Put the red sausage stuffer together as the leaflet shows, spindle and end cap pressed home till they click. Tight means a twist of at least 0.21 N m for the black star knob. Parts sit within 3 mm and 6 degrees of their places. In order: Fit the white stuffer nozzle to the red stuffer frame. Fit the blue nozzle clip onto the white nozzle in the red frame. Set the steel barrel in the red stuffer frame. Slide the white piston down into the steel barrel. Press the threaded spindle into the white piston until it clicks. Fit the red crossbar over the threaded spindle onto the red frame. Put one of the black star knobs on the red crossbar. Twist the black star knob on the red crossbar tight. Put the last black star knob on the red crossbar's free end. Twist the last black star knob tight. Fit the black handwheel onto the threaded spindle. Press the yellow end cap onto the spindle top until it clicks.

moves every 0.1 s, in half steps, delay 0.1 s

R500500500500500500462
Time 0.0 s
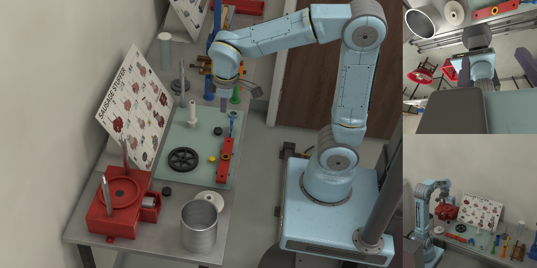C544 R519713501499600500518501598072e595637491

R498506506497506501500
R497514516490514503500
R495526532483526505500
R493538549474540508500
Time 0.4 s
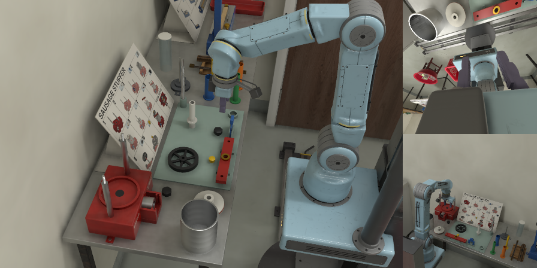C544 R518715504498600495525506597037e594637492

R490546558467550509500
R487552567462558512500
R485556571462560512500
R486554574462560512500
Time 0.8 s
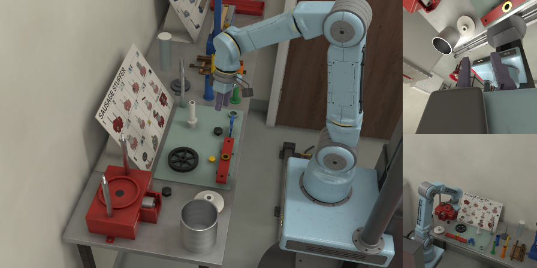C544 R515726517484595473558531575034e588638497

R485556573462560512500
R484554575462562512500
R484554575460562511500
R483554577459562513500
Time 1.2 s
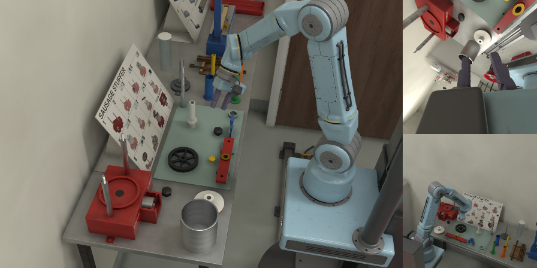C544 R512738533461582459579553530034e576642508

R483554577462560512500
R483552577460560511500
R483554577458558511500
R485558578454554511500
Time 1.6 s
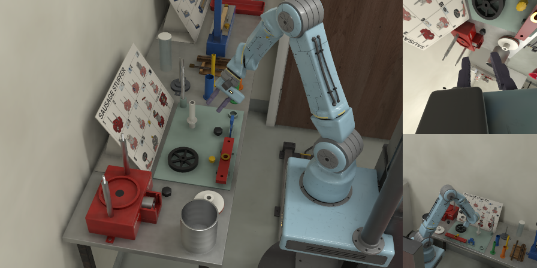C544 R508750550435565460576561476034e566650525

R486558576450550510500
R486560576444546508500
R485562571440540508500
R487562567437532509500
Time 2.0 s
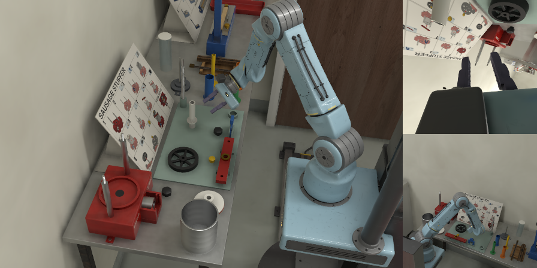C544 R505763567418545465555545430034e558666546

R489558560437526509500
R491554556439522510500
R493542544452518509500
R496530530466512505500
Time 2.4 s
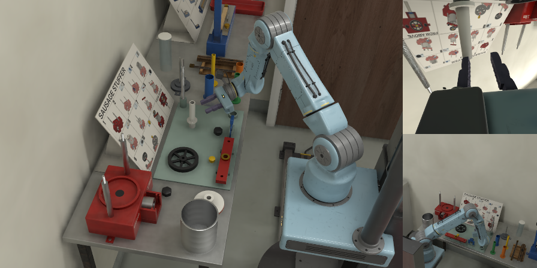C544 R503775580409523466537510408034e557687565

R497516516482506504500
R498506506
hold
hold
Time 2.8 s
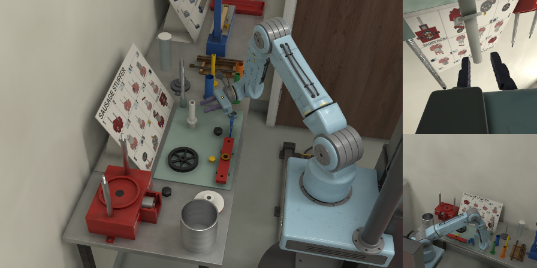C544 R502778584407517467534500406034e558695570

R498500499
R487502495
R475502493
R462504487
R457506483
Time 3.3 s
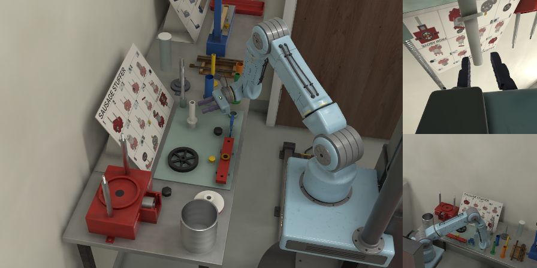C544 R499778583407517467533500406034e556695569

R463506485
R474504489
R487504493
R495502496
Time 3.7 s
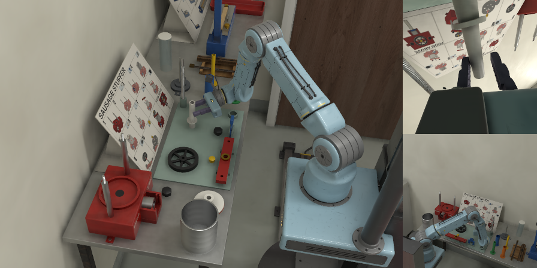C544 R492779580407517467534500406034e551696567

hold
R500500500500500500466
hold
hold
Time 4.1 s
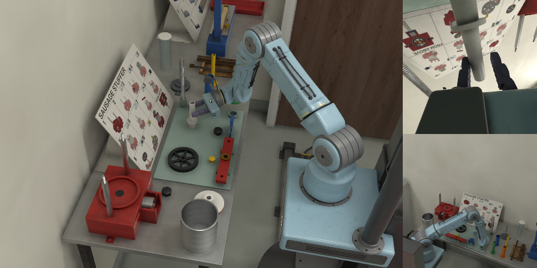C544 R491780579407517467534500406032e550697567

hold
hold
hold
R500498500
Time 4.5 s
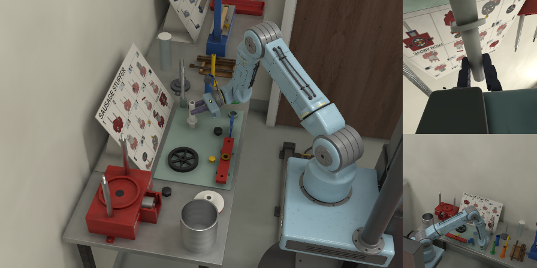C544 R491780579407517467534500406020e550697567

R500488500
R500476500
R500464500
R500456500
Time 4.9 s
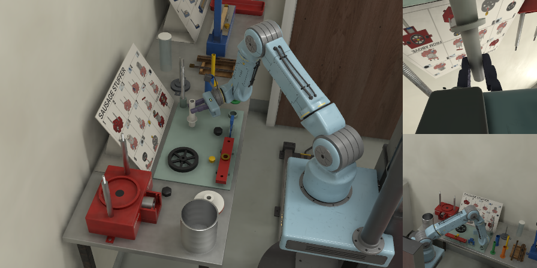C544 R491777579407517467533500406020e551694566

R500460500
R500468500
R500484500
hold
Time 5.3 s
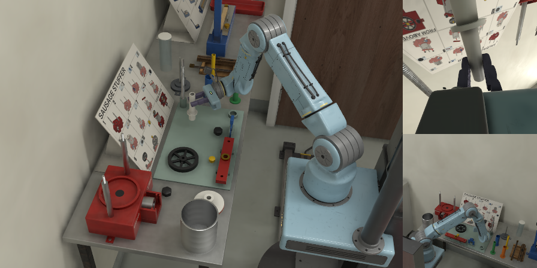C544 R491769579407517467534500406020e552688563

hold
R499500485508496503500
R498498465518490504500
R497498437530480504500
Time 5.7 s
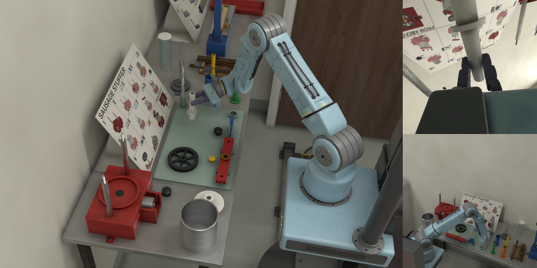C544 R491768578407517466535502406020e552687562

R497498414540472506500
R498498399549468507500
R498498393552466508500
R497500389554464509500
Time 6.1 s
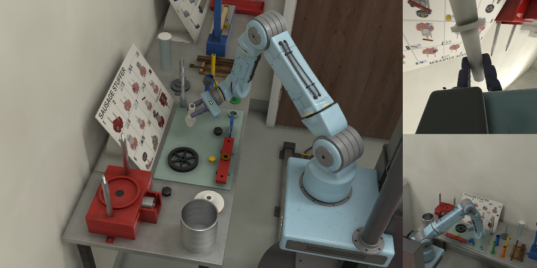C544 R491768561414525456550530419020e551681556

R496502386554462509500
R496502386552462510500
R497504389550462514500
R497506389547458517500
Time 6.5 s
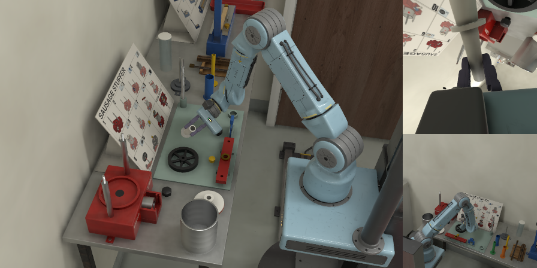C544 R490769536425539446564561454020e546672543

R497510389543456517500
R498514387539454520500
R498516391535452521500
R498518391532450522500
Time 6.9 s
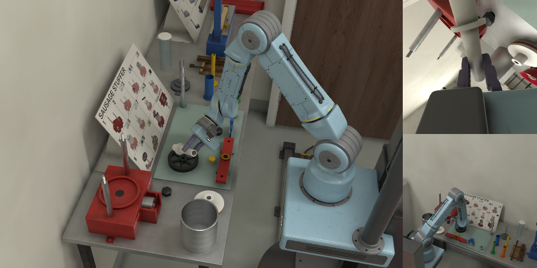C544 R489771511438548439562579499020e541669531

R498520391532448522500
R498520391530448523500
R498520393528448523500
R499520408525456519500
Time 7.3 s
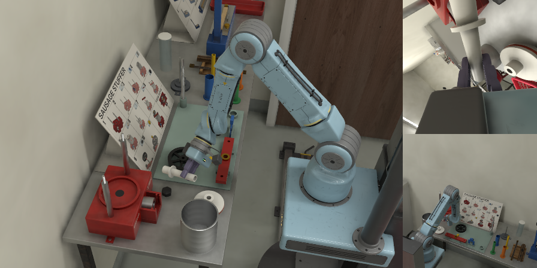C544 R489775487455555430540583540020e534669519

R499518425522464516500
R501518449516474510500
R501524468509484505500
R500534483505492504500
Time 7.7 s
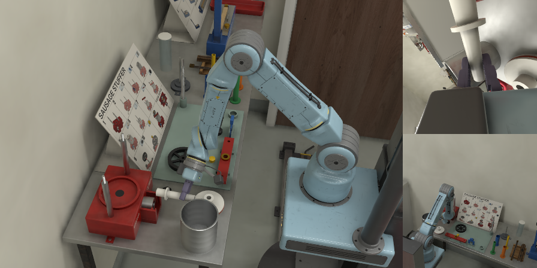C544 R489779470468562429516578561020e530670509

R499542491503496503500
R499542496
R500536500
R501520503
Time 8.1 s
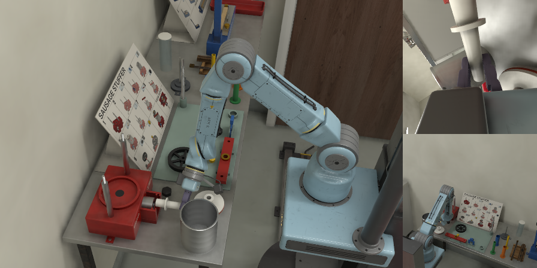C544 R489788468469563429511577563020e524677508

R501508503
R500500500
hold
hold
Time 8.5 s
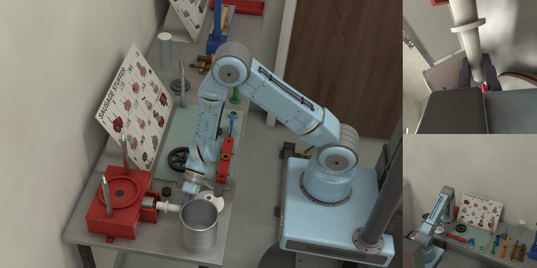C544 R489790468469563429512577563020e522679509

hold
R493500502
R486500504
R479500505
R475500506
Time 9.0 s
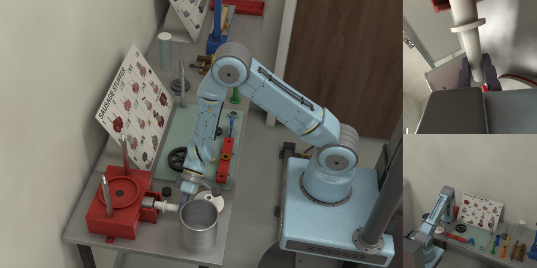C544 R487790468469563429512577563020e522679509

R471500504
R471500504
R475500506
R479500505
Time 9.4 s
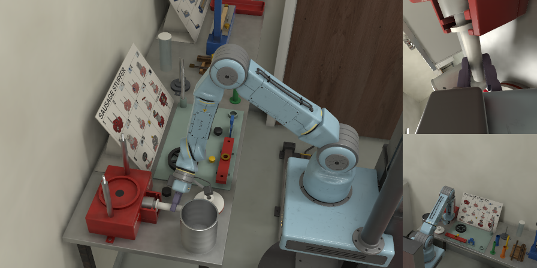C544 R481790469469563429512577563020e521681509

R487500502
hold
hold
R496500501500500500511
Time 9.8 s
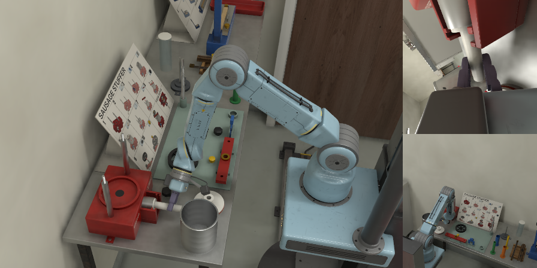C544 R479790470470563429512577563020e521681508

hold
hold
hold
R504496501
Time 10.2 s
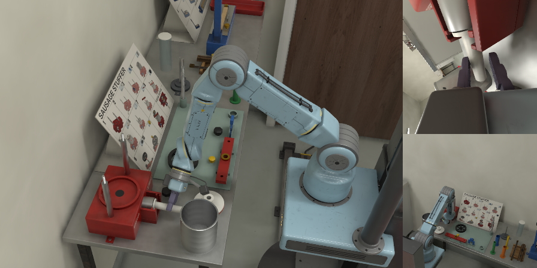C544 R478790470470563429512577563031e521682508

R505492504
R507486509
R509482516
R515476531503500499511
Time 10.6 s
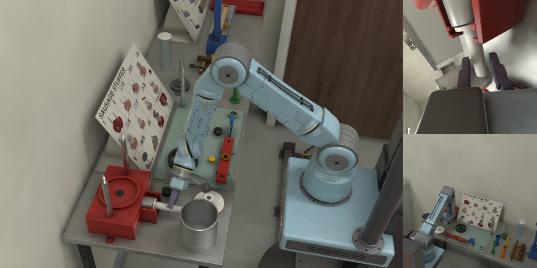C544 R480788471469563429512577563031e522680509

R523468549
R533470567510498497500
R544480586519498494500
R550488592524498492500
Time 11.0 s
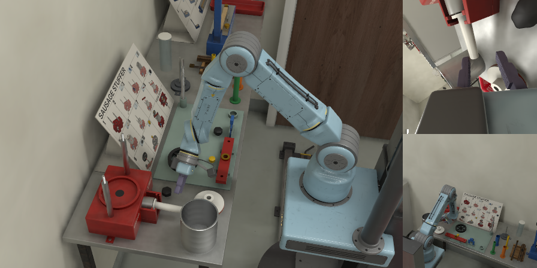C544 R486782483471568432513573567042e528673512

R554492593525498490500
R553494595527496489500
R553494595527496490500
R553492595527498490500
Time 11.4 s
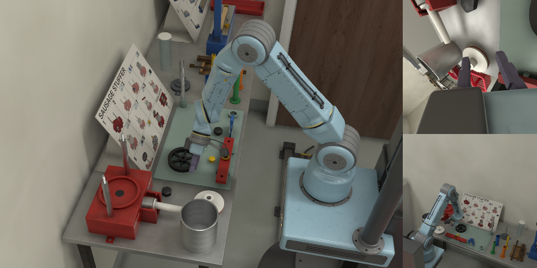C544 R497780504477581446516557580042e536666514

R553492595527498489500
R553494595527496489500e517484493
R553494595527496490500e515488495
R553492595527498490500
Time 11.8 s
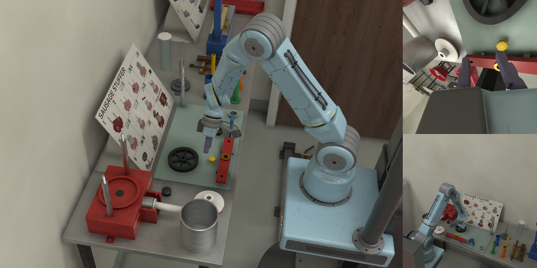C544 R508779525484592463518539590042e542661515

R553492595527498489500
R552492597527496489500
R551492595527496489500
R550490592527496490500
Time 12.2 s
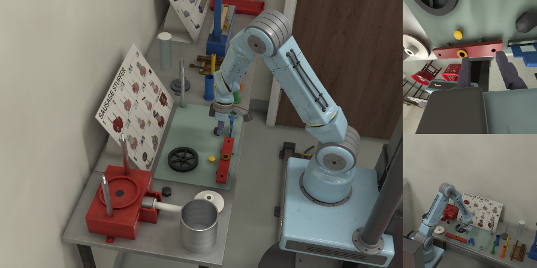C544 R520777546492598482519519596042e545659515

R543492581522498491500
R536494566518498492500
R526496547513498494500
R515498529510498497500
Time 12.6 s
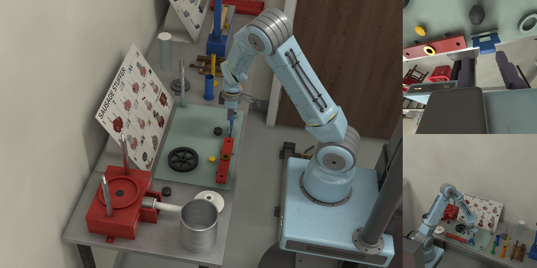C544 R529775562499600497518503598042e546659517

hold
hold
hold
hold
R500512500
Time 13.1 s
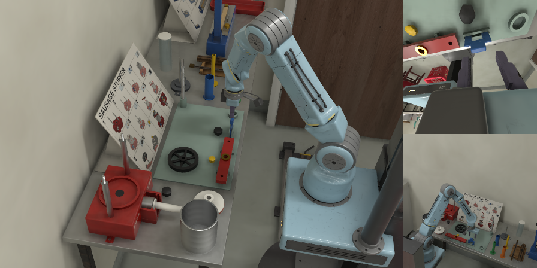C544 R530775564499600500518500598042e546659518

R500526500
R499538502e479522518
R501544503
R501540504
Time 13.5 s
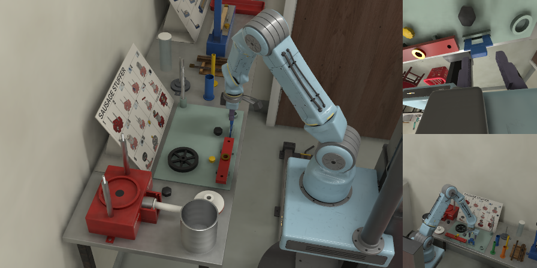C544 R530780564499600500518500598042e543662520

R501528504
R499514502
R500504500
hold
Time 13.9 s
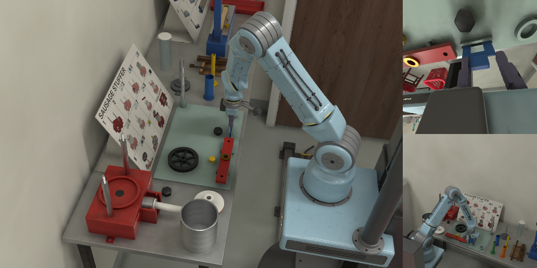C544 R530786565499600500518500598042e541666524

R500500500500500500460
R500500500500500500460
R500500500500500500460
hold
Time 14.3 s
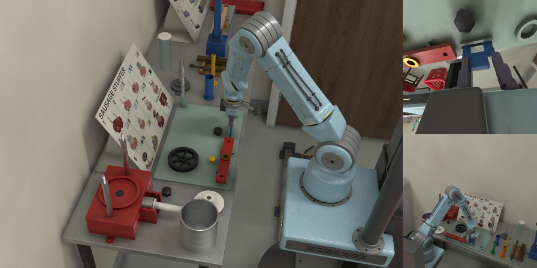C544 R530786565499600500518500598030e541666525

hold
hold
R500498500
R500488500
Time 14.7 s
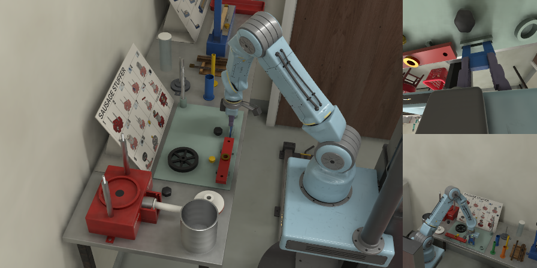C544 R530786565499600500518500598029e541666525

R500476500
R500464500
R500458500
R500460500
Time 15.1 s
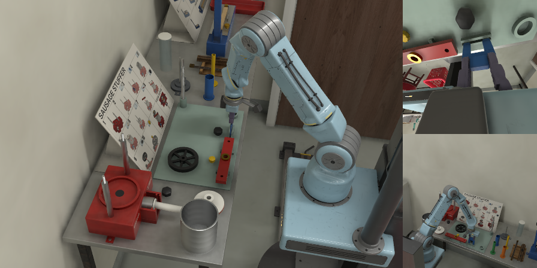C544 R530781565499600500518500598030e543663522

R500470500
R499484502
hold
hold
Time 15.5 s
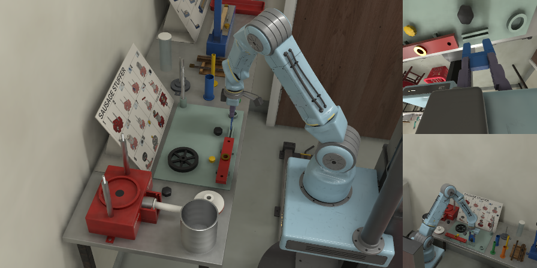C544 R530775565499600500518500598029e545659518

hold
R491500488
R482498472
R468494453
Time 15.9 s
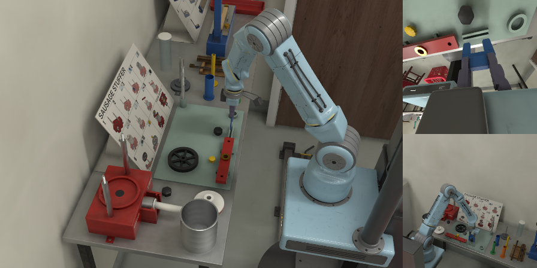C544 R530775564499600500518500598028e545659517

R456490438
R448490424e484496433
R443490416
R440490413
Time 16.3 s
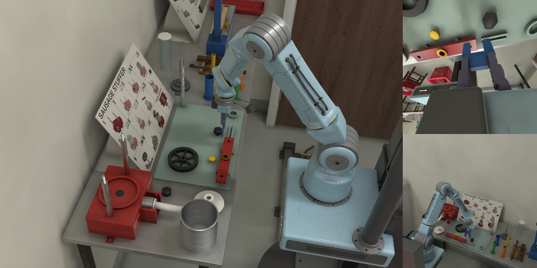C544 R521773551499600500518500598028e543658506

R440490413
R440490413500500500500
R442490413
R442490413
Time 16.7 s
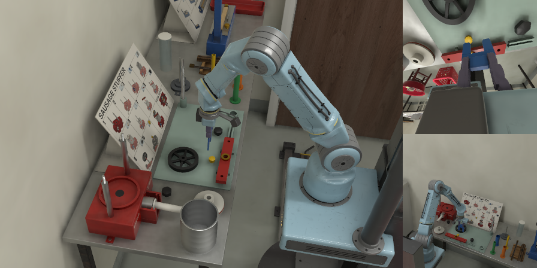C544 R508771532499600500518500598028e541658491

R440490413
R438490412e492514433
R440490413
R440490411
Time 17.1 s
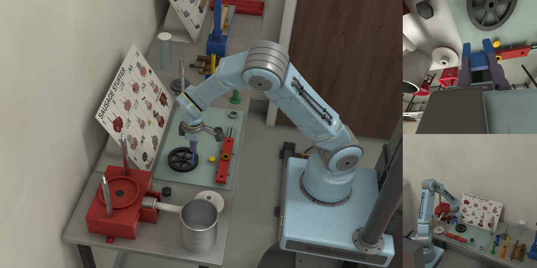C544 R495768513500600500518500598028e540660477

R440490413
R441490415
R440490413
R441490415
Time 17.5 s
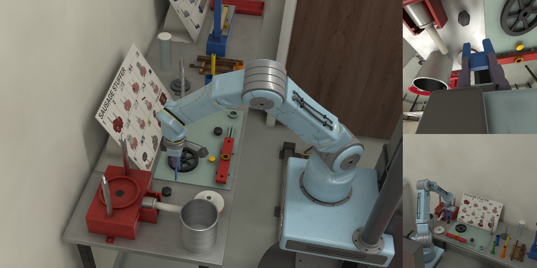C544 R482766493500600500518500598028e538664466

R445492421
R458496438e490526462
R469498455
R480502472
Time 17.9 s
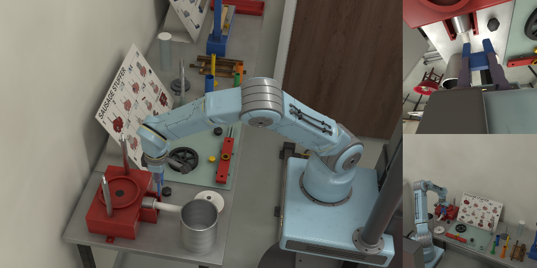C544 R471764476500600500518500598028e536669457

R488506485
R494510492
R497512497502500501500
R498518499
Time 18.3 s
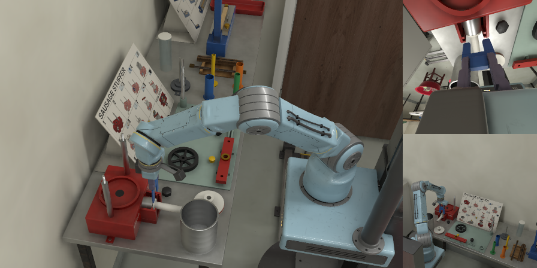C544 R468766472500600499518501598028e534672454

R500522500
R500516500
hold
hold
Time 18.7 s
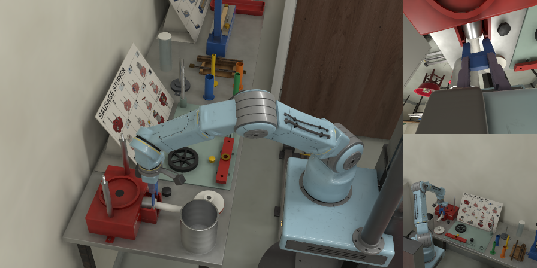C544 R467769472500600500518500598028e533674454

R505502498
R510504495498500499500
R506508496
R498510499
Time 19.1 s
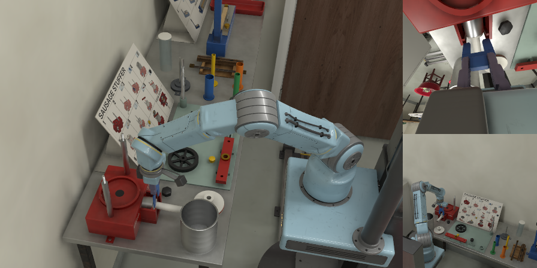C544 R469770471500600499518501598028e533674453

R496508501
R496504501
hold
R496504501
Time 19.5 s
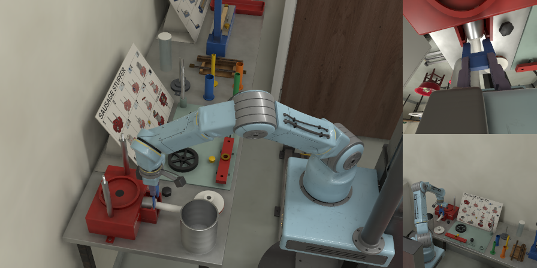C544 R468771471500600499518501598028e532675454

hold
R497500501
R500504500
R503508499
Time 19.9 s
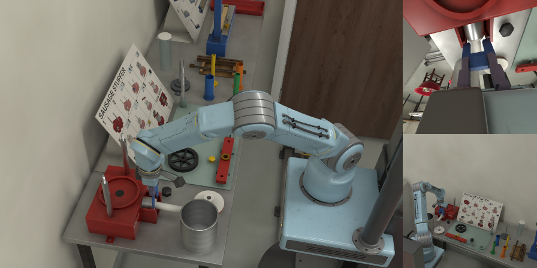C544 R467772471500600499518501598028e532675454

hold
R503500499
hold
hold
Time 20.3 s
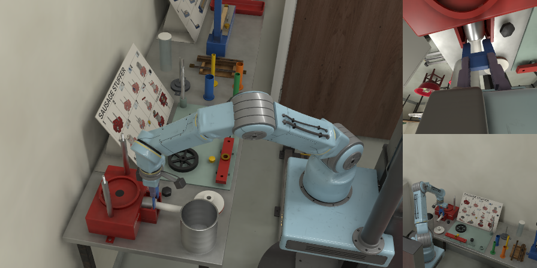C544 R468772471500600499518501598028e532675453

hold
R500512500
R500524500
R500534500
R499538502
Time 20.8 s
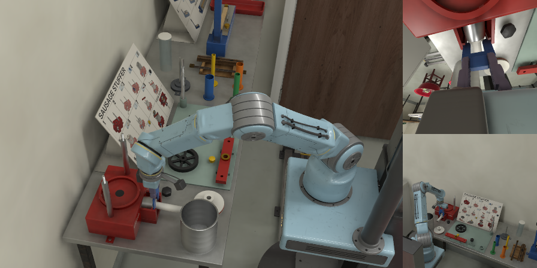C544 R468775471500600499518501598028e531676453

R500536500
R502528501
R502516501
hold
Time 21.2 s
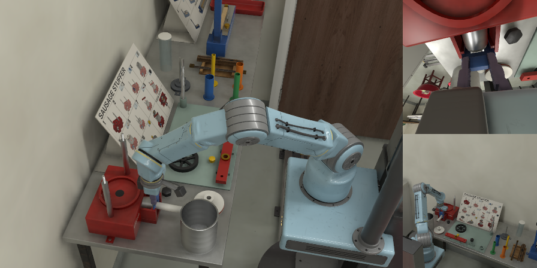C544 R468782471500600500517501598028e528680453

hold
R500500500500500500511
hold
hold
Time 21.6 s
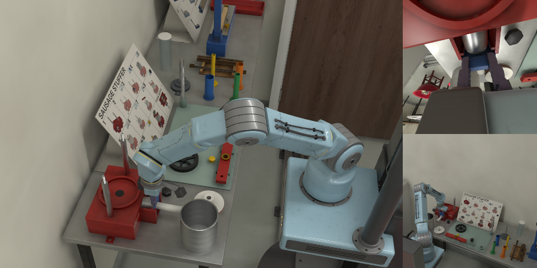C544 R468783471500600499517501598030e528680453

hold
hold
R499494497
R499486496
R499478497
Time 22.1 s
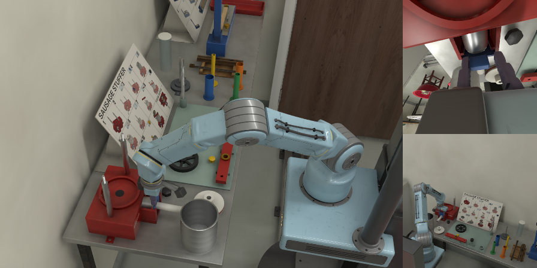C544 R468783471500600499518501598040e528680453

R500472500
R501464498
R504462495500500500478
R508464490500502500500
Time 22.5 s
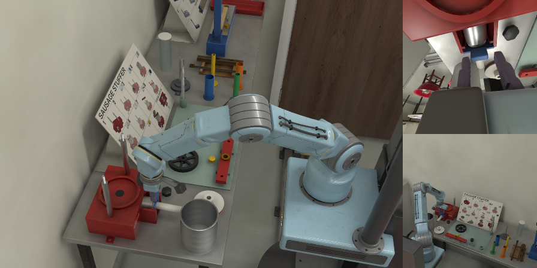C544 R468777471500600500518501598040e531677453

R517472483e525484483
R528480470500504500500
R539484457500508500500
R552486444500510500500
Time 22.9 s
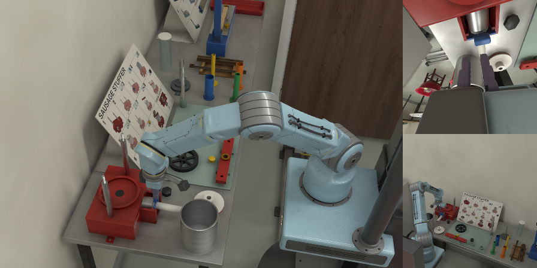C544 R472770467499600499519501598018e536673451

R562488433500512500500
R567488426500512500500
R566488428500512500500
R560488434500510500500
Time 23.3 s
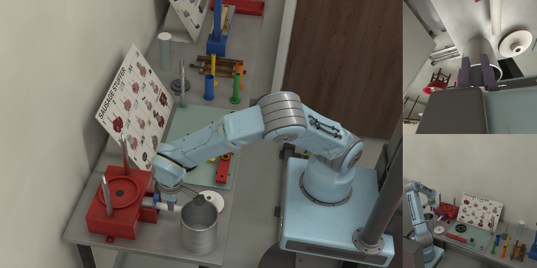C544 R484767453499600499528501596018e548667443

R549490445500508500500
R536494460500506500500
R526496473500504500500e526498480
R514498486e514500486
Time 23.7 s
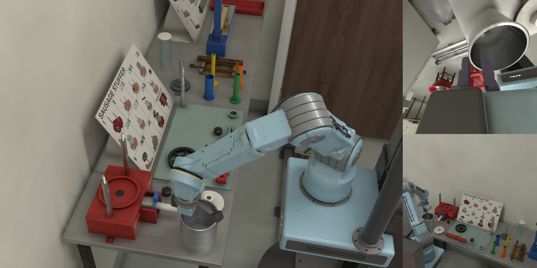C544 R496765441499600499534501594018e559663437

R504500495e503500497
hold
hold
R500514500
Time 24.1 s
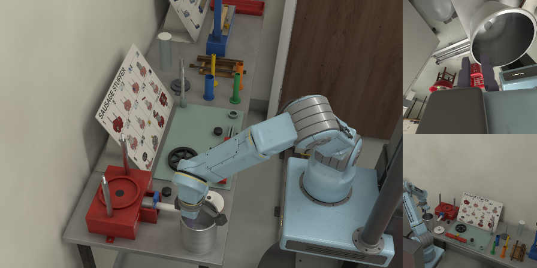C544 R497765439499600499535501594018e561663436

R500532500501502498500
R502548501
R501554503
R503548503
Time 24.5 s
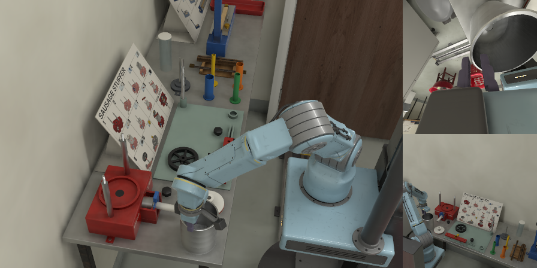C544 R497771439500600500536500593018e558666434

R501534504
R501516503
hold
hold
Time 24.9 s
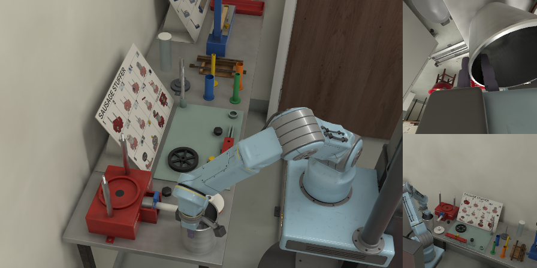C544 R497779440500600499536501593018e554670433

R500502500500500500482
hold
R500500500
hold
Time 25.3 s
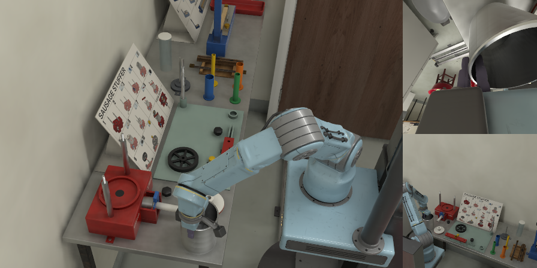C544 R497779440500600499536501593004e554670433

hold
hold
R500498500
R500488500
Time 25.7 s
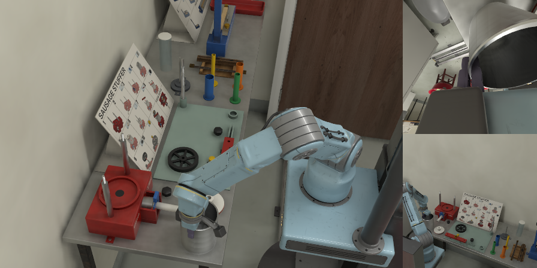C544 R497779440499600499536501593003e554670433

R500474500
R501460503
R499448502
R500452500
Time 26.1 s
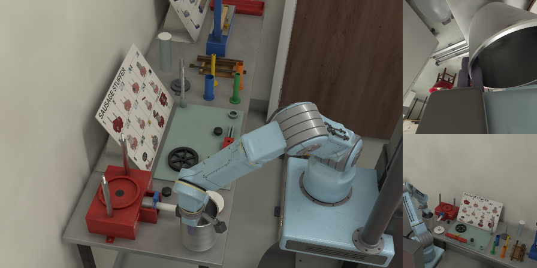C544 R498773440500600499536501593002e556667435

R500466500
hold
R500494500
hold
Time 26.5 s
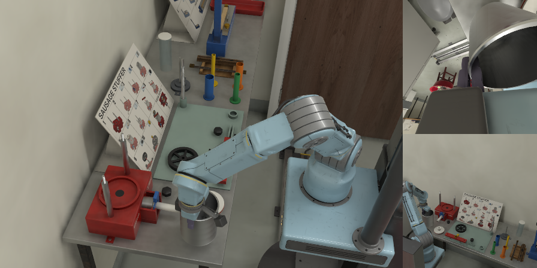C544 R497768440499600499536502593002e559664437

hold
R494484504503494499500
R487470508503486499500
R475452517503476499500e500488519
R467438522503468499500e496484528
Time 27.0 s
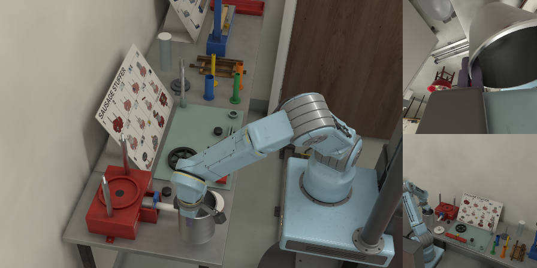C544 R496765441500600499531501595002e559663438

R453430530503460499500e488482540
R440432536502454501500e476488544
R427446544500450500500e459500543
R421466550500450500500
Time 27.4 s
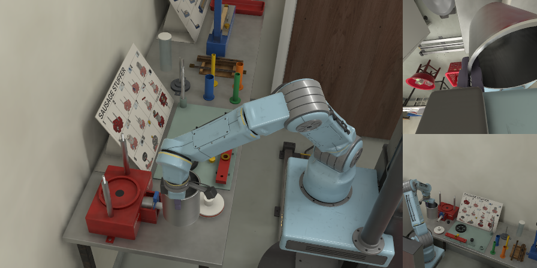C544 R486751447500600500502500600002e556659446

R415484555502452501500
R415494555502454501500
R414502552502454501500
R418506551502458501500
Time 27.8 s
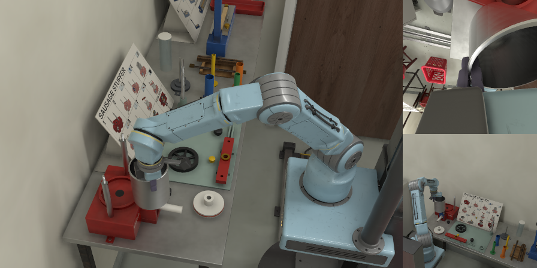C544 R468747458501600499465501594002e542664456

R429506545502464501500
R443504535502472501500
R463506521501482503500
R478508513501488503500
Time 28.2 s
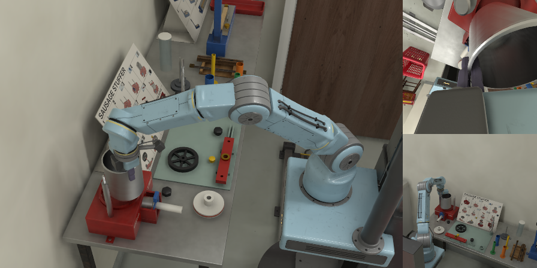C544 R452749467501600499441501581002e529673464

R489510507e491512497
R494510504502498501500e494510494
R498514499e498506495
R500516500503500503500e498504495
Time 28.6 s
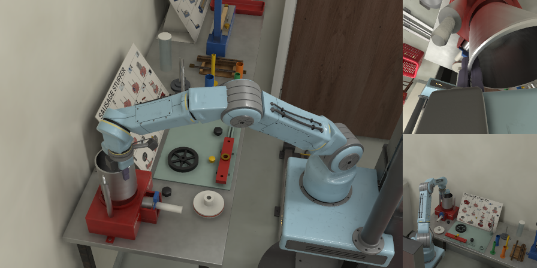C544 R449752469501600499436501577002e526677465

R500510500e499502496
Re501500496
hold
hold
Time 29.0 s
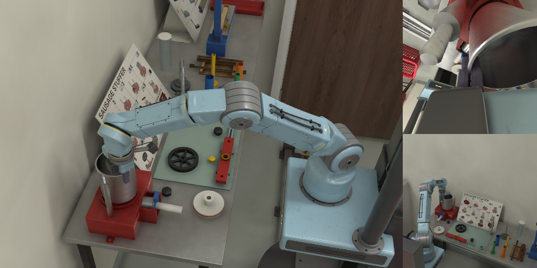C544 R449755469500600500436500577002e525678465

R500498500501500503500
R498502499501500504500
R498506499
R500510500
R502514501
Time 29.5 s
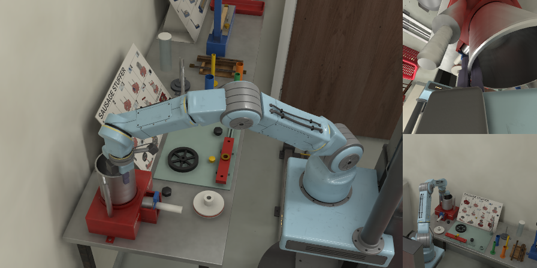C544 R449756469499600499436500577002e525678465

R500514500
R500506500
hold
hold
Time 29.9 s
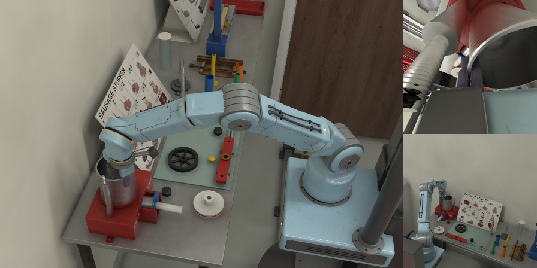C544 R449759469499600499436500577003e525679465

R500502500500500500510
R500502500500500500509
hold
hold
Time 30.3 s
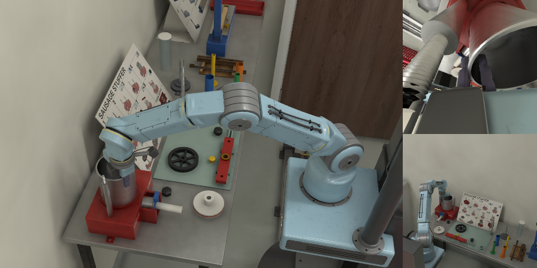C544 R449759469499600499436500577015e525679465

R500496500
R503490497
R503480497
R501472498
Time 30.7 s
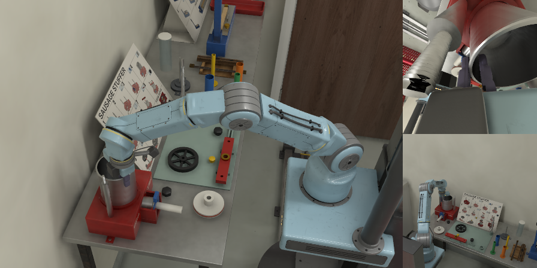C544 R449758469499600499436500577015e525678465

R500462500
R503452499
R506454500500504500529
R511468500500506500500
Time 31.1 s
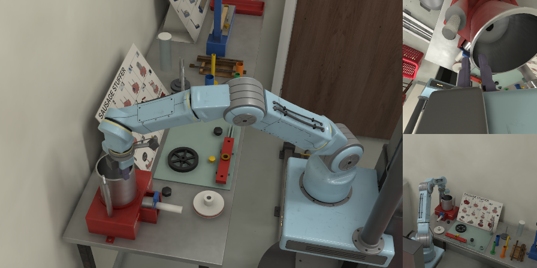C544 R450749468499600499436500577015e527675465

R517482500500508500500
R523490500500512500500
R537498498500518500500e527476484
R552510497501524498500e535472479
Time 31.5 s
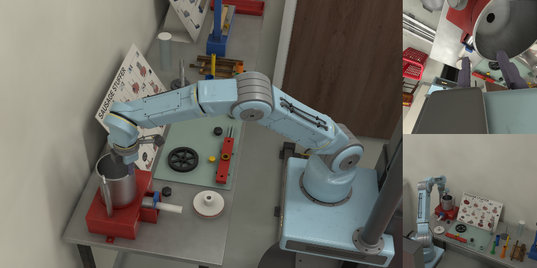C544 R454745469498600499443500582044e531671465

R571520498500534500500e546466478
R587530501500544500500e555462477
R596538504500550500500e555464477
R597546509501552498500e546472478
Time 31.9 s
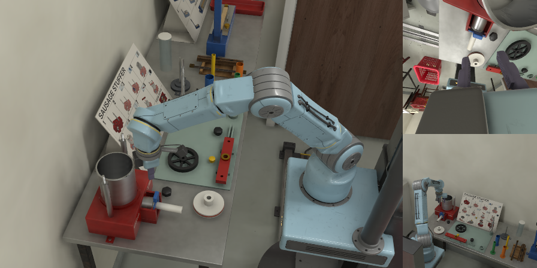C544 R470750469499600499468500595044e541664460

R590556515501552498500e533482480
R584564519500554500500e521492482
R580570524500554500500e508500484
R575574527501550498500e496508488
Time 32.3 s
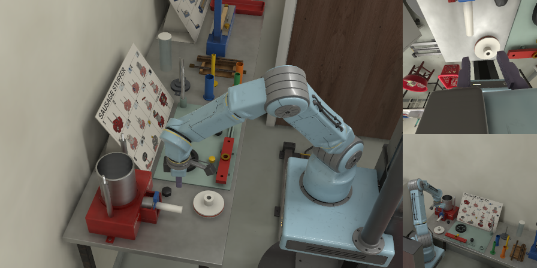C544 R490763472499600499509501600044e549659456

R567572526501546498500e486514493
R561568526500544500500e479516499
R550554522500538500500e480514503
R537538515500526500500e483512505
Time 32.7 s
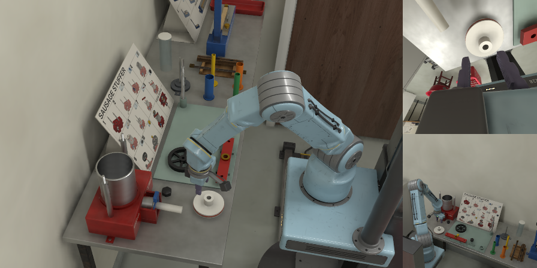C544 R504779478499600500542501591044e546662454

R521520507500514500500
R508508503
hold
hold
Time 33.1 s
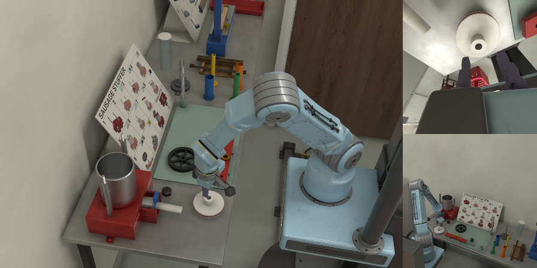C544 R508783480499600500551501586044e544663455

hold
R500512500
R502524501
R501534503
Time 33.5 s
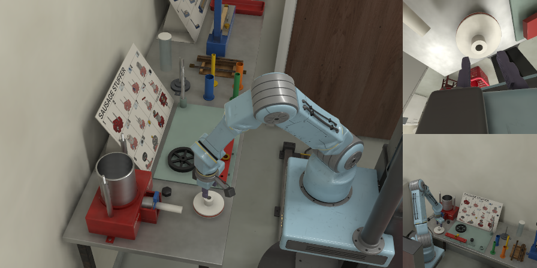C544 R507784480499600500551501586044e543664455

R501538503
R501534503
R501526503
R501514503
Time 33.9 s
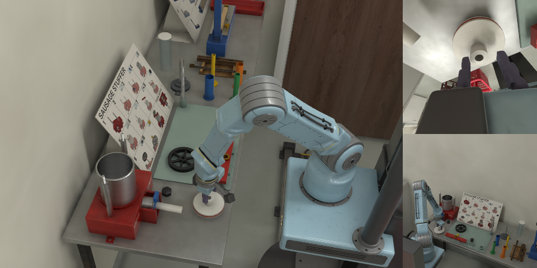C544 R508792480499600500551501586044e537668458

hold
R500500500
R500500500498500499460
R500500500498500499460
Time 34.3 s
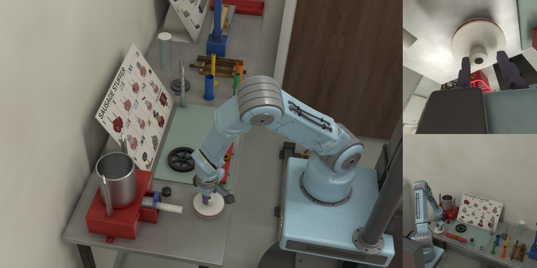C544 R508793480499600500551501586044e536669459

R500500500500500500460
R501500498500500500466
hold
R500500500
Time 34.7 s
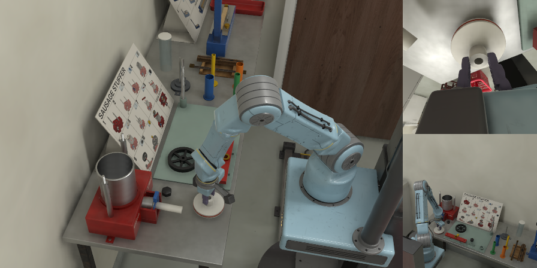C544 R508793480499600499551501586029e535669459

R500498500
R500488500
R500476500
R500462500
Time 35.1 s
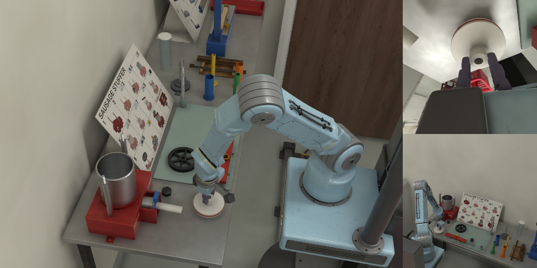C544 R508792480499600499551501586029e536668459

R498454499
R499458502
R499470502
R500484500
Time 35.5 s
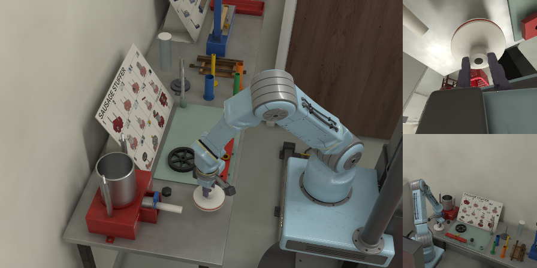C544 R508783480499600499551501586029e543663457

hold
R500500500
hold
R500498500
R500490500e501494490
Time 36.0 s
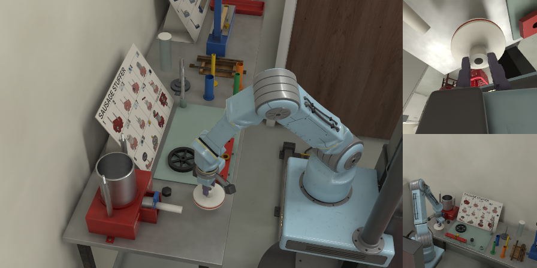C544 R508782480499600499551501586029e544662457

R500474500e501478492
R500458500e503460497
R499448502502500501500e507452498
R500448500e507452498
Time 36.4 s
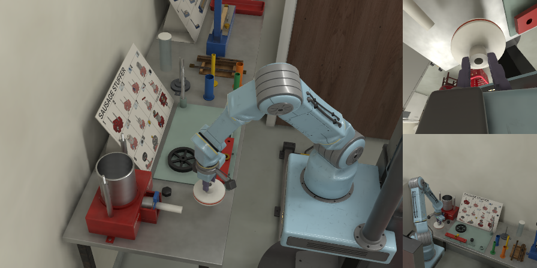C544 R508775480499600499551501586029e545657456

R500456500e503456499
R500460500e498460499
R500470500e491464501
R500484500e491480501
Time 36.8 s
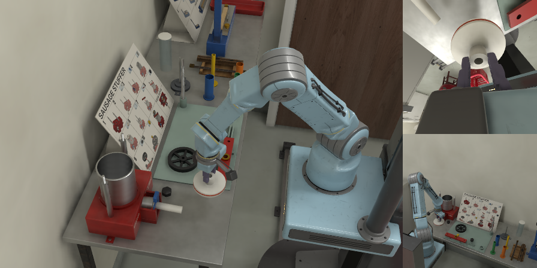C544 R508765480499600499551501586029e546647456

hold
hold
hold
hold
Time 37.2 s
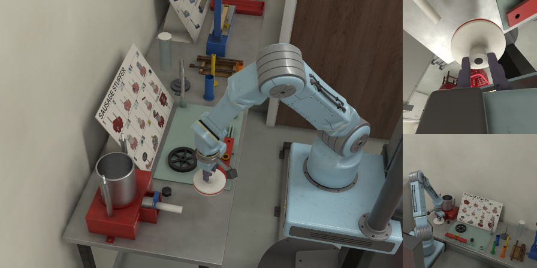C544 R508764480499600499551501586029e544645456

R490490499
R475478499
R456462499
R439450498
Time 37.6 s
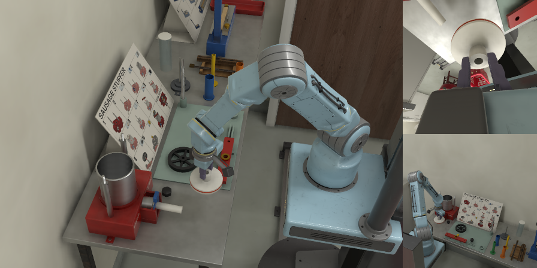C544 R504761480499600499551501586029e545645455

R427440495
R418436496
R414436497
R410440498
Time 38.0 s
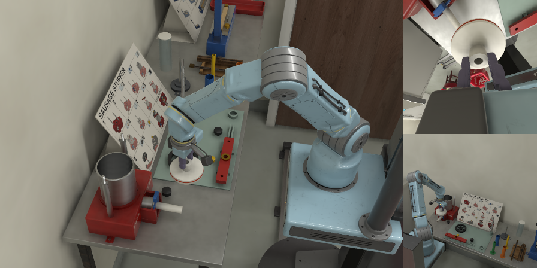C544 R488748479499600499551501586029e545645454

R408448497500500500500
R404454496e456536504
R400464494
R398474495
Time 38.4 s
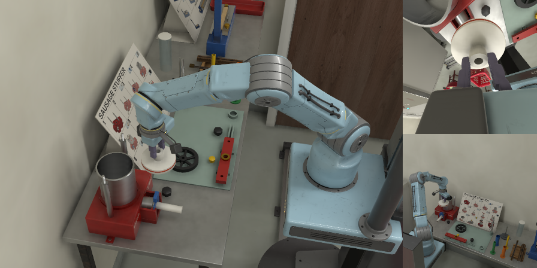C544 R467737478500600500551500586029e538651455

R397484497
R401492497
R419496495
R439498498
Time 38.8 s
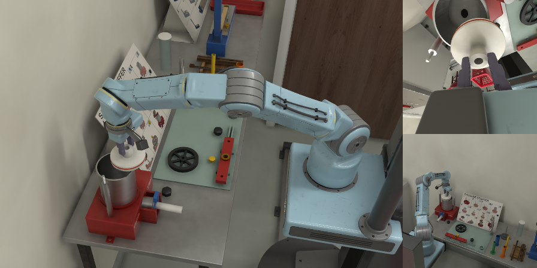C544 R446734477500600500551500586029e525663459

R462502499
R477506498
R488508498
R494512500
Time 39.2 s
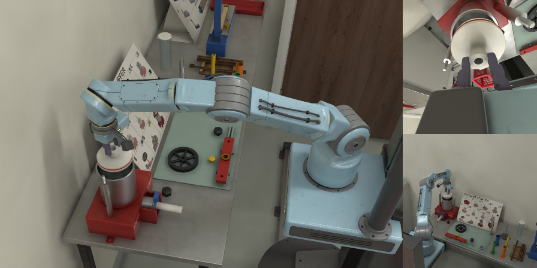C544 R438734477500600499550501586029e518672463

R497518501
R500520500
R503512499
hold
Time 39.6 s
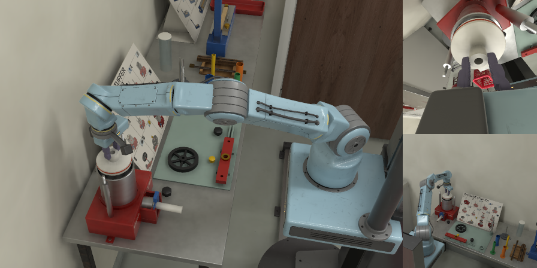C544 R438738477499600499550501586029e517674463

R500498500
hold
R500500500
R500500500
R501504498
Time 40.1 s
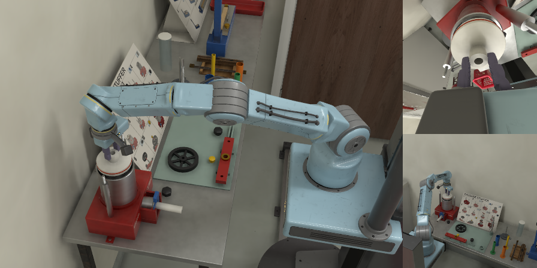C544 R438739477499600499550501586029e517674463

R501512498
R501520498
R500536500e493518491
R502552501e491522490
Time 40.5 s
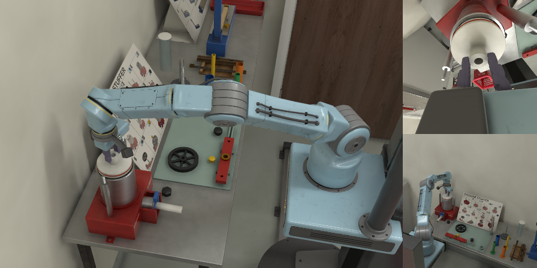C544 R438741477499600499550501586029e517675463

R502562501e488526492
R500566500e487530493
R500568500e487532495
R502564501e487532495
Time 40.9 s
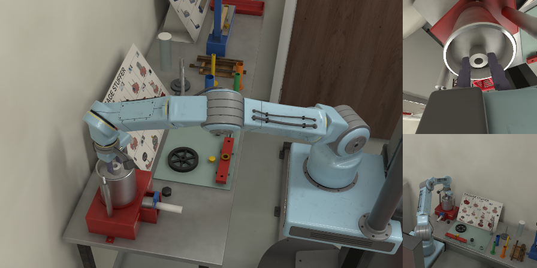C544 R438754477499600499550501586029e514680461

R502548501
R500534500
R500516500
R500504500
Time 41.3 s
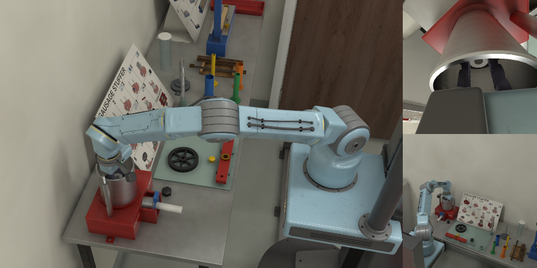C544 R438766477499600499550501586029e512686460

R500498500498500499500
hold
hold
R501500498500500500510
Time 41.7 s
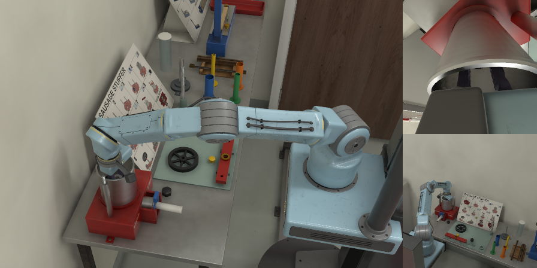C544 R438766477500600499551501586029e512687461

hold
hold
hold
hold
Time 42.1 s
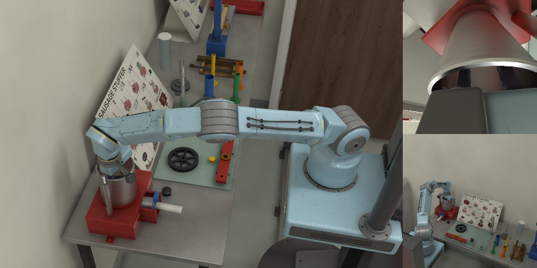C544 R438766477500600499551501586039e512687460

R498494499
R497486497
R499476497
R500464500
R499442502
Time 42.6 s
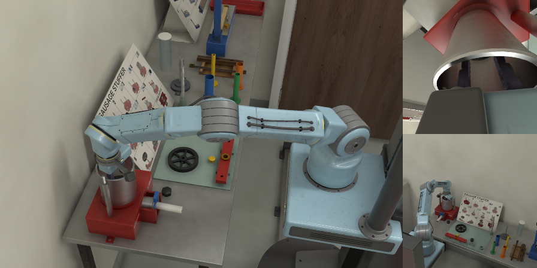C544 R438764476500600499551501586039e512685461

R499426502
R502426505
R507440511500500500489
R515454522
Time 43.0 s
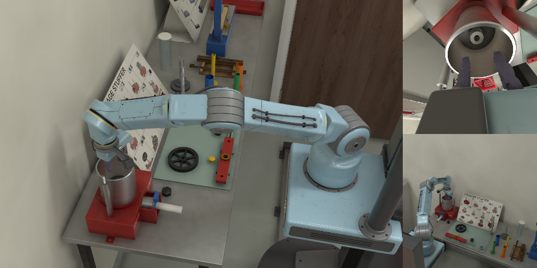C544 R438750477500600499551501586039e515678462

R525468537
R537478556e519460511
R547484572e522456516
R556484586e523450525
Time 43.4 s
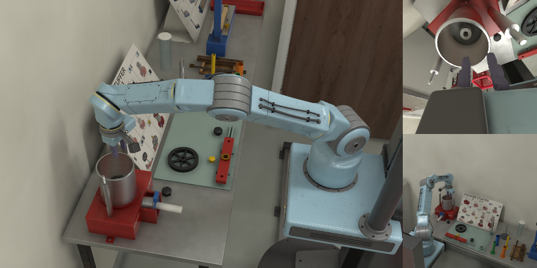C544 R443742485499600499551501586028e519670464

R561484592
R563486592
R561484590
R560484589
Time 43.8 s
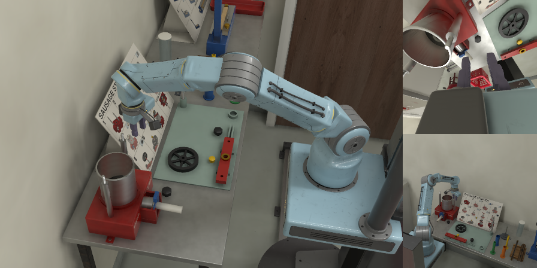C544 R456739504499600499551502586028e524659471

R559486591
R558486595501498498500e516476544
R553488595e511484546
R547494600e507490553
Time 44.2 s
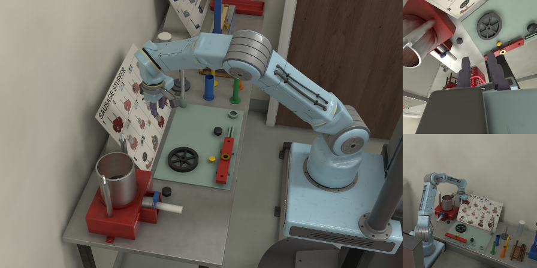C544 R469735524499600499550501587028e529652481

R541496606
R532500607
R524506604
R519510609
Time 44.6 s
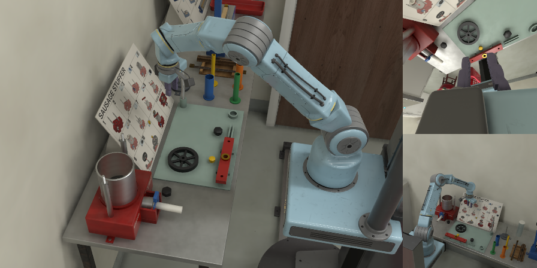C544 R477735547500600499550501587028e529651494

R512510608
R511512612e483538577
R510512608e486542576
R510512608e493544580
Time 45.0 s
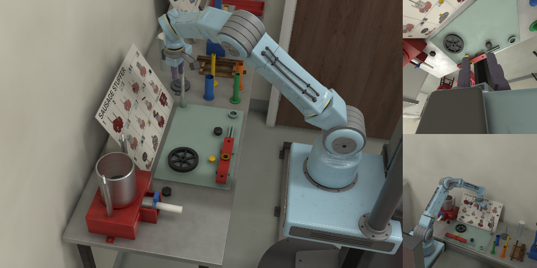C544 R481737571500600499550501587028e526657511

R510512608e498548584
R509512601e501548581
R507512587e504548573
R506508566e504538554
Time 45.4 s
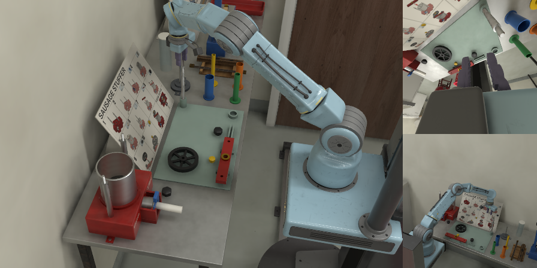C544 R483739594500600499550500587028e525668529

R504506544
R501502520
hold
hold
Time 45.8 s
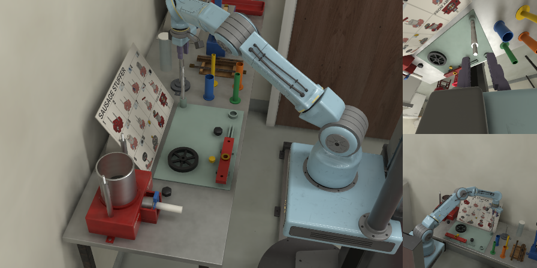C544 R483741605500600499550501587028e526674538

hold
R499512502
R499528502
R499544502
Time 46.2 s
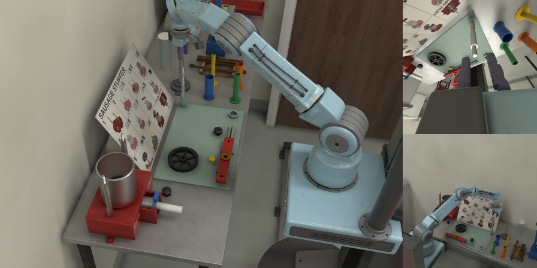C544 R483742605500600500550500587028e526674538

R500552500
R502554501
R501550503
R501542503
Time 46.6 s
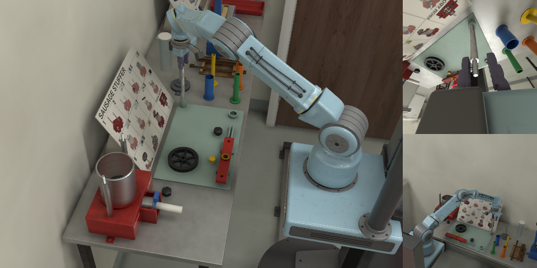C544 R483753605500600500550501587028e524678539

R502530501
R500518500
hold
hold
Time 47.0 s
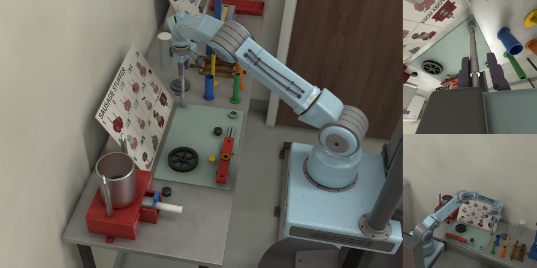C544 R484759605500600500550500587028e523682540

R500498500500500500472
hold
hold
hold
hold
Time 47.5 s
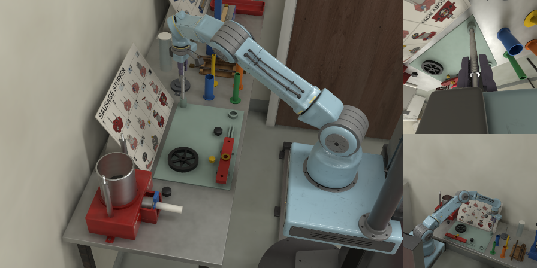C544 R484759605500600500550500587014e523682540

hold
R500498500
R500488500
R500474500
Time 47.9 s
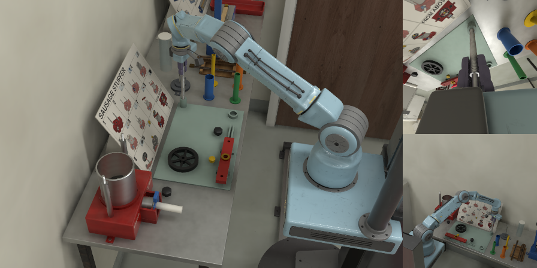C544 R484759605500600500550500587013e523682540

R500456500
R500444500
R500438500
R500438500
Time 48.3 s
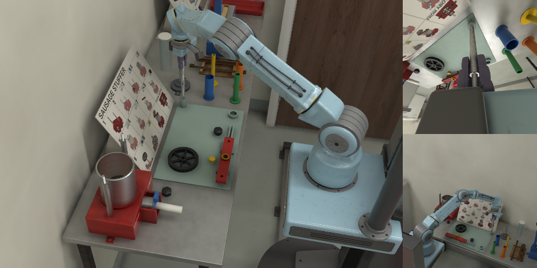C544 R484751605500600500550500587013e525678539

R500452500
R499466502e502492494
R499482502
hold
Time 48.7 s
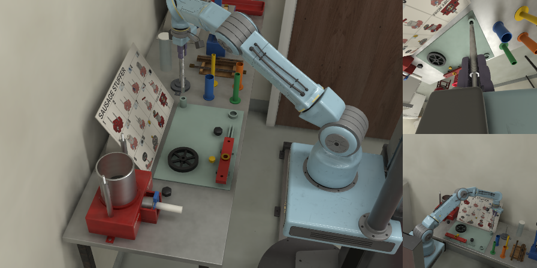C544 R484740606500600500550500587013e527674538

hold
hold
B500507500
B500518500
B500531500
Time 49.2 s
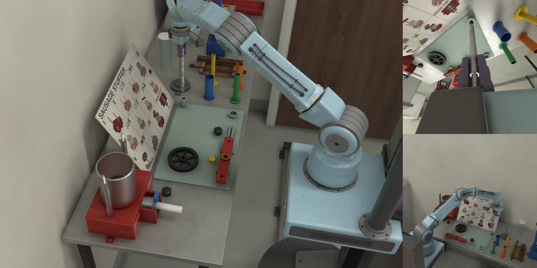C544 R483740605500600499550501587013e526674538

B500543500
B499551500
B499557499
B500561499
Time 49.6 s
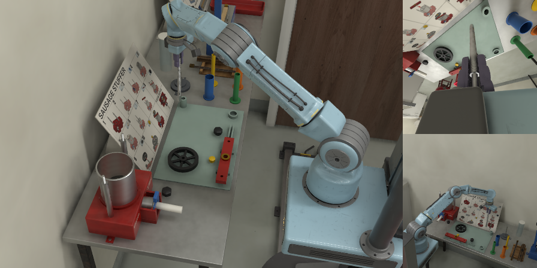C544 R480740588500600500550501587013e523674521

B500561500
B499558500
B499552500
B500545500
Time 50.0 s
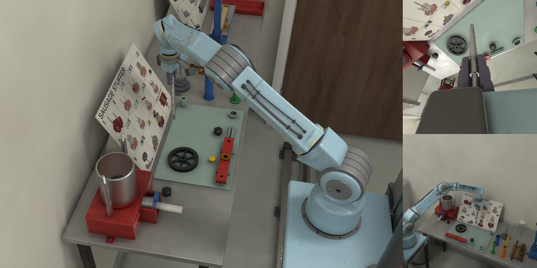C544 R476740562500600500550500587013e519674495

B500535500
B500523500
B500510500
hold
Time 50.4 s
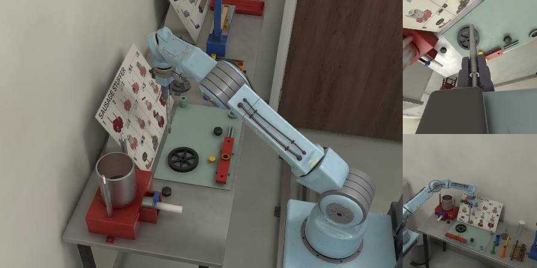C544 R473740546500600500550500587013e516674479

hold
hold
hold
hold
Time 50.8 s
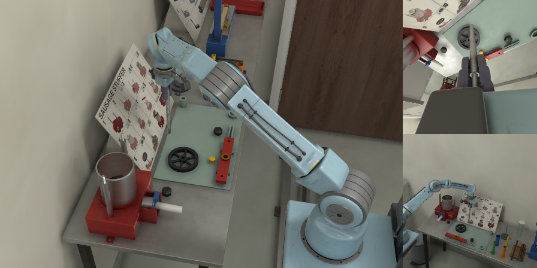C544 R473740546500600500550501587013e516674479

hold
R498490489
R497480473
R493468453
R489456437
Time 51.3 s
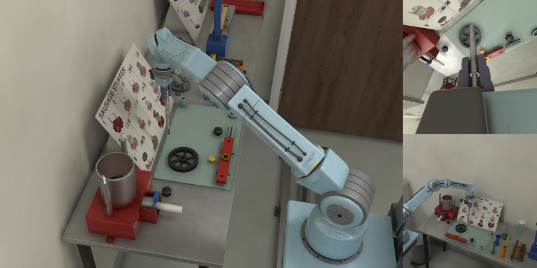C544 R473738543500600499550501587013e516672476

R485448423
R486442414
R487440412
R485438412
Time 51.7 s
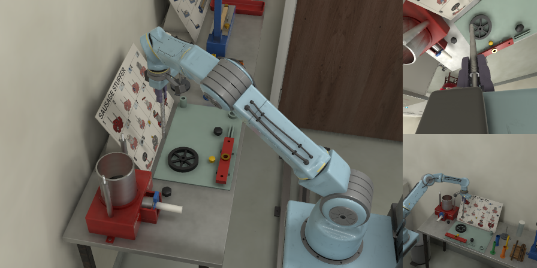C544 R470728527500600500550500587013e517661463

R482440413e511462434
R482442413
R476444413
R467446414501500498500
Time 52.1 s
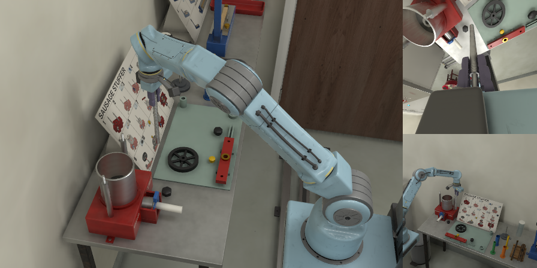C544 R467715508500600499550501587013e520651449

R452456419
R440462424
R429472437
R421484448
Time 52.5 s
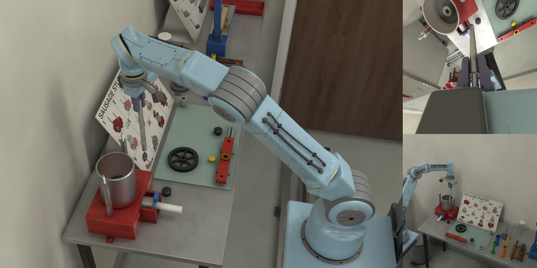C544 R457705490501600500550500587013e520650440

R429496460
R447498470
R464500481
R476508489
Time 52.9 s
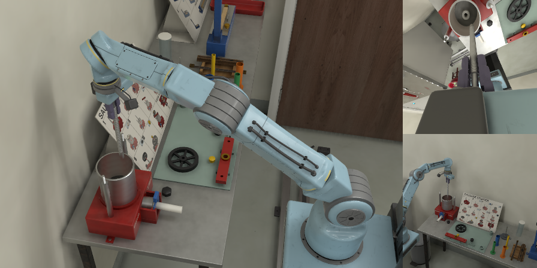C544 R443703481501600500550500587013e512659441

R487516495
R491524495
R495540496
R499558497e492510482
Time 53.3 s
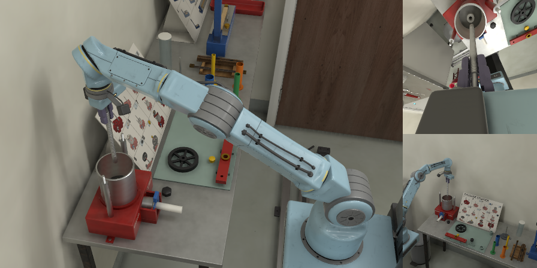C544 R439706479501600499550500587013e510662441

R502568501e490512481
R502570501e490512486
R502556501e491510490
R502536501
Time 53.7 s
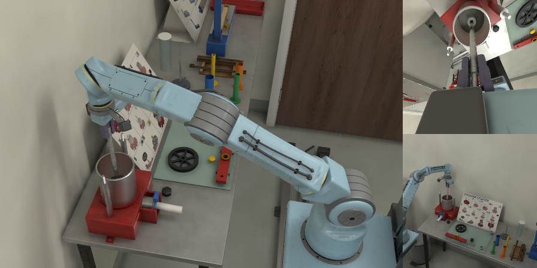C544 R439721479501600499550500587013e508665437

R501518498
hold
hold
hold
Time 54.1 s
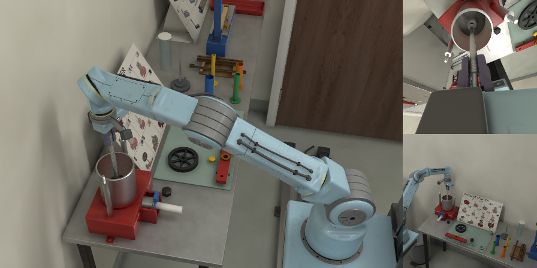C544 R438726479501600499550500587013e507666437

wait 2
R502500501498500499500
R504504501
R501510503
R499516502499500502500
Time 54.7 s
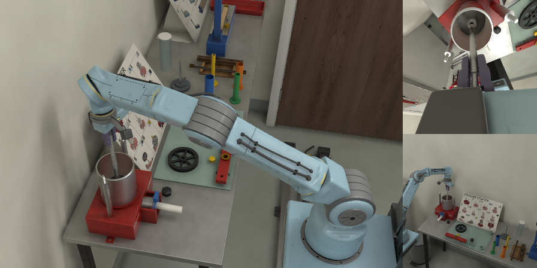C544 R439727479501600499550501587013e507666437

R499520502
R499518502
R500518500
R500516500
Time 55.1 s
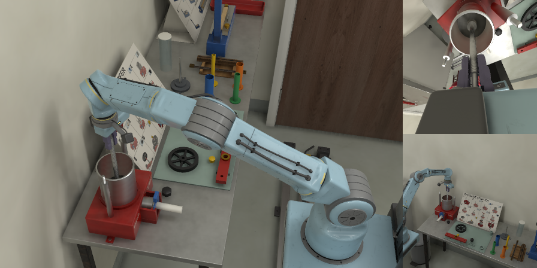C544 R439731479500600498550502587013e506667437

R501510498
hold
hold
hold
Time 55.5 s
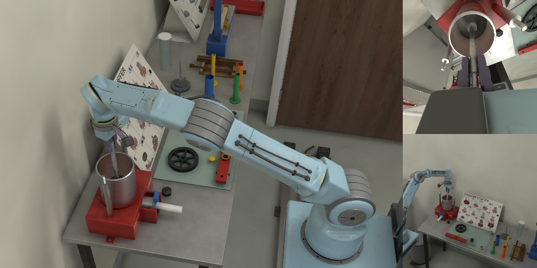C544 R439733479500600498550501587013e506668437

R500502500
R501506498
R501510498
R499512497
R499518497
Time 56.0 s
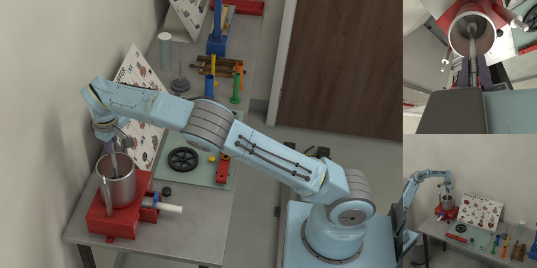C544 R439734479500600499550501587013e506668436

R500526500
R500532500
R498536499
hold
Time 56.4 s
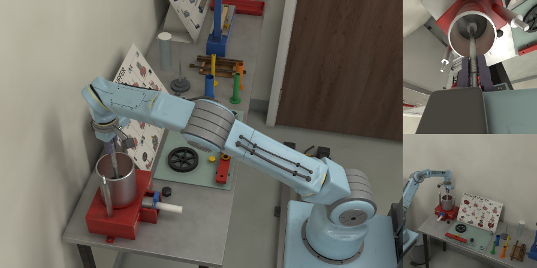C544 R439734479500600499550501587013e505668436

hold
R500528500
R500520500
R500512500
R500502500
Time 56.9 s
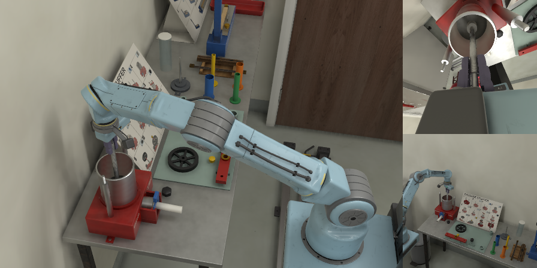C544 R439734479500600499550501587013e506668436

R500494500500500500500
R501488498
hold
R500492500
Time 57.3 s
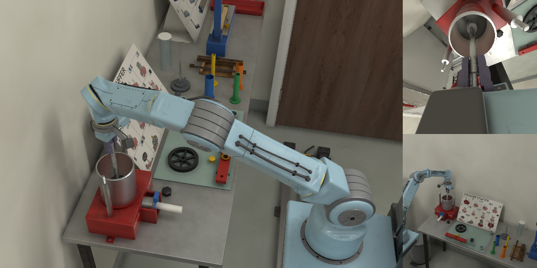C544 R439734479500600499550501587013e506667436

hold
hold
R501498498
R501502498
R501504498
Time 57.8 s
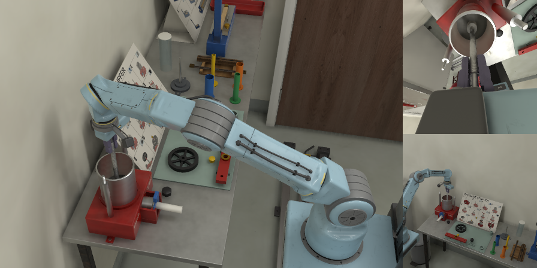C544 R439733479500600499550501587013e506667436

R502504501500500500513
R500502500
hold
hold
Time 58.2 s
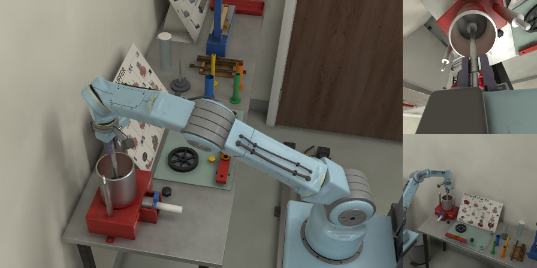C544 R439734478499600499550501587022e506667436

hold
R501496498
R499488497
R499476497
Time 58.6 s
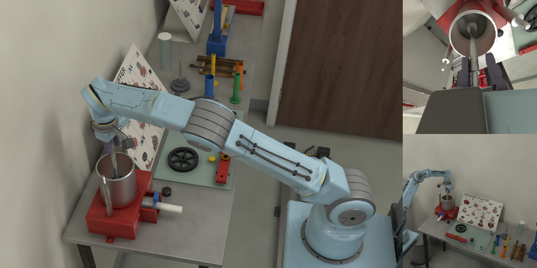C544 R439733478500600499550501587026e506667436

R498466499
R500450500
R500436500
R500440500e507490505
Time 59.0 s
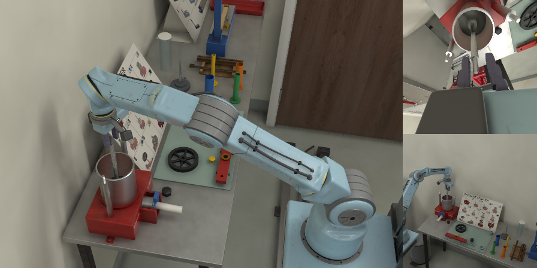C544 R439724478500600499550501587026e508665437

R501454503500502500500e503494503
R503472503
R505482504498502499522
R509492505498504499500
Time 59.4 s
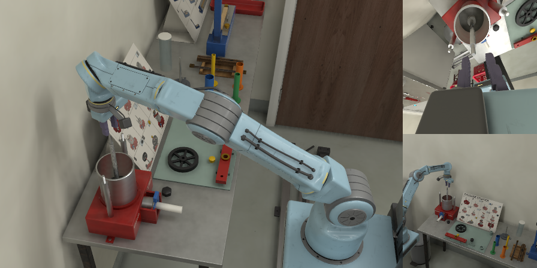C544 R439715478499600499551501586026e509663437

R510498508
R514500509500504500500
R517506512500508500500
R527520520498512499500
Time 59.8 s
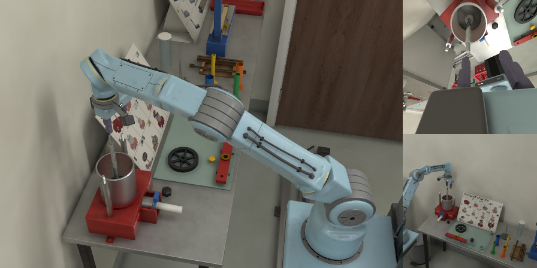C544 R442715480500600498554501584048e510661438

R539534529496516499500
R552546540496522499500
R562556546496526501500
R567560549496528501500
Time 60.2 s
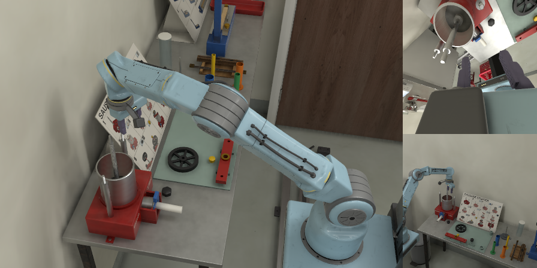C544 R451723487500600496565503576048e512659438

R569562550496528499500
R567564549494528498500e498506516
R567560549494528498500
R567560549496528499500
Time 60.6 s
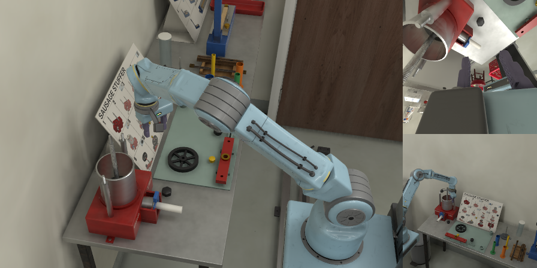C544 R466737498499600492580506560048e513658442

R569562550496528499500
R567562549494528498500
R567562549495528496500
R569562550495530496500
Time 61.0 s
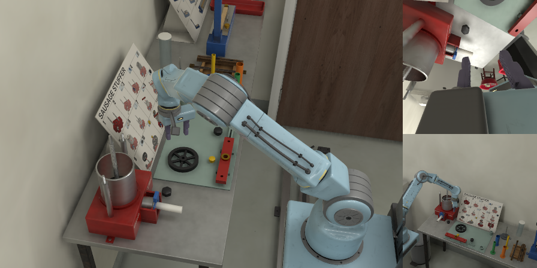C544 R480750509498599488591507541048e512661450

R570562548495530496500e491534548
R567562549495528496500e493538550
R567562549495528496500e497540556
R569562550495528496500e500540559
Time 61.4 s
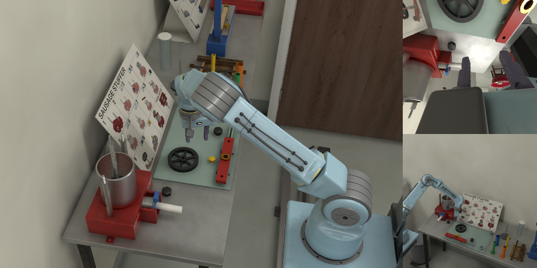C544 R495764520498599485598505520048e511668460

R569564550495528496500e502544565
R567562549495528496500e506546566
R569562550495528496500e511550565
R562556546496526499500e513548560
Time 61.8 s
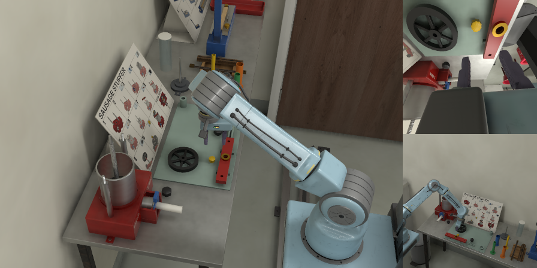C544 R510778531497598481600503499048e511677474

R552548538496522499500
R539536529497516497500
R527524520499512497500
R512512508
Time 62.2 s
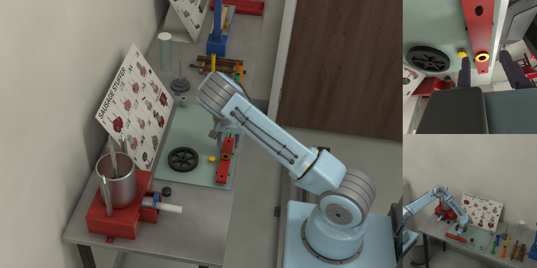C544 R520788539496598479599501484048e514687486

R506504502
R500500500
hold
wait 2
R499512497
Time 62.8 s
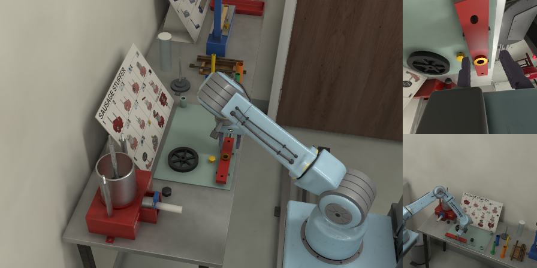C544 R521788540496598479598501482048e515688488

R499526497
R498538495
R498542493
R501538492
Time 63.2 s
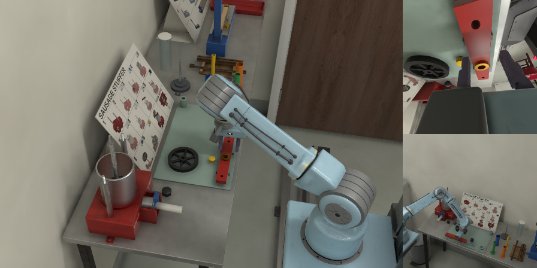C544 R521793539496598479598501482048e514691488

R502528494
R501514496
hold
R500502500
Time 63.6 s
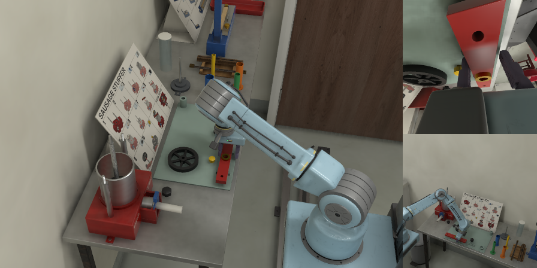C544 R521799538496598479598501482048e513695489

R500500500500500500460
R500500500500500500460
R500500500500500500460
R500500500500500500462
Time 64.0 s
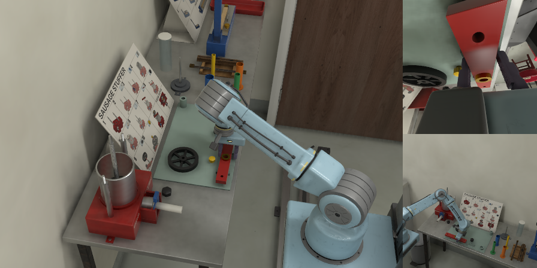C544 R521800538496598479598501483038e513695489

hold
hold
R500498500
R500488500
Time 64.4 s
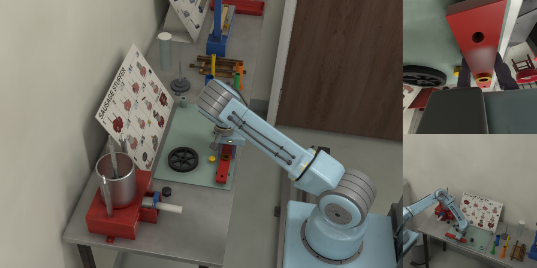C544 R521800538496598479598501483035e513695489

R500476500
R500462500
R499452502
R499454502
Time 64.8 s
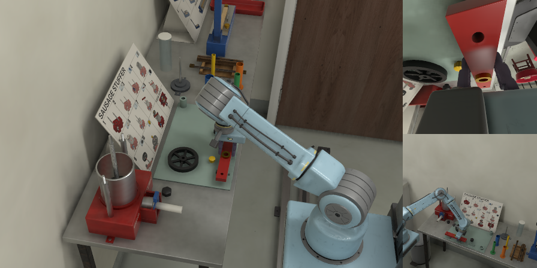C544 R521795538496598480598501482035e514692488

R500468500
R500484500
hold
hold
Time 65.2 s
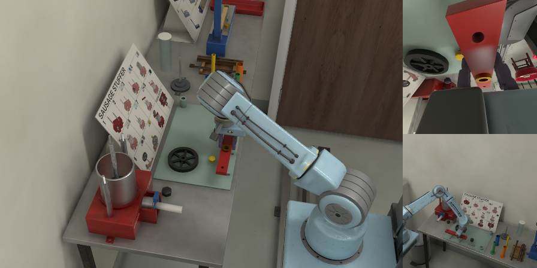C544 R521788538496598480598501483035e515687487

hold
R489488494e491500488
R479476486e489488477
R462458476
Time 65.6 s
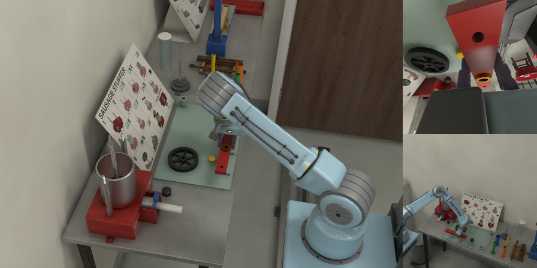C544 R520787537496598480598501483035e514687486

R449444471
R436434465
R431428461
R429424460
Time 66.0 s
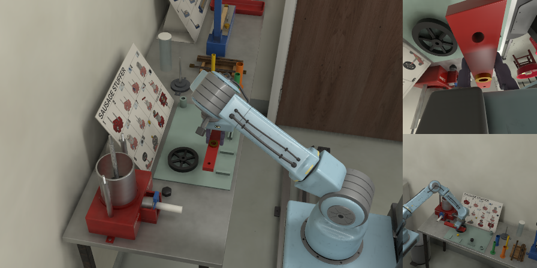C544 R508775530496598480598501482035e512679476

R429426460
R429426460e492470444
R430426458
R427426459
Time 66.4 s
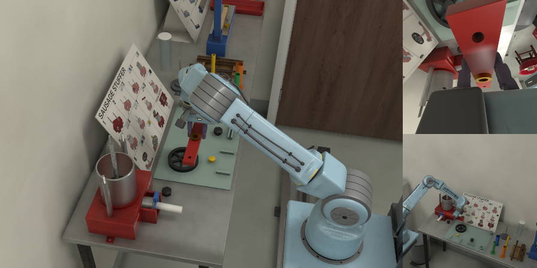C544 R493758521496598479598501482035e510671463

R429426460
R431428461
R428426457
R427426459
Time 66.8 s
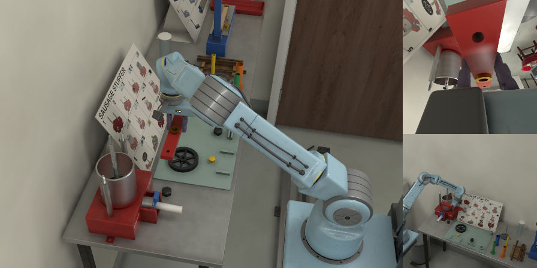C544 R477742512496598479598501482035e510665454

R427428459
R424430458
R422434455
R422442455
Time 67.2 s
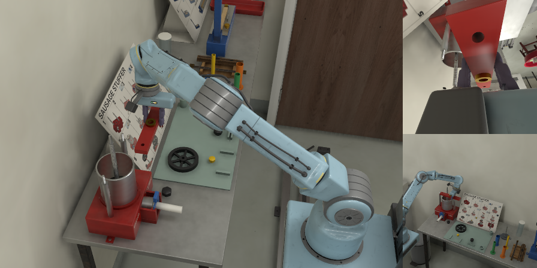C544 R461727503496598479598500483035e510663449

R421448453
R422458455
R429468460
R449480471
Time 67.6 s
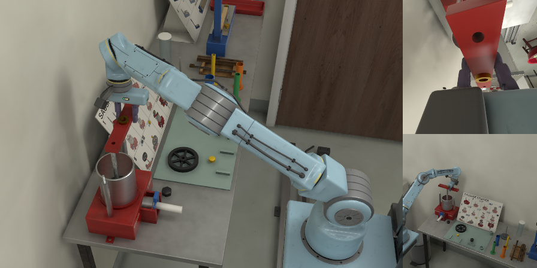C544 R444716493496598479598500483035e508667449

R467490480499498502500
R481496489
R487502493
R493506495
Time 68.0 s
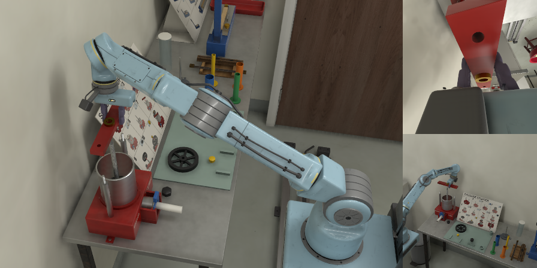C544 R437714489496598479599501484035e505673452

R497508497
R498514499e495510490
R500520500e496510488
R501514498
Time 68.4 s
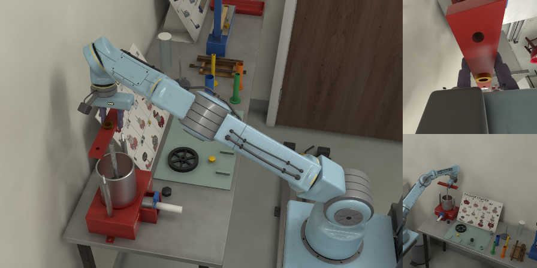C544 R436717488495598479599501484035e504674451

hold
hold
hold
R501500498
R502504494499500497500
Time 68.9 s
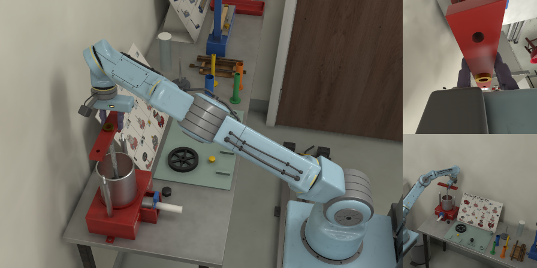C544 R436719488496598479599501484035e504675450

R502508494
R501510498
R500510500
R500510500
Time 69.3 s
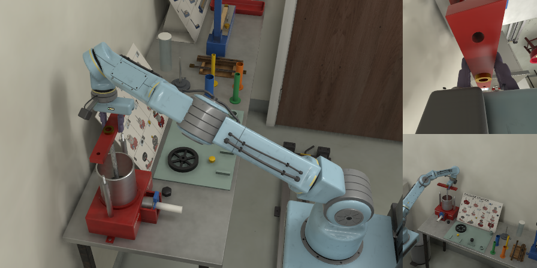C544 R436721487497598479599500484035e503675450

R500506500
hold
hold
R503512499
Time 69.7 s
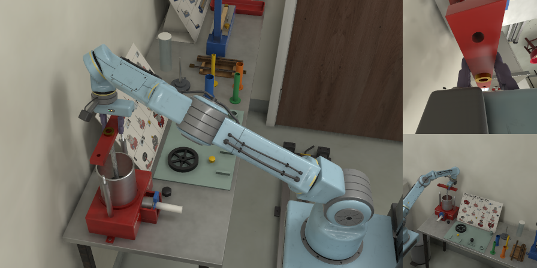C544 R436722487497598479599500484035e503676449

R503530499
R501548498
R500556500
R500550500
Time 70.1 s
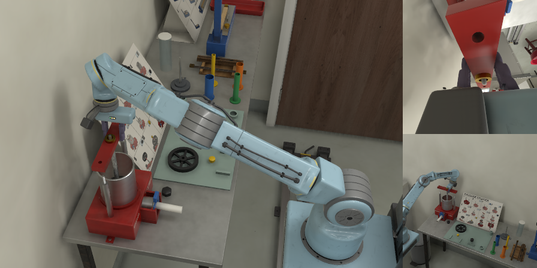C544 R436730487497598479599500484035e502677448

R502536501
R502518501
hold
hold
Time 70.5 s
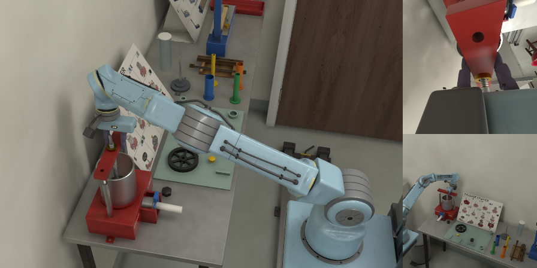C544 R437737487496598479599500484035e501680446

hold
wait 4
R502504501
R502514501
R500526500
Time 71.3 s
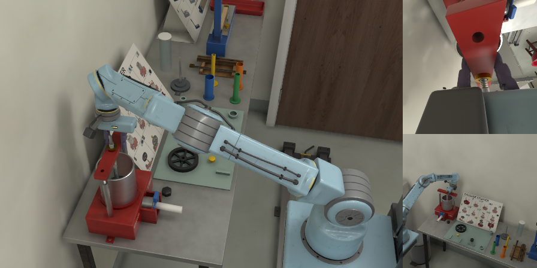C544 R437738487496598479599500484035e501680446

R500534500
R502534501
R503526499
R501512498
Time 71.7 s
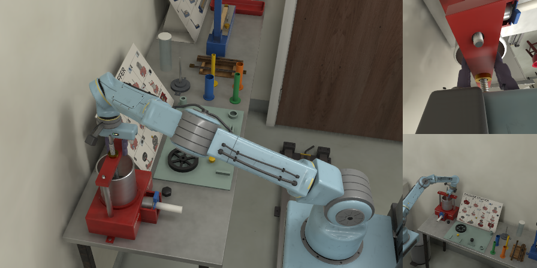C544 R437745488496598479599500484035e499683446

hold
hold
R500500500502500501510
hold
hold
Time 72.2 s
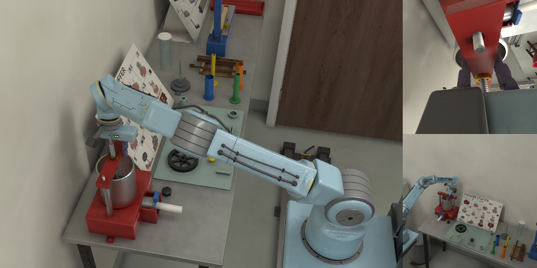C544 R437746487496598479599500484036e499683445

hold
hold
R499494502498500499500
R497486503
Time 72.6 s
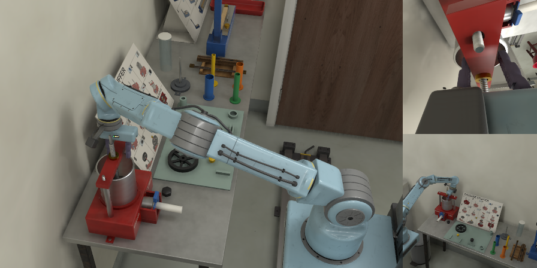C544 R437746487496598479599500484045e499683445

R498476506
R500470506
R502466507
R506466508500498500496
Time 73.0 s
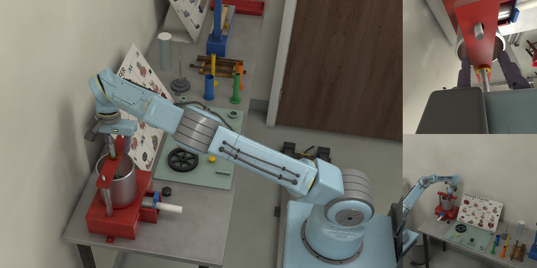C544 R436741489496598479599500484045e500682447

R511472506499492502500
R516480503501488503500
R527488501502482505500e510470478
R541494498504472508500
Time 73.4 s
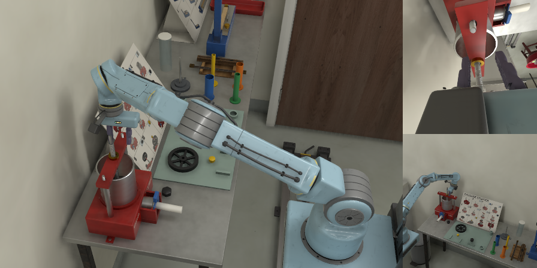C544 R439735490496598479600502490041e502678448

R561502494507458511500
R577512491508446513500
R579526492509438516500
R572540496509434516500
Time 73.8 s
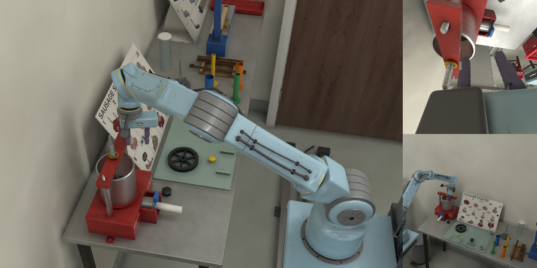C544 R453737489493598482596511525041e508665441

R560556498512432515500e525468496
R553566500512432513500
R542576502513434511500
R537586505514434514500
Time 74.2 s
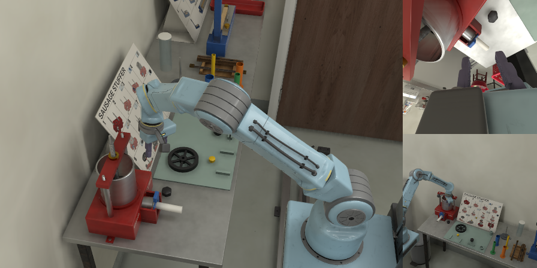C544 R466750488490599487570517569041e513657440

R530590504514434514500
R528594506515432512500
R525594507515432512500e494526557
R525596507514432514500e497530569
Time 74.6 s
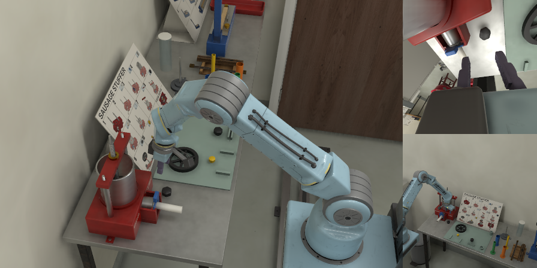C544 R472770490486599491526512596041e513659449

R523586506512440513500
R520576505511448510500
R514556503510460508500
R510536501506474506500
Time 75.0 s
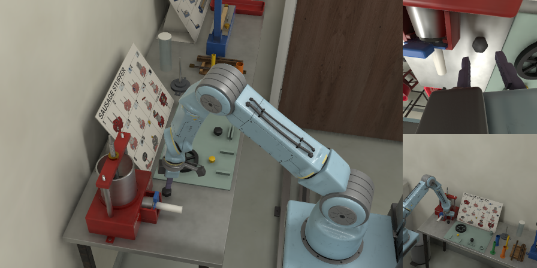C544 R477788491481598494483503598041e514666465

R504516501503488503500
hold
hold
hold
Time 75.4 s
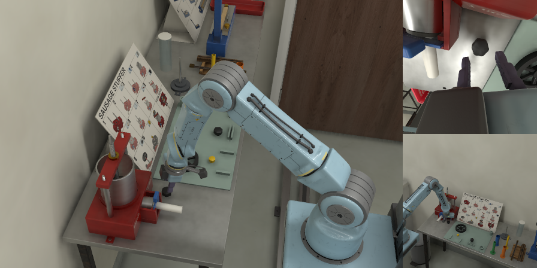C544 R478791491480598494474500597041e515668472

hold
R500500500
R500502500
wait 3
R497512501
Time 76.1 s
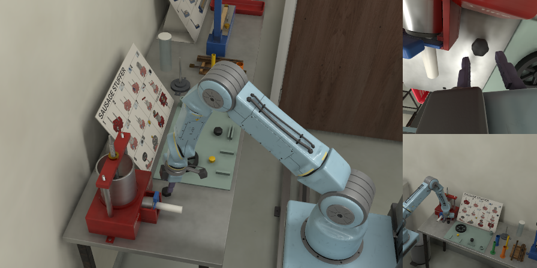C544 R478791491480598494475500597041e515669472

R495524502
R491536501
R489540500
R491536501
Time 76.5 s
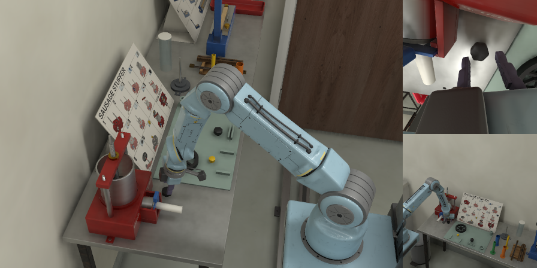C544 R476796491480598494475500597041e514673474

R492526504
R497514501
R498504499
hold
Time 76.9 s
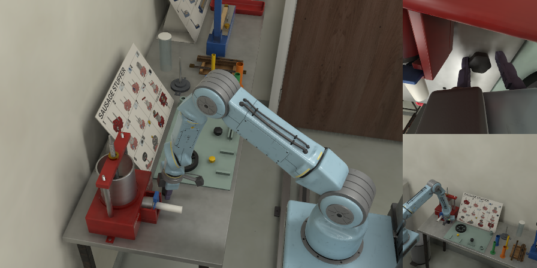C544 R475802492480598494475501597041e512678476

R500500500500500500460
R500500500500500500460
R500500500500500500460
R500500500500500500465
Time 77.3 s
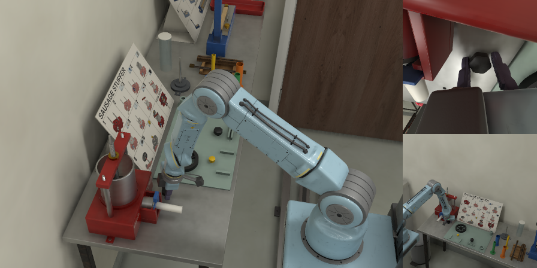C544 R475802492480598494475500597032e512678476

hold
hold
R500498500
R500488500
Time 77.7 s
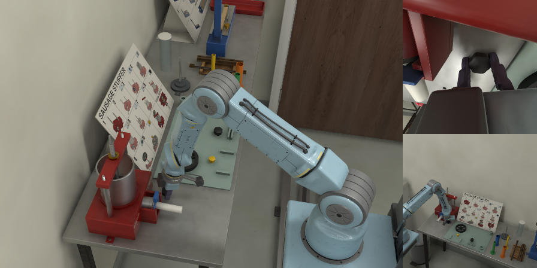C544 R475802492480598494475500597031e512678476

R500476500
R500464500
R500456500
R500460500
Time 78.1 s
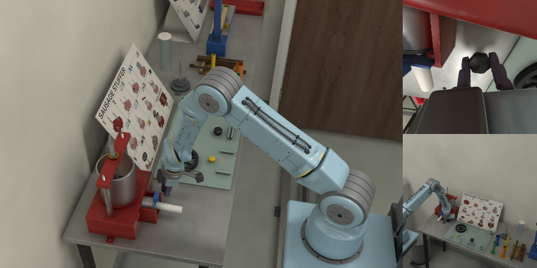C544 R475796492480598494475500597031e513674474

R500470500
R499484502
hold
hold
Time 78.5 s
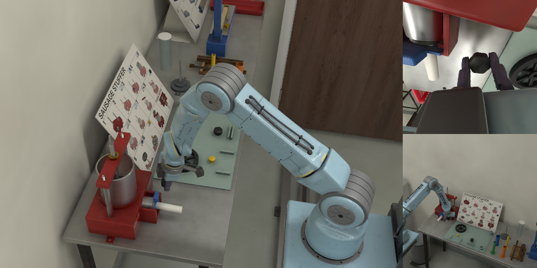C544 R475791492480598494475500597031e514669470

hold
R511492493500496500500e506490496
R521482484500490500500e515476495
R532470475503484499500e522464493
R535464472501482498500e526458488
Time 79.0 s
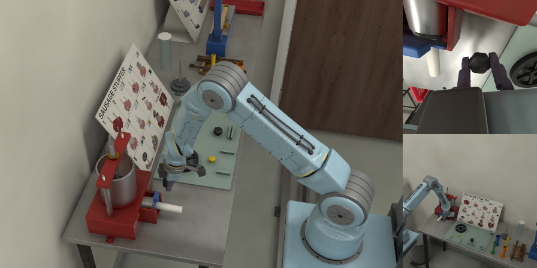C544 R477789490480598494471500596031e516667470

R526456469501478498500
R511444464501474498500
R490430456501470498500
R475420451501466498500
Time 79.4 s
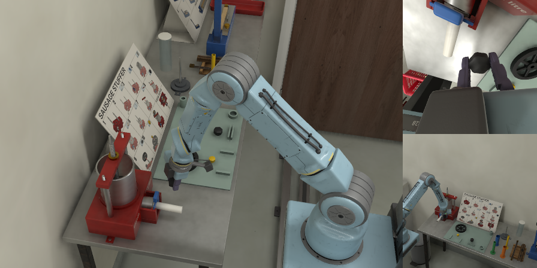C544 R483779483482598492456500590031e521657465

R462414451501464498500
R455416452501466498500
R450416455500466500500
R447418453498466499500
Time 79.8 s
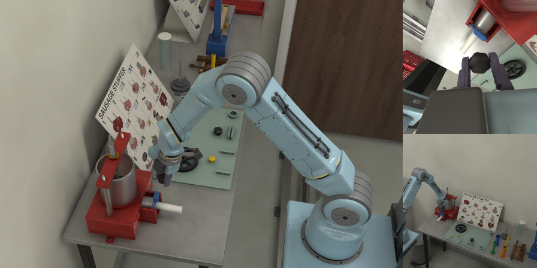C544 R475761473486598488434500575031e525647451

R443420456498466499500
R436422460500466500500e498494470
R427426466500466500500
R421438472500466500500
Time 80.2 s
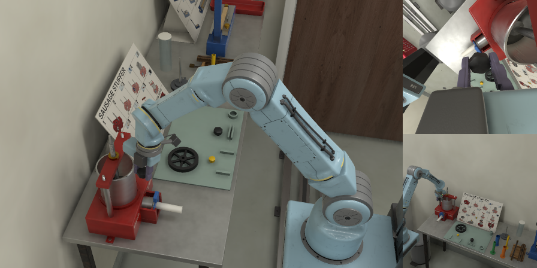C544 R463743463490598485417500556031e527644443

R419452482498468499500
R426466488497474501500
R442478496497480501500
R461488497497488501500
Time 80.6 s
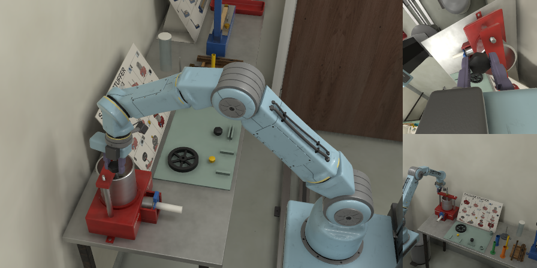C544 R446732458494598482406500535031e520650443

R477496498499492502500
R485504499
R492508499500498500500
R496512499
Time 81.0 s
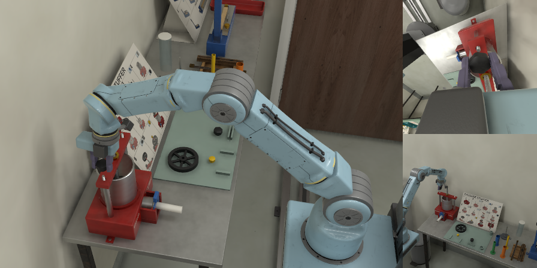C544 R440730458494598481404500528031e516654445

R500516500
R500520500
R500514500
hold
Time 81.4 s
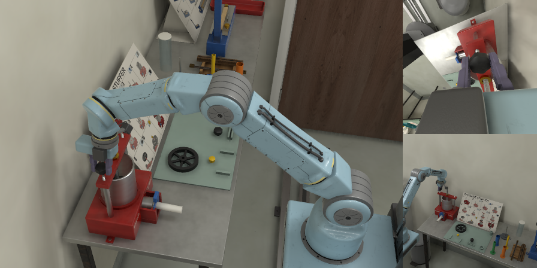C544 R440734458495598481404500528031e515656445

hold
hold
R501502498
R501504496
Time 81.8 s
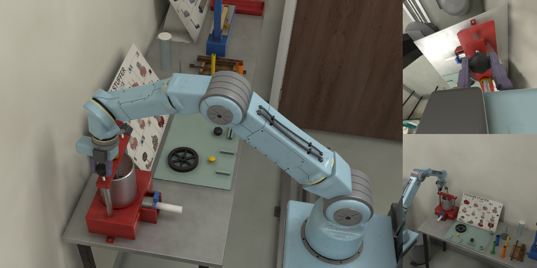C544 R440734458495598481404500528031e515656445

R499510497
R498516499
R500520500
R502520501
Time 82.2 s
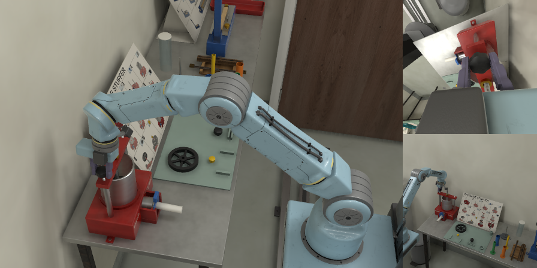C544 R440736457495598481404500528031e515657445

R500516500
hold
hold
R495502496501542496500
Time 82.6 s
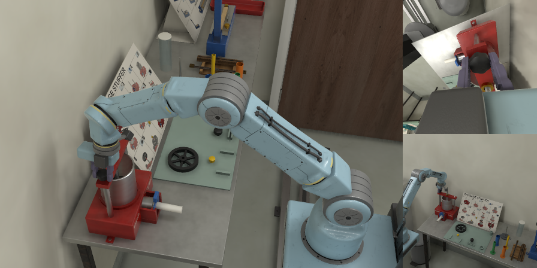C544 R440739457494598481404500528031e514657445

R493504491504586495500e499494449
R489504490504602495500e497496437
R488504492501602496500e494500439
R485502495501604496500
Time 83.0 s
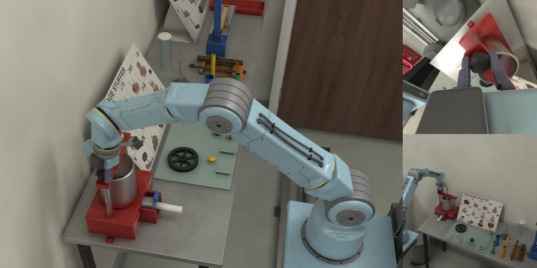C544 R439739456487598486429500570031e514656437

R486502497499602496500
R485502499499604497500
R484502503499606497500
R485502505498610499500
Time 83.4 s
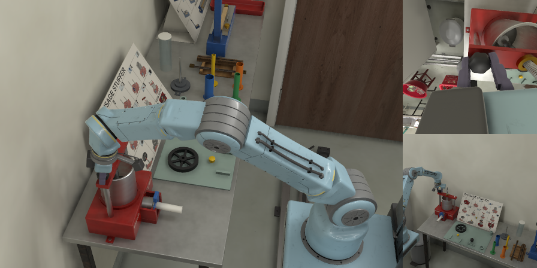C544 R436739455482598499498501600031e513658424

R487502508498606499500e475548444
R490502511498608499500e471558451
R492502512500606500500
R495502515499606502500
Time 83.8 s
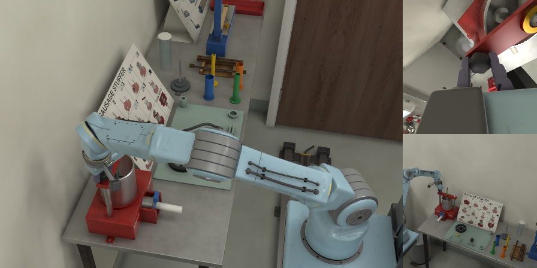C544 R433739457487598511572502569031e508668412

R497502516499606502500
R499502515499610502500
R503502516499608502500
R505502515499608502500
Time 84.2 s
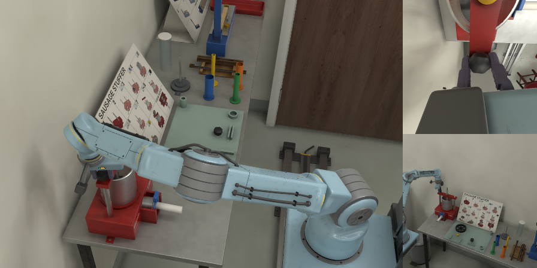C544 R432739460499599516600501496031e502679410

R508502513502606501500e479546518
R509502510502608501500e481544519
R512502508501606503500e483536517
R509502505502576501500
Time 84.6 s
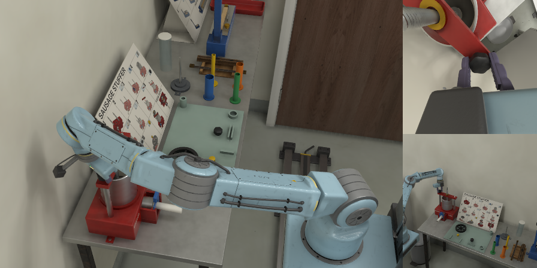C544 R434739462512599511566501425031e497689414

R503502503502534501500
hold
hold
R499502504502500501511
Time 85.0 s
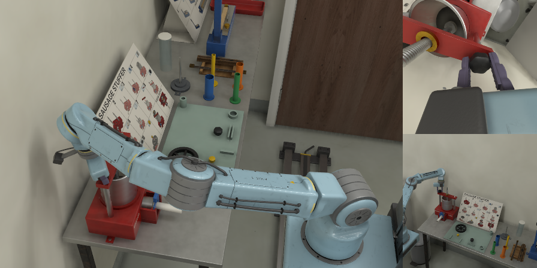C544 R435739463515599506537500407031e496692416

R496502505499492502500
R491500501499454504500
R487498493495414507500
R488498487494396506500
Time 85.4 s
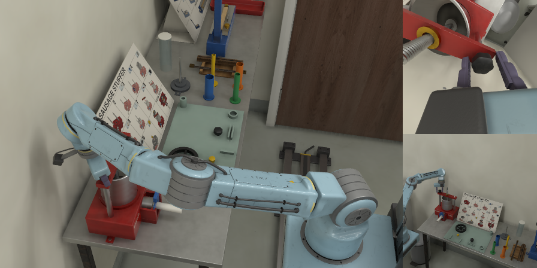C544 R434740463513599508550500413042e497690415

R488500487492394506500
R490500486492392504500e515460499
R493498483491392501500e515462505
R499500480492392499500e515462512
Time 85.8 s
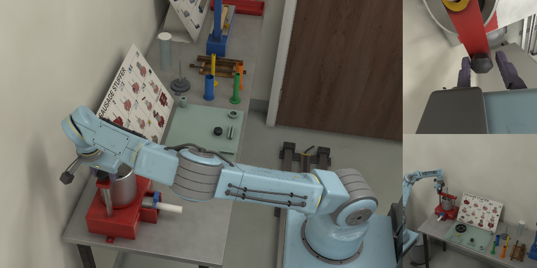C544 R432739460501600508597501476042e500681414

R502500484490392499500
R506500483491394497500
R510498484493392495500
R513500488497394497500
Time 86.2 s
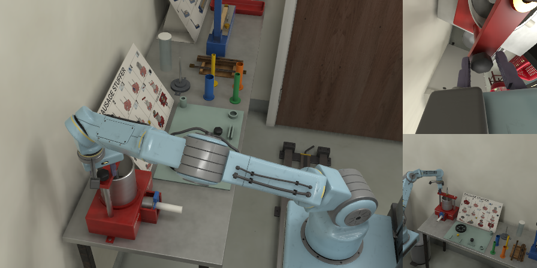C544 R432739457498600501584501554042e503673418

R514500490499392497500e515472518
R515500493500392500500e515472516
R517500495500392500500e518470521
R517498500500394500500e518470526
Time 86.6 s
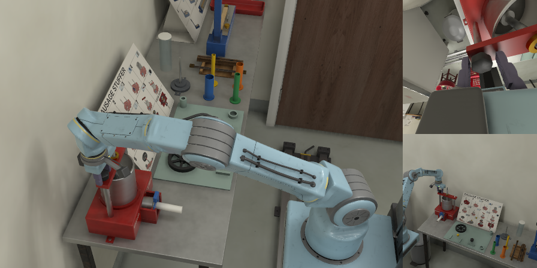C544 R435740454499600499519501598042e507666423

R516500503500394500500e517472529
R514500507500394500500e516476531
R513498511499392502500e515478535
R511500512500394500500
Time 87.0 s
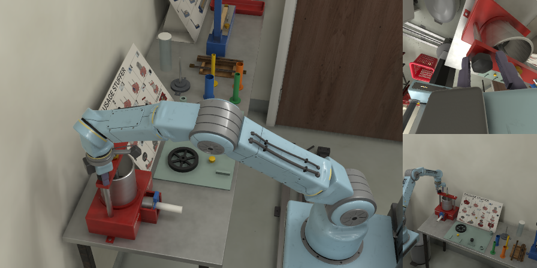C544 R439739455500600499442500581042e510660429

R504500512500402500460
R501500509500438500460
R501500504500478500460
hold
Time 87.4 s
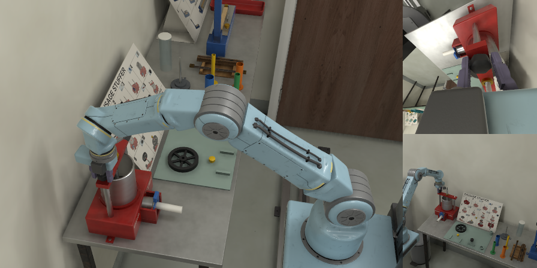C544 R440739457500600500404500527032e512658436

hold
hold
R500500500500510500500
R497500497500548500500
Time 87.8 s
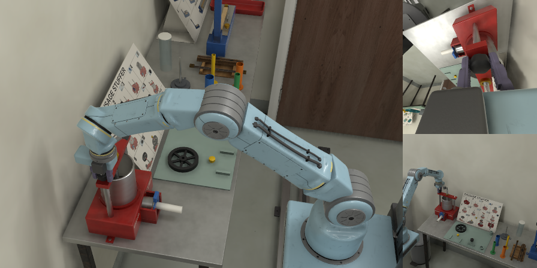C544 R440739457500600500403500526031e512658437

R494500492500590500500
R490500492500612500500
R487500493500614500500e483522458
R486500497500616500500
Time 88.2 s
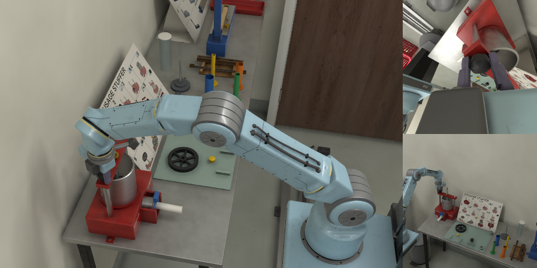C544 R439740456500600499432500574031e511660432

R487500500500618500500
R487500502501618498500
R487500506501620498500
R490500509500620500500e482534472
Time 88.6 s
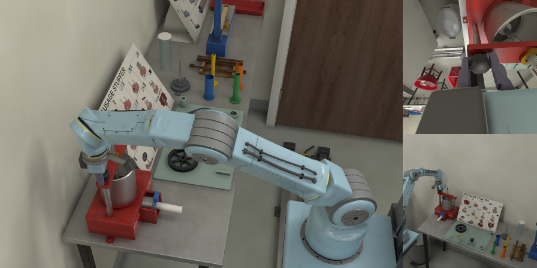C544 R435740455499600499513501599031e507666424

R492500510500620500500e482536472
R495500513501620498500e482536479
R497498514501620498500e483536483
R501498515501620498500e485536482
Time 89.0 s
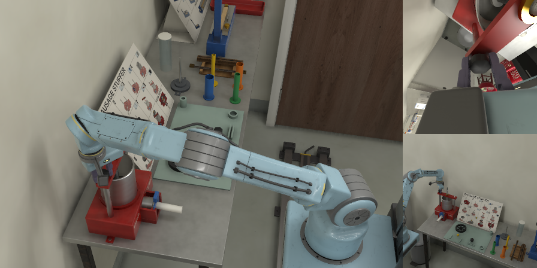C544 R433740457499600499585501552031e503673419

R504498514501618498500
R506498513501618498500
R509498512501620498500
R512498508501618498500
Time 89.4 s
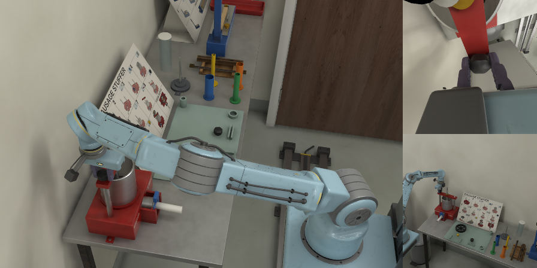C544 R433740461499600499594501465031e500680415

R513498507500616500500e488534479
R509498503500580500500
R503498499500530500500
hold
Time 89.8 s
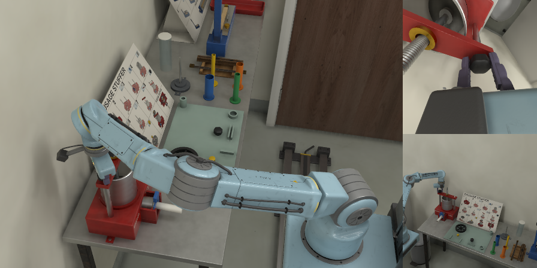C544 R435740462499600500542500409031e499687411

hold
R497498501500500500511
R495498502500492500500
R490498499500448500500
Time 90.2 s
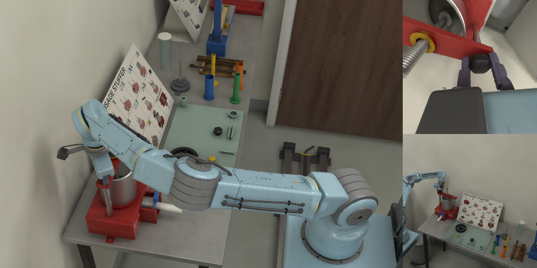C544 R435740463499600500539500408031e498687411

R487502493500404500500
R487500489500384500500
R490500486500382500500e506474519
R493500483500382500500e509476512
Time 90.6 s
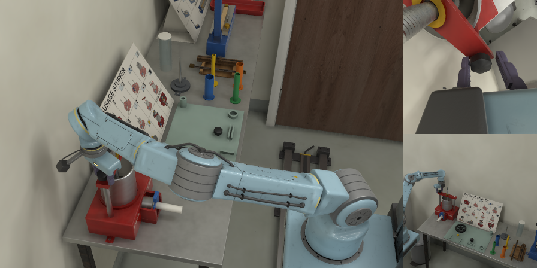C544 R433740461499600500584501446042e500682415

R498500482500382500500
R502500484500384500500
R506498483500380500500
R509498482500382500500
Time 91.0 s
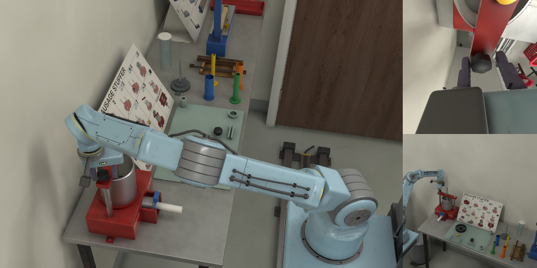C544 R432740458499600499595501532042e502675418

R512500485500384500500e517468512
R514500490500382500500e518468515
R517500493500380500500e519466519
R520500499500382500500
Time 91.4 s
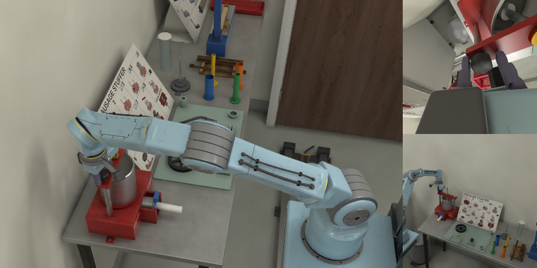C544 R434740454499600499534501594042e506668422

R519500500500384500500
R517498506500386500500
R516500510500388500500
R511500512499388502500
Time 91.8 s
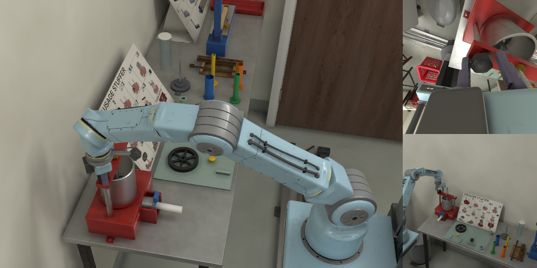C544 R438740455500600499448501586042e510661429

R506500513499388502460e511488536
R502498511500424500460
R501500504500472500460
R499500502500496500466
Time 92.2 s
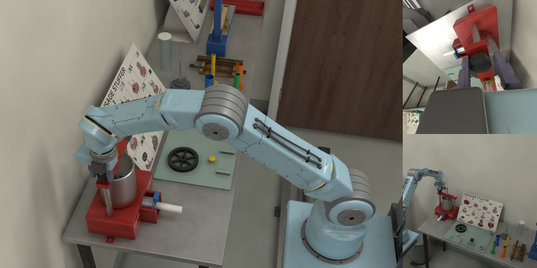C544 R440740457500600499404500528034e512658436

hold
hold
R500500500500504500500
R497500497500538500500
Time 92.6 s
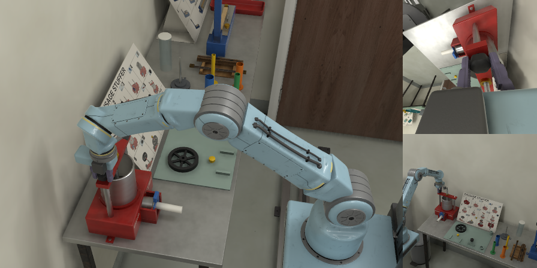C544 R440740457500600499403500526032e512658436

R493500491500584500500
R491500490500608500500
R488500492500614500500
R487500495501614498500e482526460
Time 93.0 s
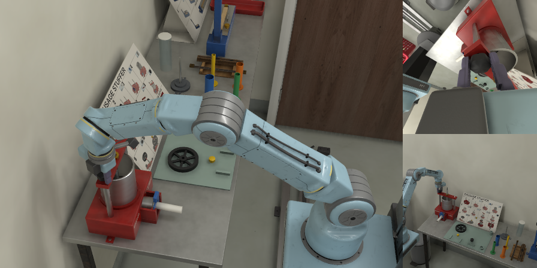C544 R439740456499600499429500571032e511660432

R485500499501620498500e481532459
R487500502501620498500
R487500506501620498500
R488500509501618498500
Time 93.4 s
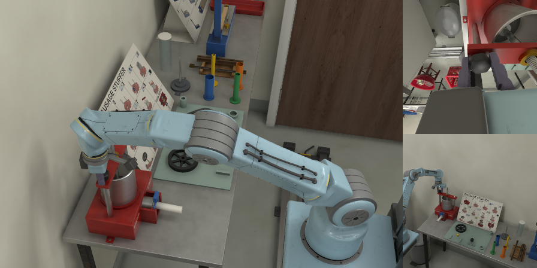C544 R435740455499600499509501600032e507666424

R490500511501620498500
R493500513501620498500e482538479
R497500514501618498500e482538479
R499500515500620500500e484536479
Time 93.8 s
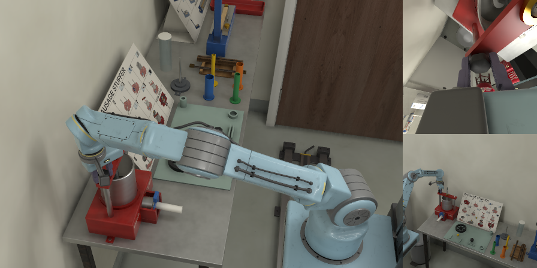C544 R433740457499600499583501555031e503673419

R503500516501618498500
R505500515500618500500
R509500512500618500500
R511500510498620499500
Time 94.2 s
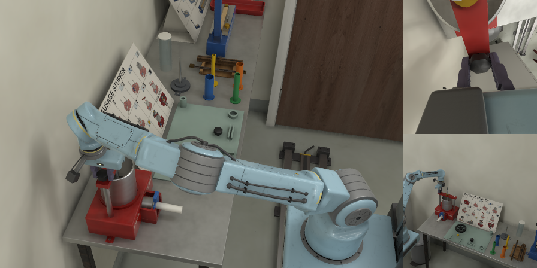C544 R433740460499600500595501470031e500680416

R514500507498618499500e491534478
R511500504500590500500
R506500500500540500500
hold
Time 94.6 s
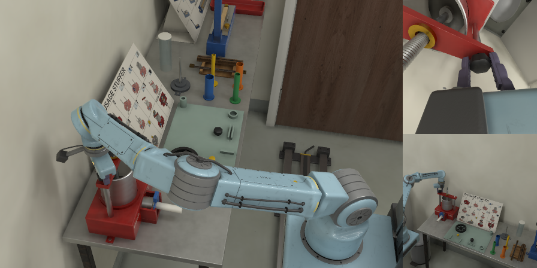C544 R435740462499600500544500410031e499686411

hold
R499500502498500499510
R497500503498492499500
R492500499500448500500
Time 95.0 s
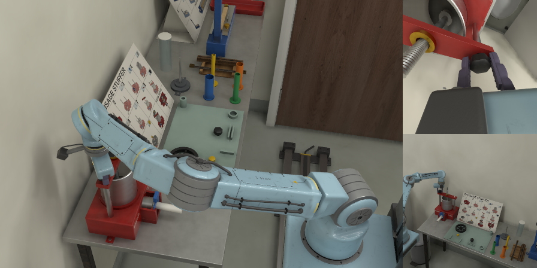C544 R435740463499600499539500408034e498687412

R487500493500404500500
R487500489500384500500e508474520
R488500485500382500500e507476515
R492500480500380500500e511472512
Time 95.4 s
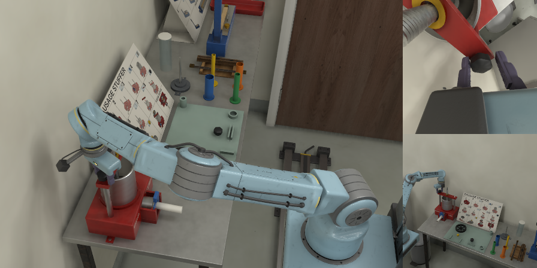C544 R433740462499600499584500445042e499682415

R498498482500382500500e512468513
R502500484500380500500e514466514
R504500482500382500500e515466512
R510500483500380500500e517464512
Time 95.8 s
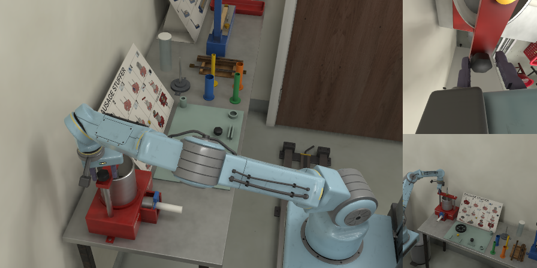C544 R432740458499600499595501532042e502676418

R513500488500382500500e520464516
R516500491499382502500e519464519
R517500493500382500500
R518498496500384500500
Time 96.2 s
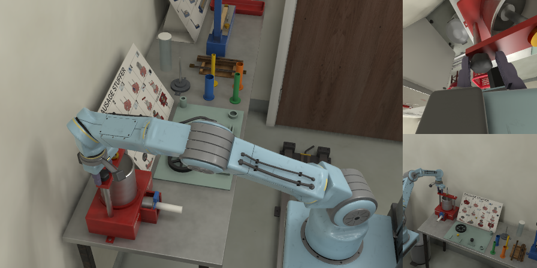C544 R435740455499600499533501594042e506668422

R517498500500384500500
R517500506499384502500
R516500510500386500500e516478533
R511500512500388500500e511484534
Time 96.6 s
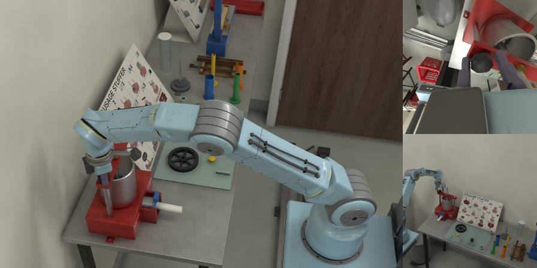C544 R438740455499600499448501585042e510661429

R506500513500390500460e510488538
R502500511499428502460e507494528
R501500504500472500460
hold
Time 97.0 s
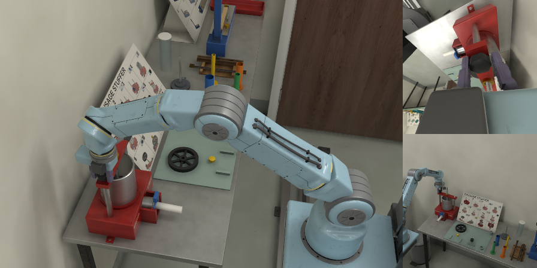C544 R440740457499600499404500528032e512658436

hold
hold
R500500500500504500500
R498500495500538500500
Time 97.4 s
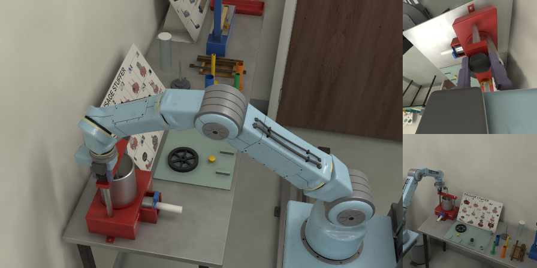C544 R440740457499600499403500526031e512658436

R494500492500584500500
R491500490500608500500
R488500492500612500500
R487500495500612500500e482524460
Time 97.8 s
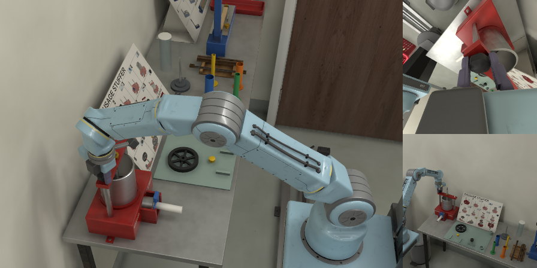C544 R439740456499600499430500571031e511660432

R486500497500618500500
R485500501500620500500
R486500504501618498500
R487500508501620498500
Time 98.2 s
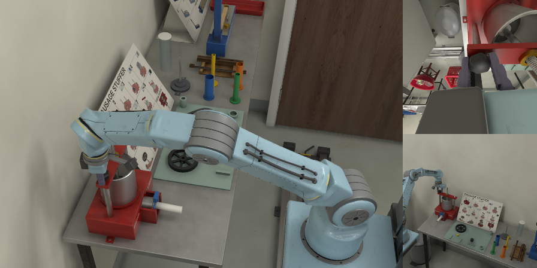C544 R436740455499600499509501600031e507666424

R490500511500620500500e481536476
R492500512500618500500e481538476
R495500513498618499500
R499500515498620499500
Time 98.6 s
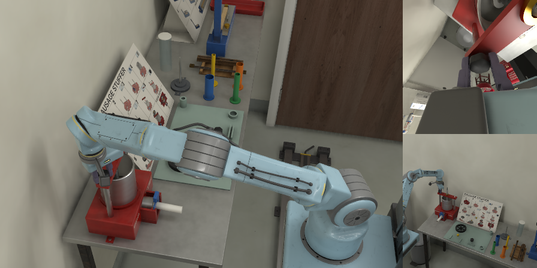C544 R433740457499600499583501555031e503673419

R503500516498618499500
R505500515498620499500e486534485
R508500513500618500500e488534481
R511500510500620500500e490530481
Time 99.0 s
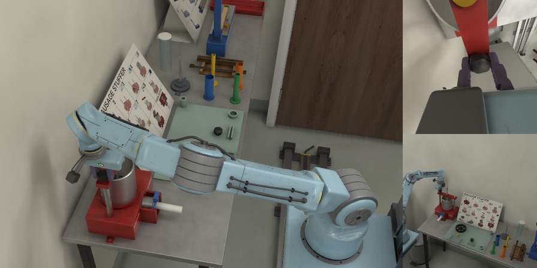C544 R433740460499600499595501470031e500680415

R514500509500618500500e490532480
R511498506500588500500e493526485
R506498502500538500500
hold
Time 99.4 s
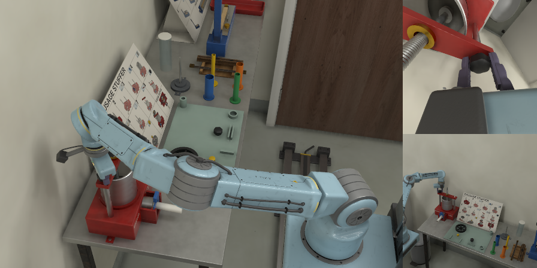C544 R435740462499600500544500410031e498687411

hold
R499498502500500500511
R497498503500492500500
R491498501500452500500
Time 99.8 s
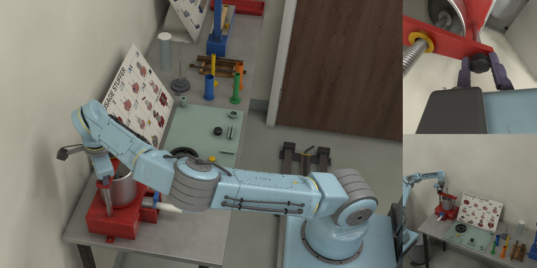C544 R435740462499600500540500408031e498687411

R487502493498408499500
R489500490500390500500
R489500488500386500500e509474516
R493500483500384500500e509476512
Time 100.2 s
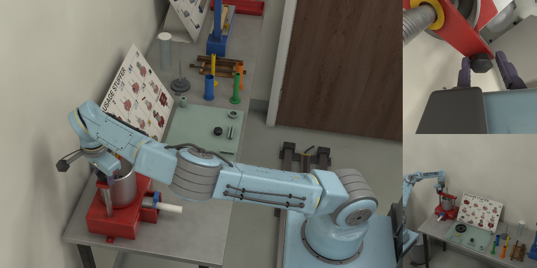C544 R433740462499600499583500444042e499682415

R496500482500386500500e511472510
R500498483500386500500e513470511
R504498482500384500500
R508502484500386500500
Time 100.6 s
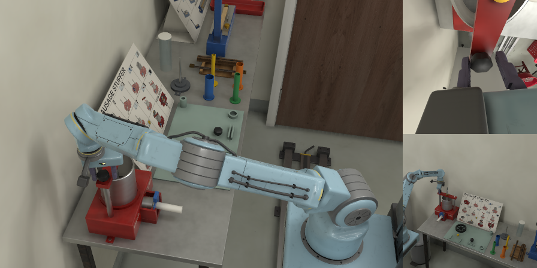C544 R432740458499600499596501527042e502676418

R512500485500384500500
R514500490500386500500
R516498491500384500500e519466517
R518498496500386500500e519468519
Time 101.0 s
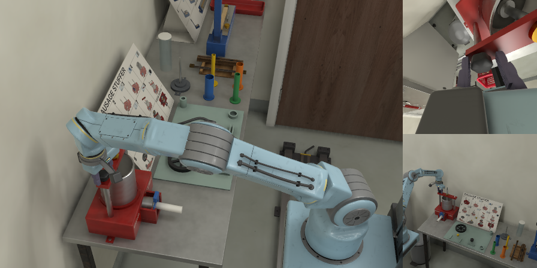C544 R434740455499600499542501591042e505669422

R518500498500386500500e518468526
R517500506499386502500e518472534
R514500509499392502460e515478535
R508500507500434500460e507488522
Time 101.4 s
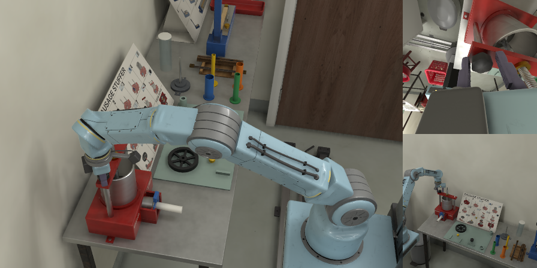C544 R438740455499600499458501591042e509662428

R501500503500474500461
hold
hold
R498500499500502500500
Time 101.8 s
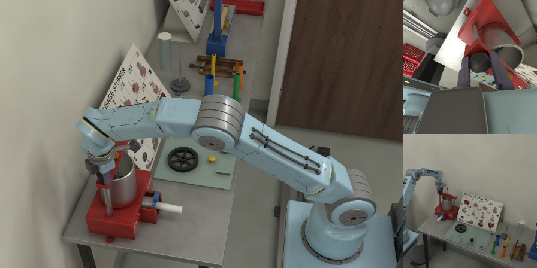C544 R439740456499600499433500574032e510660431

R499500497500510500500
R492500497500550500500
R489500496500592500500
R484500497500610500500
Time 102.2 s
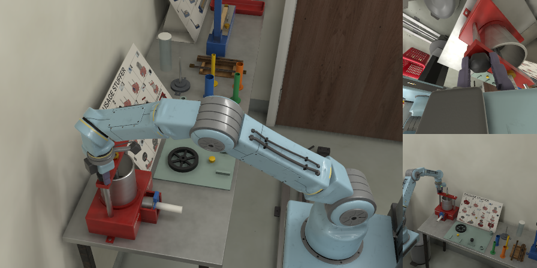C544 R438740455499600499445500584031e510661429

R485500501501614498500
R484500503501616498500e480536467
R487500508500614500500e481536470
R488500511500616500500
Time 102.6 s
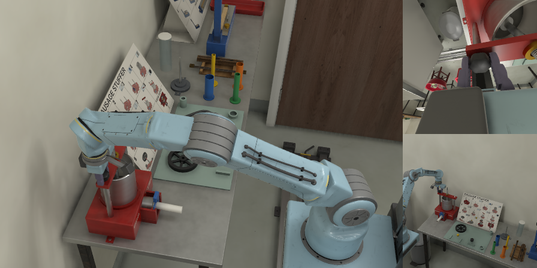C544 R435740455499600499526501597031e506667423

R491500514500614500500
R495500515500616500500
R497500516501616498500
R500500517501616498500e485536484
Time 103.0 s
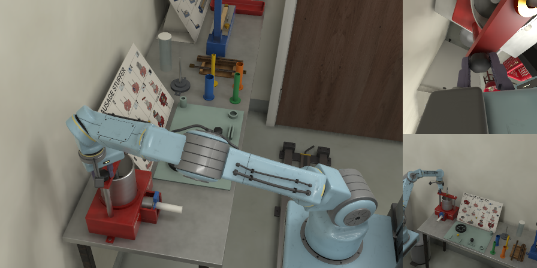C544 R433740457499600499590502543031e503674418

R505500517501614498500e485536482
R507500515501614498500e489534483
R510500514501616498500e489534483
R513500511499616497500e491532484
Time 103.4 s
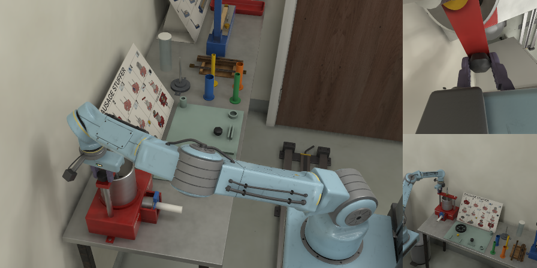C544 R433740460499600499591501459031e500681415

R514500509498610499500e492530482
R513500505500570500500
hold
hold
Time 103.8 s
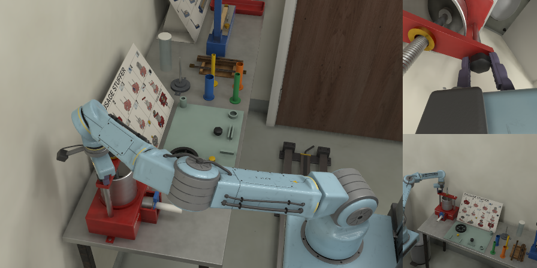C544 R435740462499600500542500409031e498687411

hold
R500500500498504499510
hold
hold
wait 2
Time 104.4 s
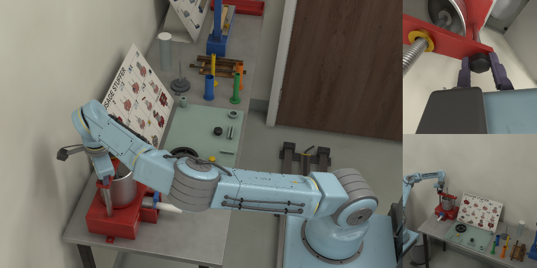C544 R435740462499600499541500409031e498687411

hold
R501500498500502500500
hold
R500496500
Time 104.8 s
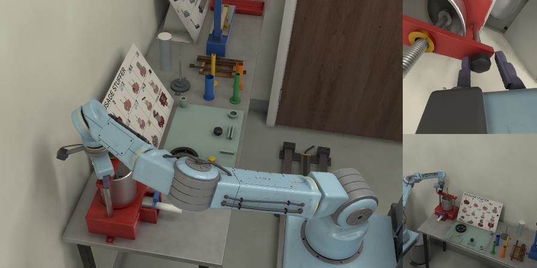C544 R435740462499600499540500408041e498687411

R499492504500496500500
R499482504
R499474504
R499468502500498500500
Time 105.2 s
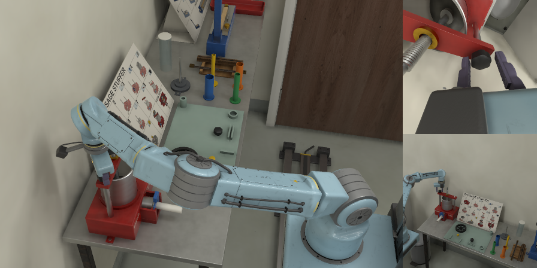C544 R435737463499600499541500409041e498686412

R502466501
R506472502500498500500
R509480505500496500500
R512488508500494500500
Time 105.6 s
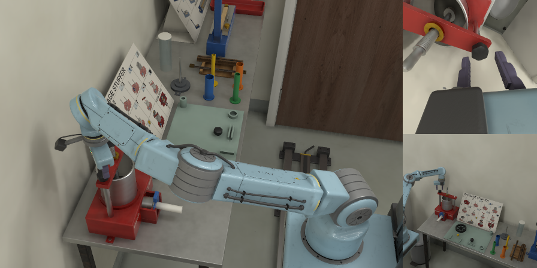C544 R435731464499600499543500410041e500682414

R519494511500490500500
R532504518500484500500
R548514526500476500500
R564524535500468500500
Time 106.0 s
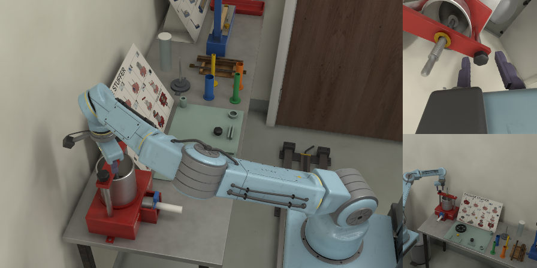C544 R441731467498600499552500414041e502678413

R578530545500462500500e516470497
R586534552501456498500
R586538556501454498500
R582538561500456500500
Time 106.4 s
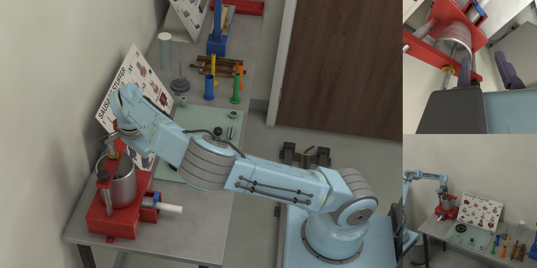C544 R458738477499600499575500434041e505671413

R578542566500454500500
R571544568500454500500
R564544572500454500500e501492564
R561546579501454498500
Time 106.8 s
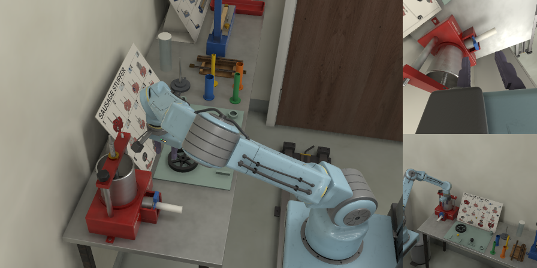C544 R474747492498600499593501463041e507665423

R554548581501456498500
R551550582500456500500
R549550583500456500500
R546550584500454500500
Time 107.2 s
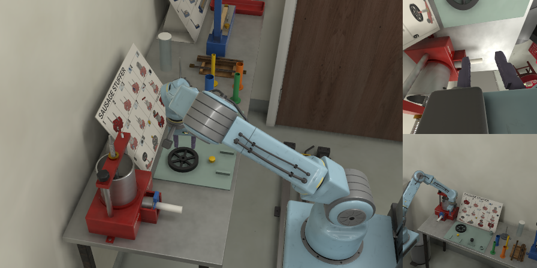C544 R486758509499600499600501496041e507666441

R548550585500454500500e510524593
R549550583500456500500e512528591
R547548583500456500500e518528591
R548550585500454500500e524530593
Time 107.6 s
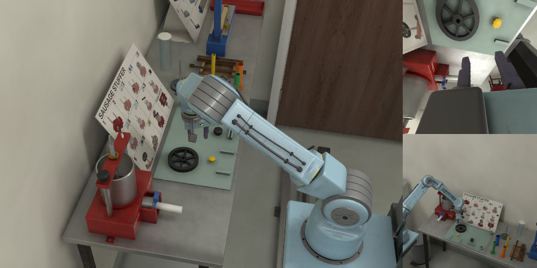C544 R496769528499600499595501531041e510671461

R547550583499456502500e527534590
R547550583501456503500
R548550585502456501500
R546548580500458500500
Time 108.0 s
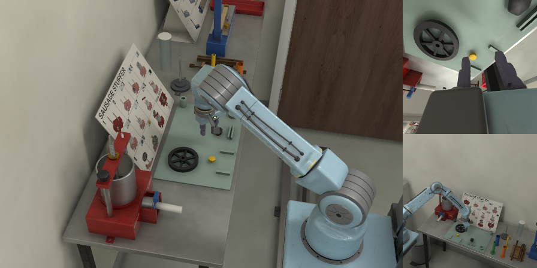C544 R507780547499600499579502561041e516678482

R540544572500462500500
R532534558502468501500
R523524542502478501500
R515514524500488500500
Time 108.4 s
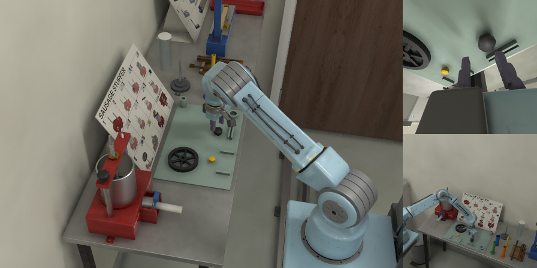C544 R515789561499600499560501580041e524687498

hold
hold
hold
R500500500
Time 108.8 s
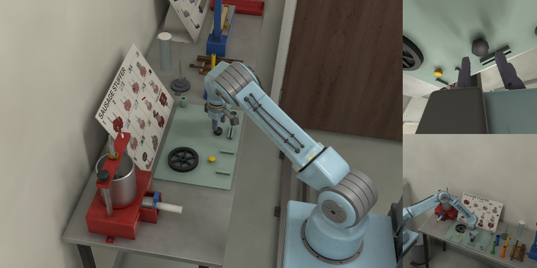C544 R516790563499600499558501582041e526689501

R500502500
R499512502
R499524504502500501500
R499534504
R501536504
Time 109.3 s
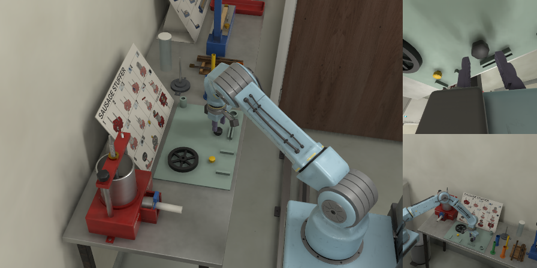C544 R516793564499600499558501582041e525691501

R502534505
R501526504
R500514500
R500504500
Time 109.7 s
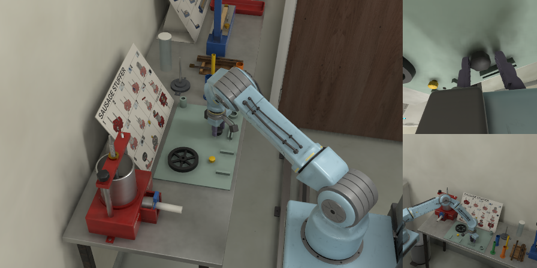C544 R516800565499600500558501582041e526697503

hold
R500500500500500500460
hold
hold
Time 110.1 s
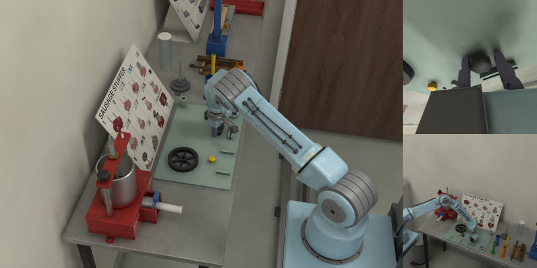C544 R516800565499600500558501582036e526697503

hold
hold
hold
R500498500
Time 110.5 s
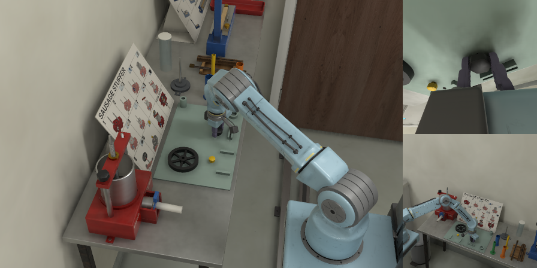C544 R516800565499600500558501582031e526697503

R500488500
R500476500e495486490
R500462500
R500456500
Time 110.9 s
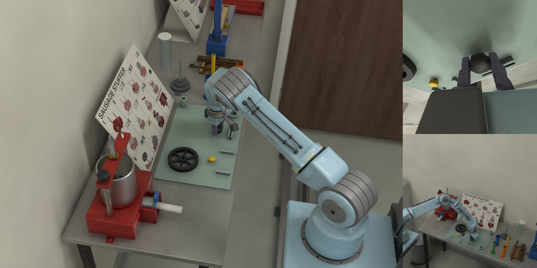C544 R516797565499600500558501582031e525695503

R501460503
R500470500
R500484500
hold
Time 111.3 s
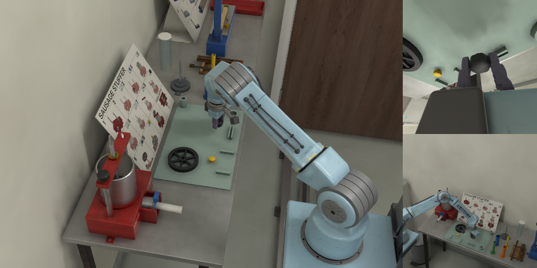C544 R516789565499600500558501582031e526690501

hold
hold
R490494492502490501500
R480484484502478501500
R468472472500464500500
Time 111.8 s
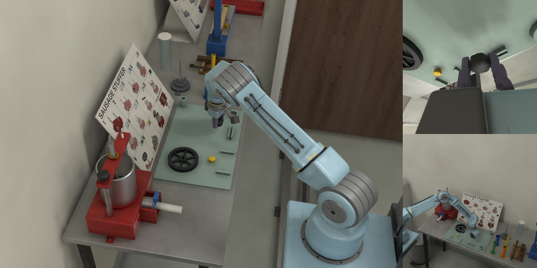C544 R515788564499600500555500583031e526689500

R457462461501450498500
R447454453501440498500
R440450449500434500500
R438448448500432500500
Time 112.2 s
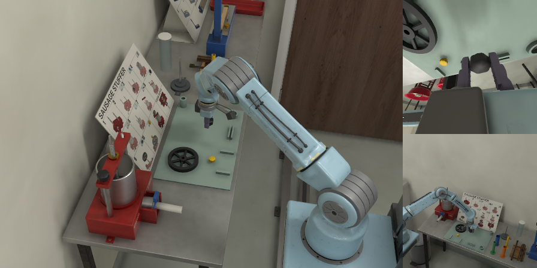C544 R506781556500600501523499597031e524680494

R438446446500430500500e493458459
R437446446498430499500
R438448446500430500500
R438446448500430500500
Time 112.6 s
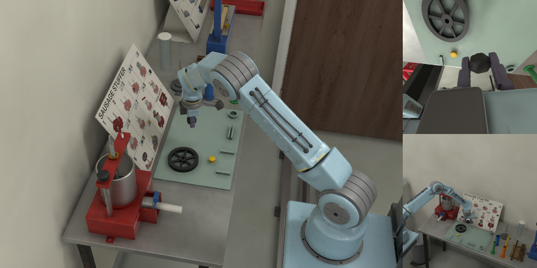C544 R493769544500600501471499596031e523671485

R438446446500430500500
R438448446500432500500
R438448446500432500500
R438448446500430500500
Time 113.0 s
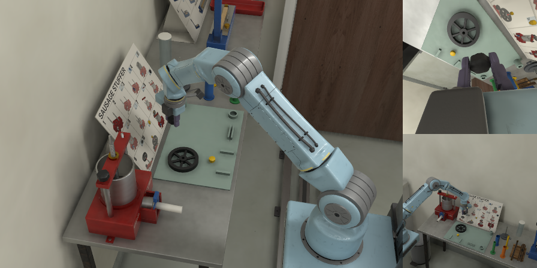C544 R480757533499600501426499568031e524664479

R440448449500432500500e494484475
R438448448500430500500
R437446446501430498500
R440448447501432498500
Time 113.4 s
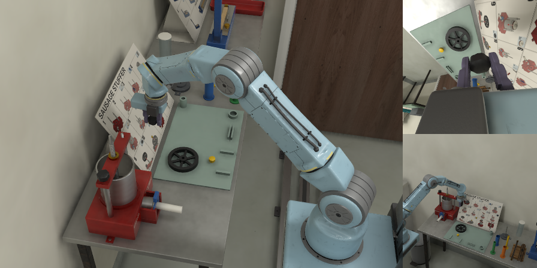C544 R466746521499600501402499520031e523660473

R440450449500434500500
R445454453500438500500
R453460458500446500500
R463472468500458500500
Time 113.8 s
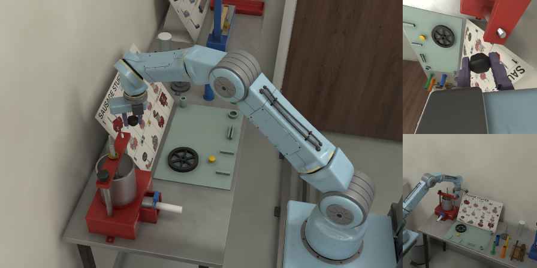C544 R454735510499600502404499471031e521660470

R476484479500472500500
R485494488500484500500
R492500493500490500500e499506508
R495506496500494500500e500506511
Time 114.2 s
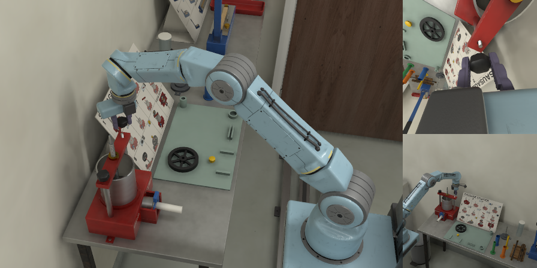C544 R448730504499600502414500449031e519661468

R498510499
R499516497500498500500
R499522497
R500516500
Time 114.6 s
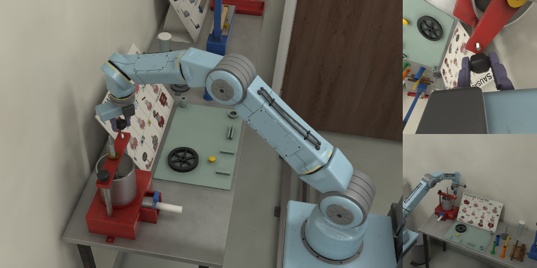C544 R447732503499600502416500446031e519662470

hold
R500498500
hold
hold
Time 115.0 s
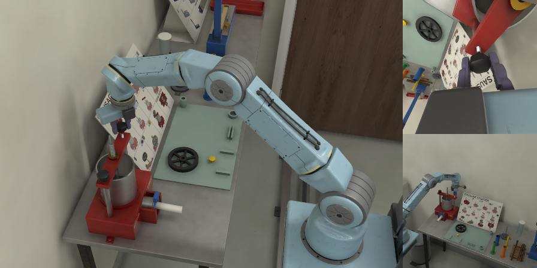C544 R447734503499600502416500446031e519662470

R501502496
R502506494
R499510496
R498512499
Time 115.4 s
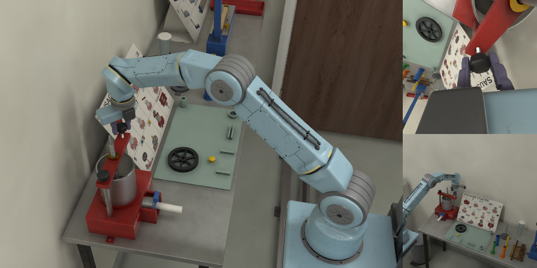C544 R447735503499600502416500446031e519662470

R500514500
R502512501
R500508500
hold
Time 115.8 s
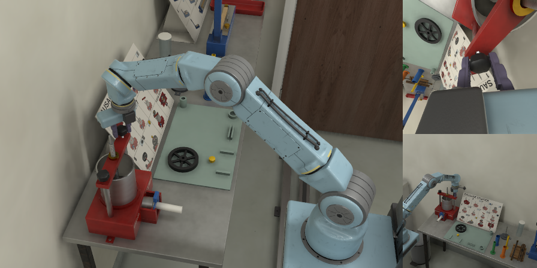C544 R447738503499600502416500446031e518663470

R500500500
hold
hold
R500504500
R500508500
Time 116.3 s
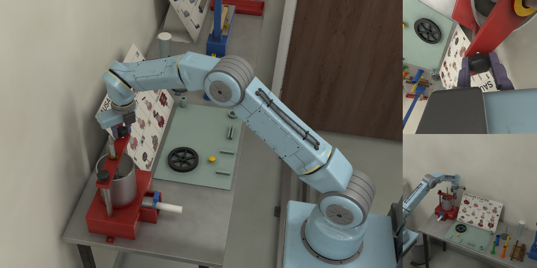C544 R447738503499600502416500446031e518663470

R500508500
hold
hold
R502502494500544500500
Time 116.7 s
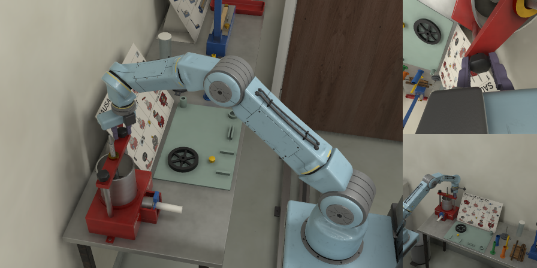C544 R447739503499600502416500446031e518664470

R504502489500588500500
R501502485500604500500
R499502485500604500500
R496502486500604500500
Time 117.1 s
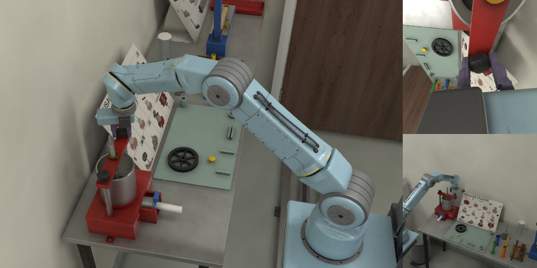C544 R447739501500600502400500496031e517663466

R494502487500606500500
R491502488500606500500
R491502490500606500500e479514465
R487502493502606501500
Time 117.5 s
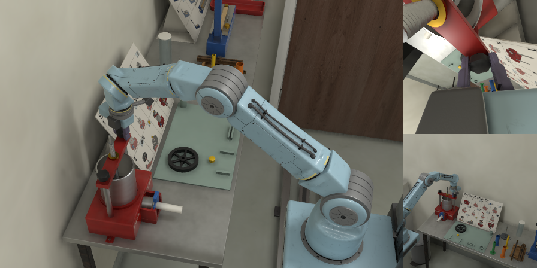C544 R446739498501600501426500568031e513664460

R487502495502604501500
R486502497502606501500
R487502502502606501500
R488502504500606500500
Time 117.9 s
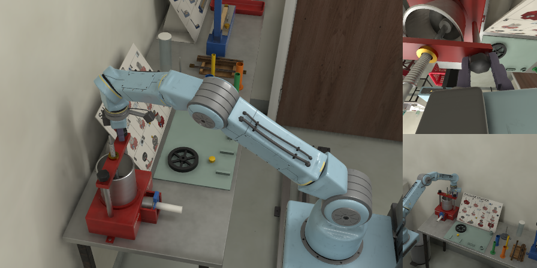C544 R443739497501600500496500600031e509668454

R487502506500606500500
R490502509502608501500
R492502510502598501500
R495502507500560500500
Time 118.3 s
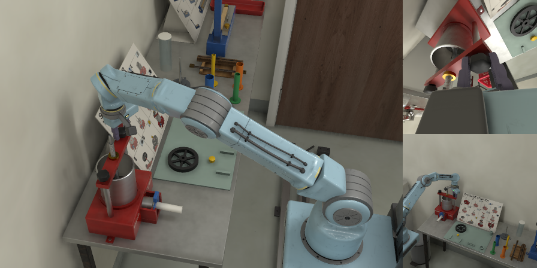C544 R441739498500600499570501572031e505673452

hold
R500502500500504500500
hold
hold
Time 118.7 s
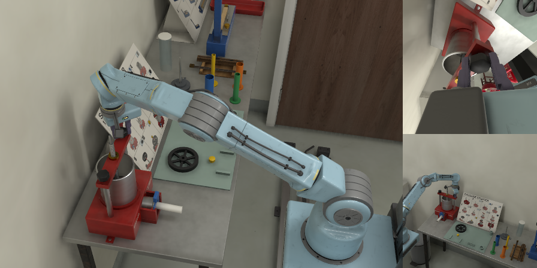C544 R440739499500600498586501551031e504675451

R496502499501500498511
R495502496501492498500
R500500494500452500500
R510498491499410502500e511476500
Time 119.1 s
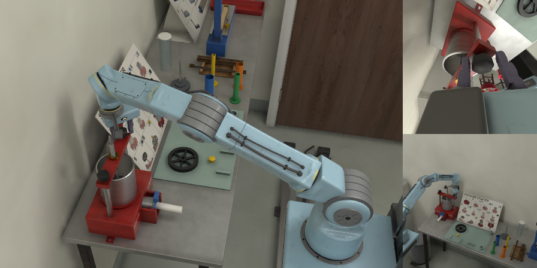C544 R439740498501600499582500557042e504676451

R514498490499390502500
R516500491500386500500
R518498496502386501500
R518498498499386502500
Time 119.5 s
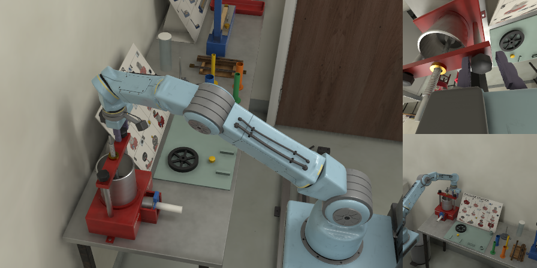C544 R442740497500600499515501599042e507670453

R516500502499388502500
R516500508499388502500
R516498510500386500500
R513500511500386500500e518490528
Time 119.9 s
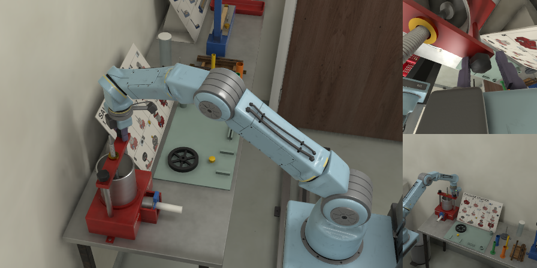C544 R446739497499600500435500576042e513664458

R508500513500390500500
R505500515500392500500
R502500518500394500500
R500500517498396499500
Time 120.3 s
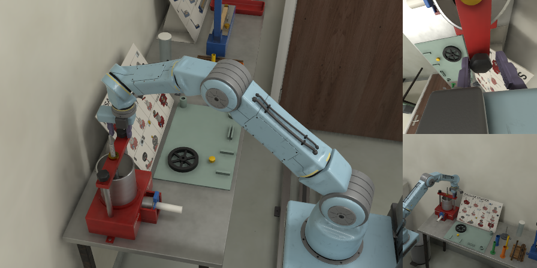C544 R448739500500600500400500504042e516663465

R498500512498420499500
R497500508500452500500
R497500503500470500500
R497500501499474502500
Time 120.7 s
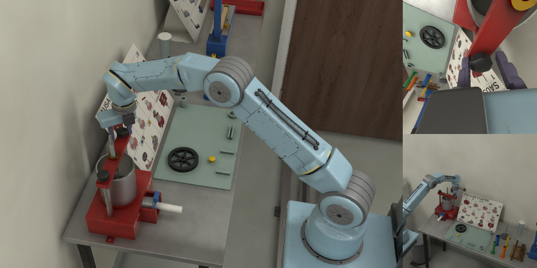C544 R447739503500600500411500454042e518664470

R499502504500476500500
R497500503500476500500e505506517
R496502501498474499500e513512536
R497502501498474499500e520518552
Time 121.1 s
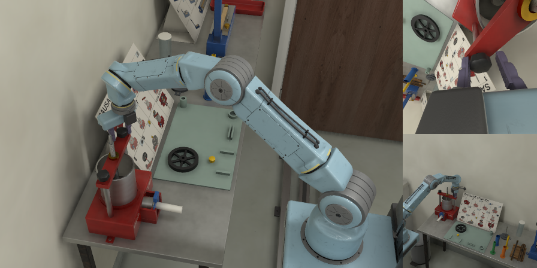C544 R447739503500600500422500437042e519665473

R495500502500478500460e522522557
R495500502501486503460
R497500501499496502460
R499500497500500500500
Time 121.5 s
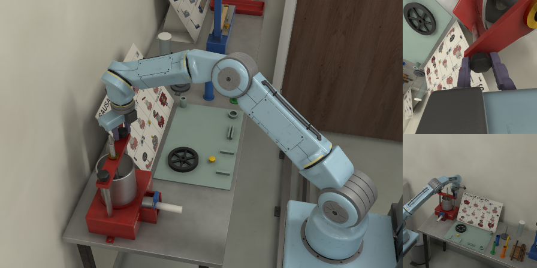C544 R446739504499600500431500427032e523668483

hold
hold
R501500498500506500500
R502500494500540500500
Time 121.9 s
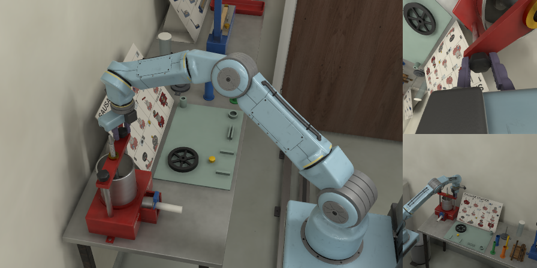C544 R446739504499600500431500428032e522668483

R504500489500578500500
R503500486500598500500e499488485
R501500485500602500500
R497500484500604500500
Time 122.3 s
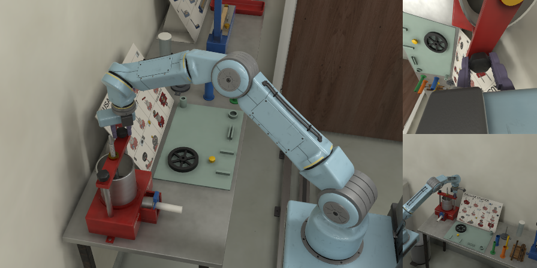C544 R447739502500600500403500477031e522666480

R495500485500604500500
R490500486500602500500
R488500487500606500500
R485500488500610500500
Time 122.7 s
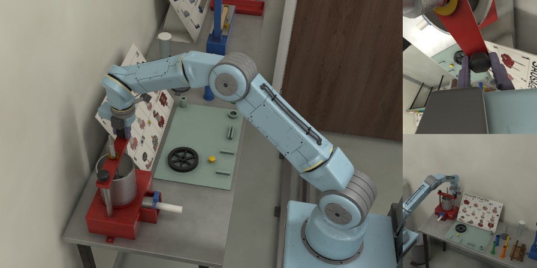C544 R447740499499600500415500552031e521664475

R484500492500610500500
R482500496500608500500
R481500500500610500500
R480500503500612500500
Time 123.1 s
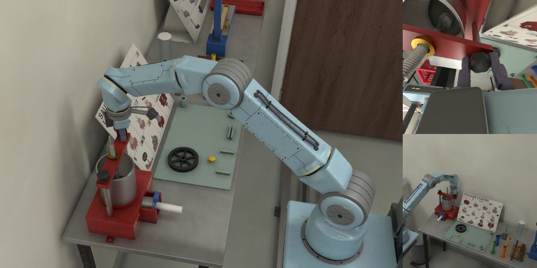C544 R444740497499600500481500598031e517664469

R481500506500612500500
R483500511500612500500
R485500514500612500500
R488500515502602501500
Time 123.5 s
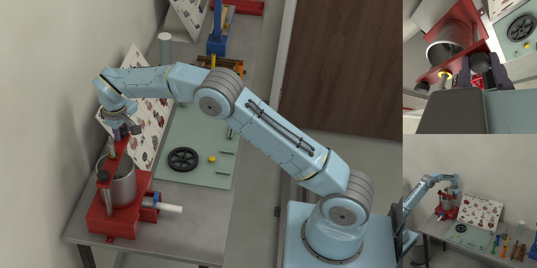C544 R441740498500600499561501579032e512668464

R494500511502562501500
R497500508
hold
hold
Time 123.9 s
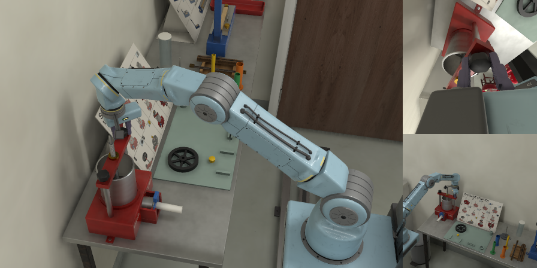C544 R440740499499600499586501551032e510670462

R497500503500500500510
R496500501500492500500
R499500496500452500500
R508500490502410501500
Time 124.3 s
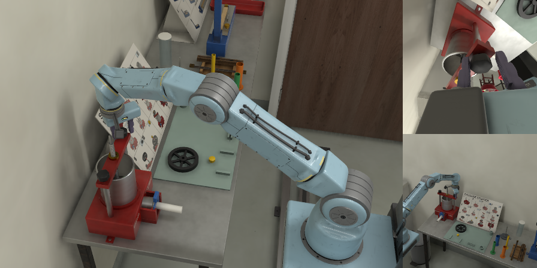C544 R440740499500600499582501557042e510670462

R514500490502390501500
R516500491500388500500
R517498493500386500500
R518498498500386500500
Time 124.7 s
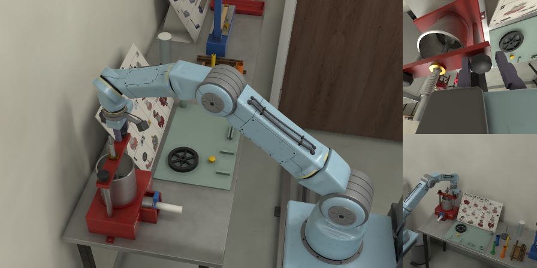C544 R443740497500600500515500599042e514666465

R516498503500390500500
R515502505500392500500
R514500509500392500500
R513500511500394500500
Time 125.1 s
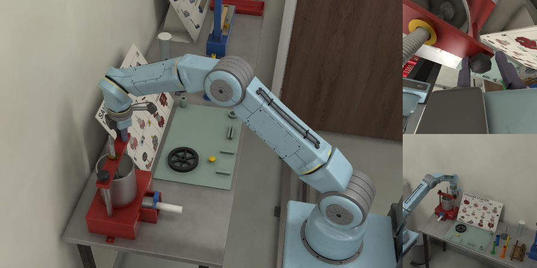C544 R446740497500600500437500578042e518663470

R510500514500394500500
R507500515500394500500
R503500516498398499500
R499500515498402499500
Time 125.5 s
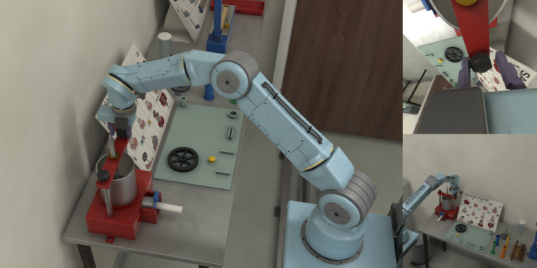C544 R448739500499600500400499509042e522664476

R497500514500402500500
R493500513500400500500
R490500509500408500460
R493502508500442500460
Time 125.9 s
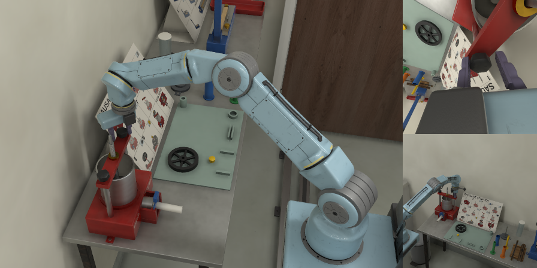C544 R447739503500600500420500440042e523667481

R497502501500480500460
hold
hold
R500500500500500500500
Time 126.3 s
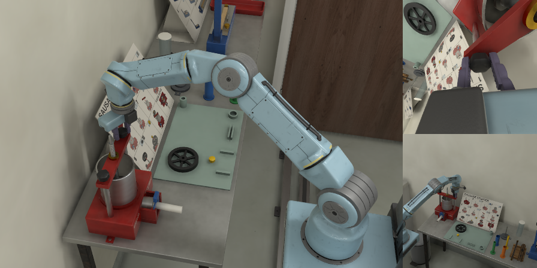C544 R446739504500600500431500427031e523668483

R500500500500506500500
R502500494500542500500
R503500491500578500500
R503502486500596500500
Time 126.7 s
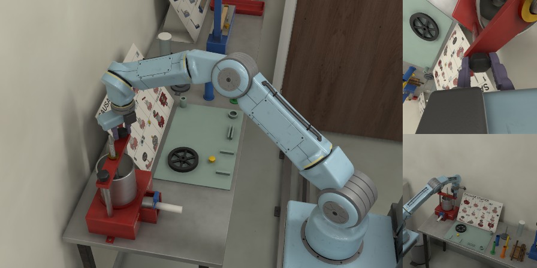C544 R447739503500600500417500444031e522668482

R501502485500602500500
R496502486500604500500
R495502485500604500500e494492481
R492502487500604500500
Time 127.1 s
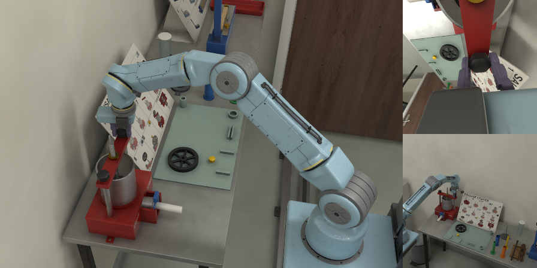C544 R447739500500600500401500516031e521665477

R489502490500606500500
R486502491500608500500
R486502493500608500500
R482502496500608500500
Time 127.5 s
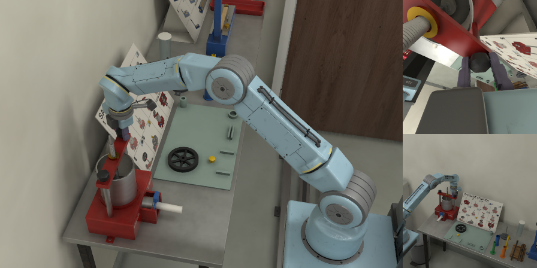C544 R446739498500600500442500582031e519664472

R481502500500612500500
R482502502500614500500
R483502507500616500500
R484502509500614500500
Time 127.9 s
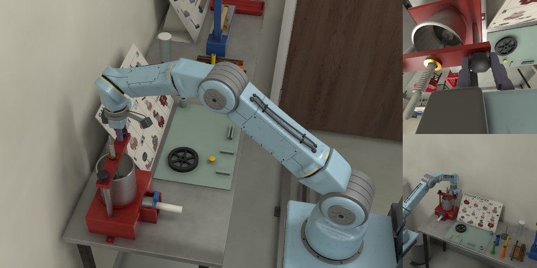C544 R443740497499600499522501597031e515666467

R487502512500614500500
R491502514501602498500
R494502511501564498500
hold
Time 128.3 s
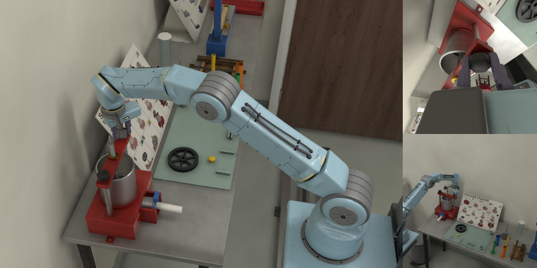C544 R440740499499600499584501554031e511669463

hold
R499502504500500500510
R497502503
R496502499501492498500
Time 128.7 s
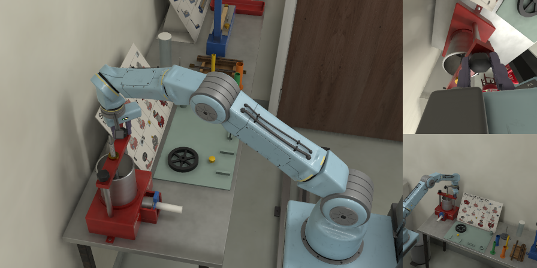C544 R440740499499600499586501550036e510670462

R503500492501452498500
R507500487500410500500
R514498490500390500500
R516500491500386500500
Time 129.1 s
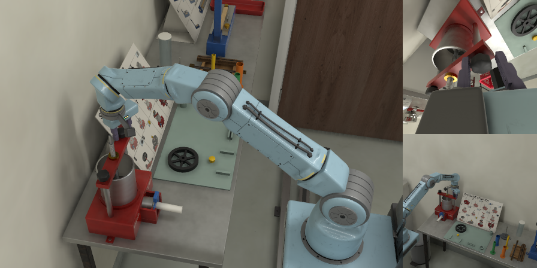C544 R441740498500600500555501583041e511669463

R517500493500388500500
R516500497500386500500
R516498503500388500500
R517500506500390500500
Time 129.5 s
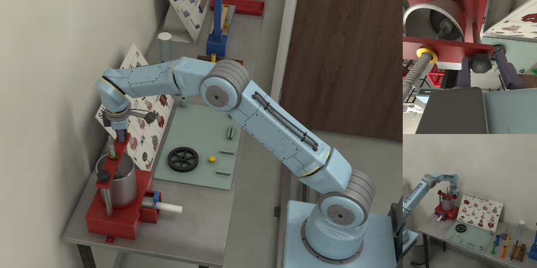C544 R444740496500600500474500597041e516665468

R516500510500392500500
R511500510498394499500
R509500512498394499500
R507500515500394500500
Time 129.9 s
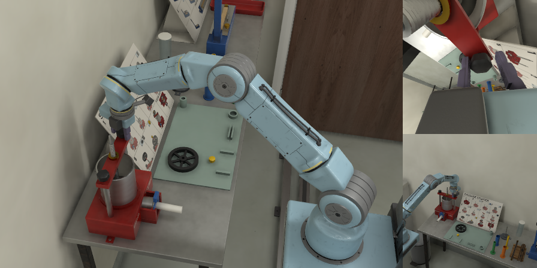C544 R447740498500600500412500547041e520663474

R505500517499398502500
R501500515500402500500
R497500514500402500500
R492500512500400500500
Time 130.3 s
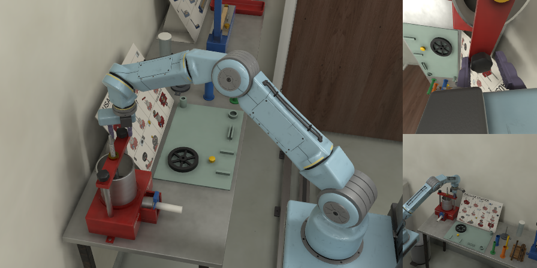C544 R448740502500600500404500473041e523665479

R490500511500408500460
R494502506500444500460
R497500501498482499462
hold
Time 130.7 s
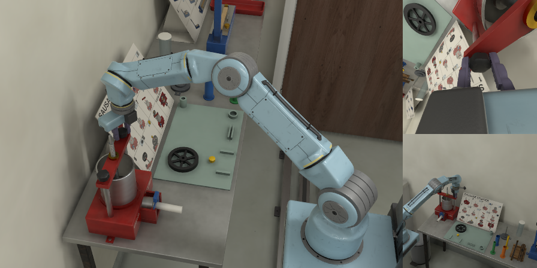C544 R446740504499600500431500428031e523668483

R500500500500500500500
hold
R501500498500506500500
R502500494500542500500
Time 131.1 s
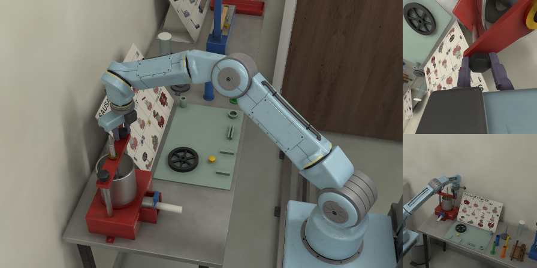C544 R446740504500600500431500428031e523669483

R504500489500580500500
R503500486500596500500
R501500485500600500500
R499500485500604500500
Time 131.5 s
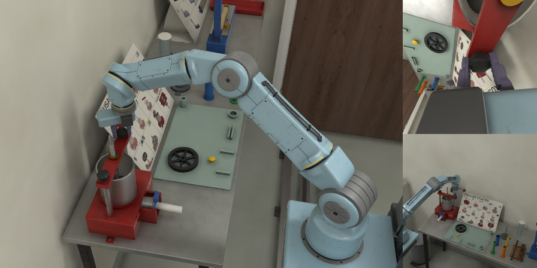C544 R447740502500600500402500478031e522666480

R495500485500602500500e492494480
R492500487500604500500
R489500488500606500500
R487500489500608500500
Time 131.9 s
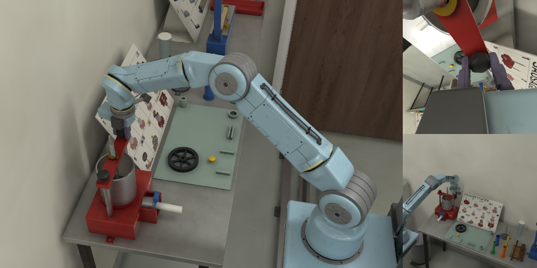C544 R447740499500600500415500553031e521664475

R484500492500606500500
R482500496500610500500
R482500498500610500500
R482500502501612498500
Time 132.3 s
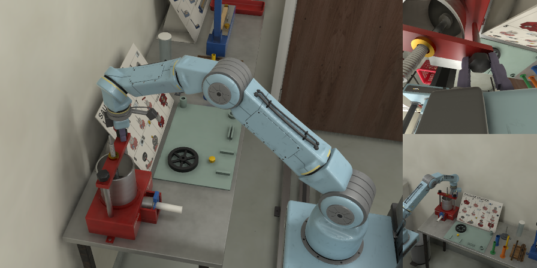C544 R444740497499600500481500598031e517664469

R483500507501612498500
R484500509500614500500
R485500512500614500500
R489500513500604500500
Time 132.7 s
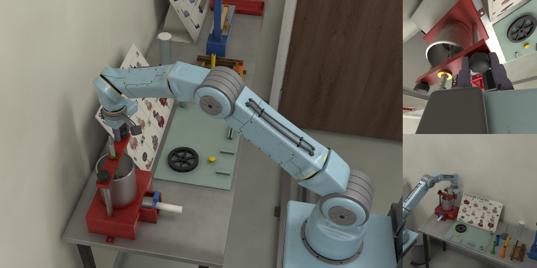C544 R441740498499600500561501579031e513667464

R494500511500562500500
R498500506500520500500
R499500504
hold
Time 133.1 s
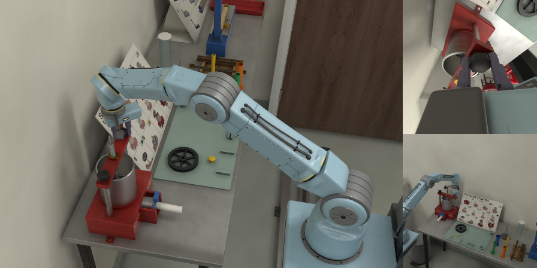C544 R440740499499600500586501550031e510670462

R499500504500498500511
R495500502
R496500499500488500500
R503500492500448500500
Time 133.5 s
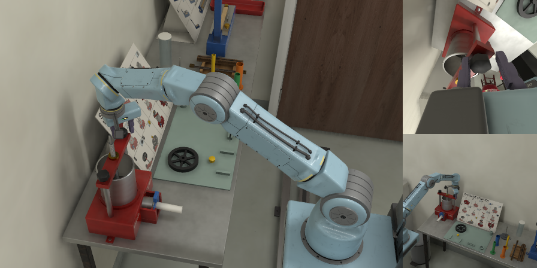C544 R440740499499600500586501552042e510670462

R510500489500408500500
R514500490500390500500
R514500490500386500500
R517500495500386500500
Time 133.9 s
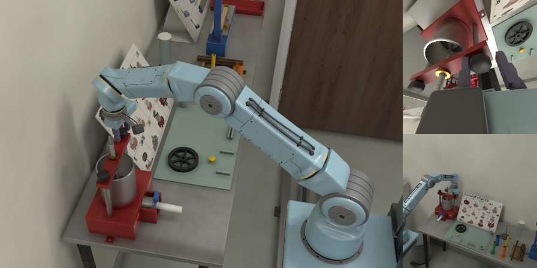C544 R442740497499600500534501594042e513667465

R518500498500388500500
R516498502500390500500
R515500505500392500500
R514500509500392500500
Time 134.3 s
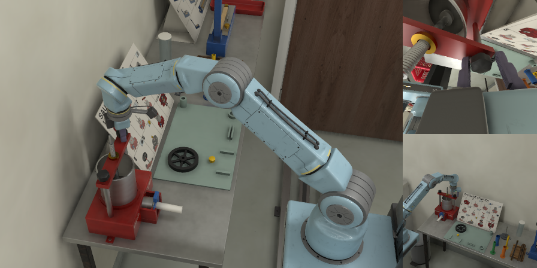C544 R445740497500600500453500588042e517664469

R513500511500392500500
R510498514500394500500
R507500515500396500500
R503500516500398500500
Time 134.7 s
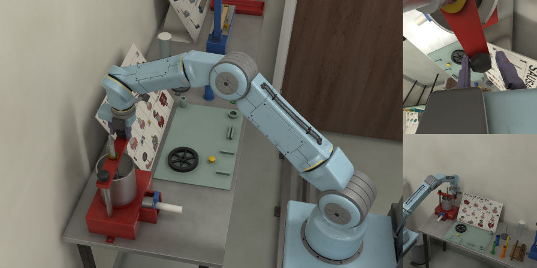C544 R448740500500600500404500526042e521664475

R499500515500400500500
R497502516498402499500
R493500514500402500500
R492500510500412500460
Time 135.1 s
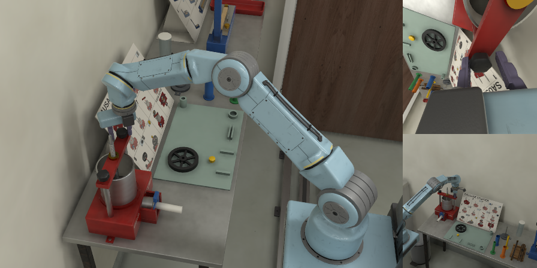C544 R448740503500600500411500453042e523666481

R494500504500448500460
R497500501500484500461
hold
hold
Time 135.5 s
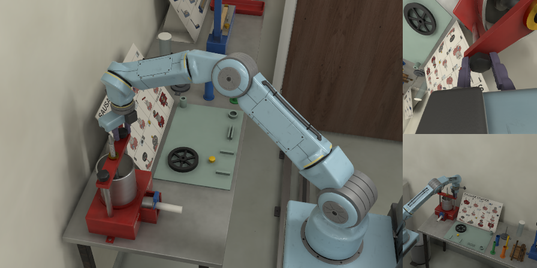C544 R447740504500600500431500427032e523668483

R500500500500500500500
R500500500500510500500
R502500494500546500500
R503502491500580500500
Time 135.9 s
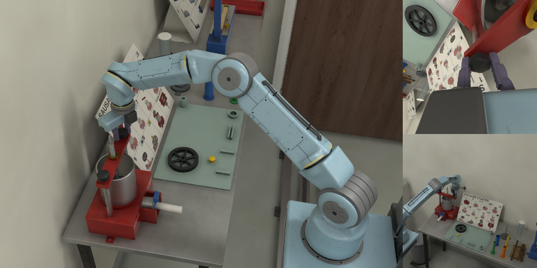C544 R447740503500600500426500432032e523668483

R502502488500598500500
R500502487500604500500
R496502486500604500500e495492483
R494502487500604500500e493494483
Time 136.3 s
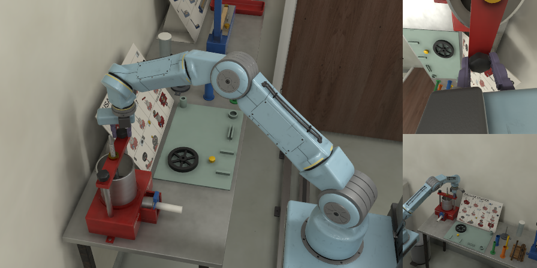C544 R448740501500600500400500499031e522665479

R491502488500604500500e488496474
R489502490500606500500
R486502491500608500500
R485502495500608500500
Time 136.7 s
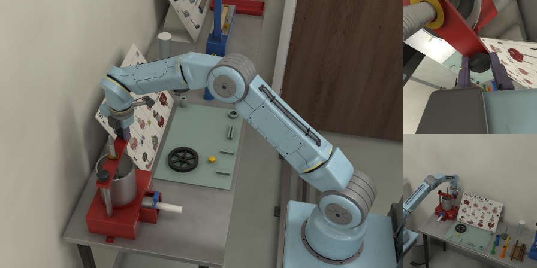C544 R446740498500600499429500570031e520664474

R484502498500610500500
R483502500500610500500
R483502505501614498500
R485502507501614498500
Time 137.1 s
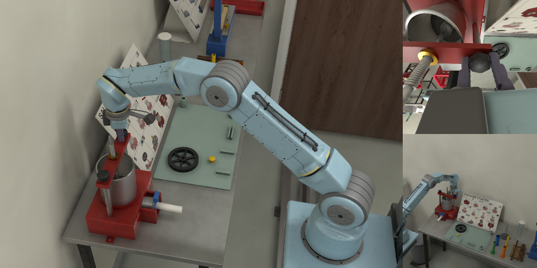C544 R443740497499600499503501600031e516665468

R486502510501614498500
R489502513500614500500
R491502514500600500500
R497502509501558498500
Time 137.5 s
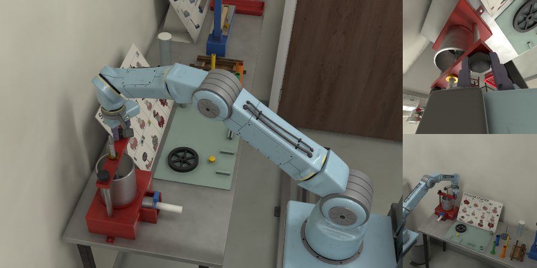C544 R440740498499600499577501564031e512669464

R498502506501520498500
hold
hold
R497502501501500498510
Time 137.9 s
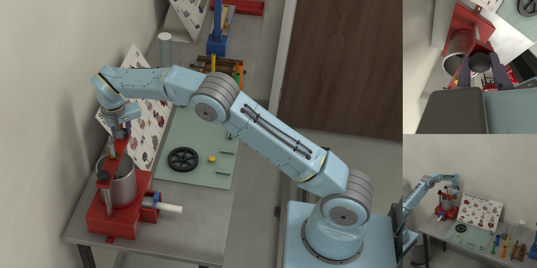C544 R440740499499600499586501550032e510670463

R496502499501492498500
R502502494501452498500
R508500488500408500500
R515498488500388500500
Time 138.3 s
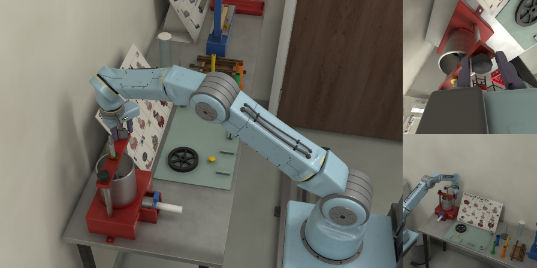C544 R440740498500600500572500570042e510670463

R516500491500386500500
R517498495500386500500
R518500498500388500500
R516500502500388500500
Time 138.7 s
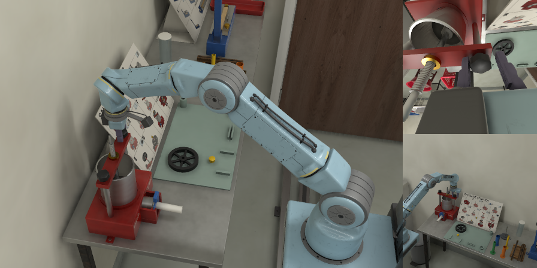C544 R443740497500600500494500600042e515666467

R515500505500390500500
R514500509498392499500
R513500511498392499500
R510500514499394502500
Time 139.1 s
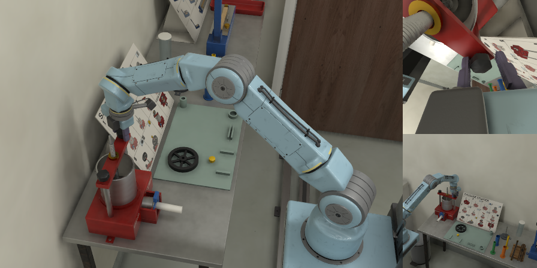C544 R447740498500600500422500563042e519664472

R505500515499394502500
R503500516500396500500
R497500514500400500500
R496500511500416500460
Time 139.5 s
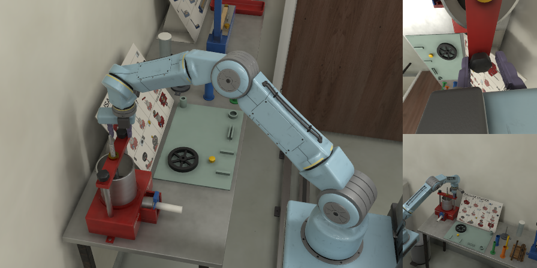C544 R448740501500600500401500489042e522665478

R497500508500454500460
R497500503500488500460
R498500499
R500500500500500500500
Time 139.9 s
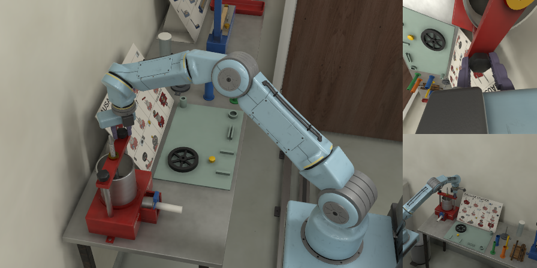C544 R447740502500600500408500461031e523667481

hold
R501500498500516500500
R500500494500554500500
R500500489500586500500
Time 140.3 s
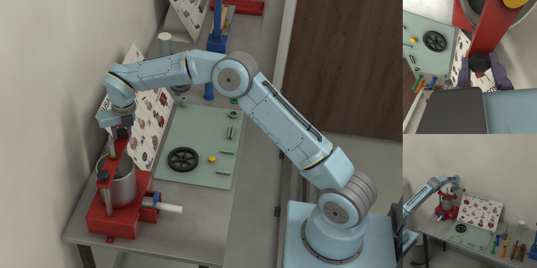C544 R447740502500600500405500470031e523666481

R496500486500600500500
R494500487500604500500
R491500488500606500500e488498479
R489500490500610500500
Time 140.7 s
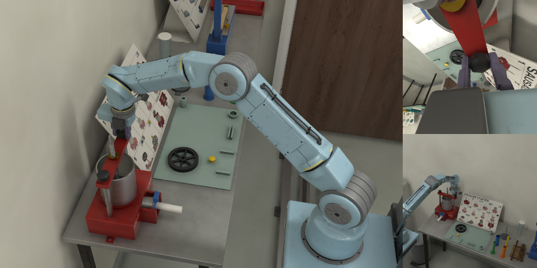C544 R447740499500600500410500543031e521664476

R486500493500610500500
R485500495500608500500
R484500498500612500500
R483502500500614500500
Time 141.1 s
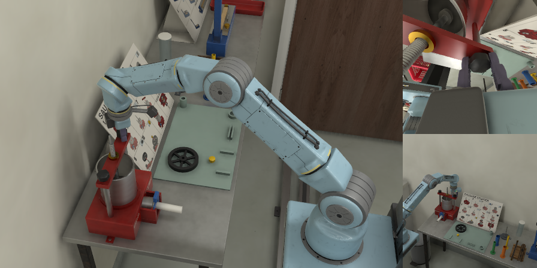C544 R445740497499600500469500595031e518664470

R483500505500614500500
R485500507500614500500
R485500512500616500500
R488500515501616498500
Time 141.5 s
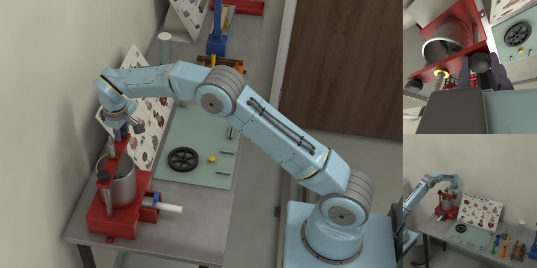C544 R441740497499600500551501586031e513667465

R492500512500588500500
R497500508500542500500
hold
hold
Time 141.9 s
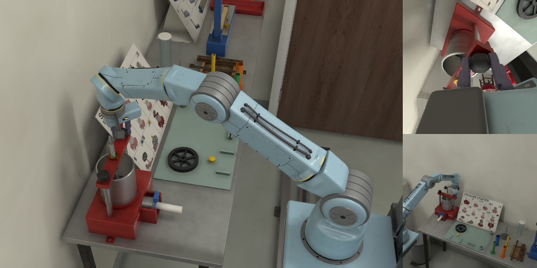C544 R440740499499600499585501553031e510670463

R501500503500506500510
hold
hold
hold
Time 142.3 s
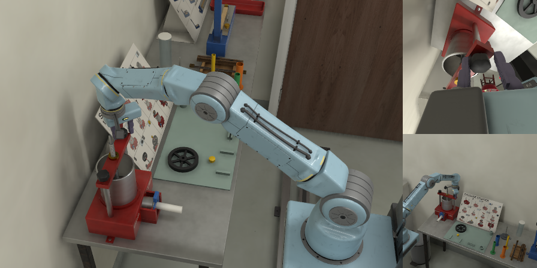C544 R440740499499600499586501551041e510670463

hold
R498494499500498500500
R496486499500494500500
R497474497
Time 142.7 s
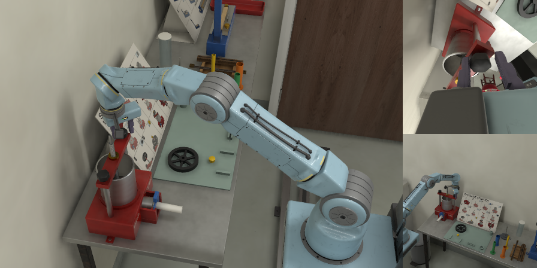C544 R440739499499600499586501552041e510670463

R500468500
R504458501
R509454505500500500477
R517462510500498500500
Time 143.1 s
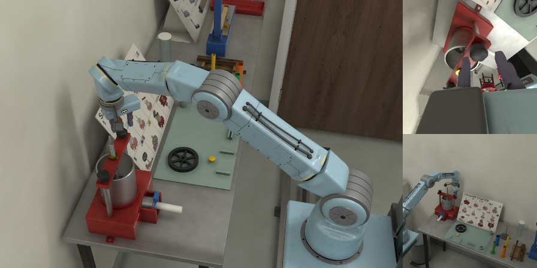C544 R440731499499600499585501553041e511668463

R524474515500496500500
R526486516
R525496513500496500500
R525510513
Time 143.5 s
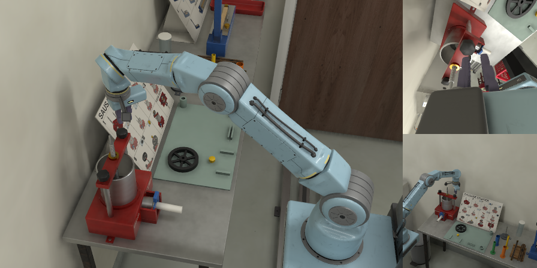C544 R445726502499600499584501555018e515663463

R527524518500496500500
R537546522500492500500
R543564524500490500500
R544582524500490500500
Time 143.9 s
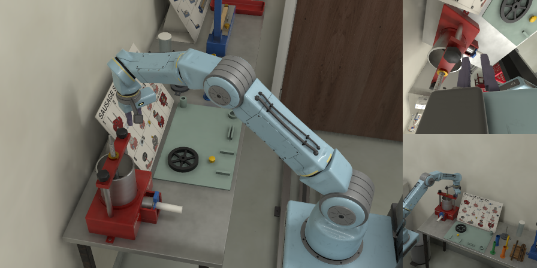C544 R452734506499600499581501559018e518660465

R544592526500490500500
R544598526501490498500
R544596526501490498500
R543596524500490500500
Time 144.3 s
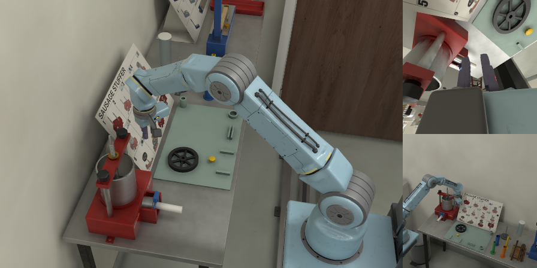C544 R462754512500600500576501565018e519662471

R541594523500490500500
R543598524500490500500
R541596523502492501500
R539588522502492501500
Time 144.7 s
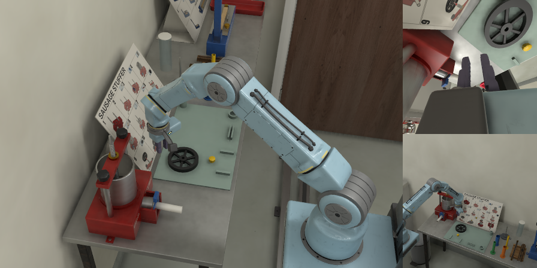C544 R470775517500600500571501570018e519670479

R534574518500492500500
R524556515500494500500
R516536510500496500500
R508516503
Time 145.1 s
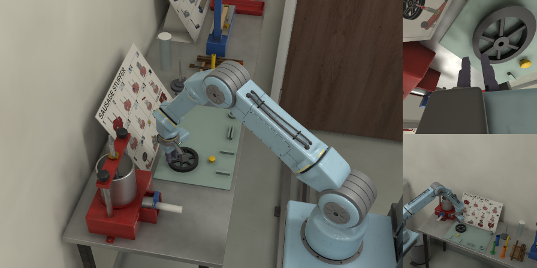C544 R477790521500600500568500574018e518678486

hold
hold
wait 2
R499510502
R499522502
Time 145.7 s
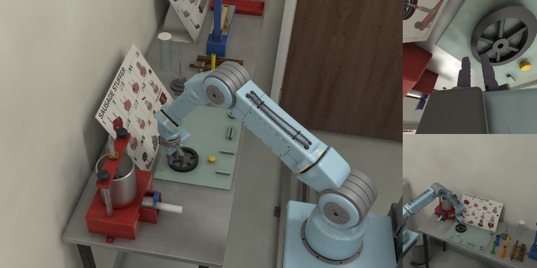C544 R477791522500600500567500574018e518679487

R501534503
R501536503
R501534503
R501524503
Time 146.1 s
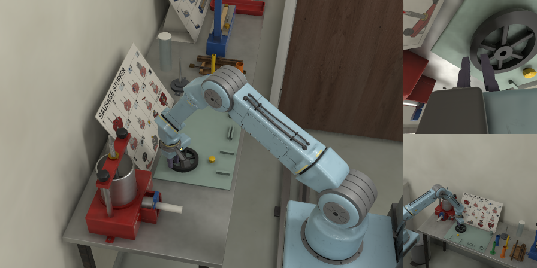C544 R478797522500600500567500574018e517684488

R502514501
hold
hold
R500500500500500500482
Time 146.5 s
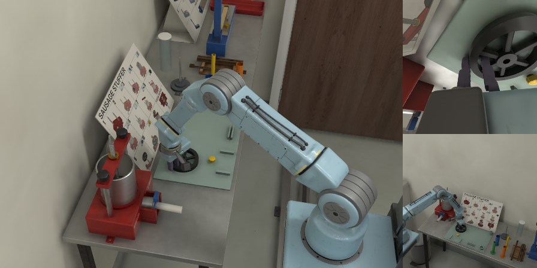C544 R478801522500600500567500574018e517687489

hold
hold
hold
hold
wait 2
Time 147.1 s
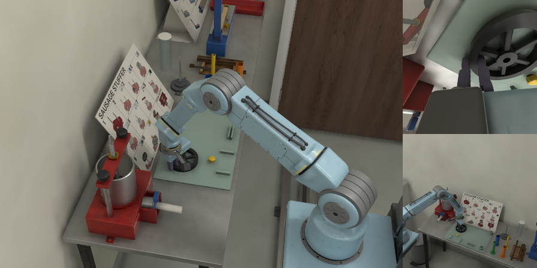C544 R478801522500600500568500574012e517687489

hold
R500498500
R500488500
R500476500
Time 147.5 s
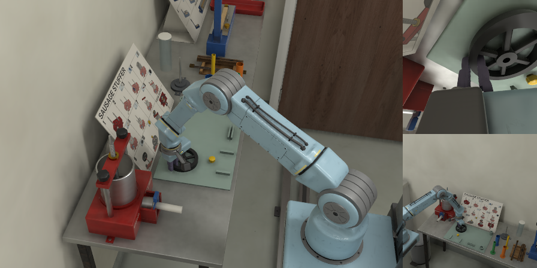C544 R478801522500600500567501574011e517687489

R500462500
R500456500
R500460500
R500470500
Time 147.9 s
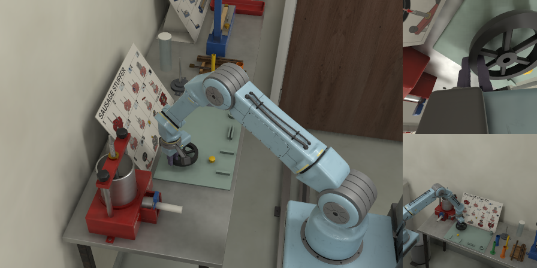C544 R478792522499600500568501574011e518681488

R500484500
hold
hold
hold
R495486496
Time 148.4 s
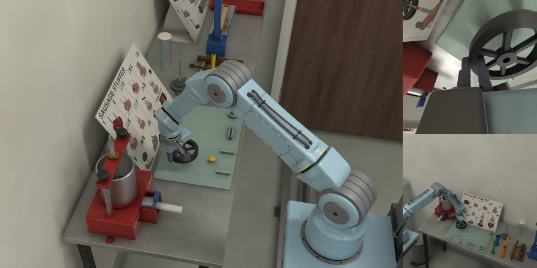C544 R478790522499600500567501574011e519678487

R489470490
R483446481
R477428475
R473414469
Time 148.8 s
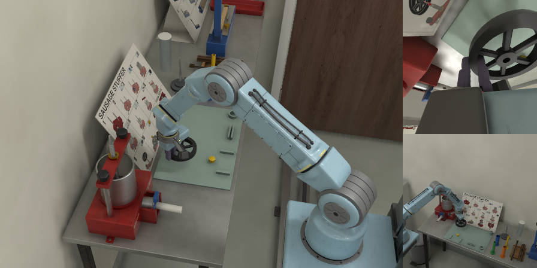C544 R476783520499600500568501574011e520674484

R470406466501498498500
R468400465
R467402467
R468404465500498500500
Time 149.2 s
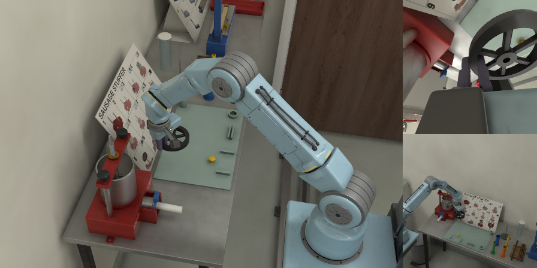C544 R469763513500600500567500574011e521663475

R468404465
R468404465
R468404465
R465406462
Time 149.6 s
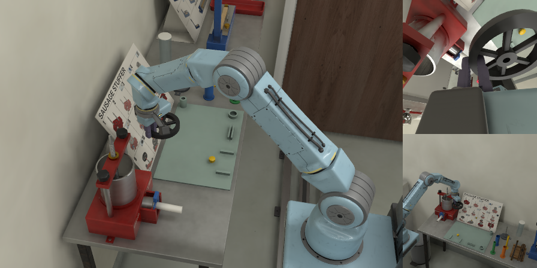C544 R463742505500600500566500575011e524655466

R460412458500498500500
R450420448
R445430440
R439448432
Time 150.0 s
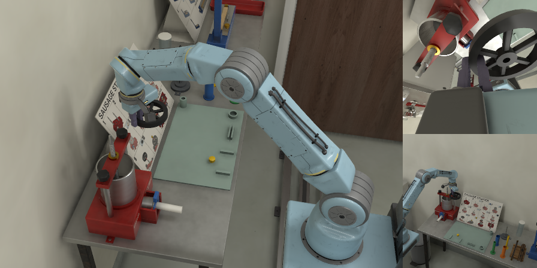C544 R454723495500600500566500576011e524651459

R435462426500498500500
R434476428
R439484434
R449490446
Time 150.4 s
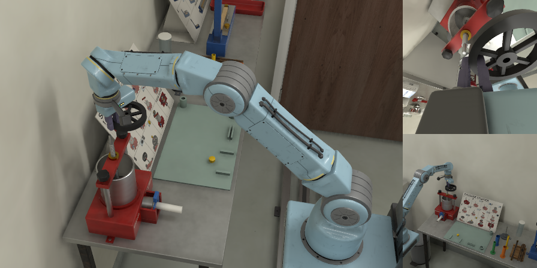C544 R440713480500600500565500576011e517656452

R465496460
R481500476
R489506488
R493508495
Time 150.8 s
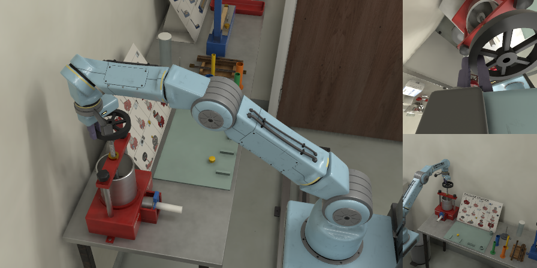C544 R432712470500600500565500576011e511663449

R497512497
R499518497
R500520500
R500512500
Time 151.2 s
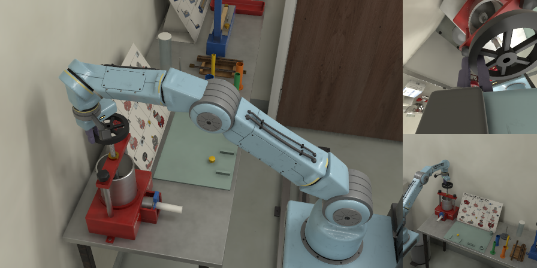C544 R431715470500600500565500576011e510664448

R502504501
hold
hold
R499502497
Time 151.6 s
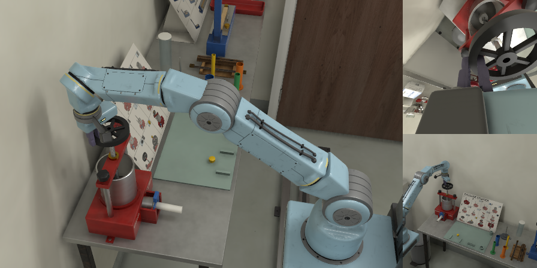C544 R431717470500600500565500576011e510664448

R499504497
R501510498
R501518498
R501526498
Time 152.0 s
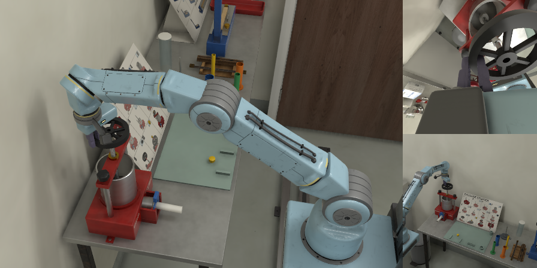C544 R431719469500600500565501576011e510664448

R500532500
R500532500
R500526500
R500514500
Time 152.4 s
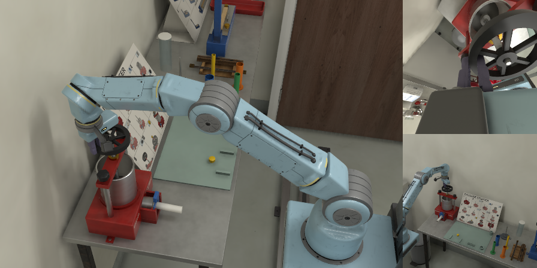C544 R431725469500600500565500576011e509665448

hold
hold
R500502500500500500510
R500502500500500500506
hold
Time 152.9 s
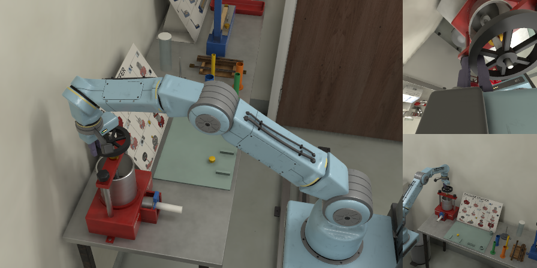C544 R431726469500600500565500576012e509665448

hold
R500496500
R497490497
R497480497
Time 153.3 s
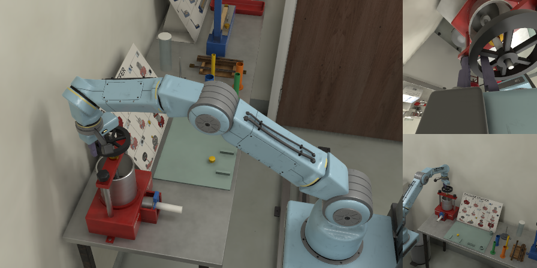C544 R431726469500600500565500576018e509665448

R498474499
R501466503
R505460504
R515458512500500500515
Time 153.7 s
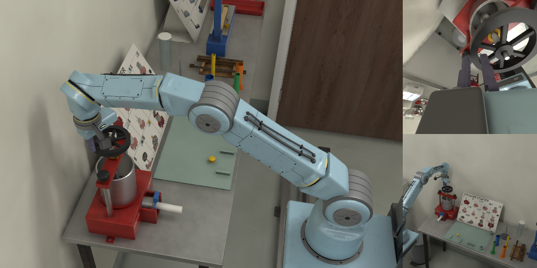C544 R431721469500600500565500576018e509665448

R530460523
R549462536
R565464549
R575480557
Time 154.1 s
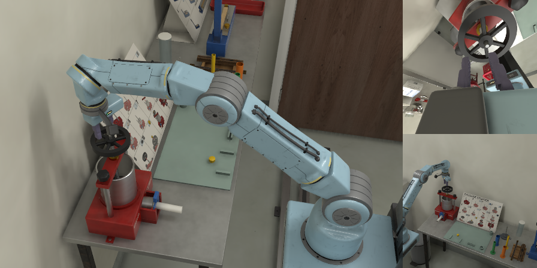C544 R437712474500600500565500576033e515658449

R580506560e560448528
R577534557
R572552553
R564566548
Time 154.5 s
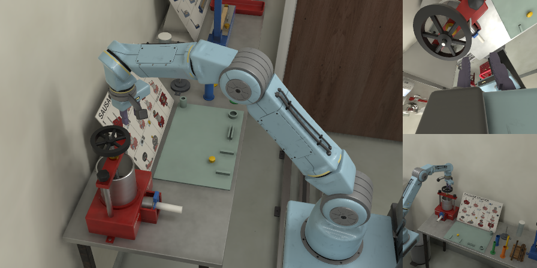C544 R454713487499600500565500576033e527647455

R559574544500502500500
R559578542
R557578542
R557580542
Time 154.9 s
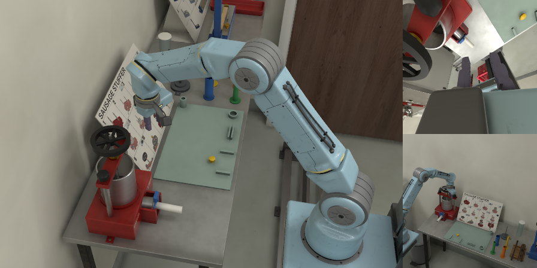C544 R467728497499600500565501576033e532644460

R557580544
R557578542500500500500
R557578542
R555578541
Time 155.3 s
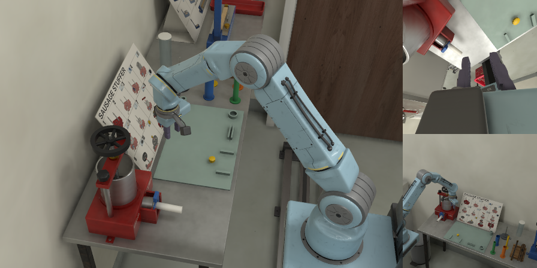C544 R480746506499600500565501576033e533647468

R555580541
R557580542
R555576541
R557578542
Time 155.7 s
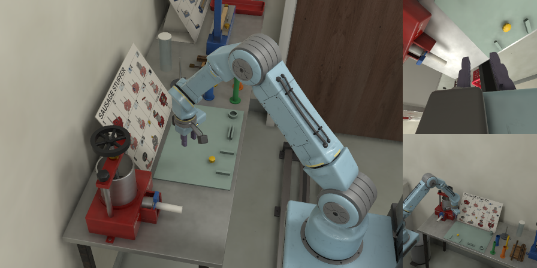C544 R492763515499600500565500576033e533653478

R555578541
R554576540500502500500
R549568536
R539554529
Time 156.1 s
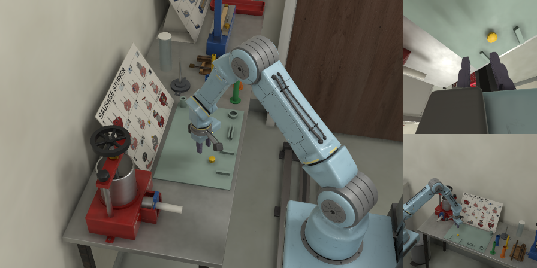C544 R504780524499600500566500575033e534662490

R527538520
R515522512
hold
hold
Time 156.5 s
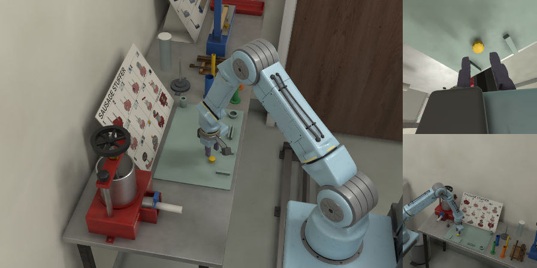C544 R510790529500600500566500575033e536669497

hold
hold
R501510503
R501524503
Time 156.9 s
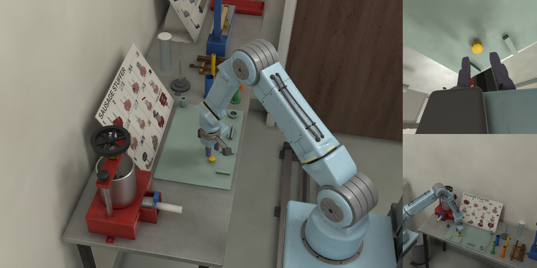C544 R510790529499600500566500575033e536669497

R501534503
R501538503
R501532504
R501526503
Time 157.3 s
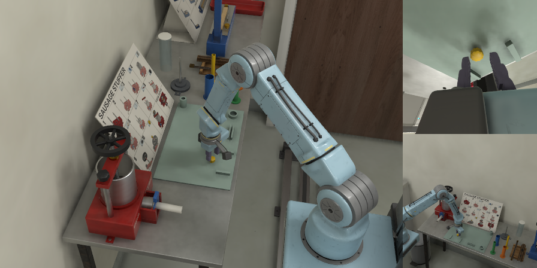C544 R511796530500600500566500575033e535674500

R502514501
hold
R500500500
R500500500500500500467
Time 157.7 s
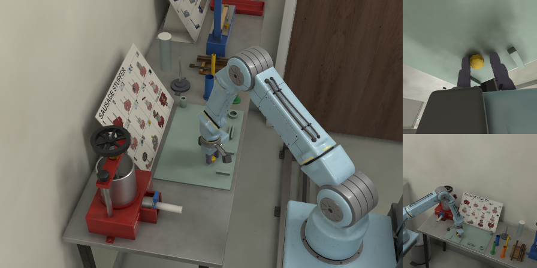C544 R511800530500600500566500575033e534677501

hold
hold
hold
hold
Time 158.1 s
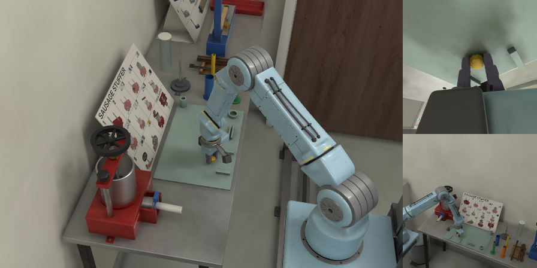C544 R511800530500600500566500575022e534677501

hold
R500498500
R500488500
R500476500
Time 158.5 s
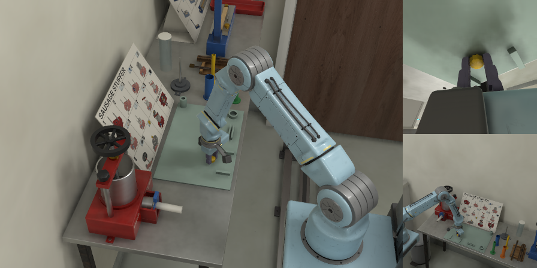C544 R511800530500600500566500575022e534677501

R500464500
R499456502
R499460502
R500470500
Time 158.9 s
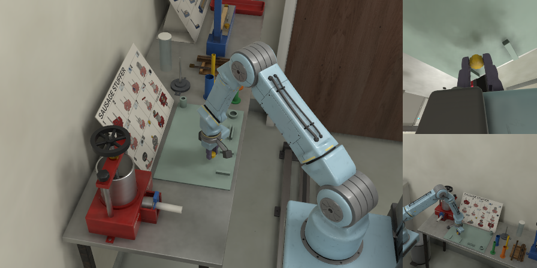C544 R511792531499600500566500575022e536671499

hold
R500494500
hold
hold
R491490495
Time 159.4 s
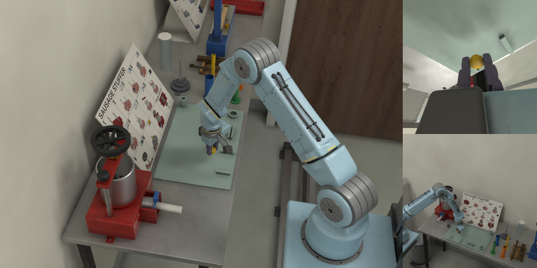C544 R511788531500600500566500575022e537668497

R481478487
R468458478
R458444470
R449432465
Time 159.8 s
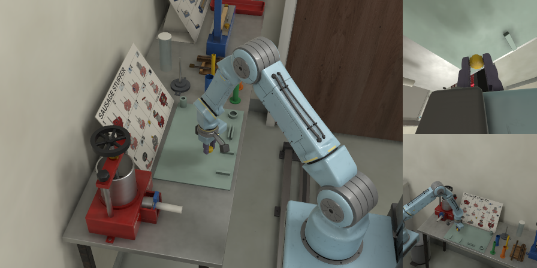C544 R507783528499600500566500575022e536665494

R444424461
R440422460
R438422459500498500500
R439422457
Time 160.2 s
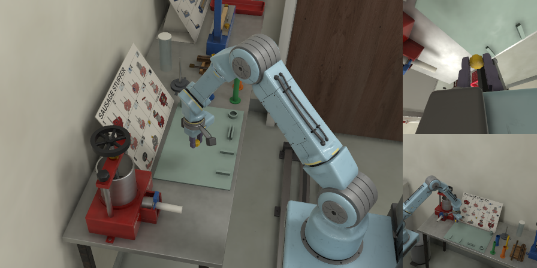C544 R495767519499600500566500575022e533656482

R443424458
R442424460
R438420459
R440422460
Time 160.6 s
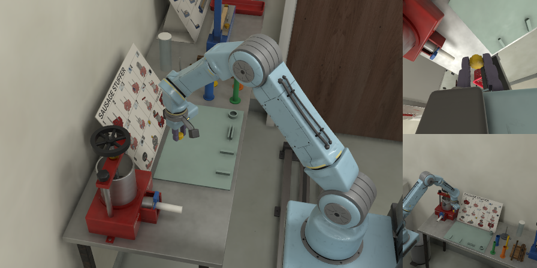C544 R482750510499600500566500575022e532649470

R440422460
R441424458500498500500
R437422456
R435426456
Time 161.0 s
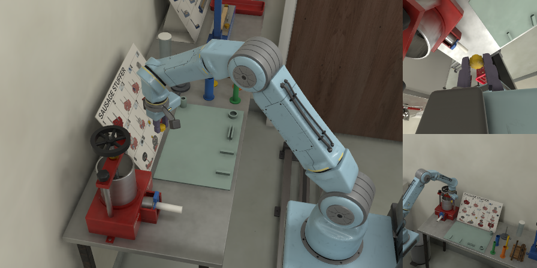C544 R469733501499600500565500576022e531646462

R433432455502500501500
R430440452
R425446448
R428464451
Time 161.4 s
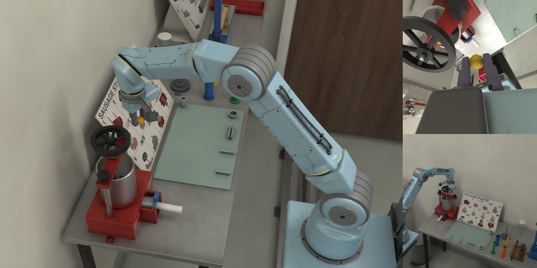C544 R455717490499600501565500576022e527648456

R435476456
R451488465
R466496477
R481502487
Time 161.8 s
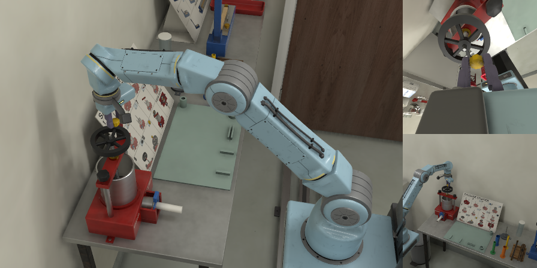C544 R441711481499600501565500576022e518655453

R490504492
R495508496
R496512499
R498518499
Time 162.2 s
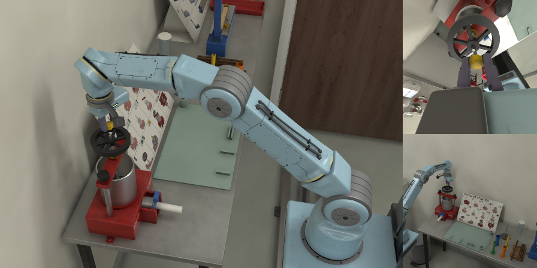C544 R438712479499600501565500576022e516658452

R500520500
R500514500
hold
hold
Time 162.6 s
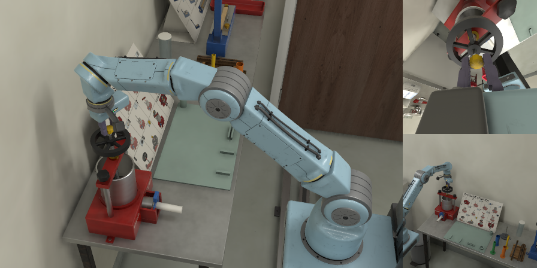C544 R438716478499600501565500576022e515658452

hold
R501502498
R499504497
R499510497
R501518498
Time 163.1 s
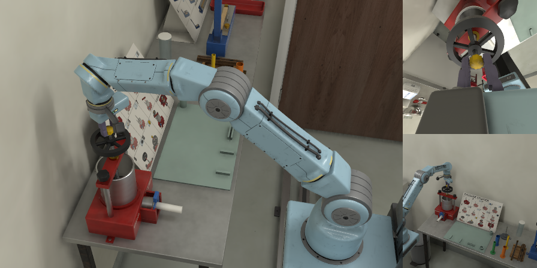C544 R438716478499600501565500576022e515658452

R501520498
R500516500499500502500
hold
R502502501
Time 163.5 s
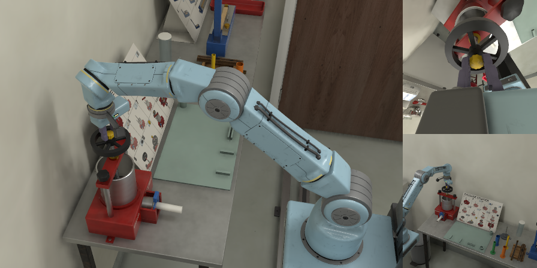C544 R438720478498600500565501576022e515658452

R500500500
hold
hold
R500504500
R500508500
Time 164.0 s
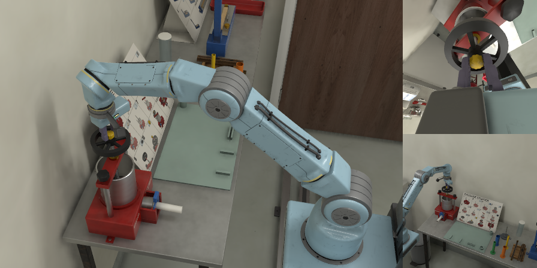C544 R438720478498600501565501576022e515658452

R500512500
R500518500
R500524500
R500528500
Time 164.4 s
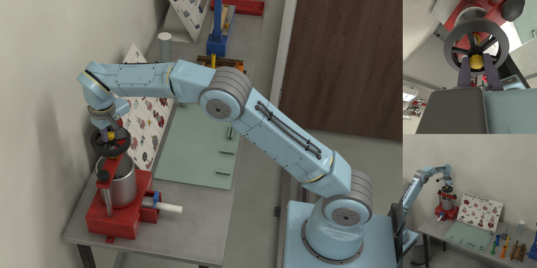C544 R438721478498600501565501576022e515658452

R500534500
R500538500
hold
R502536501
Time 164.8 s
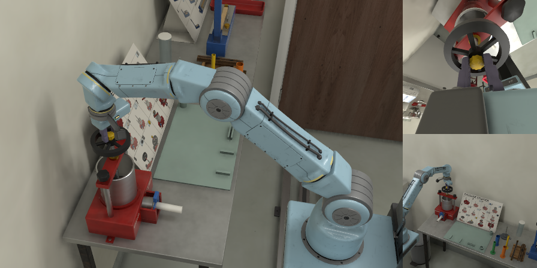C544 R438722478497600502565500576022e515658452

hold
hold
R500524500
R500514500498500499500
R500506500
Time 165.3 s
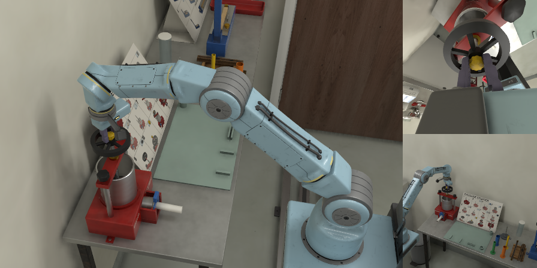C544 R438722478497600502565500576021e515658452

R502498501500500500500
R502496501
hold
R500496500
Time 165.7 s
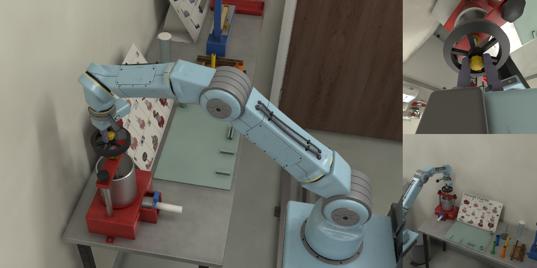C544 R438722478497600501565501576021e516658451

hold
hold
R500498500
R500500500500500500510
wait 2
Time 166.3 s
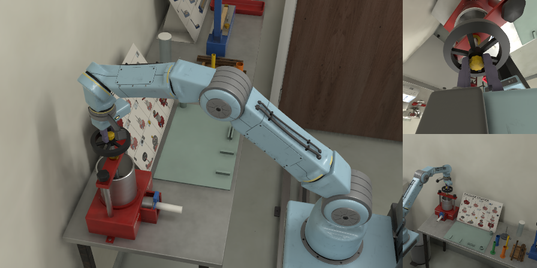C544 R438722478497600501565501576023e515658452

hold
R502500501
R500496500
R499488497
R499480497
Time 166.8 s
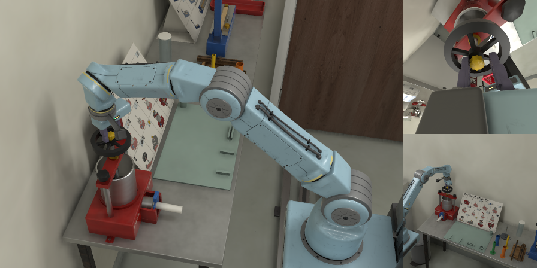C544 R438721478497600501565501576032e515658452

R501474498
R503470499
R505468498500500500540
R517468495
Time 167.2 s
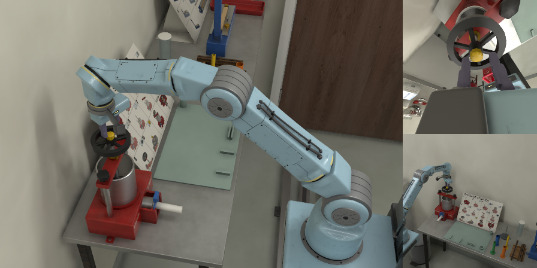C544 R438716477497600501565501576032e516657451

R532468494
R553468489
R566468487
R570470487
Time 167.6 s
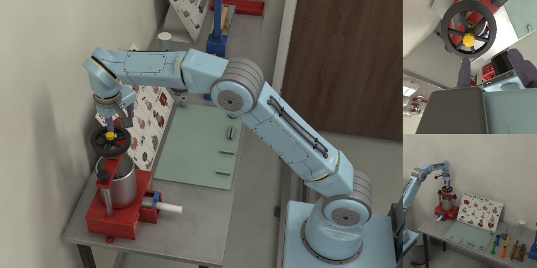C544 R445709476497600501565501576068e523649449

R563474489
R546482491
R530488494
R516494497
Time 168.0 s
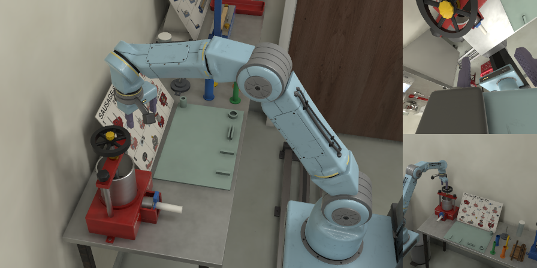C544 R458704474497600501565501576072e535638446

hold
hold
hold
hold
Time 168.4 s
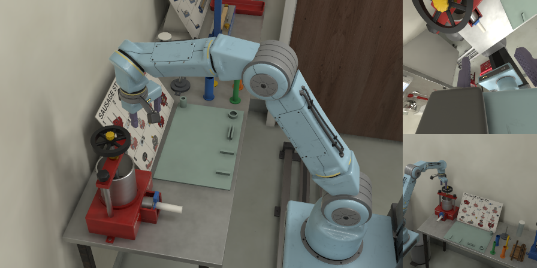C544 R460703473497600501565501576072e537637446

hold
hold
hold
hold
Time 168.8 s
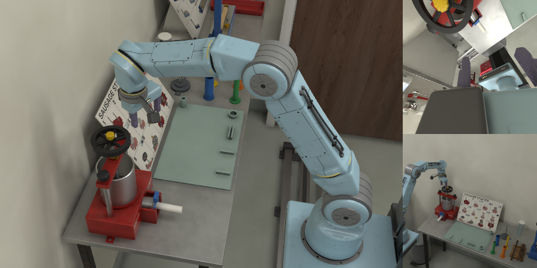C544 R460703473497600501565501576072e537637446

hold
hold
hold
hold
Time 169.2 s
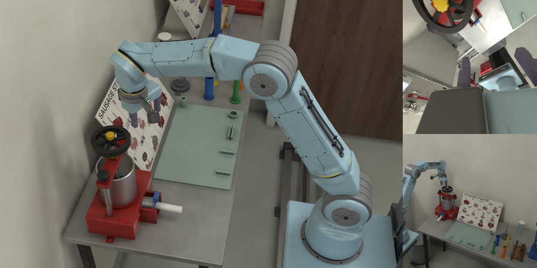C544 R460703473497600501565501576072e537637446

done
